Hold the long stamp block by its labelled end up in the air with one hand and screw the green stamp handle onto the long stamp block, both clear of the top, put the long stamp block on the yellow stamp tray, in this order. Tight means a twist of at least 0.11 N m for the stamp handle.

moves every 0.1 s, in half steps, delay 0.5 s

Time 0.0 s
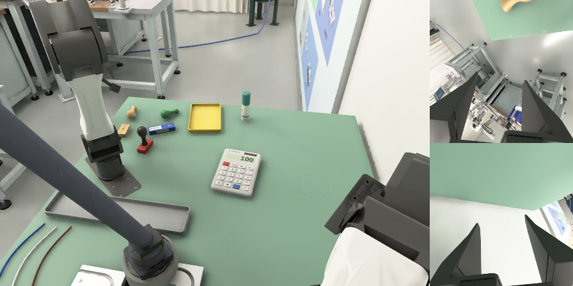C539 R562614322544566561430483569075 L407617469494568573432551447075

hold
L504498499499504502500
L511496495499510504500
L522492491498520507500
L532486486497532511496
L539484484495538515500
L541484482495540515500
L543488481495540515500
L543490481495542515496
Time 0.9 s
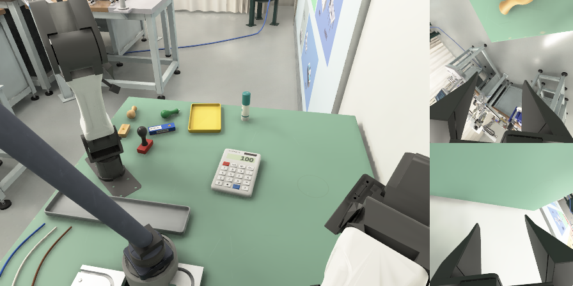C539 R562614322544566561430483569075 L409617468496569572429550449075

L543492481495542515500
L545492481495542515500
L545494481495540515500
L545494481495540515497
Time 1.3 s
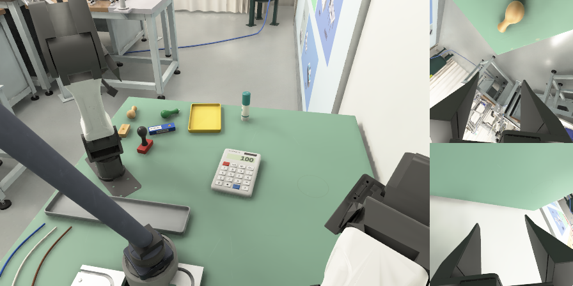C539 R562614322544566561430483569075 L416615464507572569415541466071

L541496482494540516500
L541498482494540516500
L541500482494542516500
L539502480494542516497
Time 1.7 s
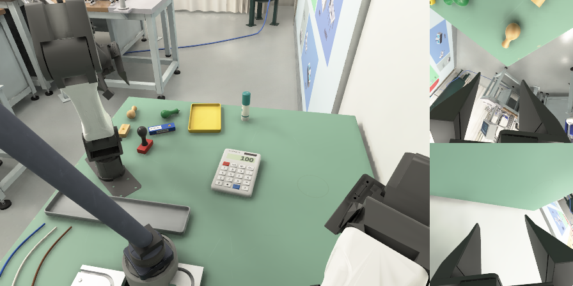C539 R562614322544566561430483569075 L424615460517576563405531489067

L538504479494540516500
L538506479493540514500
L540508480493540514500
L540510480494542516496
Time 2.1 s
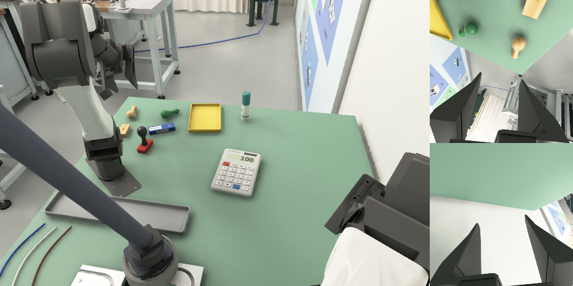C539 R562614322544566561430483569075 L432615457525580555403521513064

L540512478495542515500
L540514476494542516500
L538514479494540516500
L538516479494540516497
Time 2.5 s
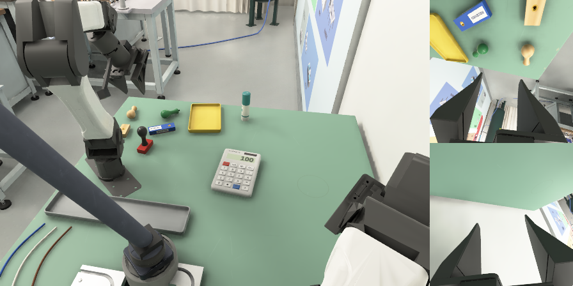C539 R562614322544566561430483569075 L439616452530585544408513538061

L538514479494540516500
L539514480494542516500
L539516480494542516500
L538518479494542516497
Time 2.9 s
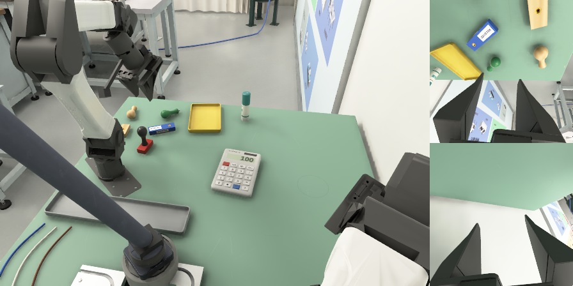C539 R562614322544566561430483569075 L447618448531589532421506560057

L538520479494542516500
L537522481494540516500
L531522482495536514500
L525518484497528511500
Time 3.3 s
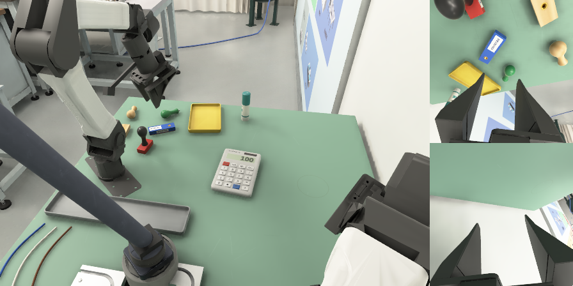C539 R562614322544566561430483569075 L454621444529594521438501579054

L516510490498518507500
hold
L502502500
hold
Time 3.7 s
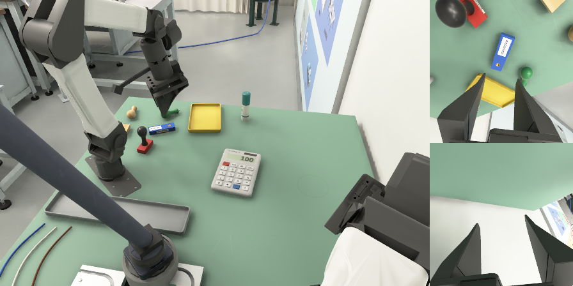C539 R562614322544566561430483569075 L461626440523597510461500592051

hold
L500508502
L503518503502502500500
L505536505504500499500
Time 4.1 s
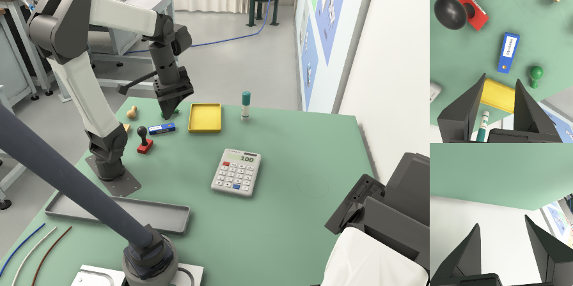C539 R562614322544566561430483569075 L464628438520598506470500595051

L506552509506498499500
L506556509505498497500
L504548507
L503534503
L500524502
L498516500
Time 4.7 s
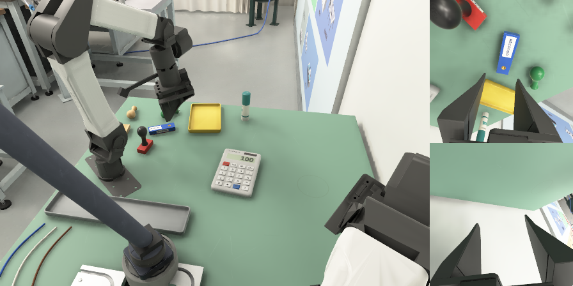C539 R562614322544566561430483569075 L464631439521597508470499595051

hold
hold
L498504499500498500460
L498504499500498500460
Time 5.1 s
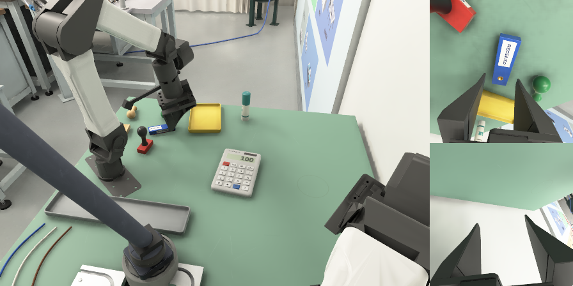C539 R562614322544566561430483569075 L465639440523597510469497595051

L500504498498500500460
L500502500500500502474
hold
hold
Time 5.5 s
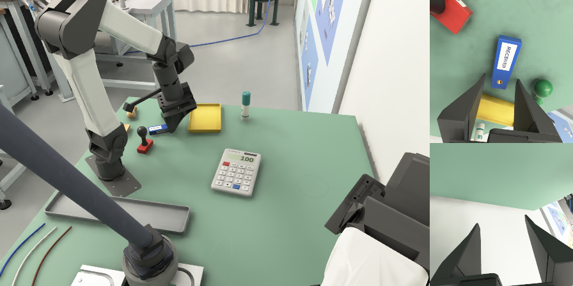C539 R562614322544566561430483569075 L465641440523597510469497595051

R494496510505502503500 L502488501498500500500
R484492520512504507497 L508474500498498499500
R474486537521508511500 L529456501490496492500
R465480552528512516500 L552448502484492485500
R461476561533512519500 L576442500476490479500
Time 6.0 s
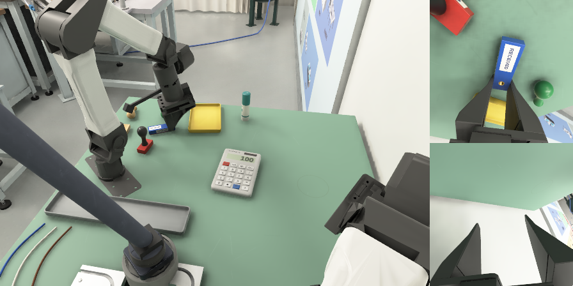C539 R562614322544566561430483569075 L465641440522597510469497595024

R462474563534512521496 L589446495471488474500
R464474562533512519500 L592448490469488473500
R462474563533514519500 L589448485467488473500
R459474561536514520500 L588446481467488475500
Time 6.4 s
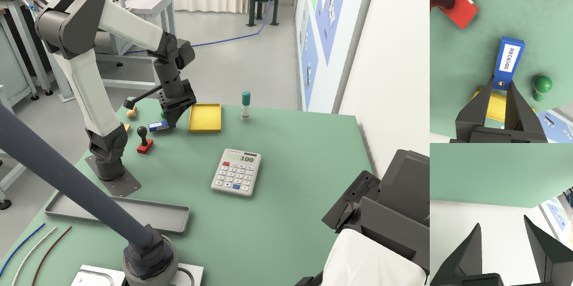C539 R559613325543563564432475570072 L467638440523597508468500595024

R457476562536512520496 L586444479467486475500
R457480562534512521500 L585440477467486475500
R457478562534512521500 L585436476467486473500
R457478560533512519500 L580432473469488473500
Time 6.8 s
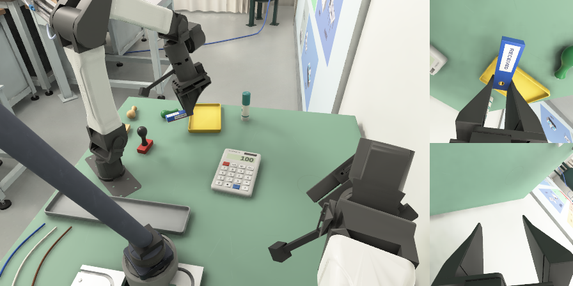C539 R552608337542553573443453567068 L483627439538592494462522590024

R459480559533512519496 L575430470469488473500
R459478559533512519500 L568430467467488473500
R461476561534514521500 L563432464467488473500
R459476561534514521500 L557434462467488473500
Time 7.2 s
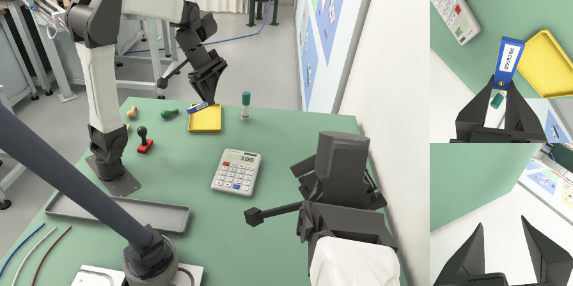C539 R545603349543541581456432558064 L499617436554582480461546580024

R459478559534514521496 L549434457469488473500
R456478558534512521500 L542434453468488471500
R456474558536512520500 L535434450468488471500
R459470561536514520500 L529438450469488473500
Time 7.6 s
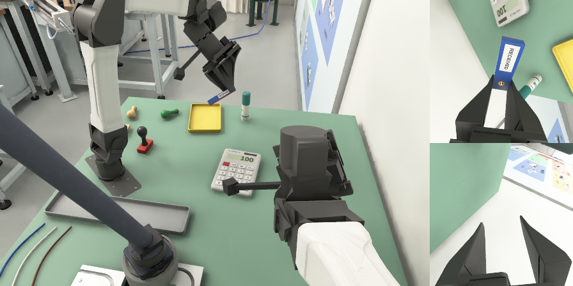C539 R537598360545528585470416544060 L513605430569566470464567565024

R462470563536514520497 L521444452471488474500
R461470561536514520500 L513456460476492477500
R459472559536512520500 L505468468481494482500
R459474559533512519500 L502482481489498490500
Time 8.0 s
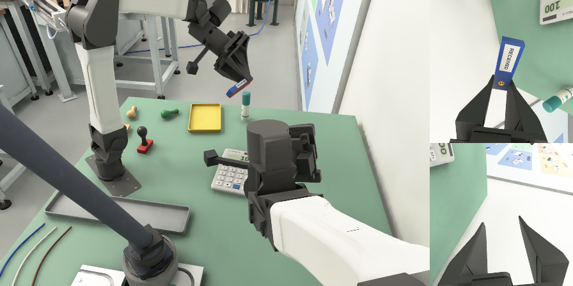C539 R530594371550516585485405526056 L523593423581546464472585546024

R462476556533512519497 L499490488495500495500
R468482547527510516500
R475488535519508512500
R486494520
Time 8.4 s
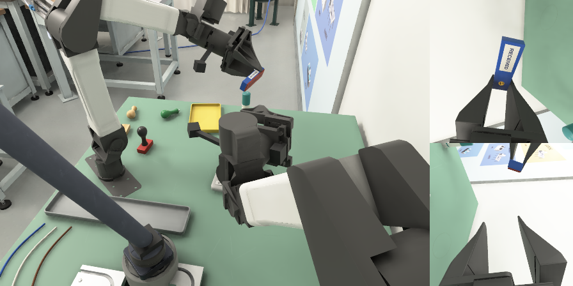C539 R523589383557503582499400504053 L527583415590525465484595527024

R494498508505502503500
hold
hold
R499498506502496501500
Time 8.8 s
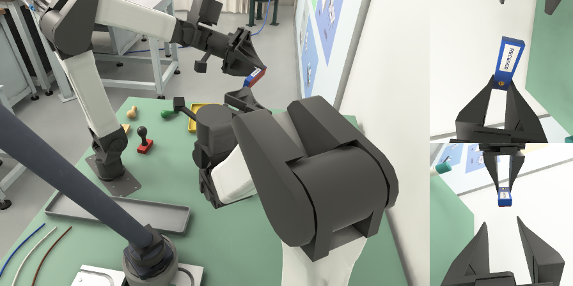C539 R516584393563493577510402483050 L528582413592520465487597522024

R503496512505490505500
R505492519508480508500
R510486524511474510500
R515484527512470507500
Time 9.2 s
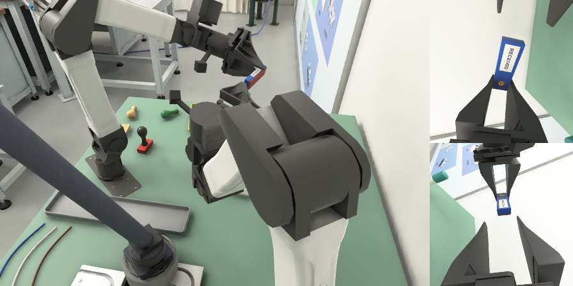C539 R514583395565491576512403478050 L528582413592520465487597522024

R518488531511468502500
R520492532508472498500
R520494532505480497500
R515500527502488500500
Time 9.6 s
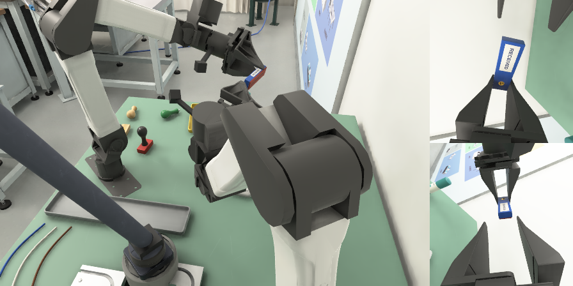C539 R515583398560490580516404476050 L528582413592520465487597522024

R511502520
hold
hold
R501502504500500500500
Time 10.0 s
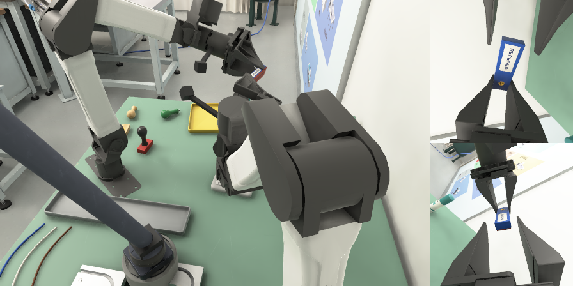C539 R518580403544485589522406473050 L528582413592520465487597522024

R501502504500500500460
R501502504500500500460
R501500504500500500460
R499504504498498500475
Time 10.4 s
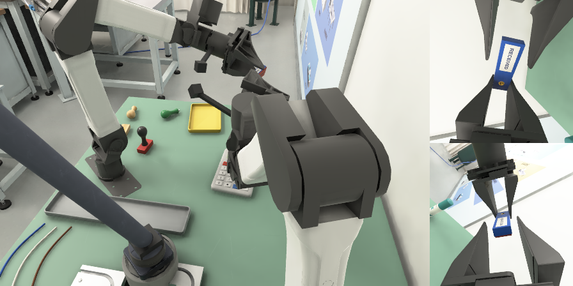C539 R520580407539484591523406473050 L528582413592520465487597522024

hold
hold
hold
hold
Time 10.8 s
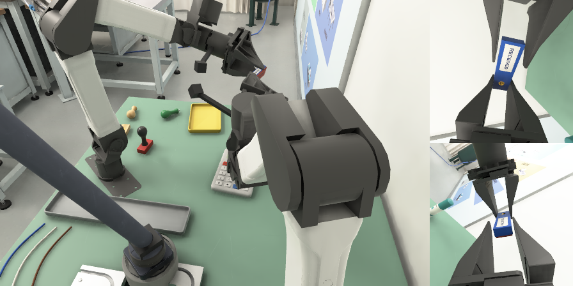C539 R520580407539483590523407473025 L528582413592520466487597522024

L497494495500502498524
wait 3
L496494501
L490490509
L483492525502502501500
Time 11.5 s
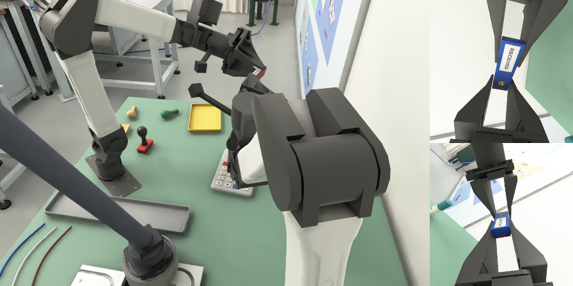C539 R520580407539483590523407473024 L527582413592520466487597522038

L474496545507502504500
L473512560515502511500
L475536566521502520500
R500504502 L475556568525504527500
R500506500498498500500 L471566567525504529500
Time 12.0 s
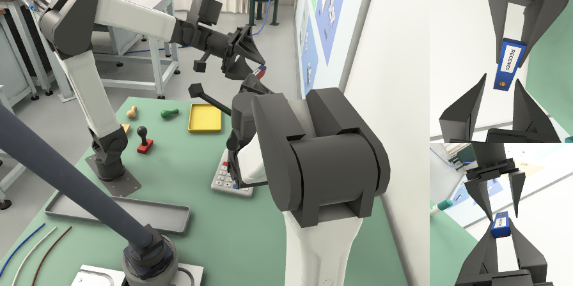C539 R520580407539483591523407473024 L527581414592520465487597521048

R500512492492492502500 L463568567527504528500
R503520477482484502500 L455566562530504530500
R505522462477476506500 L448566558530504530500
R506520457475472508500 L441566553530504530500
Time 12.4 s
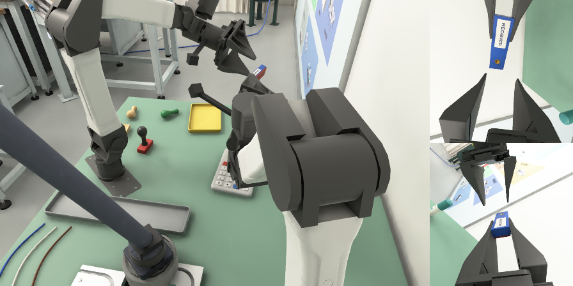C539 R520580407539483591523407473024 L522584424590529466481593530048

R505520460472470511500 L433566553528504530500
R504524464470470513500 L426562551528504530500
R502526467471470515500 L421560546530504530500
R503528470471470515500 L419558540530504530500
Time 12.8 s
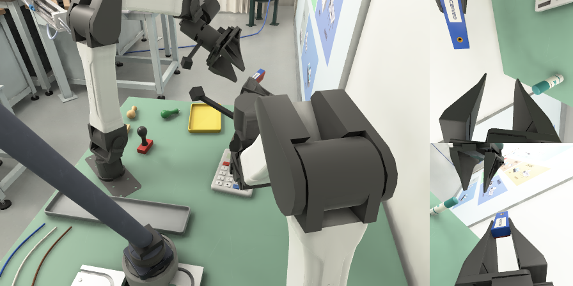C539 R520582405535489593525405479024 L516597436581551471466581547048

R504528472471470517500 L413558531528504530500
R503522479471472517500 L408552526528502530500
R502516483474472519500 L402542521530502530500
R501512487476472520500 L402536519532504529500
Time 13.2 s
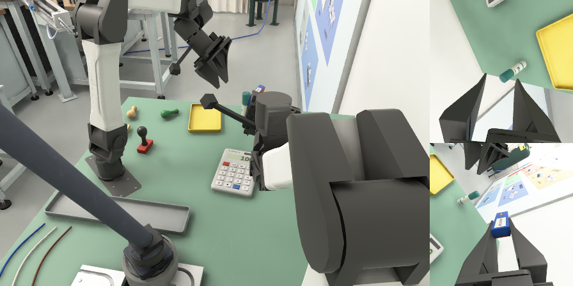C539 R521586398517508598532405502024 L504609446569570481453563562048

R502512491477474522500 L401532516532504529500
R501518496475474523500 L399532510530504530500
R501522498473476525500 L409526505525504525500
R500522500473476525500 L430518500519504520500
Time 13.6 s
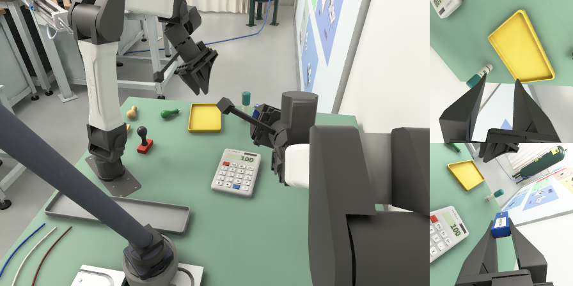C539 R522594393495529596539412528024 L488619453554584494445540573048

R501522504474476527500 L455510501513502513500
R500520508476476526500 L477504499508500506500
R500520510476478526500
R499520513476478528500
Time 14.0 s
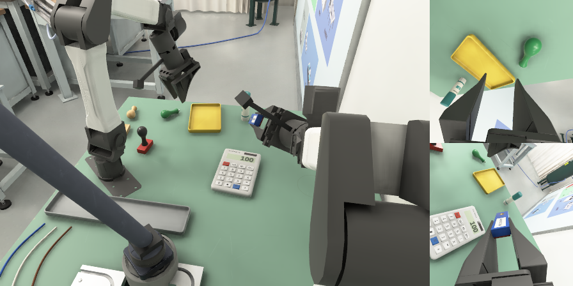C539 R522597391474542587544425549024 L469626456537592511442514580048

R497520515474478531500
R498520519474480531500
R497520521475480533500
R495520524477482532500
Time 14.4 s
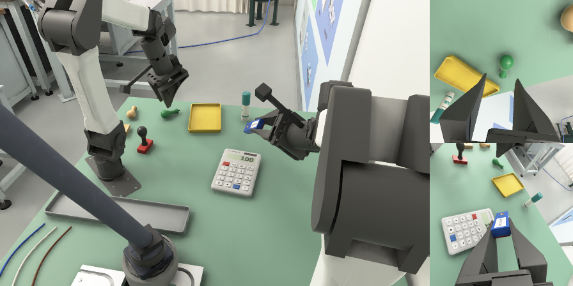C539 R521602391453550573546443568024 L460628456528594519442501582048

R494522526475484535500
R495520530475484535500
R498520535476486537500
R499520539478486536500
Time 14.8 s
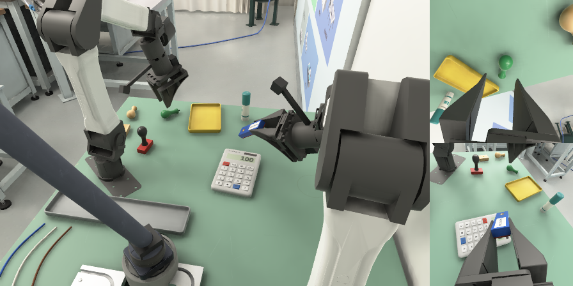C539 R521606394435549557545464582024 L460628456528594519442501582048

R499518537479488534500
R498514533484490527500
R495508524490494519500
hold
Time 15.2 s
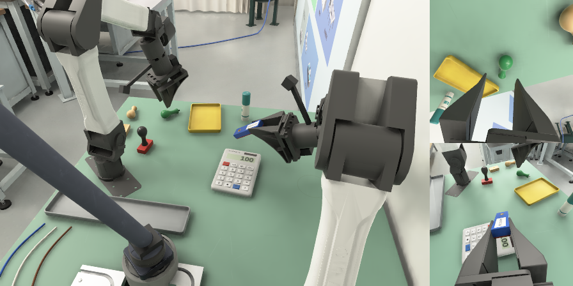C539 R520610399419541542540487591024 L460628456528594519442501582048

hold
hold
L497510503504500499500
L498522507507498496500
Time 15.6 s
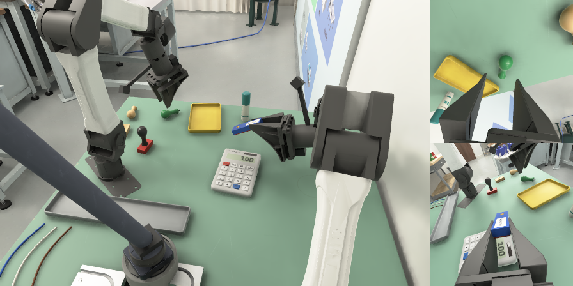C539 R520613406409528531534506594024 L460628456528594519442501582048

L498542509508498492500
L502552510510498489500
L502552508508498492500
L503542505505498497500
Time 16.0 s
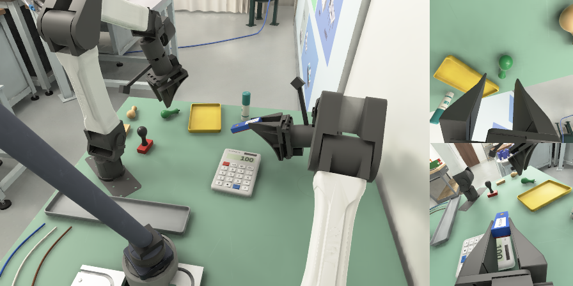C539 R520614407408526530533509594024 L460628456528594519442501582048

L503532503
L500524500
hold
hold
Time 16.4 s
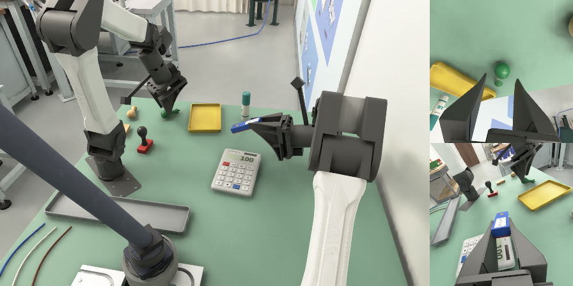C539 R520614407408526530533509594024 L460636457532591525441499581048

L500512498500500500460
L500512498500500500460
L499512496498498500460
L501514487494500499500
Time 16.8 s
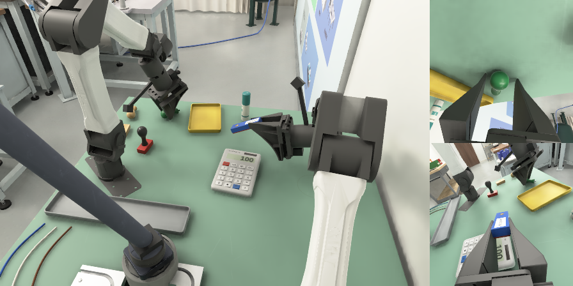C539 R520614407408526530533509594024 L460641458533591527441498580048

hold
hold
L502500489
L503486489497504503500
L515472484502512508500
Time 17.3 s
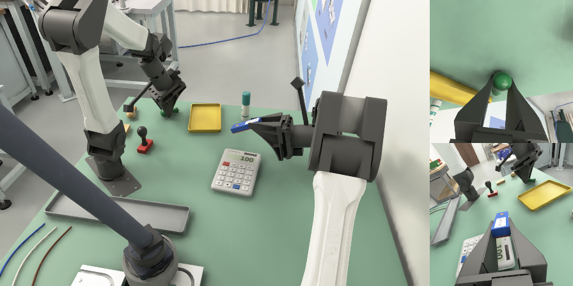C539 R520614407408526530533509594024 L460640459533590529441496580026

L523460486510518514500
L532456486517526519500
L536462487520530522500
L535468483520532522500
L534470479520532524500
L532468480520532524500
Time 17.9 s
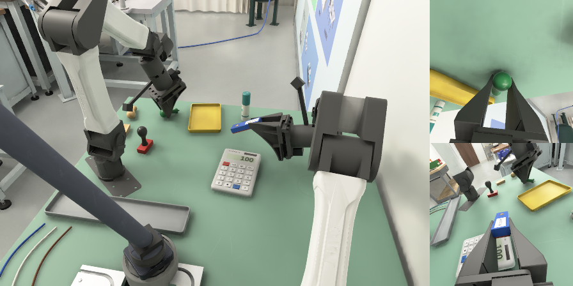C539 R520614407408526530533509594024 L461639457531591526443496582026

L534466479520532524500
L534468479518532524500
L532470480518532524500
L532468480520532524500
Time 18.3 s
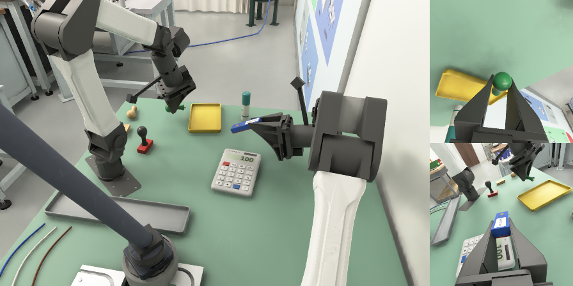C539 R520614407408526530533509594024 L467632454524592531460480589026

L532468480520532524500
L534468478519534526500
L534468478519534526500
L534468478519532526500
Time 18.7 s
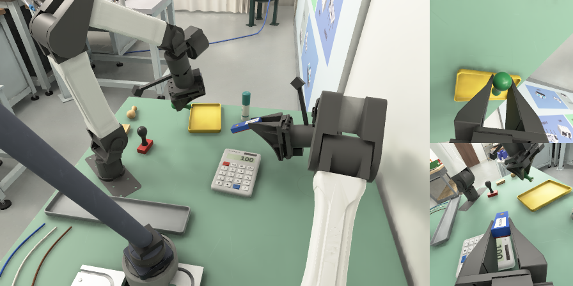C539 R520614407408526530533509594024 L473627449517591538483465592026

L535468475518532524500
L539468472518532524500
L538468470520532524500
L540468468521534526500
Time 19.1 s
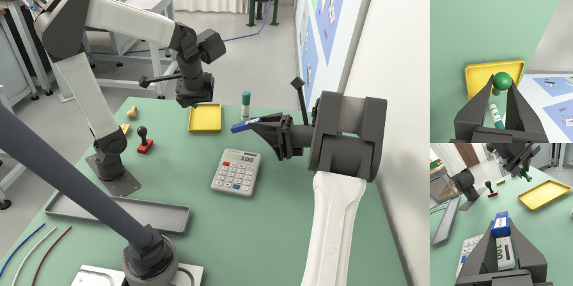C539 R520614407408526530533509594024 L479622445511588546508453588026

L539468466521534526500
L543468463519532526500
L542466459520532524500
L541468455520532524500
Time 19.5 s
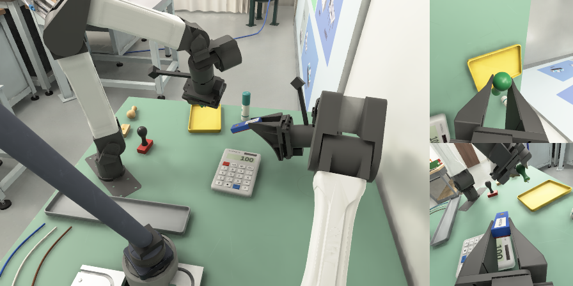C539 R520614407408526530533509594024 L486616440508584554533447578026

L540468451521532526500
L541470449519532526500
L539474449518532524500
L535486457515528519500
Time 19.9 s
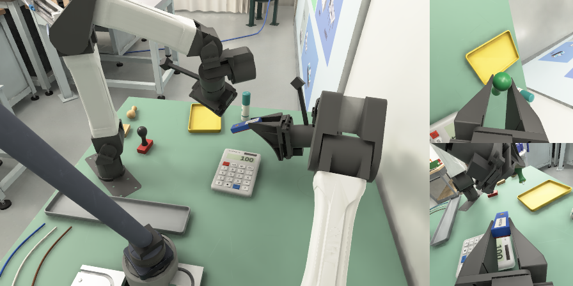C539 R520614407408526530533509594024 L493611433507578563557446562026

L532500463513520513500
L525512477508510508500
L518514488
L509508496502502501500
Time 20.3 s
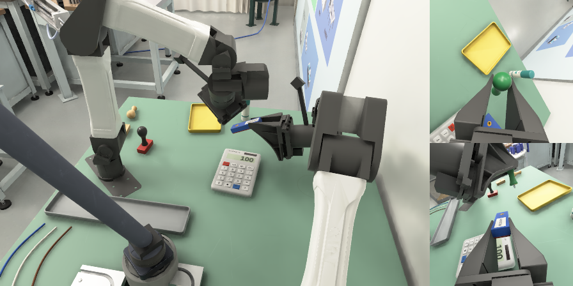C539 R520614407408526530533509594024 L500606424508571570576450542026

L506502499
hold
hold
L513502485497502495500
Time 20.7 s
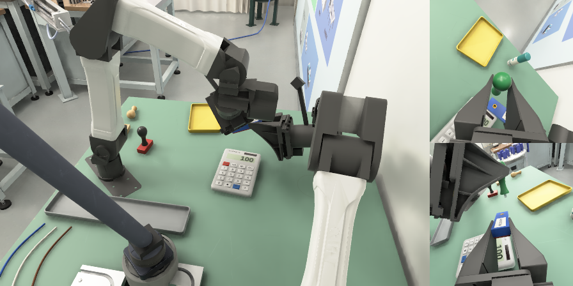C539 R520614407408526530533509594024 L506606417511567574585456527026

L522506470493502489500
L520510471493502489500
L514512482
hold
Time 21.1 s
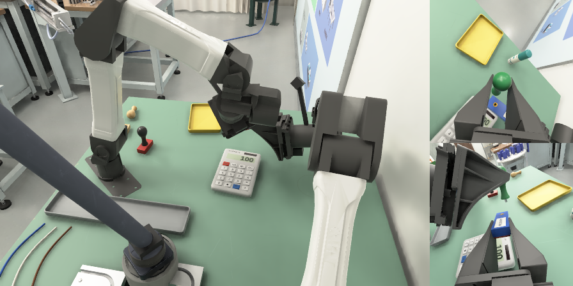C539 R520614407408526530533509594024 L506607416511567574586456527026

hold
hold
L503504495
L505506495
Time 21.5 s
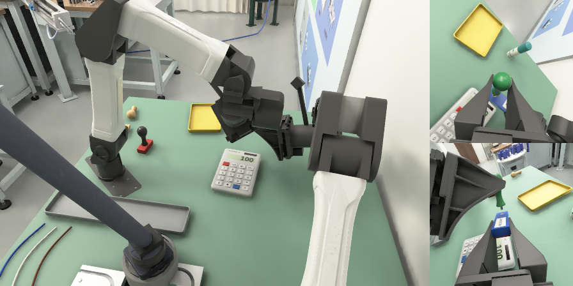C539 R520614407408526530533509594024 L509608412515568571584453527026

L503508495
L501510496
L501508498500500500500
R498500500
hold
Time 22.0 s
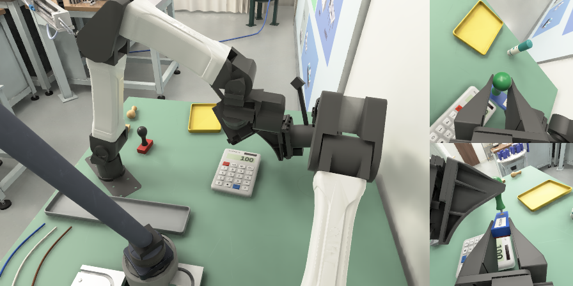C539 R520614407408526530533509594024 L510609411515568571584453527026

hold
L502504500506512499500
L504504499513526495500
L504504501517536494500
L504504501519538493500
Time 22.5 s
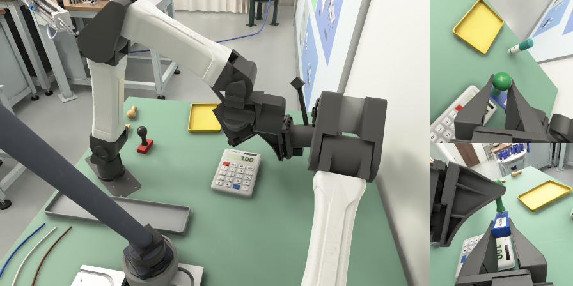C539 R520614407408525530533509594024 L510610411515568571584452528026

L504504501519540495500
L504506501519542495500
L504506501520542497500
L502504500520542497500
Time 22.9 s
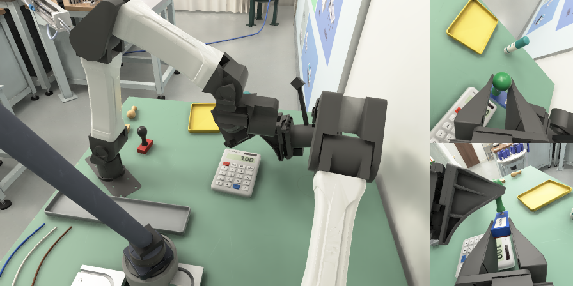C539 R520614407408526530533508594024 L510610411524564573584449517026

L500504500518540500500
L500502500516538500500
L501504498513528503500
R492500500499498502500 L501508496
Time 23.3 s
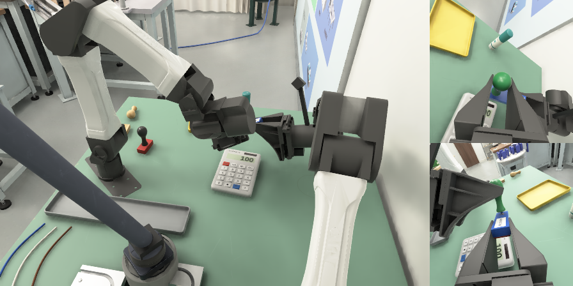C539 R520614407408526530533508594024 L511608411547552572581442489026

hold
hold
L500510498502504508518
L501510498
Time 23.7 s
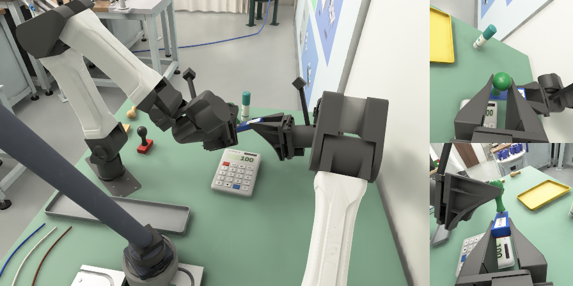C539 R520614407408525530533509594024 L511607412564540565572440465026

hold
hold
L500508498498504507500
L500508498488506509500
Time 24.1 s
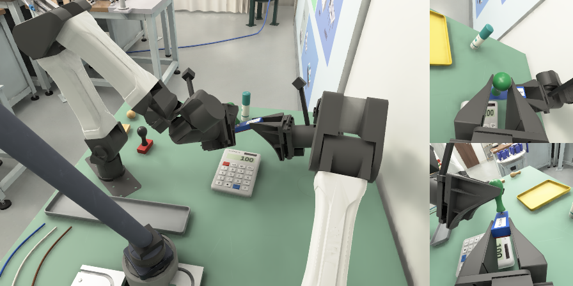C539 R520614407408525530533509594024 L511607412566539564571440463027

L500506498478506511500
L500500500468506512500
L500498500462504513500
L498498499458504514500
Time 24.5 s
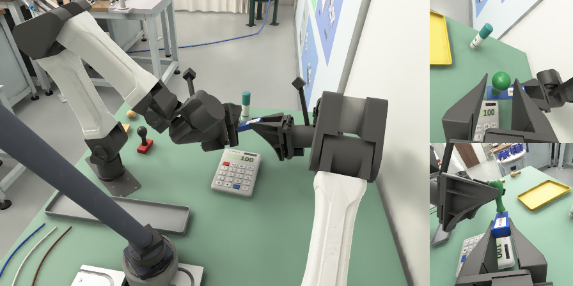C539 R520614407408525530533509594024 L511607412566540563572441462044

L497500497458506514500
L494502499458506514500
L494500499459506516500
L496498499459504516500
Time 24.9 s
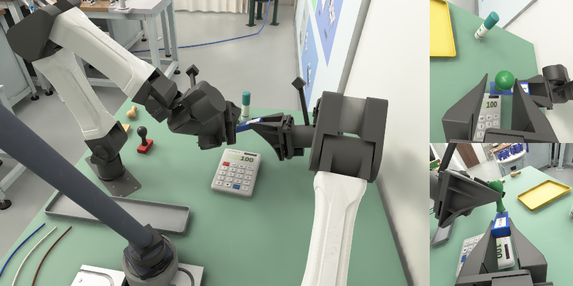C539 R520614407408525530533509594024 L511609411565554553575442468044

L497498497458504514500
L497500497458504514500
L495502497459504516500
L497500497461506516500
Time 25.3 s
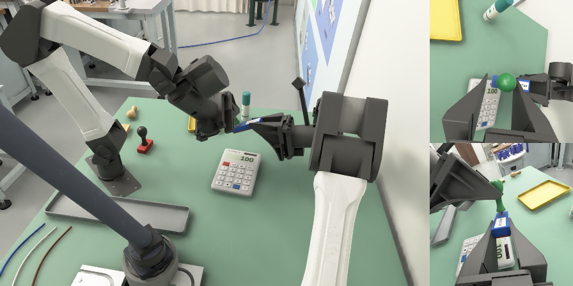C539 R520614407408525530533509594024 L511609411561572534579442480044

L497498497461506516500
L498496499462506513500
L498498499464498513500
L498500500459462516500
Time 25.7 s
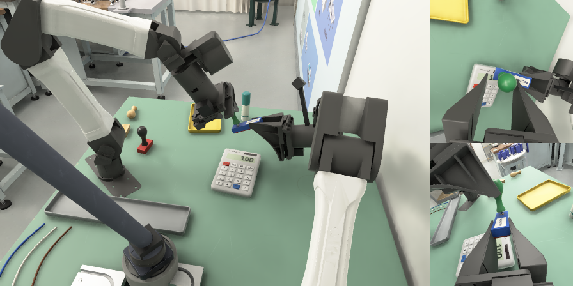C539 R520614407408525530533509594024 L511609410554583511584446492044

L496500501451424520500
L496500501448400523500
L496500499446392523500
L495502497446390525500
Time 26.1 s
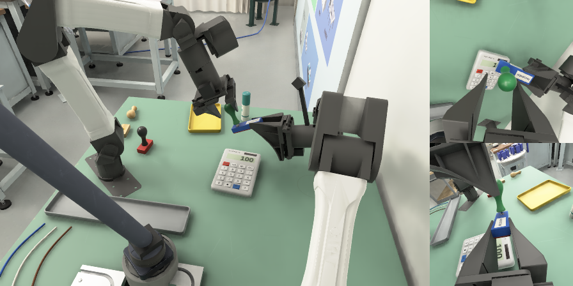C539 R520614407408525530533509594024 L510609410546588487588453502044

L495502497444390526500
L495502495444390526500
L495500495443390526500
L497500495444392526500
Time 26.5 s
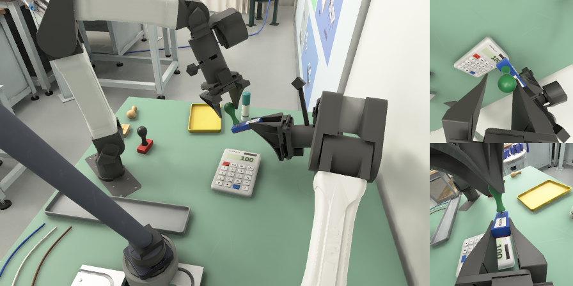C539 R520614407408525530533509594024 L510609410544588480579472555044

L497500495443390526500
L499500494444390526500
L501498498444390524500
L501500498444392524500
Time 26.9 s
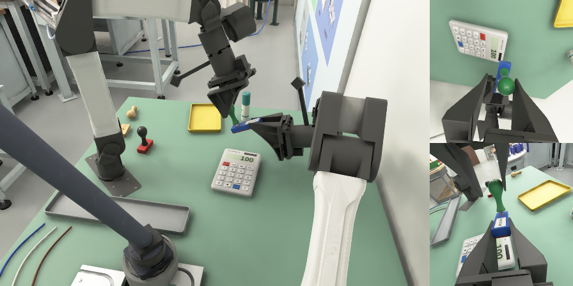C539 R520614407408525530533509594024 L510609409545588481522509597044

L501502498444392524500
L501500498444390524500
L502496500446390523500
L502494501446390523500
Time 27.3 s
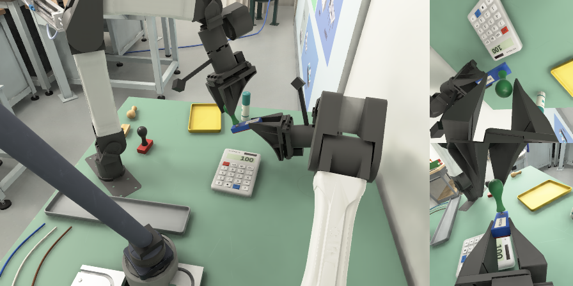C539 R520614407408525530533509594024 L510608409544588482451541577044

L504496501445390521500
L503498503445390521500
L503500503449398520500
L500502502465430517500
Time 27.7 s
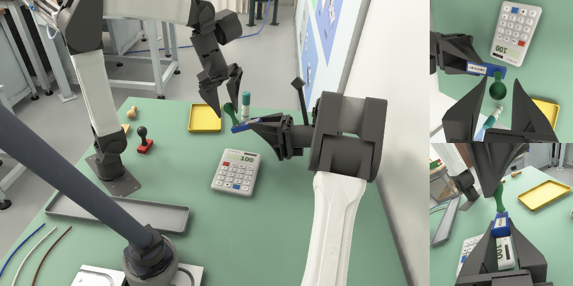C539 R520614407408525530533509594024 L510609408543588481411545508044

hold
hold
hold
L500506508497500497494
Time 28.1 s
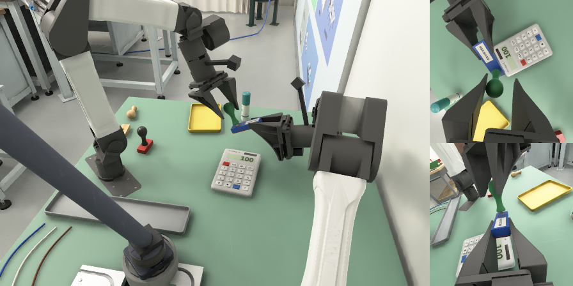C539 R520614407408525530533509594024 L511608409544588481428522435044

L504508516494500493478
L502508510
L499508502
R498498500 L498508500499500502492
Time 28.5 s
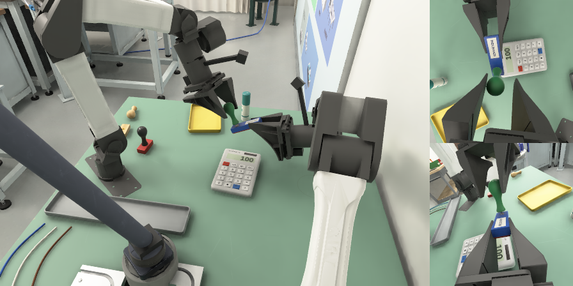C539 R520614407408525530533509594024 L511608409544588481443510418044

hold
L499508502
L499508502502504500500
L498508500519536493500
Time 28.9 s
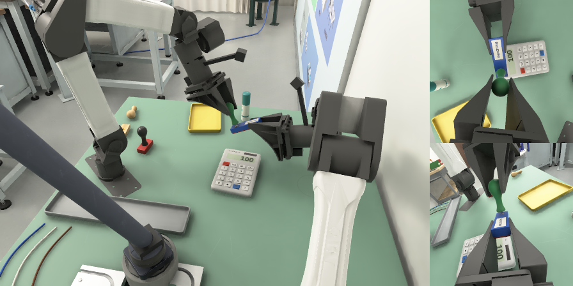C539 R519614407408526530533510594024 L512608411547586479443511418027

L498508500537572485500
L498506500551594480500
L496506501554600477500
L497504503556600476500
L498504507556598476500
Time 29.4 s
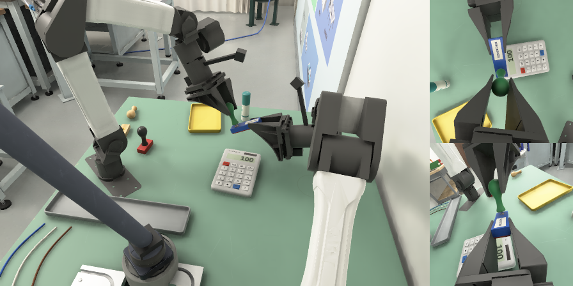C539 R519614407408526530533510594024 L512608411547586479441513420026

L498504509558598476500
L498502509557600474500
L500502510557600474500
L500502510559600473500
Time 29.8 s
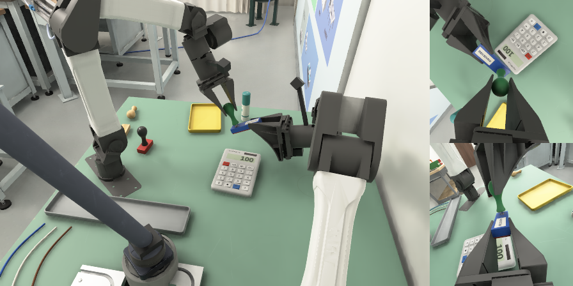C539 R520614407408526530533510594024 L511609410546586477412541475026

L503500512559600473500
L503500512559600473500
L503500512559600473500
L505500511559602473500
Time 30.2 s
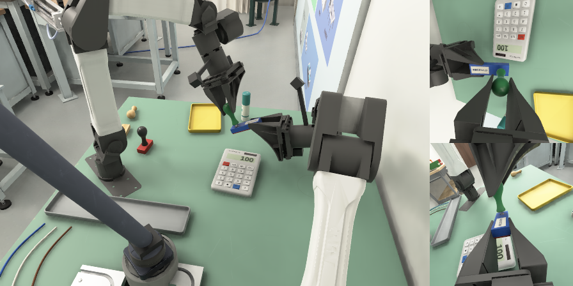C539 R520614407408526530533510594024 L510610410546586476428551547026

L505500511559602473500
L505500511559602471500
L504500509559602471500
L506500509557600472500
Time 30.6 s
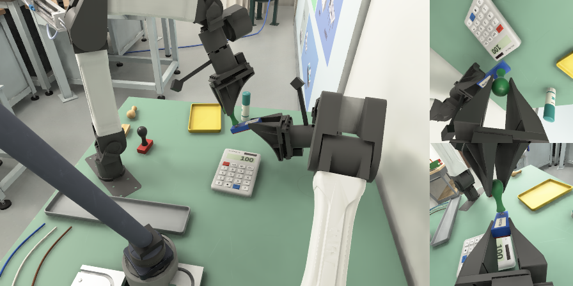C539 R520614407408526530533510594024 L510610410546586477485533593026

L506498507557600474500
L503498505557600474500
L503498503557602474500
L503500503554596475500
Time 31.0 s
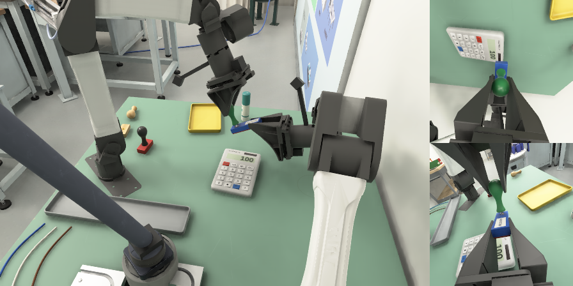C539 R520614407408526530533509594024 L510610411546586477551496586026

L502500500537566483500
hold
hold
hold
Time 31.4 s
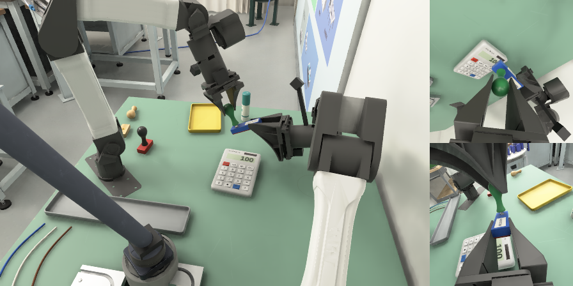C539 R520614407408526530533509594024 L511609412546586478587461530026

L498502500480462509512
L498504499457422519500
L498502500444396526500
L498500499443392526500
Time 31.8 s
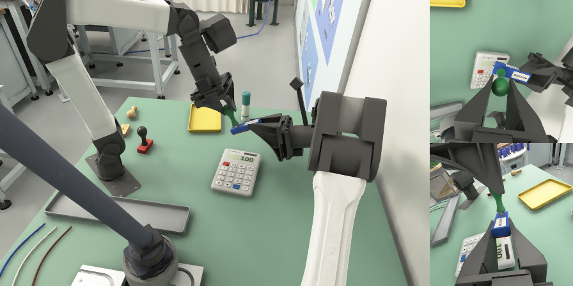C539 R519615407408527530533508594024 L511609412546586479586451489026

L499500496441390527500
L499500494441392527500
L500500498441392527500
L500500498441392527500
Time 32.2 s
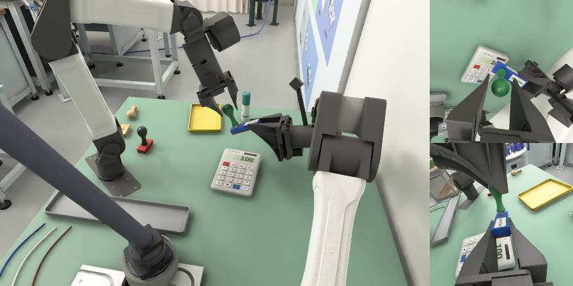C539 R519615407408527530533508594024 L511610412546586478588459525038

L500500498441390527500
L501500496441392527500
L501498496441392527500
L501498498439390527500
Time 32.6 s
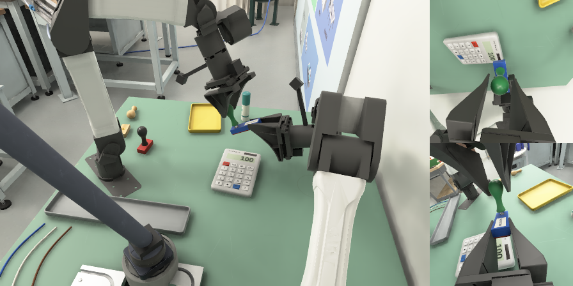C539 R519615407408527530533508594024 L510610412547586478550495587038

L504498499441390527500
L501502498439392527500
L501504498439392527500
L502500500438390525500
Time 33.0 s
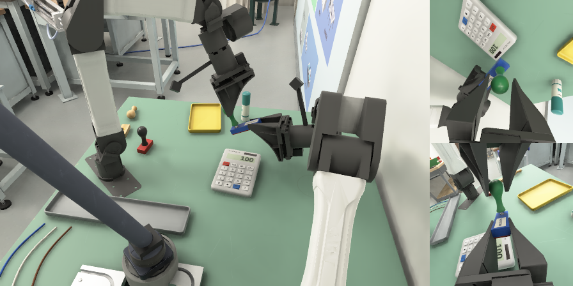C539 R519615407408527530533508594024 L510610411547586479480534592038

L502496500440390525500
L502496501442392524500
L502498501440392525500
L504500501444396524500
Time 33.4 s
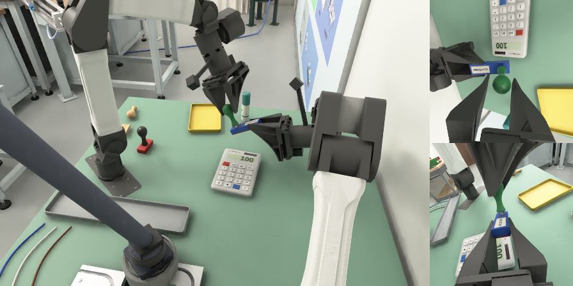C539 R519615407408527530533508594024 L511610411546586479422551537038

L502500501463430515500
L501500504483468506500
hold
L500500498500500500484
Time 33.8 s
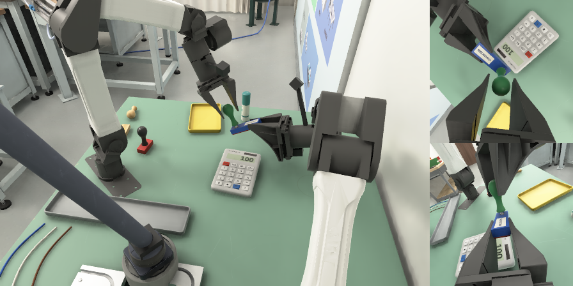C539 R519615407408527530533508594024 L511610411547586479416535458038

L500500498
hold
L500500502500498498492
hold
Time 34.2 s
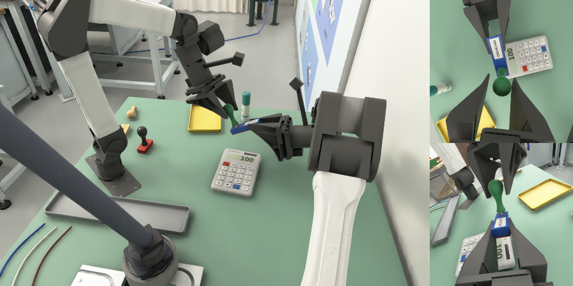C539 R519615407408527530533508594024 L511610411547586479439514422038

hold
L501500498503508497504
L501498498522540491500
L501498496543578481500
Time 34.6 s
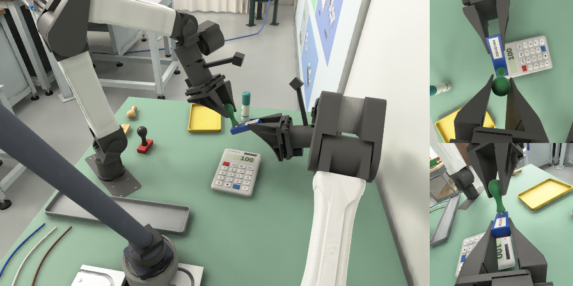C539 R519615407408527530533509594024 L511610411547586478438514423026

L500498498556600474500
L498496499559608471500
L498496500559610471500
L500496502559610473500
L500496502559608471500
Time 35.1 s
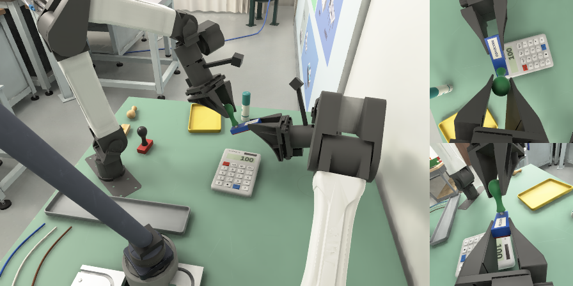C539 R519615407408527530533508594024 L511610411547586479433519429026

L500496502561608471500
L501496504561610471500
L501496504561610473500
L501494504561608473500
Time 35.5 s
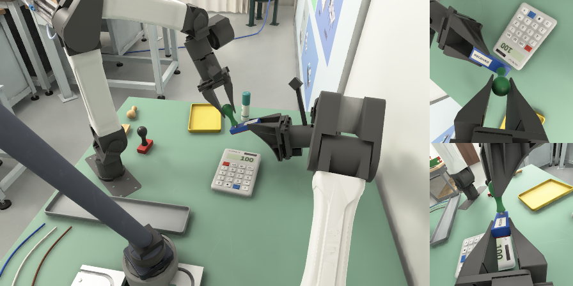C539 R519614407408527530533508594024 L511611410547586479412547498026

L501496506561608471500
L501496506561608471500
L503496505563608470500
L503494505563608472500
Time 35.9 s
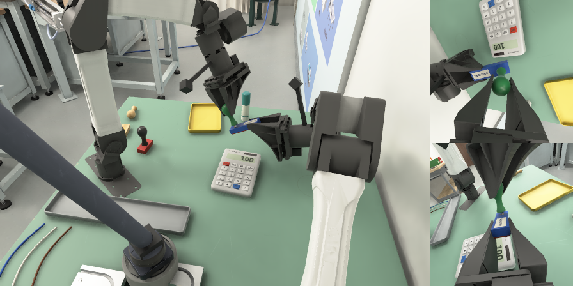C539 R519614407408526529533509594024 L510611410547586478447547571026

L503494505563610472500
L505494505563610470500
L505496505563608470500
L507496502563608470500
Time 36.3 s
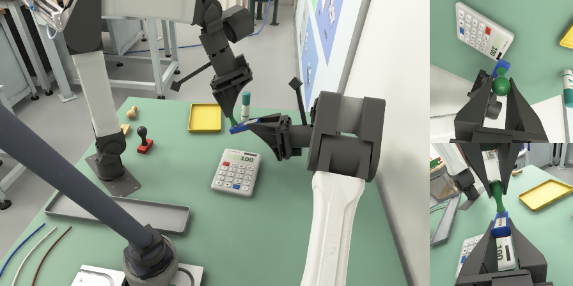C539 R519614407408526529533509594024 L510610410547586478517516597026

L507496502559602471500
L507496502540570480500
hold
hold
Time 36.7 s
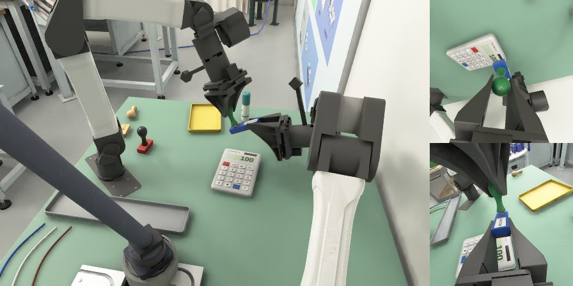C539 R519614407408526529533509594024 L511610411546586478576474560026

L506498499501504498500
hold
hold
L504498499479462507512
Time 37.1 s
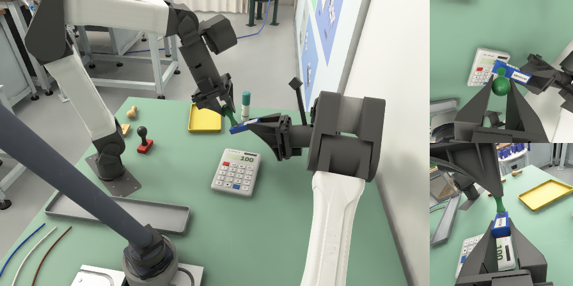C539 R519614407408526529533508594024 L511610411547586479587451493026

L502500500459422516500
L500500502444396524500
L500500500440394525500
L500500498441392527500
L498500499441390527500
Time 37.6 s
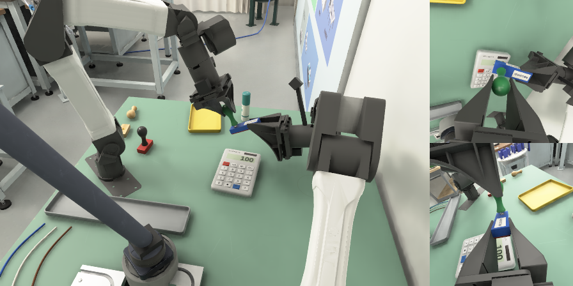C539 R519614407408526530533508594024 L511610411546586479586451489026

L498500499439390527500
L500500498439392527500
L499500496439392527500
L501498496441390527500
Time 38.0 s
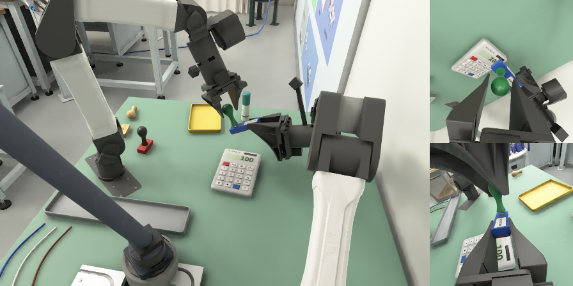C539 R519614407408526530533508594024 L511610411547586479580469552038

L501498498441390527500
L502498500439390527500
L502498500438390525500
L500500498439390527500
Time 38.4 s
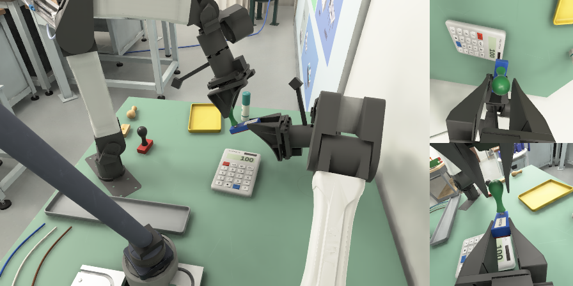C539 R519614407408526530533508594024 L510610411547586479525510596038

L500502498439392527500
L502498500441392527500
L502496501440390525500
L503496503440390525500
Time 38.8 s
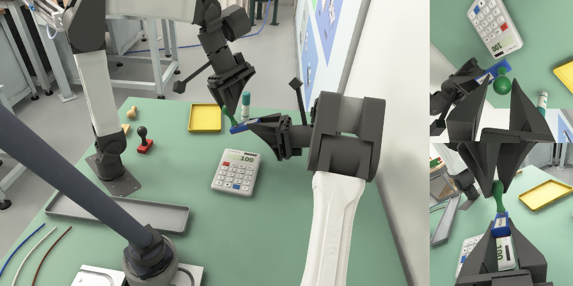C539 R519614407408526529533508594024 L511610411547586479454544577038

L503498503440392525500
L503498503444398524500
L500500502463430515500
L501500504
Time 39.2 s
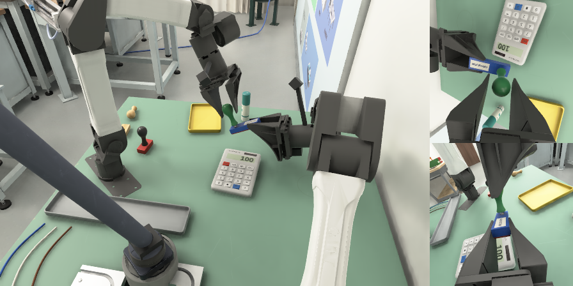C539 R519614407408526529533508594024 L511610410546586479413548507038

L500500502496492501500
L500498500500498500484
hold
L500500502
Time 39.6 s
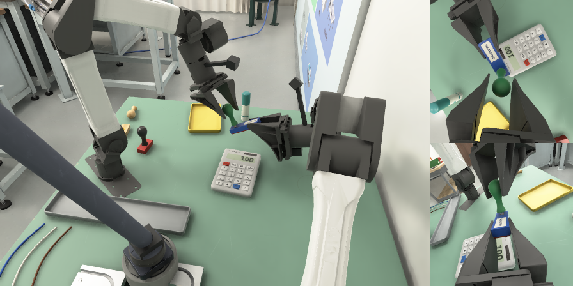C539 R519614407408526529533508594024 L511610411546586478429522434038

L500500502500500498492
hold
hold
L502498500503508497500
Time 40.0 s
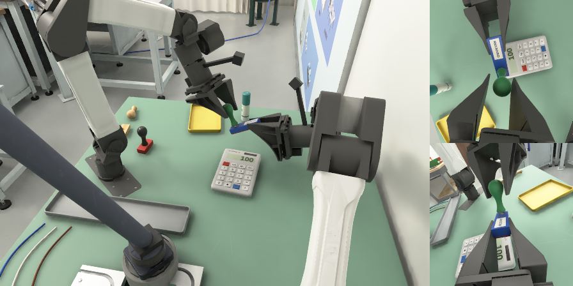C539 R519614407408526530533509594024 L511610411546586479438514423027

L501498498522540489500
L501498496542578480500
L499498496556602474500
L500496498559608473500
L498496500559608471500
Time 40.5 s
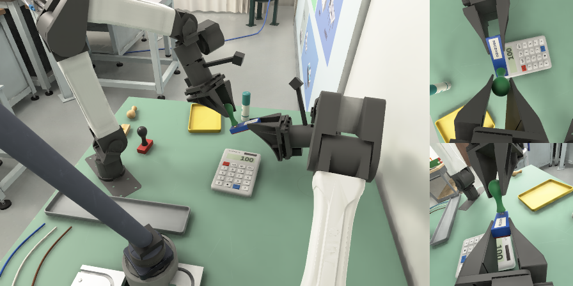C539 R519614407408526530533509594024 L511610411546586479439514422026

L499496502561610471500
L500496502561610471500
L501494504561610471500
L503494503561610471500
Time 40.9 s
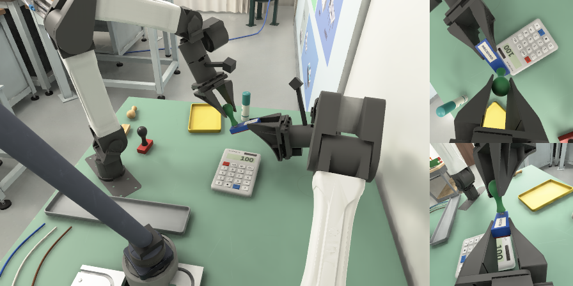C539 R519614407408526530533508594024 L511610410546586479416535459026

L503494503561610471500
L503494505561610471500
L503494505561608471500
L503494505561610471500
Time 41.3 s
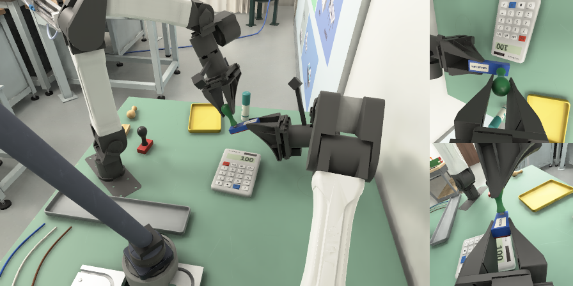C539 R519614407408526529532508594024 L510610410546586479422551537026

L503494505561610471500
L505494505561610471500
L505494505561610471500
L505494505561610471500
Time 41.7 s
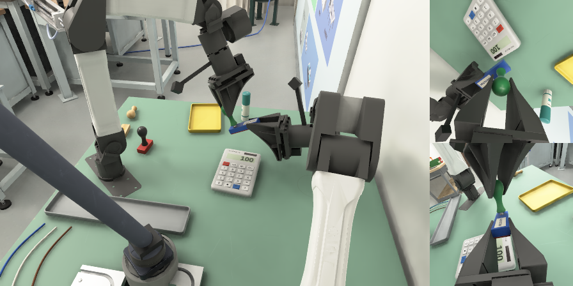C539 R519614407408526529532508594024 L510611410546586478480534592026

L505494503561610471500
L506494501561610471500
L506496501557604472500
L506496499539570480500
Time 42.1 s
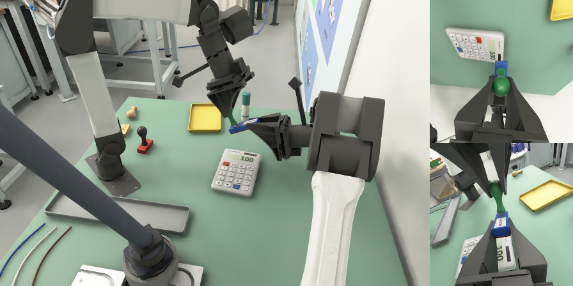C539 R519614407408526529532509594024 L510610411546586478550495586026

L505498497519534491500
L503500497505510497500
L503500497
hold
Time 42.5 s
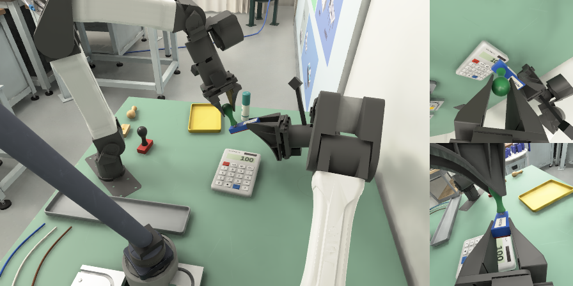C539 R519614407408526529533509594024 L511610411546586479588459524026

L502500500498496500512
L502500500479462507500
L500502500459424516500
L502500500446400523500
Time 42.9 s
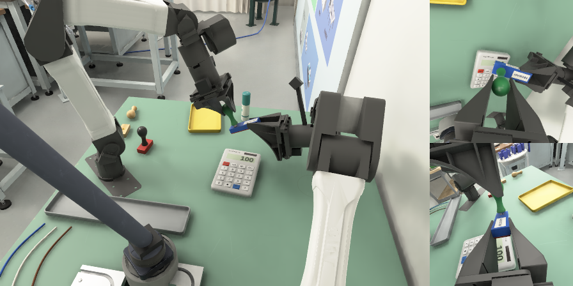C539 R519614407408526529533509594024 L511609411546586479586451489026

L500498498441394527500
L500498498441392527500
L497500497441390527500
L498502499441390527500
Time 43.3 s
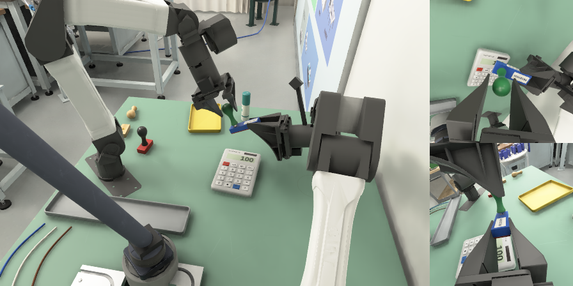C539 R519614407408526529533509594024 L511610411547586479588454506038

L498500499441390527500
L500500498441390527500
L501498498440392525500
L501498498438390525500
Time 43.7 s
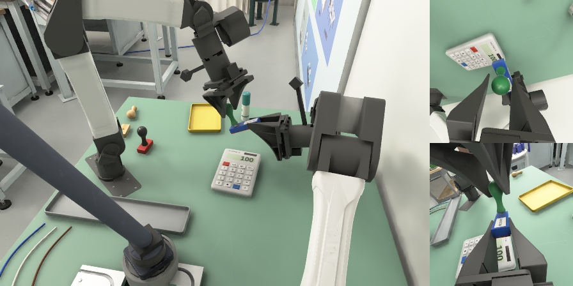C539 R519614407408526529533509594024 L511610411547586479564483575038

L504498499439390527500
L504498499441392527500
L501500498441392527500
L500502498439392527500
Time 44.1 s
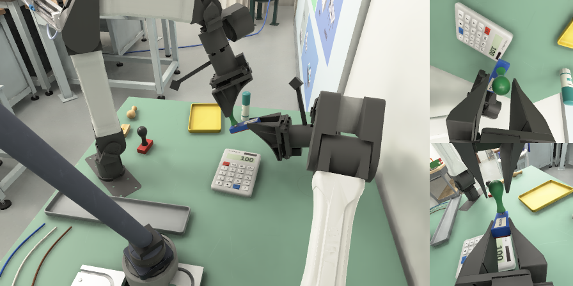C539 R519614407408526529533509594024 L510610411546586480497524597038

L500500500441392527500
L502496501441390527500
L502496501442390524500
L503498503442390524500
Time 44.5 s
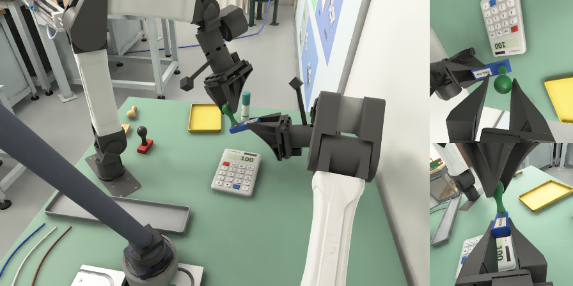C539 R519614407408526529533509594024 L511609411547586479433550555038

L503500503444396524500
L503500503463430515500
L501500504483468506500
hold
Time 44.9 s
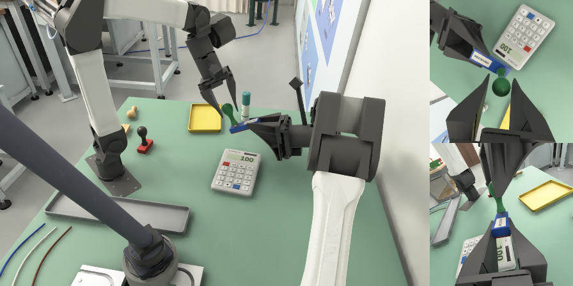C539 R519614407408526529533509594024 L511609411545586479412541477038

L500498500500500500484
hold
hold
L502498500500500498500
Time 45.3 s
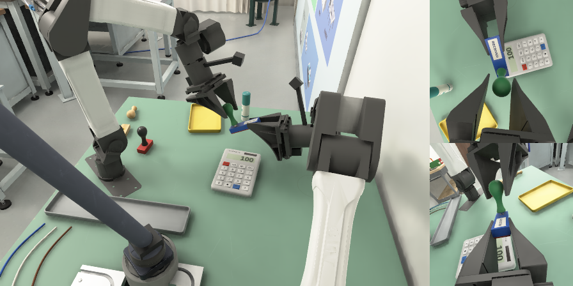C539 R519614407408526529533509594024 L511609411546586479437514423038

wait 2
L502498500502500500492
hold
L500498502503506497500
L500498502522538489504
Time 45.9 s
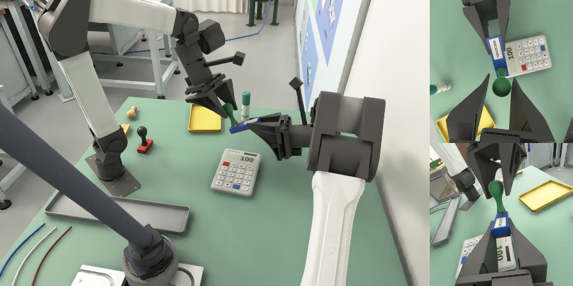C539 R519614407408526529533509594024 L511610411546586479438514422034

L501498498542578480500
L499498496556602474500
L499498496559610473500
L498496500559610471500
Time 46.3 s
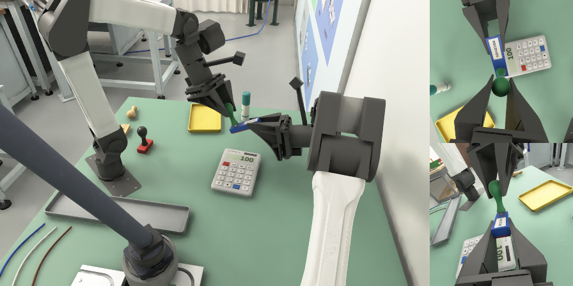C539 R519614407408526530533509594024 L511609411546586478438513423026

L500496502559610471500
L500494502559610471500
L501494504559610471500
L501494504561610471500
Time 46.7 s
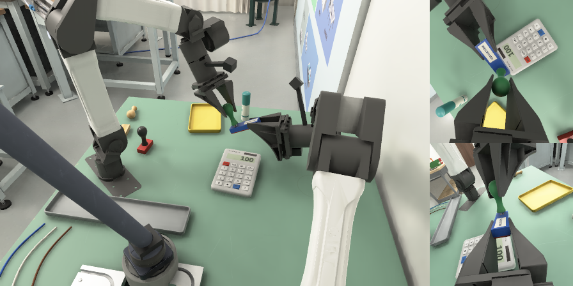C539 R519614407408526529533509594024 L511610410546586479416534458026

L501494504561610471500
L499494506561610471500
L499496506559610471500
L501494506561610471500
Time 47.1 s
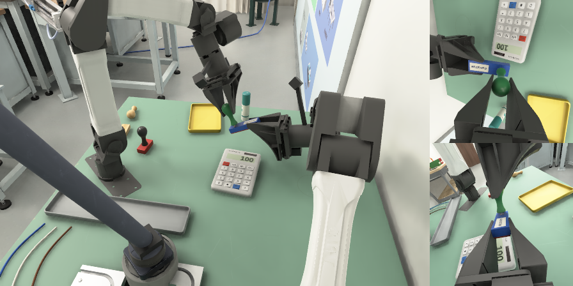C539 R519614407408525529532509594024 L510610410545586478422550537026

L501494504561608471500
L501494504561610471500
L503494503561610471500
L503494503561610471500
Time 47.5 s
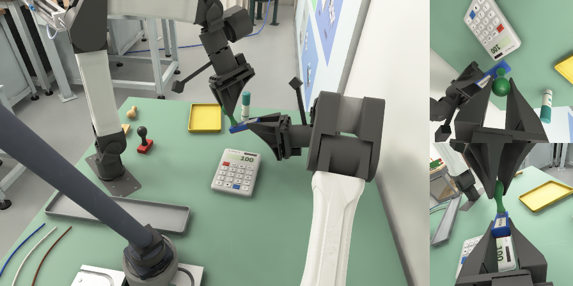C539 R519614407408525529532509594024 L510610410546586478480534592026

L505494503561610471500
L504494501561610473500
L504496499556602474500
L504496499539570480500
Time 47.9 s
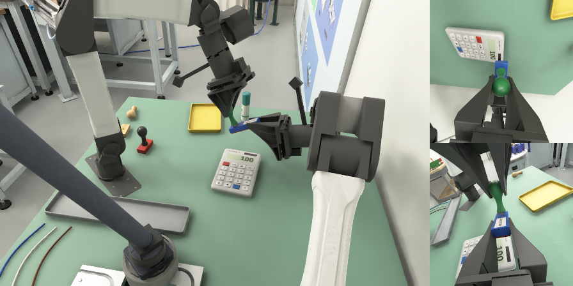C539 R519614407408525529532509594024 L510610411546586478551495586026

hold
hold
hold
L501500498481466507512
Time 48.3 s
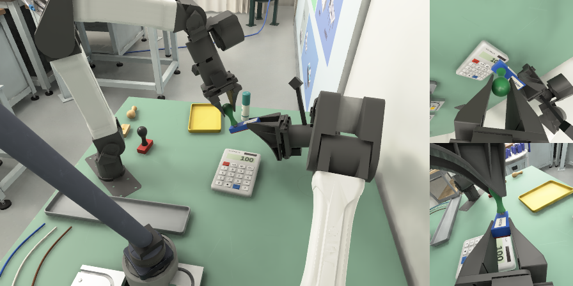C539 R519614407408525529532509594024 L511610411546586479588459523026

L500500498461428516500
L500498500448404523500
L500498500446400523500
L500500498444398526500
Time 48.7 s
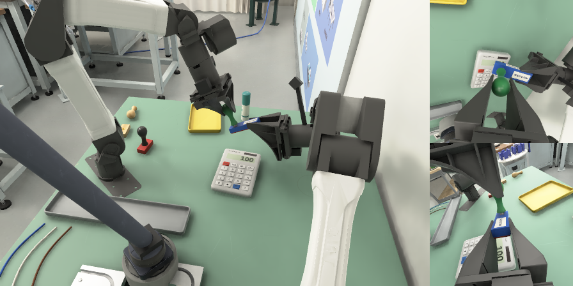C539 R519614407408525529532508594024 L511609411546586479587451489026

L498502499444398526500
L500502498444398526500
L499500496444398526500
L501500496444398524500
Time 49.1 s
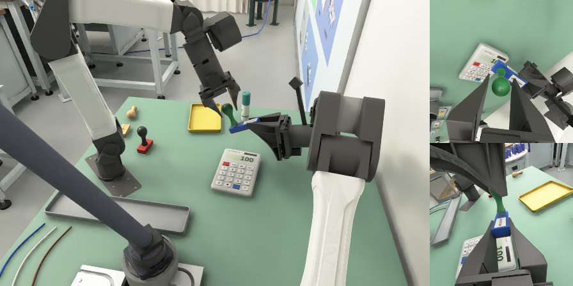C539 R519614407408525529532508594024 L511609411546586479587461531038

L501500498444398524500
L500500498444398526500
L502498500444398526500
L502498500446398525500
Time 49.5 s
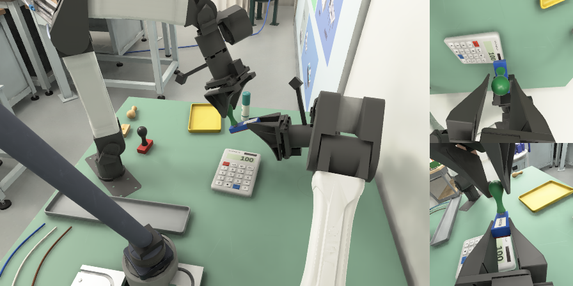C539 R519614407408525529532508594024 L510610411546586479549495587038

L504498499446398523500
L502500500444398526500
L500502500443396526500
L502498501444396524500
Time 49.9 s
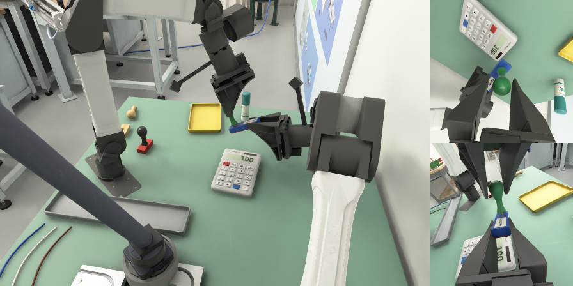C539 R519614407408525529532508594024 L510610410546586479482532593038

L502496500446396523500
L502496501446398523500
L503498503446398523500
L503500503446398523500
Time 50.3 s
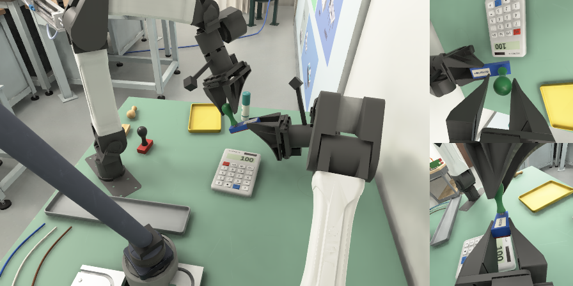C539 R519614407408525529532508594024 L511610410546586479426550546038

L503500503449404520500
L499500506466434514500
hold
hold
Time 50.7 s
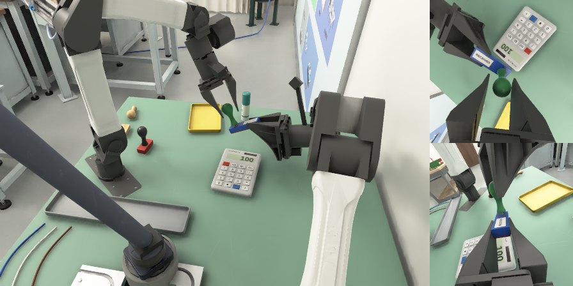C539 R519614407408525529532508594024 L511609410545587479413539471038

L500500498500500498484
hold
hold
L502498501500500500493
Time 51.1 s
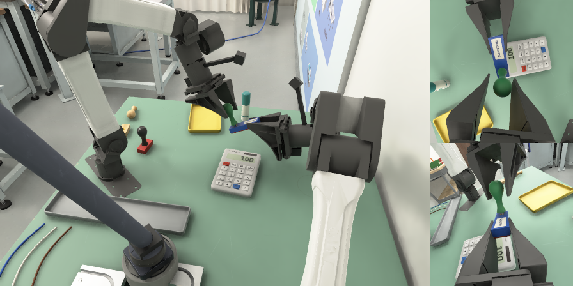C539 R519614407408525529532508594024 L511610411546587479443510418038

L502498501
hold
L502498501503504497500
L502496501520536491500
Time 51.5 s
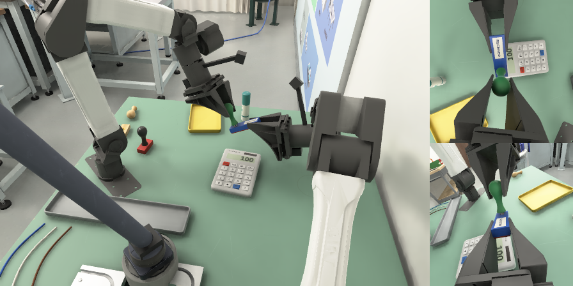C539 R519614407408525529533509594024 L511610411546586478446508416026

L501496498541572482500
L501496496552596475500
L501496496555604472500
L499496496556604474500
L500494500556604474500
L500494500555604472500
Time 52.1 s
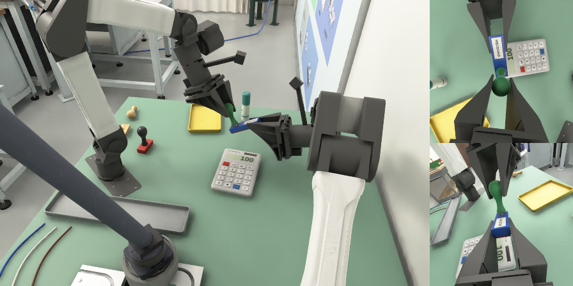C539 R519614407408525529533509594024 L511610411546586479440512421026

L500494502555604472500
L499494502555602472500
L501494504555602472500
L501494504556602474500
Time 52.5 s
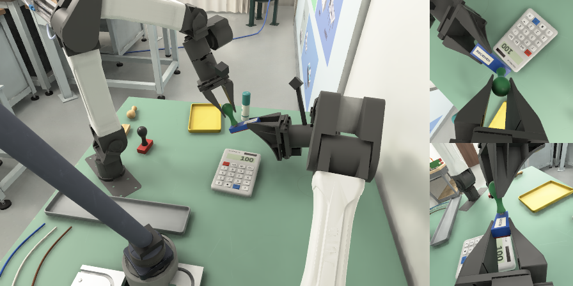C539 R519614407408525529532508594024 L511610410545587479411542481026

L501494504556602474500
L501494504556604474500
L501494506556604474500
L501494506556602474500
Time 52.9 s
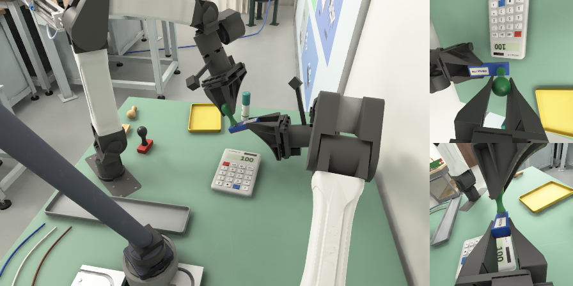C539 R519614407408525529532508594024 L510610410545587479432549554026

L501494506555602472500
L501496504557602472500
L501496504557602474500
L503496503557602474500
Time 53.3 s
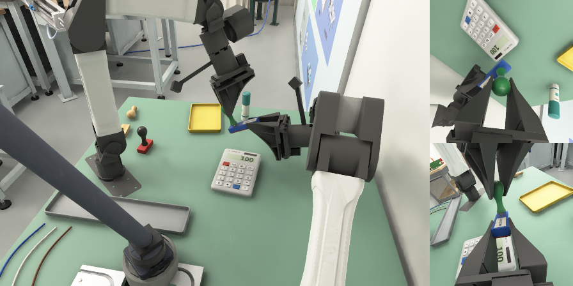C539 R519614407408525529532508594024 L510610410545587478492528596026

L503496503556604474500
L503496503556604474500
L504496501554598475500
L503498497537566483500
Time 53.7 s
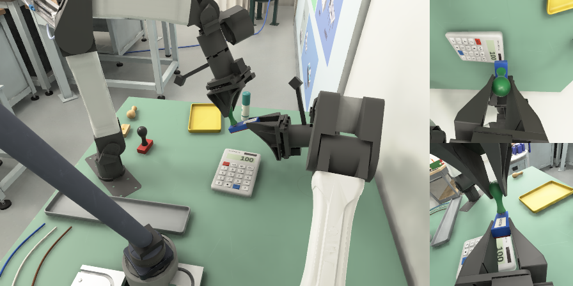C539 R519614407408525529532509594024 L510610410545586478557491582026

hold
hold
L502500500
L502500500498496500512
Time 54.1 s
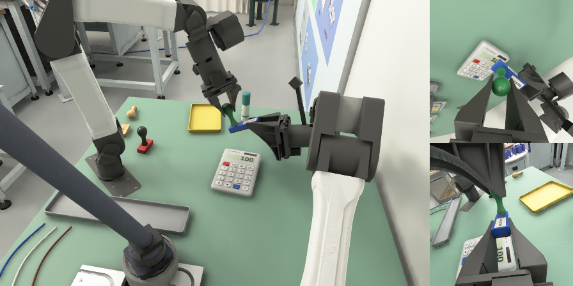C539 R519614407408525529532509594024 L511609411545586478589459521026

L501500498481464507500
L500500502461424516500
L500498502446400523500
L500498500443392526500
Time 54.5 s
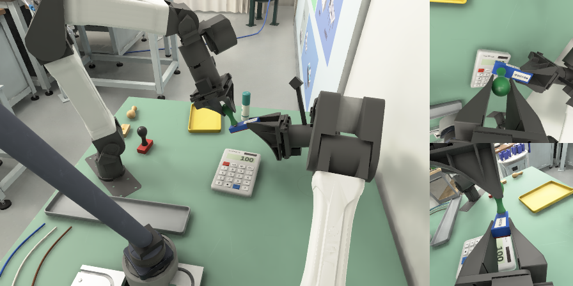C539 R519614407408525529532509594024 L511609411545587479587452489026

L499500496441392527500
L498500499443390526500
L498500500443390526500
L500500498441390527500
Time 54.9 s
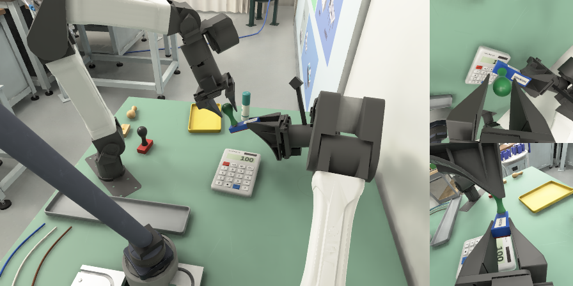C539 R519614407408525529532509594024 L511610411546586479589457515038

L500500498441390527500
L500500498441390527500
L501498498441390527500
L504498499441392527500
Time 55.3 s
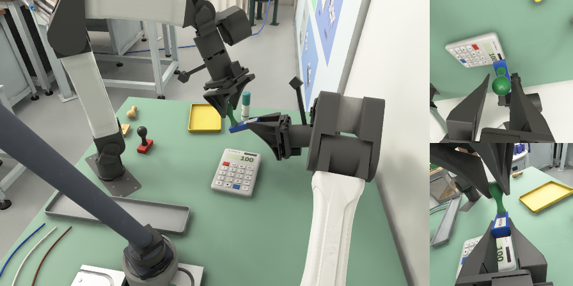C539 R519614407408525529532509594024 L510610411546586479557489581038

L504496499441390527500
L502498500441390527500
L502502500441390527500
L502502500441390527500
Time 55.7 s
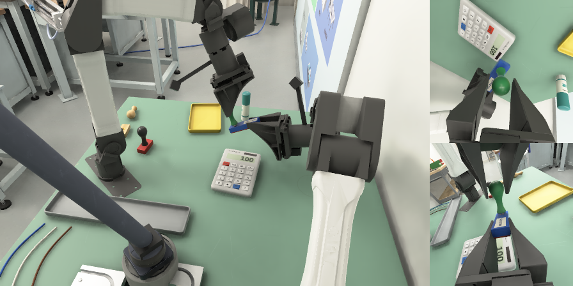C539 R519614407408525529532509594024 L510610411546586479488529595038

L502498501443392526500
L502496501443392526500
L503496503443390526500
L503498503446396523500
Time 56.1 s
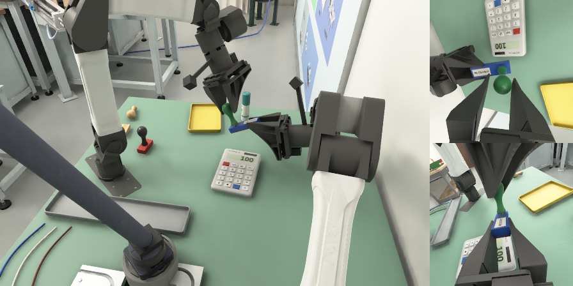C539 R519614407408525529532509594024 L511609411546586479427550546038

L501500504464430515500
L501500504483468506500
hold
L500498500500498498484
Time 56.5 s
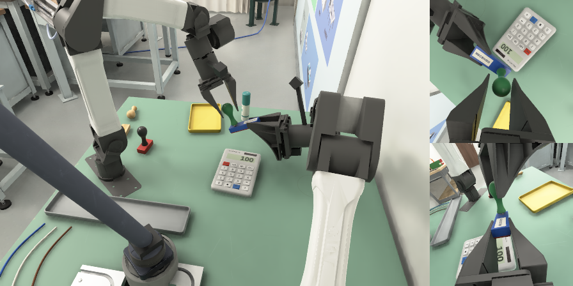C539 R519614407408525529532509594024 L511609411545587478413537467038

hold
hold
L502498500500500500492
L502498500503506497500
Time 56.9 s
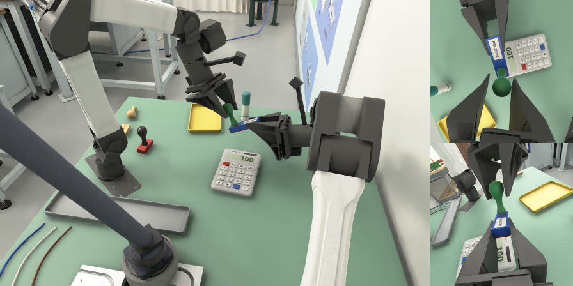C539 R519614407408525529532509594024 L511609411545587478437513423038

L500498502520538489500
L501498498540578480504
L499498496554602475500
L500498498557608472500
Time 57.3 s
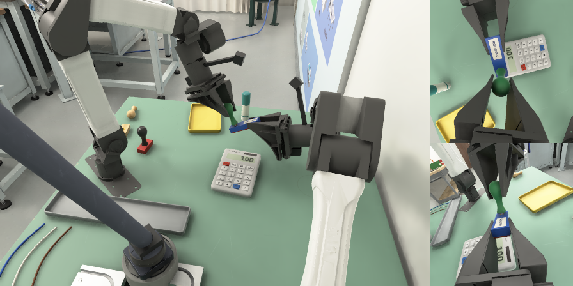C539 R519614407408525529532509594024 L511609411545587478438513423026

L498496500559610471500
L498496500559610471500
L499496502559612471500
L500496502559612471500
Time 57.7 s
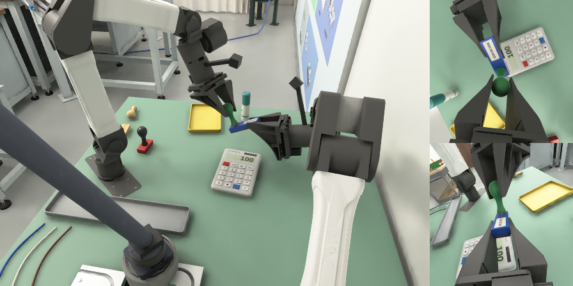C539 R519614407408525529532509594024 L511610411545587478423525442026

L501494504559610471500
L501494504559610471500
L501494504559610471500
L501496504559612471500
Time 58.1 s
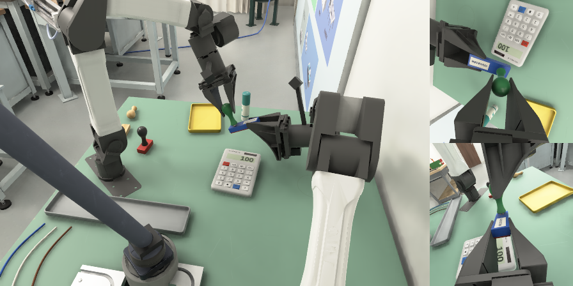C539 R519614407408525529532509594024 L510610410545587478414548518026

L501496504559612471500
L501494504559610471500
L501494504559610471500
L503494503559610471500
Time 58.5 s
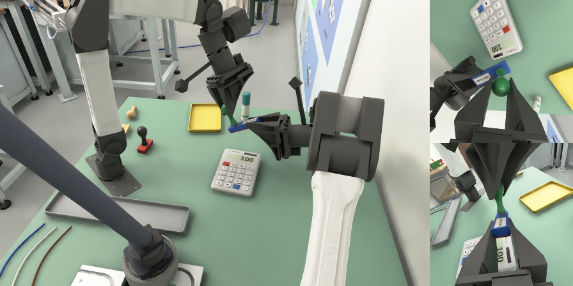C539 R519614407408525529532509594024 L510610410545587478462540583026

L504496501559612471500
L504496501559610471500
L504496499559610471500
L504496499556604474500
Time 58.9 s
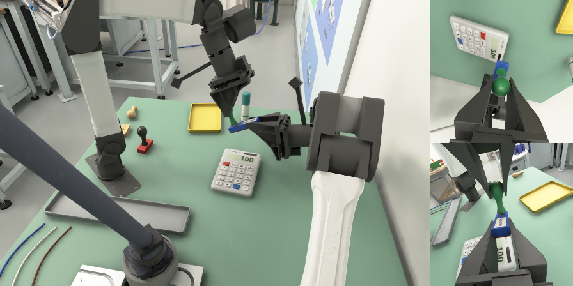C539 R519614407408525529532509594024 L510610410545587478535506594026

L503498497539572482500
L503500497519534491500
hold
L501500496
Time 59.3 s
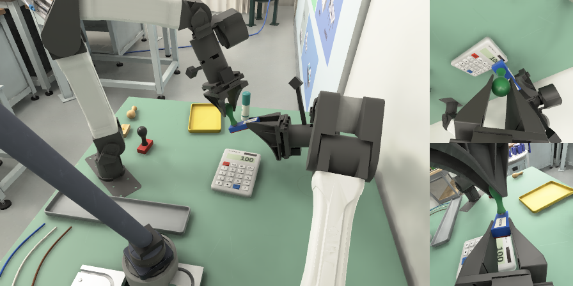C539 R519614407408525529532509594024 L511610411545587478584467543026

L501500496496496501512
L500502498480462509500
L500502498459424518500
L500500498446400523500
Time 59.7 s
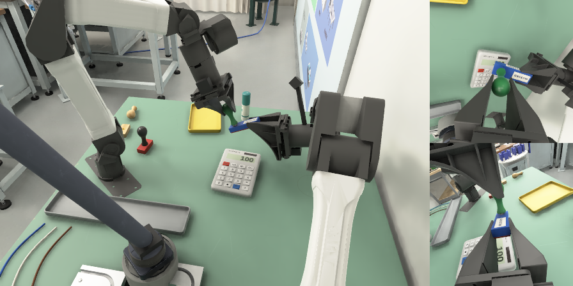C539 R519614407408525529532509594024 L511609411545587479587452490026

L498498499443392526500
L497500497441390527500
L498500499441390527500
L498500499441390527500
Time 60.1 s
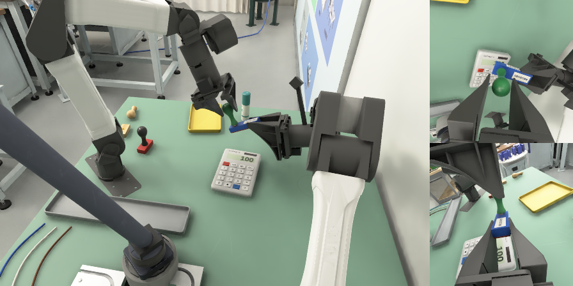C539 R519614407408525529532509594024 L511609411545587479589454498038

L499498496443390526500
L500500498443390528500
L501500498441390529500
L502500500441392527500
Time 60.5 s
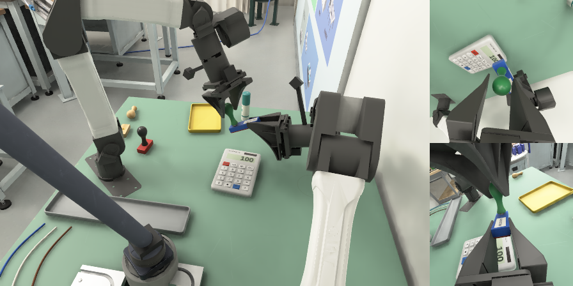C539 R519614407408525529532509594024 L511610411545587479571480568038

L504498499443390526500
L504498499443390526500
L501500498441390527500
L500502500441390527500
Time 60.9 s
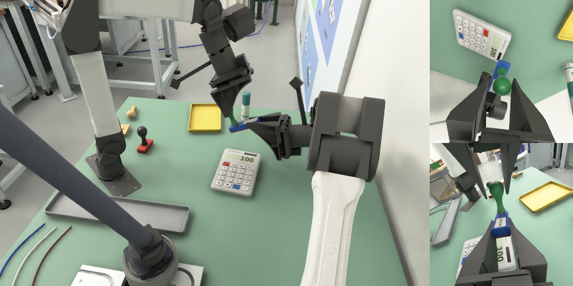C539 R519614407408525529532509594024 L510610410545587479506520598038

L502498500441390527500
L502496501443390526500
L503496503443390526500
L503498503444390526500
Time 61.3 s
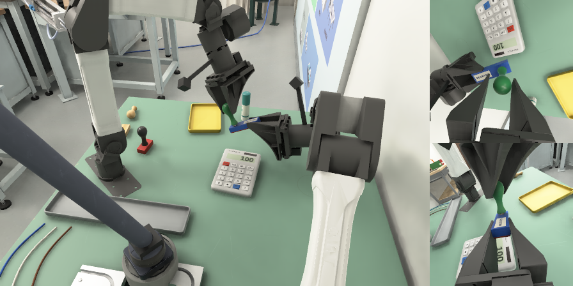C539 R519614407408525529532509594024 L511609410545587479439547563038

L503500503446396525500
L501500504463430517500
L501500506483468506500
hold
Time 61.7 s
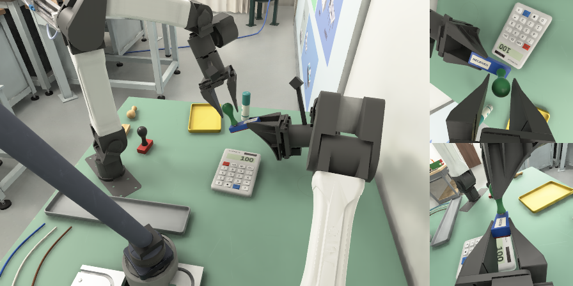C539 R519614407408525529532509594024 L511610410545587478411543486038

L500500498500498498484
hold
hold
L500498502500500500493
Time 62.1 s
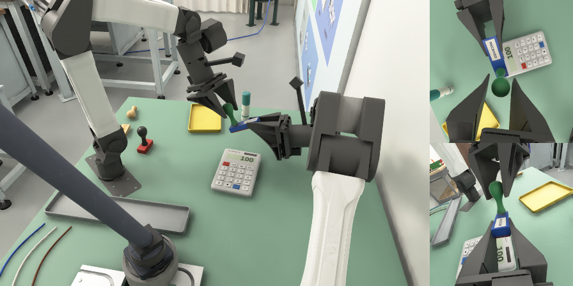C539 R519614407408525529532509594024 L511609411544587478435514425038

hold
hold
L502496500503506497500
L500496498522540489500
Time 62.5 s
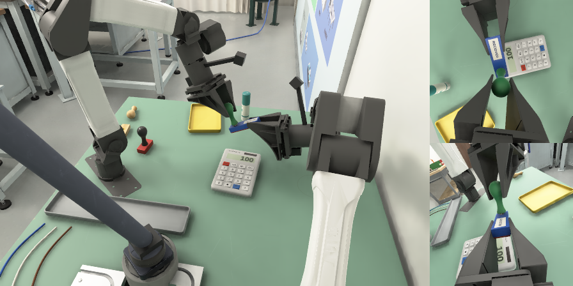C539 R519614407408525529532509594024 L511610411545587478438513423026

L500496498540578480500
L499496496554604475500
L498496499557610472500
L498496500559610471500
L498494500557610472500
L499494502557610472500
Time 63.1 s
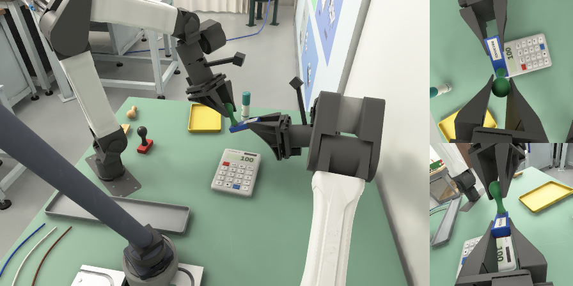C539 R519614407408525529532509594024 L511610411545587478432517429026

L499494504558612469500
L499494504557610470500
L499492504558610469500
L499492504559610471500
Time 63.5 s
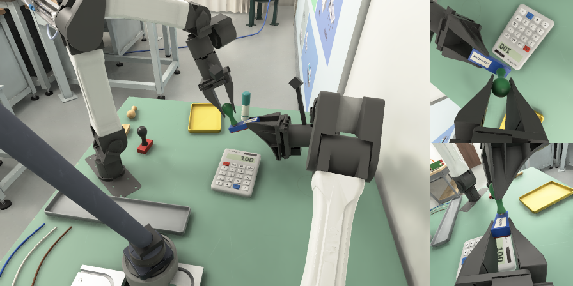C539 R519613407408525529532509594024 L511610410544587478411545498026

L499494506559612471500
L499494506559610471500
L501494506559612471500
L501494506559610471500
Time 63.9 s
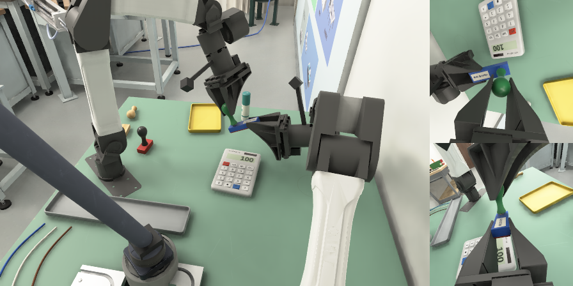C539 R519613407408525529532509594024 L510610410544587478446546571026

L501494504558610469500
L501494504558610469500
L503494503559610471500
L502494501559610471500
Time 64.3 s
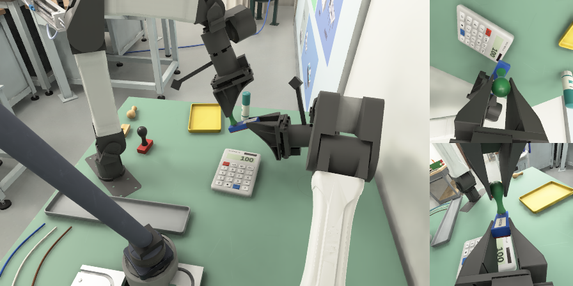C539 R519613407408525529532509594024 L510610410544587478517516597026

L502496501555604472500
L504496499539570480500
L503498497519532491500
L502498500
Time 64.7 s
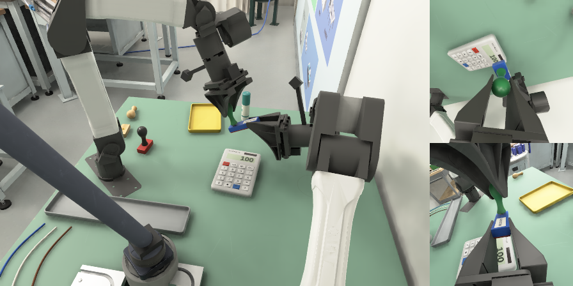C539 R519613407408524529532509594024 L511610411545587478577476559026

hold
L500498500498496500512
L500498500480462509500
L499498502459424518500
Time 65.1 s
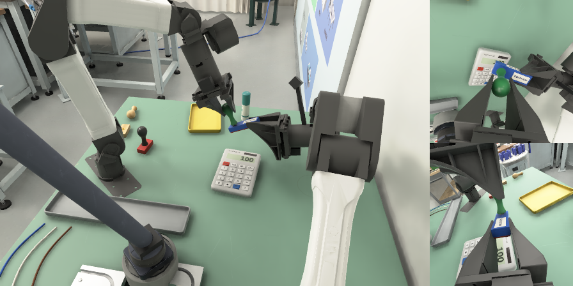C539 R519613407408524529532509594024 L511609411545587478588453492026

L500498502448398523500
L500500498444392526500
L497502497443390528500
L499502496443392528500
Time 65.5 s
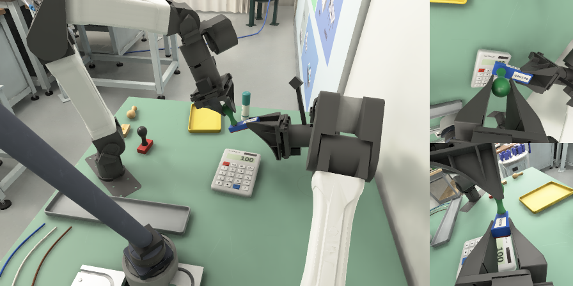C539 R519613407408524529532509594024 L511609411545587478587453490035

L500500498443390526500
L500498498443390526500
L499498496441390527500
L499500496441390529500
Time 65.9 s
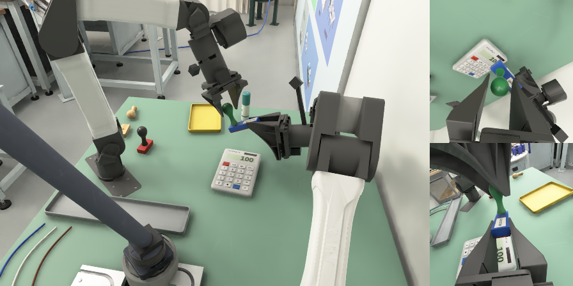C539 R519613407408524529532509594024 L511609412545587479580471552038

L500500498441390529500
L502498500443390528500
L504496499443388526500
L502500500441388527500
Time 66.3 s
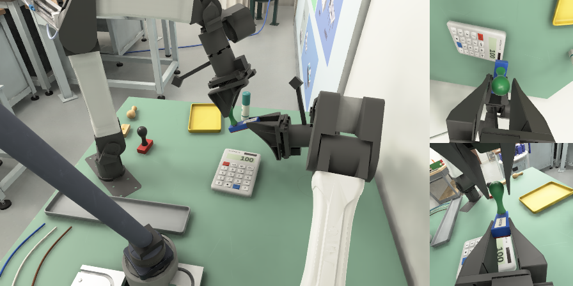C539 R519613407408524529532509594024 L510610411545587479525510596038

L502502500441390527500
L502498500443392526500
L502496500444392526500
L502496501444390526500
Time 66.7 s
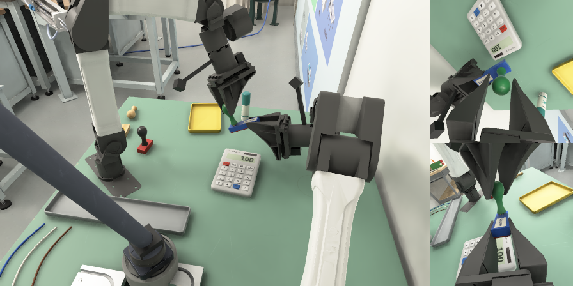C539 R519613407408524529532509594024 L510609411545587479454543577038

L503498503443388526500
L503500503446396525500
L500500502463430517500
L501500504483468506500
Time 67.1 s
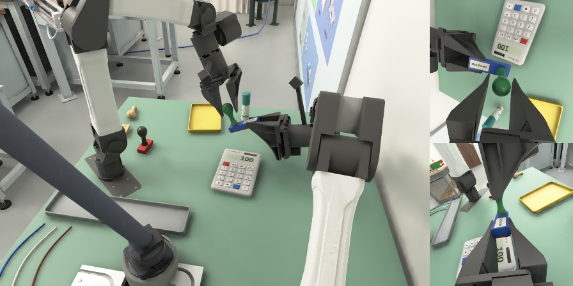C539 R519613407408524529532509594024 L511610410544587478412547507038

hold
L500498498500498500485
hold
hold
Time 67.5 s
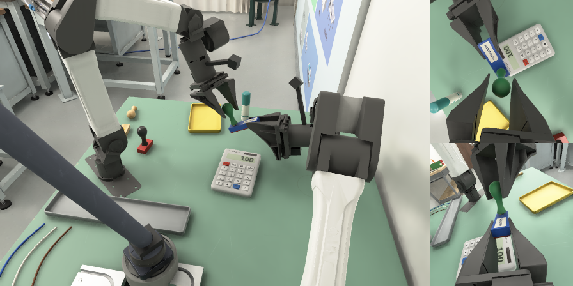C539 R519613407408524529532509594024 L511609411544587478428520434038

L500500502500500498492
hold
hold
L502498500503506497504
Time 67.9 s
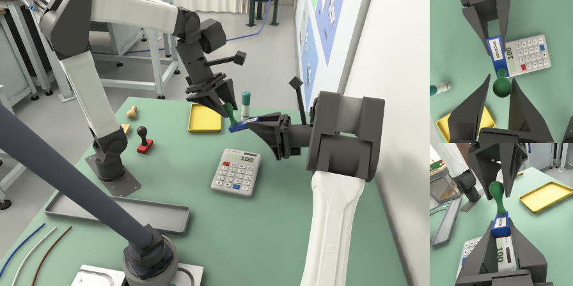C539 R519613407408524529532509594024 L511609411544587478437512423027

L501498498522540489500
L500498498540578480500
L499496496553604473500
L499496496557612472500
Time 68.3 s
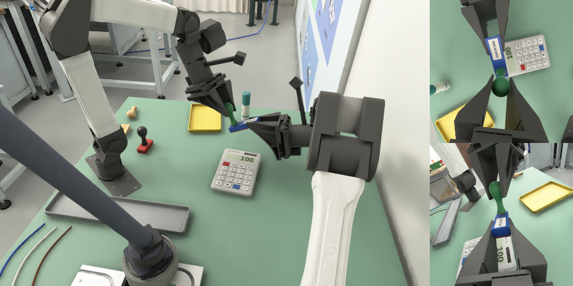C539 R519613407408524529532509594024 L511609411544587478438512423026

L498496499557610472500
L500494500557612470500
L500494502557612470500
L500494502557612470500
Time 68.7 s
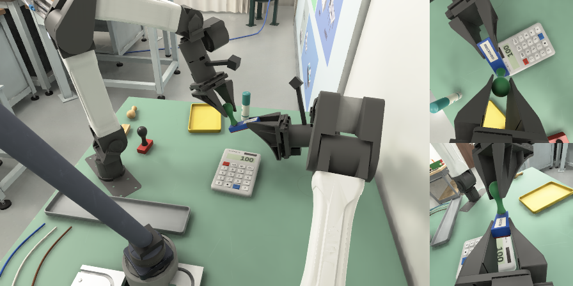C539 R519613407408524529532509594024 L511610411544587478419528449026

L500494502557610470500
L500494502557612470500
L501494504557610470500
L501494504557610472500
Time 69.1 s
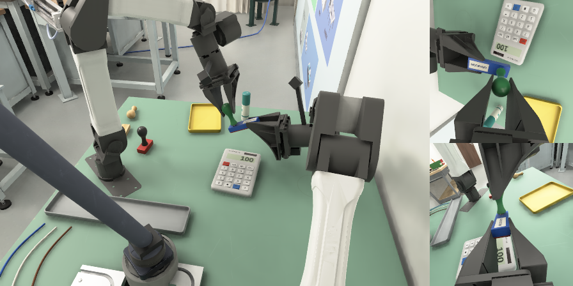C539 R519613407408524529532509594024 L510610410544587478417549528026

L501494504559612471500
L503494503558612469500
L503494503557610470500
L503494503557612472500
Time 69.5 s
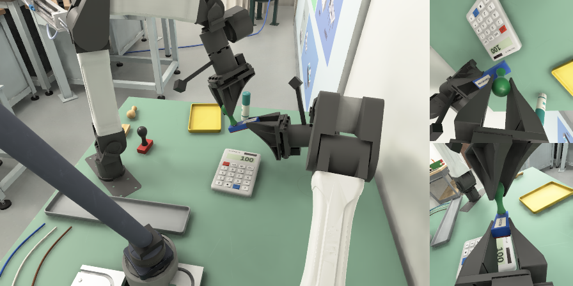C539 R519613407408525529532509594024 L510610410544587478471537588026

L504494501557612472500
L504496501559612471500
L504496499557610470500
L504496499553604473500
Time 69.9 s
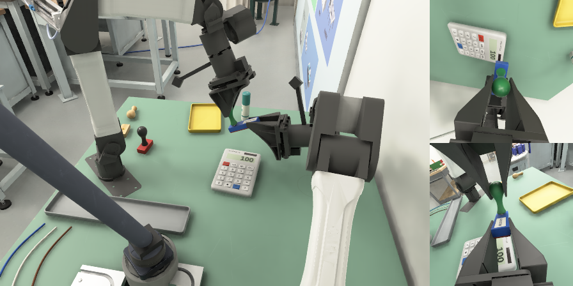C539 R519613407408524529532509594024 L510610410544587478543501590026

L503498497537572481500
hold
hold
hold
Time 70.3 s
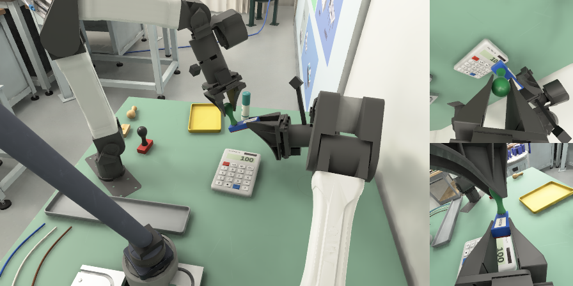C539 R519613407407524529532510594024 L511609411544587478587464533026

L499502496480462509512
L499502496459422518500
L500500498446396525500
L500500500443392526500
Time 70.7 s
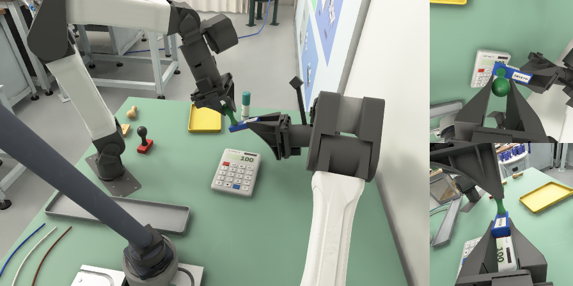C539 R519613407407524529532509594024 L511609411545587479587452489026

L499500496443390528500
L497500497443390528500
L497498497443390528500
L498500499443390526500
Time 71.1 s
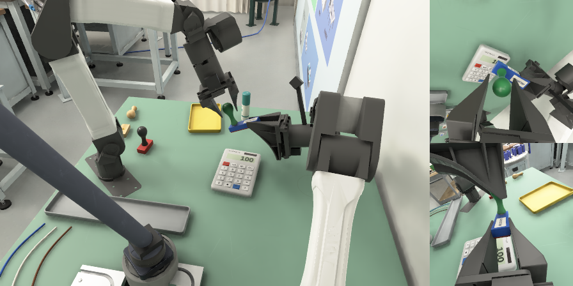C539 R519613407407524529532509594024 L511610411545587479588460524038

L500500498443390526500
L500500498443390528500
L501498498441390529500
L504496499441388529500
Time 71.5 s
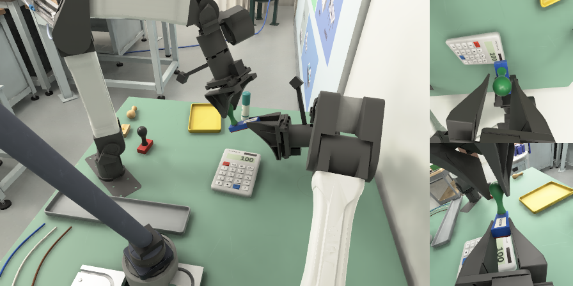C539 R519613407407524529532509594024 L510610411544587479550495586038

L504496501443388526500
L504498499443390526500
L502502500443390528500
L502500500443390528500
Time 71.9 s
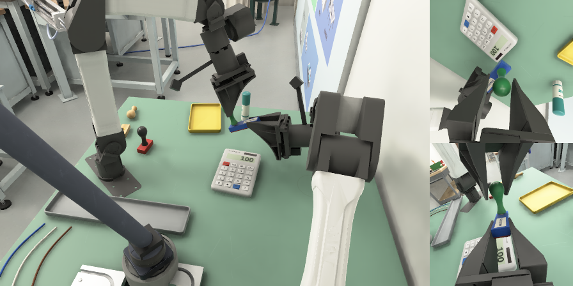C539 R519613407407524529532509594024 L510610410544587478479533592038

L502498501443390526500
L503498503444390526500
L503498503444390526500
L503498503448396525500
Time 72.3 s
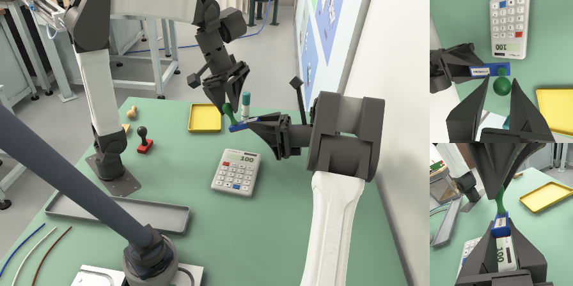C539 R519613407407524529532509594024 L511609410544587478421549537038

L501500504465430517500
L499500504483466508500
L500500502
L500500502500498498484
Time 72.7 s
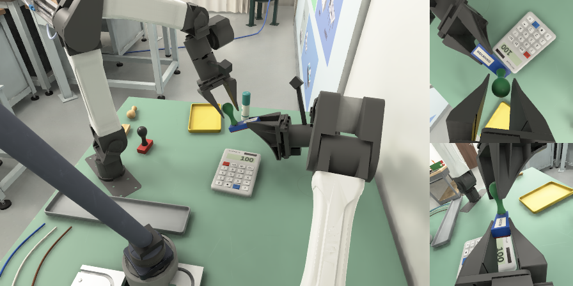C539 R519613407407524529532509594024 L511609411544587478415532457038

hold
hold
L500498500500500500493
hold
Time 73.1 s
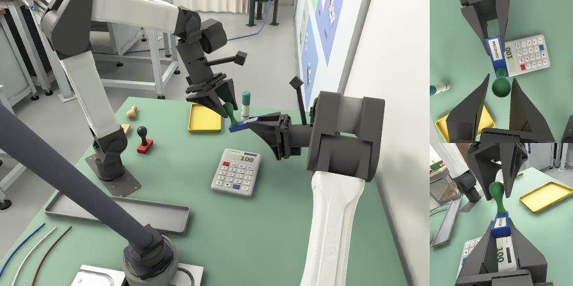C539 R519613407407524529532509594024 L511609411544587478437511423038

hold
L500498500503506497500
L500498498520540489500
L500496498540580480500
L499496496554604475500
L499496496557610472500
L498496500557610470500
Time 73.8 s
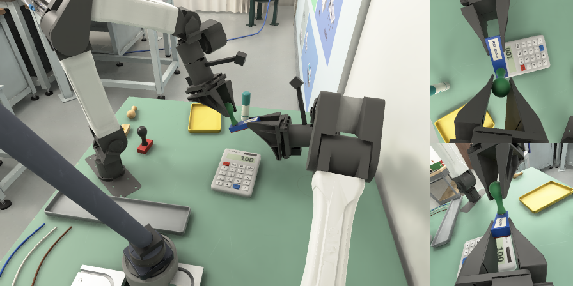C539 R519613407408524529532509594024 L511610411544587478438512423026

L497494503557610470500
L499494502557612470500
L499494504557612470500
L501492504557612470500
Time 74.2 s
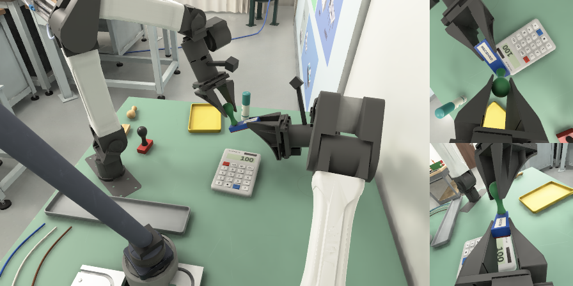C539 R519613407408524529532509594024 L511610410543587478415532459026

L501492504557610470500
L501492504557610470500
L501492504557612470500
L501492504557612470500
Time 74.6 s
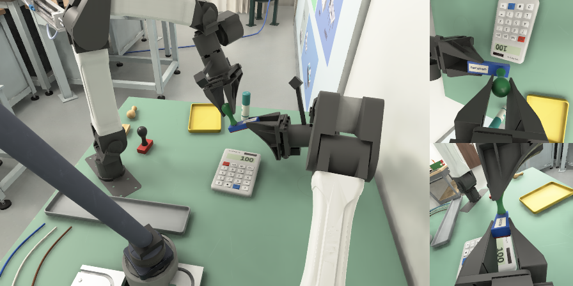C539 R519613407407524529532509594024 L510610410543587478421549537026

L501492504557612470500
L501494504557610470500
L501494504557610470500
L502494501557610470500
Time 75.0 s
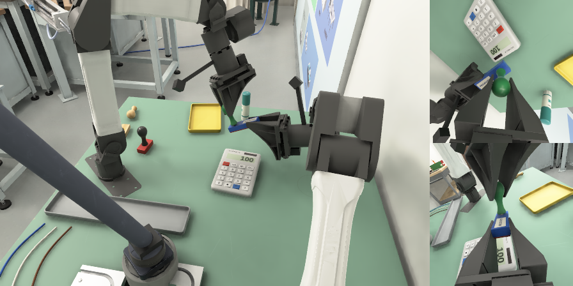C539 R519613407407524529532509594024 L510610410543587478479534592026

L502494501557612470500
L502494501557612470500
L504496499555606472500
L503496497537572481500
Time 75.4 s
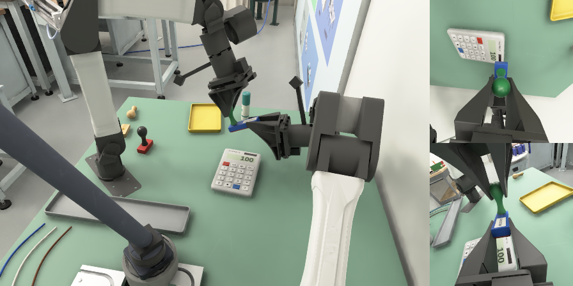C539 R519613407407524529532510594024 L511610411543587478551497586026

L503498495517534492500
hold
hold
L498500499480462509512
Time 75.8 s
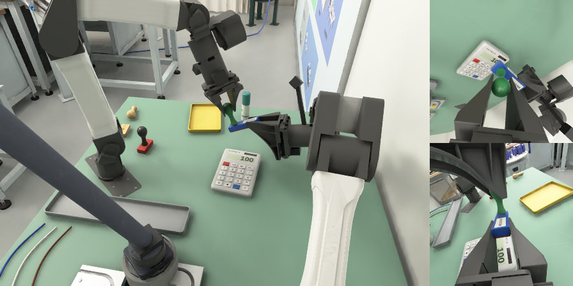C539 R519613407407524529532510594024 L511609411544587478589461524026

L496500499459422518500
L496500499446396525500
L497500497443390528500
L499502494443392528500
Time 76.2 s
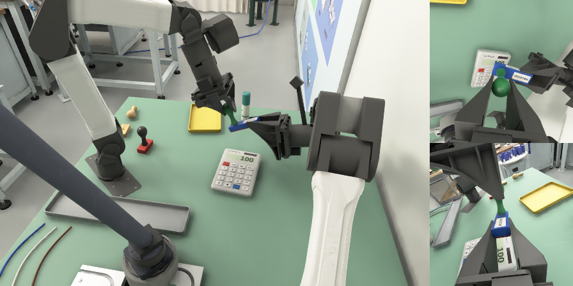C539 R519613407407524529532510594024 L511609411544587478588453489026

L499502496443392528500
L498500499443390528500
L500498498443390528500
L500498498443388528500
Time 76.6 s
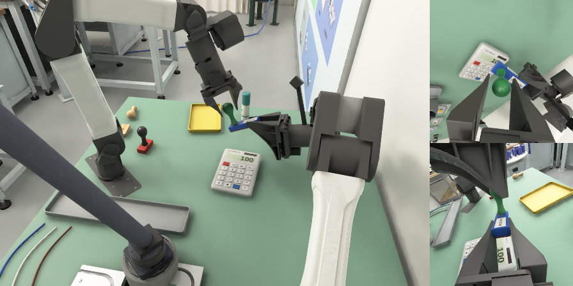C539 R519613407407524529532510594024 L511609412545587478587464535038

L501498498443390528500
L501498498443390528500
L502498500443390528500
L502498500443390528500
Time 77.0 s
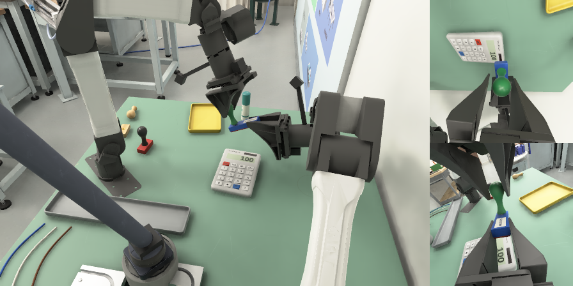C539 R519613407407524529532510594024 L510610411544587478543501590038

L500500498443390530500
L501502498443390530500
L504498499445390528500
L504496501444390526500
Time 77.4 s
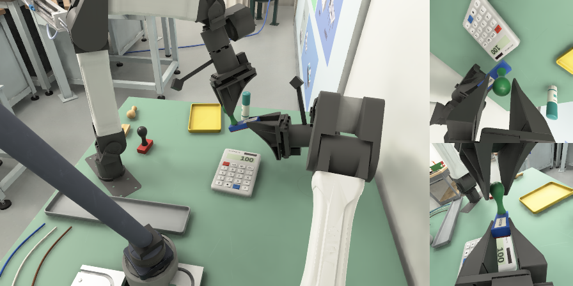C539 R519613407407524529532510594024 L510610410544587478469538587038

L503496503444388526500
L503498503445388528500
L503498503448396525500
L501500506465430517500
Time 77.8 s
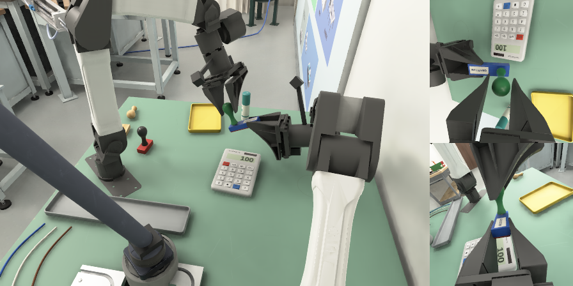C539 R519613407407524529532510594024 L510610410543588478416548527038

hold
L500500502496492501500
L500498500498498499485
hold
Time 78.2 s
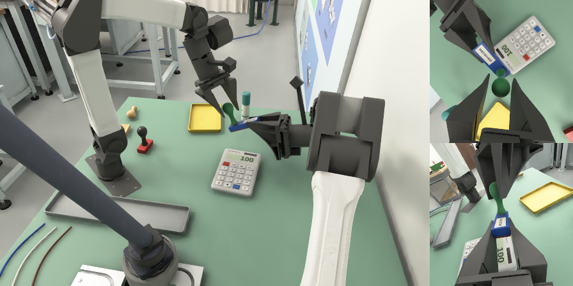C539 R519613407407524529532510594024 L511609410543587477419527448038

hold
L500498500500500500492
hold
hold
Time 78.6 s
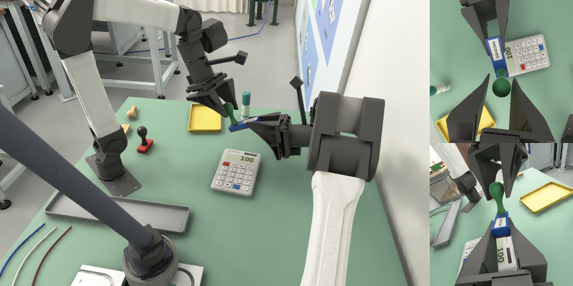C539 R519613407407524529532510594024 L511609411543587478437511423038

L500498502503504497504
L500498500520540489500
L498498500540578478500
L499498496551604473500
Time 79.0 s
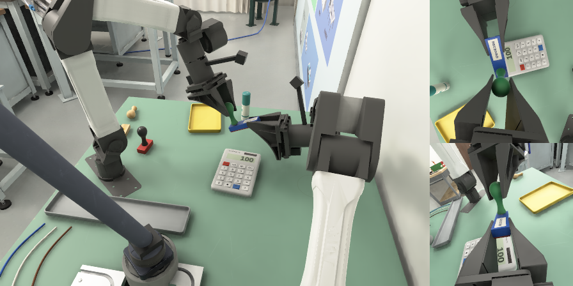C539 R519613407407524529532510594024 L511609411543587477437511423026

L497498497555610470500
L498496500555610470500
L499496502557610470500
L499494504557612470500
L499494504556612468500
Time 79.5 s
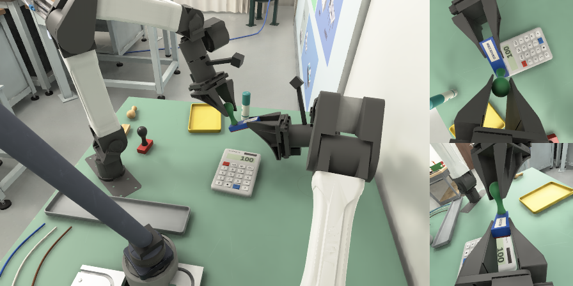C539 R519613407407524529532510594024 L511609411543587477422523442026

L501494504556610468500
L501492504556612468500
L501492504557612470500
L501492504557612470500
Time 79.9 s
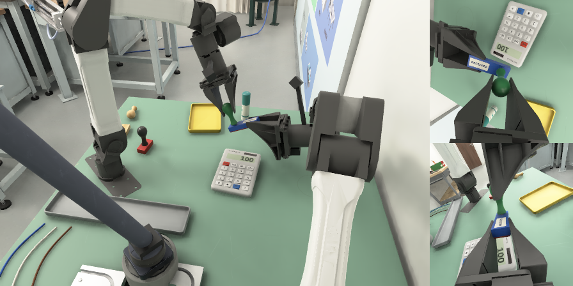C539 R519613407407524529532510594024 L510610410542588477413547518026

L501492506556612468500
L501494504556612468500
L501494504556612468500
L503494503557610470500
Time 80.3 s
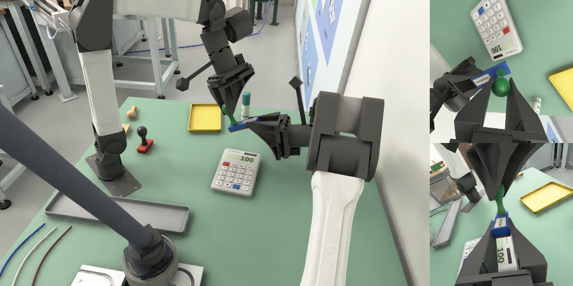C539 R519613407407524529532510594024 L510610410543587477462540583026

L502496501557610470500
L502496501557610470500
L504496499557612470500
L503496497553604473500
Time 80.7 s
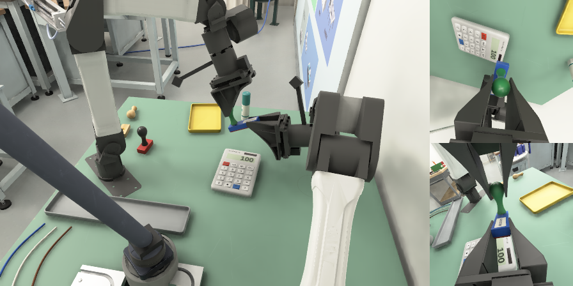C539 R519613407407524529532510594024 L510610411543587477535507593026

L503496497537572481500
hold
hold
hold
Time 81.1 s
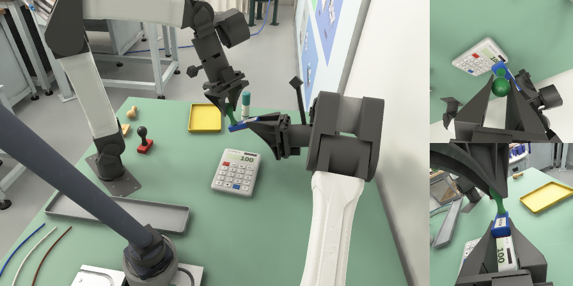C539 R519613407407524529532510594024 L511610411543587477585469542026

L499500496481466509512
L498500499463428517500
L500500498450404524500
L500500498449398527500
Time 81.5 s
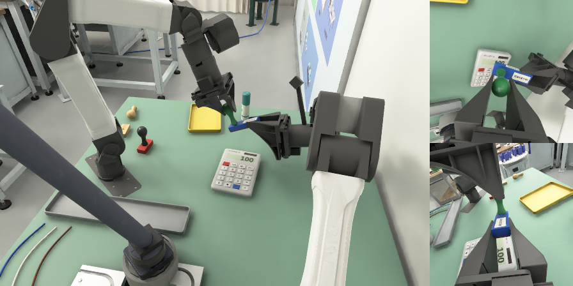C539 R519613407407524529532510594024 L511609411544587478588453490026

L499500496447398527500
L497500497447398527500
L498500499447396527500
L500500498449396527500
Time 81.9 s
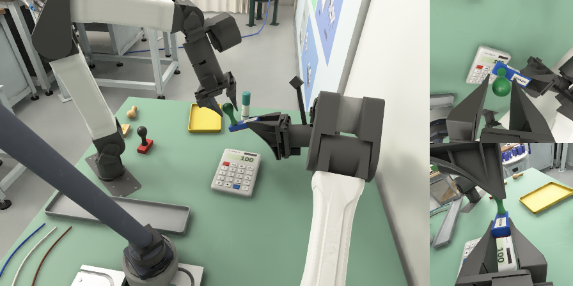C539 R519613407407524529532510594024 L511609411544587478590458513038

L500500498449398527500
L500498498449398527500
L501498498449396527500
L501498498447396527500
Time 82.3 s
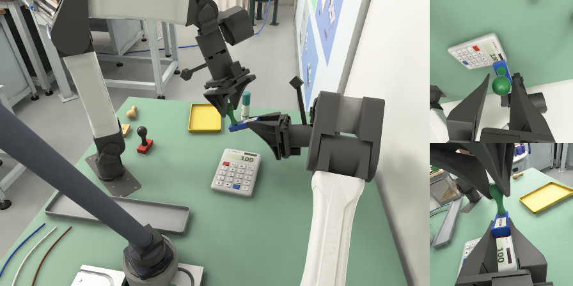C539 R519613407407524529532510594024 L511609411543587477563489577038

L504498499446396525500
L504498501448396525500
L502502500447396527500
L500502498447398527500
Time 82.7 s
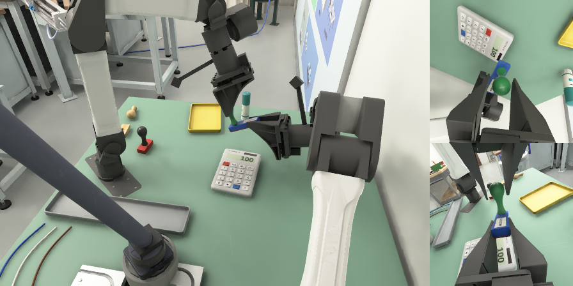C539 R519613407407524529532510594024 L510610411543587478500525597038

L502498500449398527500
L504496501450396524500
L505496503450396524500
L503498503448396525500
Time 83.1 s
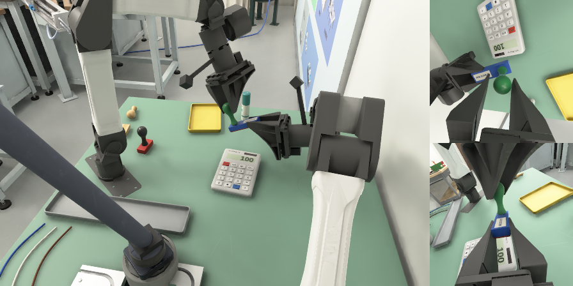C539 R519613407407524529532510594024 L511609411544587478436547561038

L503498503448398525500
L501498504452404524500
L499498504467434516500
L501500504485468506500
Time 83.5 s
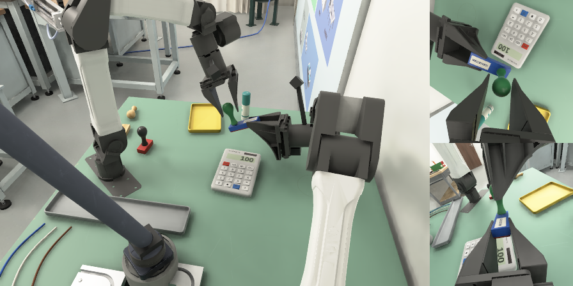C539 R519613407407524529532510594024 L511609410543588477410541489038

hold
L500500500500498500484
hold
hold
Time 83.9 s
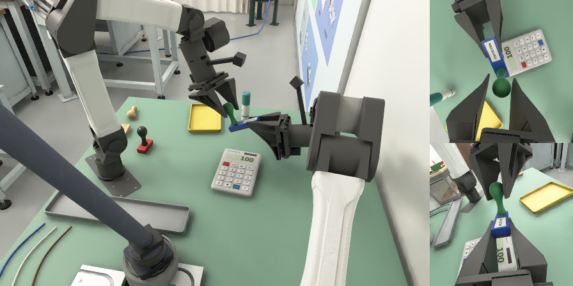C539 R519613407407524529532510594024 L511609411542588477434512426038

L502496501501500498492
hold
hold
L502496501505506497504
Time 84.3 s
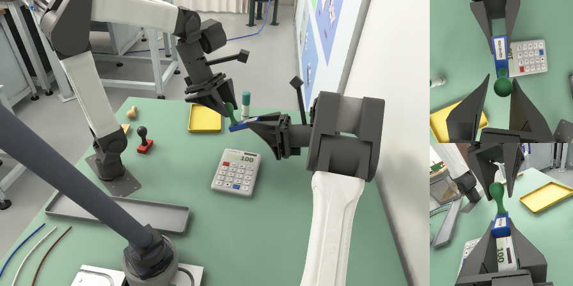C539 R519613407407524529532510594024 L512609411543587477445505417036

L502496500520538489500
L501496498538574479500
L501496496549598472500
L501496496551604471500
L499494496551606471500
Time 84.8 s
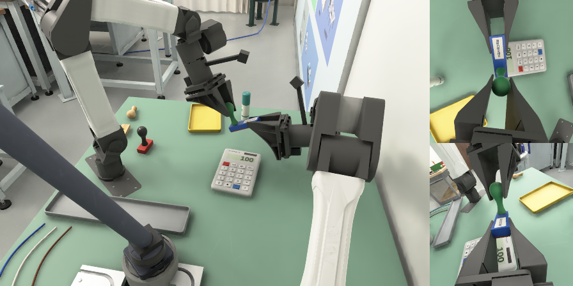C539 R519613407407524529532510594024 L511609411542588477445504417026

L500494500551604471500
L498494500553604471500
L498492500553604471500
L499492502551606471500
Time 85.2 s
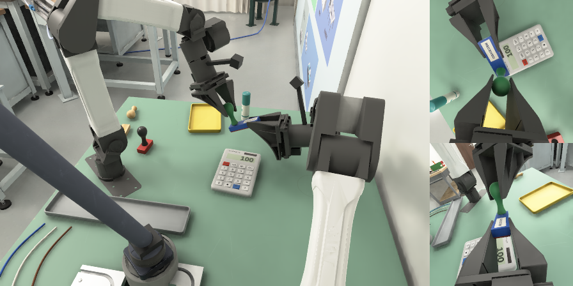C539 R519613407407524529532509594024 L511610411543588477420525446026

L499492502551606471500
L499494502551604471500
L500494502551604471500
L499494502551604471500
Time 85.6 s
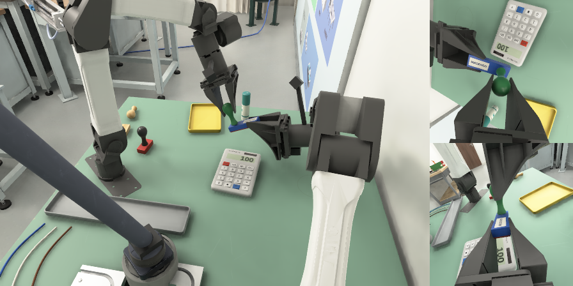C539 R519613407407524529532509594024 L511610410542588477413547519026

L501494504553604471500
L501494504553604471500
L500494502553604471500
L501494504553604471500
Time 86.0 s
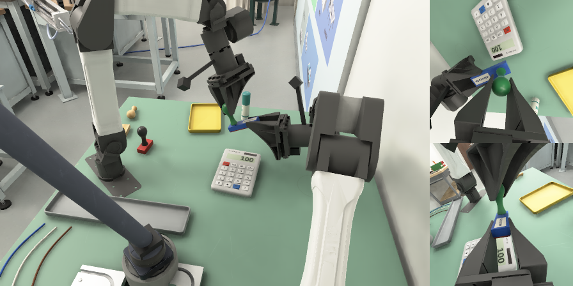C539 R519613407407524529532510594024 L511610410542588477458541581026

L503496503553606471500
L503496503553604473500
L502496501553604473500
L502496501553604473500
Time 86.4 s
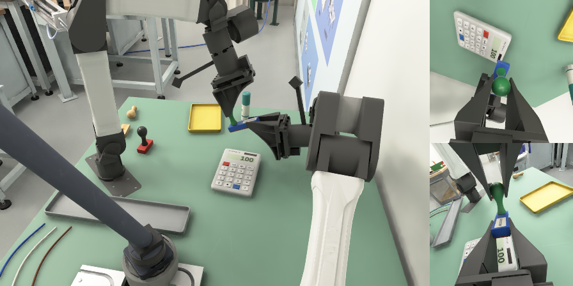C539 R519613407407524529532510594024 L511610410543588477526512596026

L502496500549600474500
L501498498535568483500
hold
L500500498503508497500
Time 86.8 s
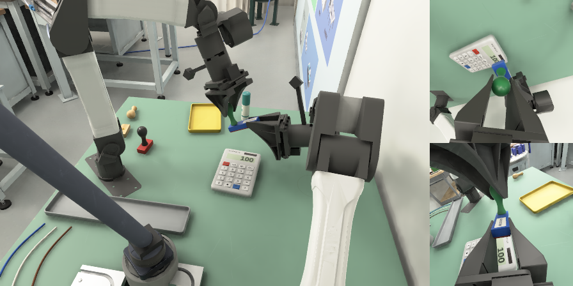C539 R519613407407524529532511594024 L511610411543587477580475555026

hold
L501500496
L501500496496496501512
L500500498480462509500
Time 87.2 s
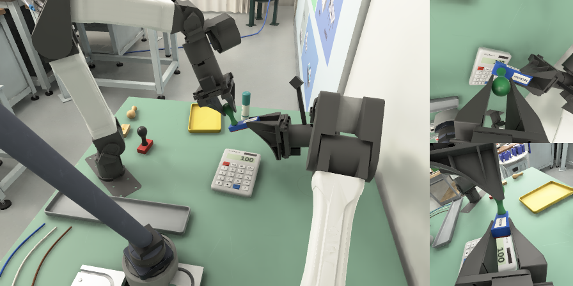C539 R519613407407524529532510594024 L511609411543587477589454492026

L500500500461424520500
L500500500450400524500
L500500498447394527500
L497500495447394527500
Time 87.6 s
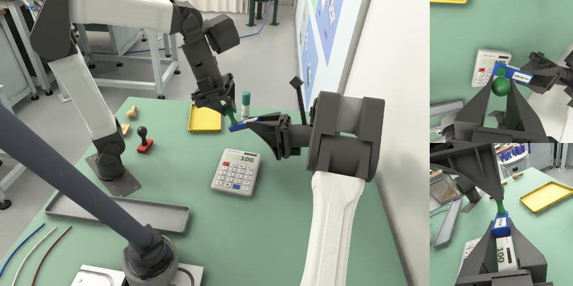C539 R519613407407524529532510594024 L511609411543587478588454489031

L499500496445394528500
L498500499445392528500
L500500500445390528500
L500498498445392530500
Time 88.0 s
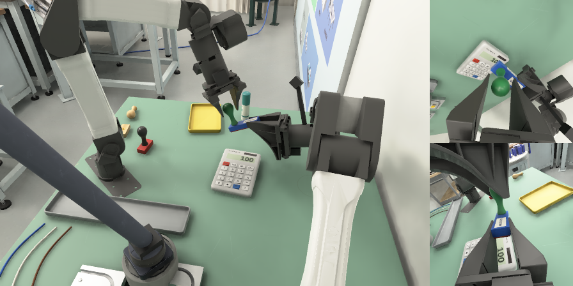C539 R519613407407524529532510594024 L511610411543587478585469543038

L500498498445392528500
L500498498445392528500
L502496500445392528500
L502498500445392528500
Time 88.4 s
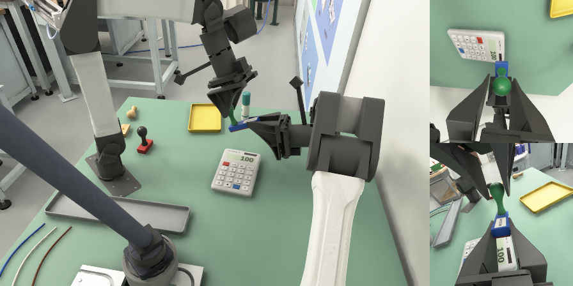C539 R519613407407524529532510594024 L510610411543587477537506593038

L502502500445392530500
L501504498445392530500
L502500500445392528500
L502496501447392527500
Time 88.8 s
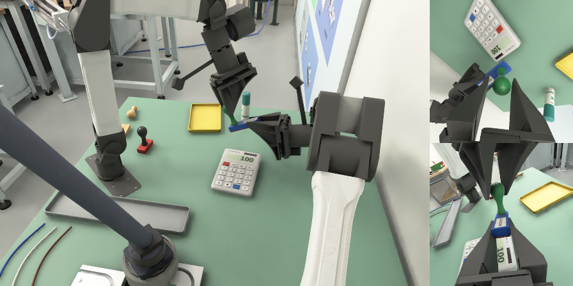C539 R519613407407524529532510594024 L510609410543587477465540585038

L503496503447392527500
L505498503447392527500
L503498503450398524500
L501498504467432516500
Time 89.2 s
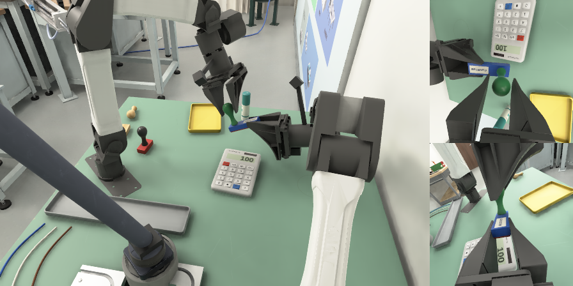C539 R519613407407524529532510594024 L511610410543588477415547524038

L500498502485468506500
hold
L500500500498498499494
hold
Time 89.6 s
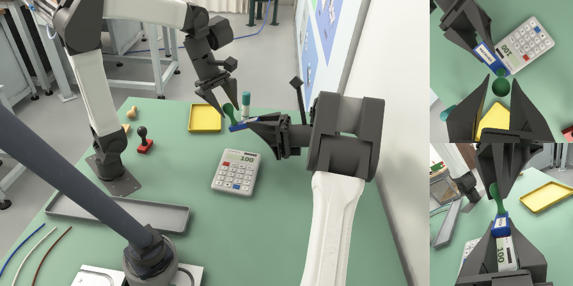C539 R519613407407524529532510594024 L511609411542588477419525447038

L500498500500500500494
L500500500500500500500
L500498502500500500494
hold
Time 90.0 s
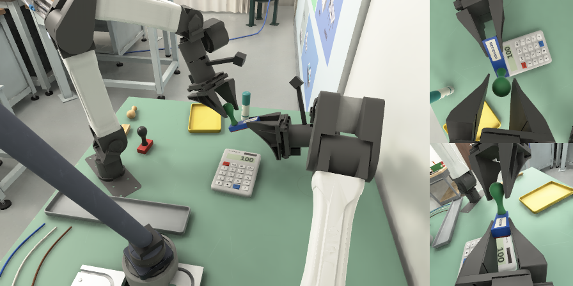C539 R519613407407524529532510594024 L511609411543587477431515429038

L499498502503506497494
L498498500520538489500
L500500498538576479500
L500500498549600474500
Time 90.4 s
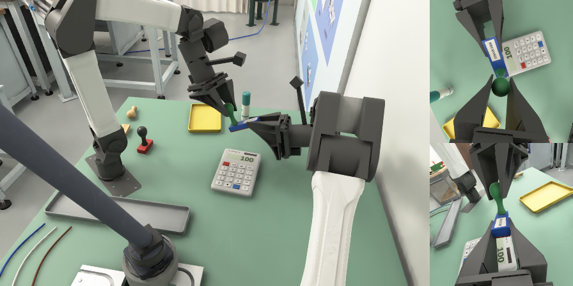C539 R519613407407524529532510594024 L511609411543587477431515429027

L498498500553606471500
L499496502555608470500
L499496502555608470500
L499494504555608470500
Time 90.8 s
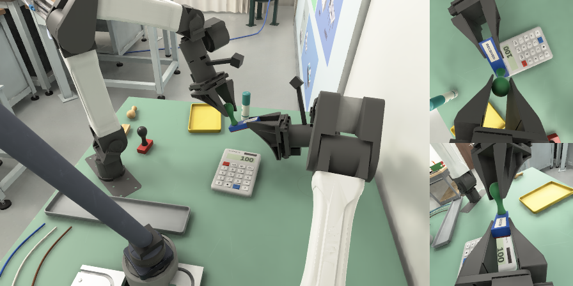C539 R519613407407524529532510594024 L511610411543587477422523442026

L499494504555608470500
L499494504554608468500
L499494506554610468500
L499494504555610470500
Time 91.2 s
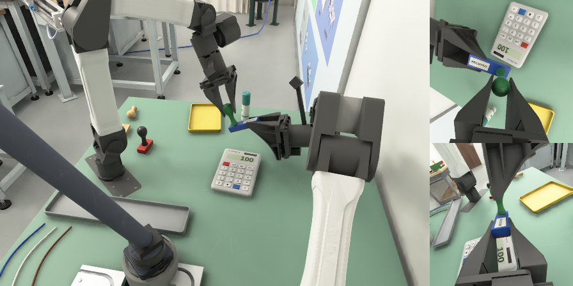C539 R519613407407524529532510594024 L511610410542587476413546515026

L501494504555608470500
L501494506555608470500
L501494504554610468500
L503494503556610468500
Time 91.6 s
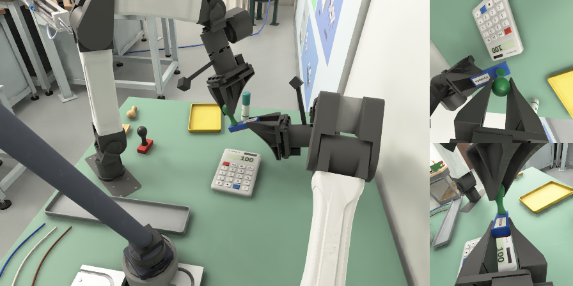C539 R519613407407524529532510594024 L510610410543587476458542580026

L502494501554608468500
L502494501555608470500
L504496499555608470500
L504496499555610470500
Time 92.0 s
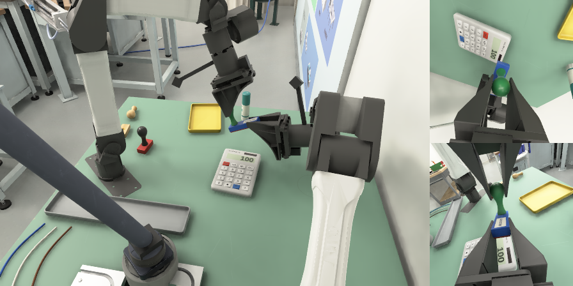C539 R519613407407524529532510594024 L510610411542588476529512595026

L503496497551604471500
L503498495537574481500
hold
hold
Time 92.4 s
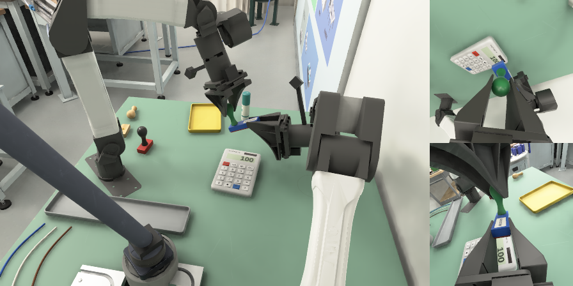C539 R519613407407524529532510594024 L511610411543587477582473550026

hold
R502504501500500500526
hold
R504502501
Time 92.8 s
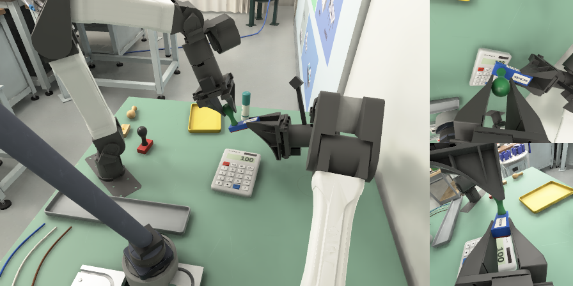C539 R519613407408524529532510594024 L511610411543587477589454492026

L500498498501506498500
R506502499
R512500497 L497498497
R525496494 L488496501500500498500
R539492491 L477496508500496500500
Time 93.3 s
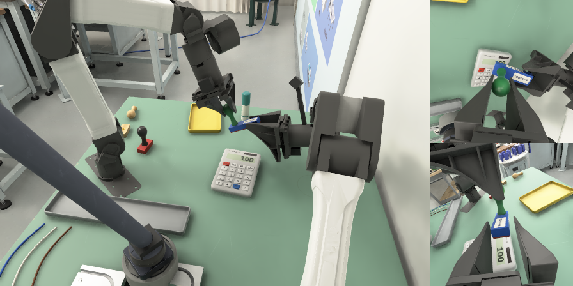C539 R519613407407524529532510594050 L511610411543588478588454490026

R545492489 L472500519499488504500
R539494491 L474504529498480509500
R525498494 L477508534498470511500
L480510536497464513500
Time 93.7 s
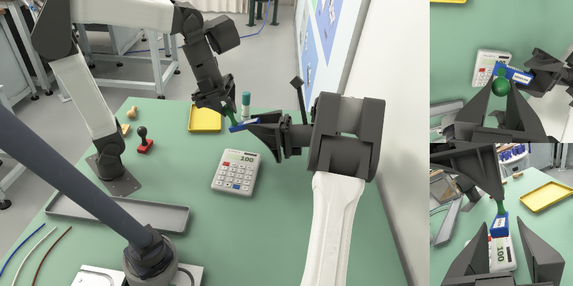C539 R520613407407524529532510594050 L511610411543588477588454488026

L482510537497462513500
L485510539497462515500
L485508539497462515500
R502506501 L485508541497462515500
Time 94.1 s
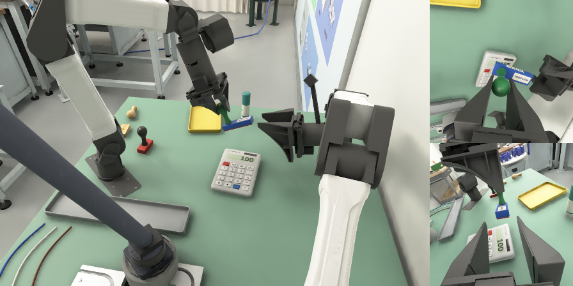C539 R527611405407524529532509594050 L507610414541589480590457495026

L485510541497462515500
L485510539497462515500
R502504500498500499500 L482510537497462515500
L481510540499460515500
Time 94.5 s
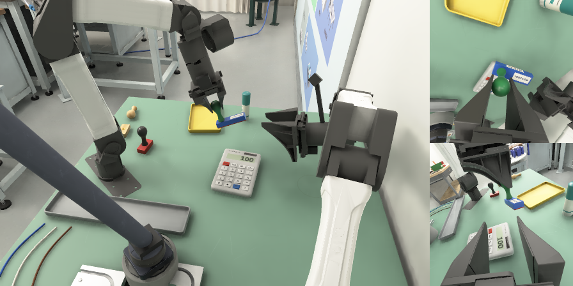C539 R528610404407524529532509594050 L502613421536592487592466518026

L481512540499460515500
L482512537497462515500
R502504501 L482510535497462515500
L482510535497462515500
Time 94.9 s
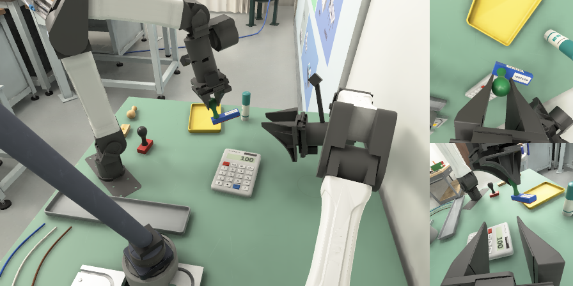C539 R528611404407524529532509594050 L499615428529596493588476540026

L482510535498462517500
L480510538498460517500
L480510538498460517500
L480510538497462515500
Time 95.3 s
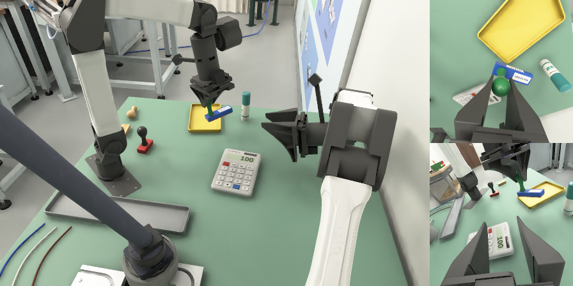C539 R528611404408524529532510594050 L496618435520598498577485562026

L483510533497466513500
L488508526498474511500
L492504516500482508500
hold
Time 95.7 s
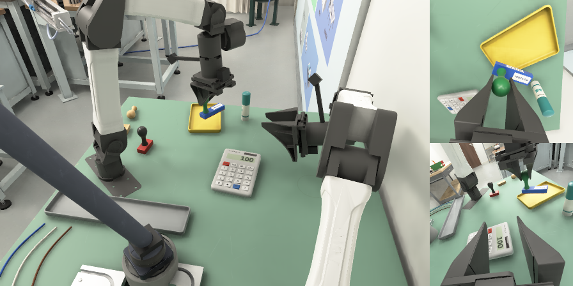C539 R528611404408524529532509594050 L492620441510600500561494579026

hold
hold
L500508502500496502508
L502516501500494502500
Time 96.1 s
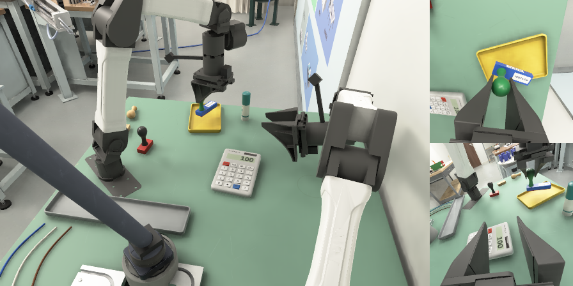C539 R528610404408524529532509594050 L489622447501600499543500590026

L502526501500492502500
L502532501502492501500
L502534500
L500530500
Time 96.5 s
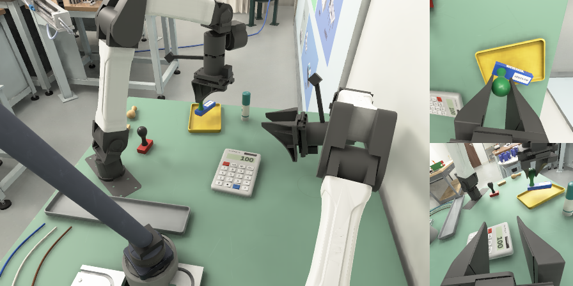C539 R528610404408524529532509594050 L489622448500600499540501592026

L500522500
L500514500
L500510500
L500510500
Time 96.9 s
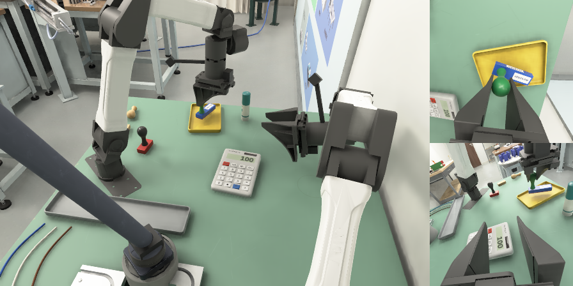C539 R528610404408524529532509594050 L490627448499600500536500593027

hold
hold
L502508501500500500528
hold
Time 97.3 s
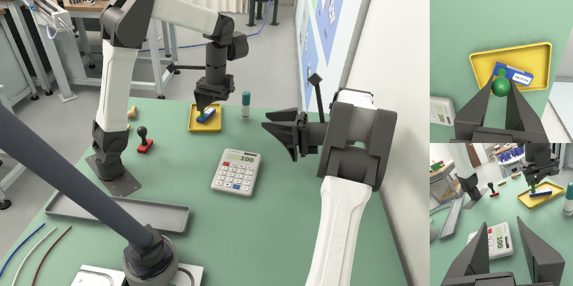C539 R528610404408524529532509594050 L490630448499600500535500594027

L502506501
hold
hold
L502498501
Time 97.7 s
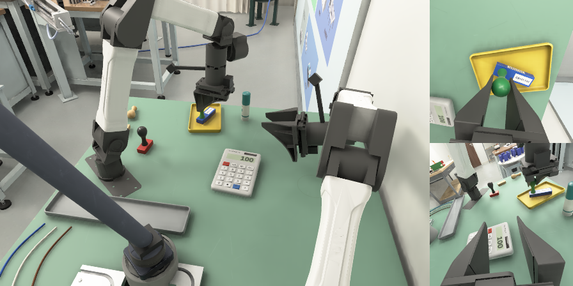C539 R528610404408524529532509594050 L490630448499600500535500594026

L500488502
L502468500503500497500
L501450498507500494500
L495438497513500487500
L493434496520500481500
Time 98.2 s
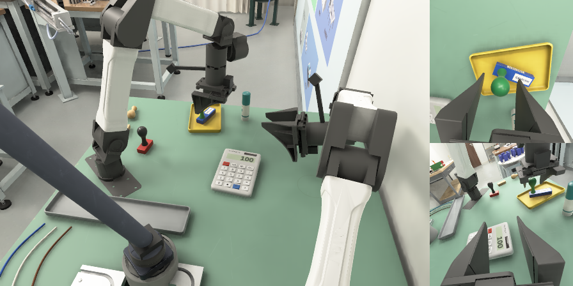C539 R528610404408524529532509594050 L489631448499600500535500594055

L489434490523500476500
L489442488523500476500
L491456488520500481500
L494472493513500487500
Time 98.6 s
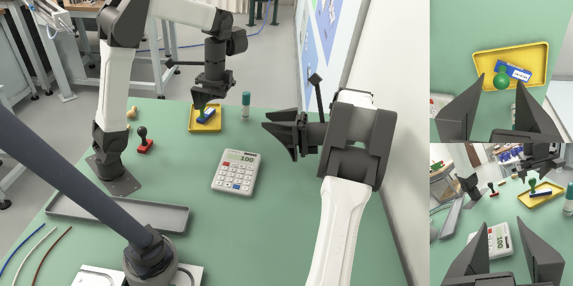C539 R528611404408524529532509594050 L489625447501600502535498594055

L497486497509500494500
L500492498
hold
hold
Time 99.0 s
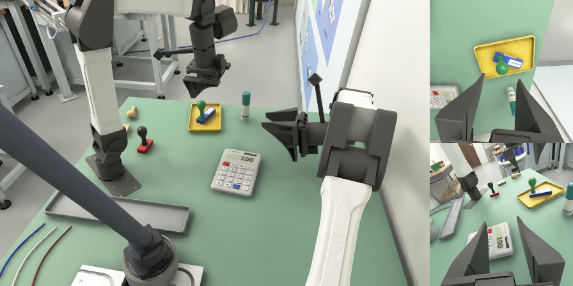C539 R528610404408524529532509594050 L488613446516597516533479592055

hold
hold
hold
hold
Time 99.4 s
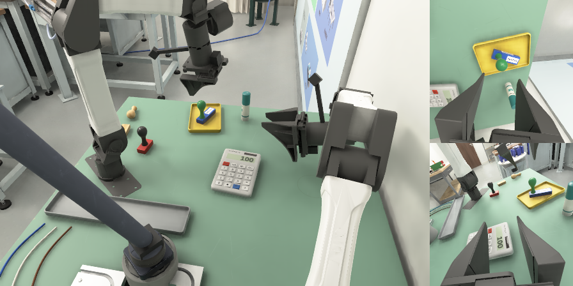C539 R528610404408524529532509594050 L487610445520596520533474591055

hold
hold
hold
hold
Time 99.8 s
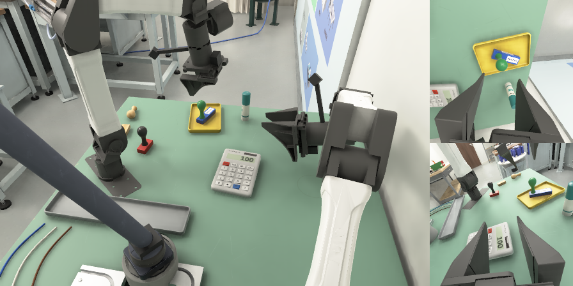C539 R528610404408524529532509594050 L487610445520596520533474591055

hold
hold
hold
hold
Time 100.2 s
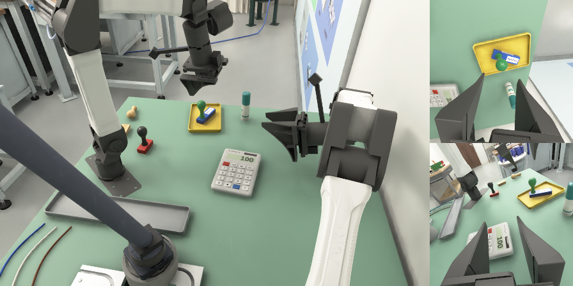C539 R528610404408524529532509594050 L487610445520596520533474591055

done
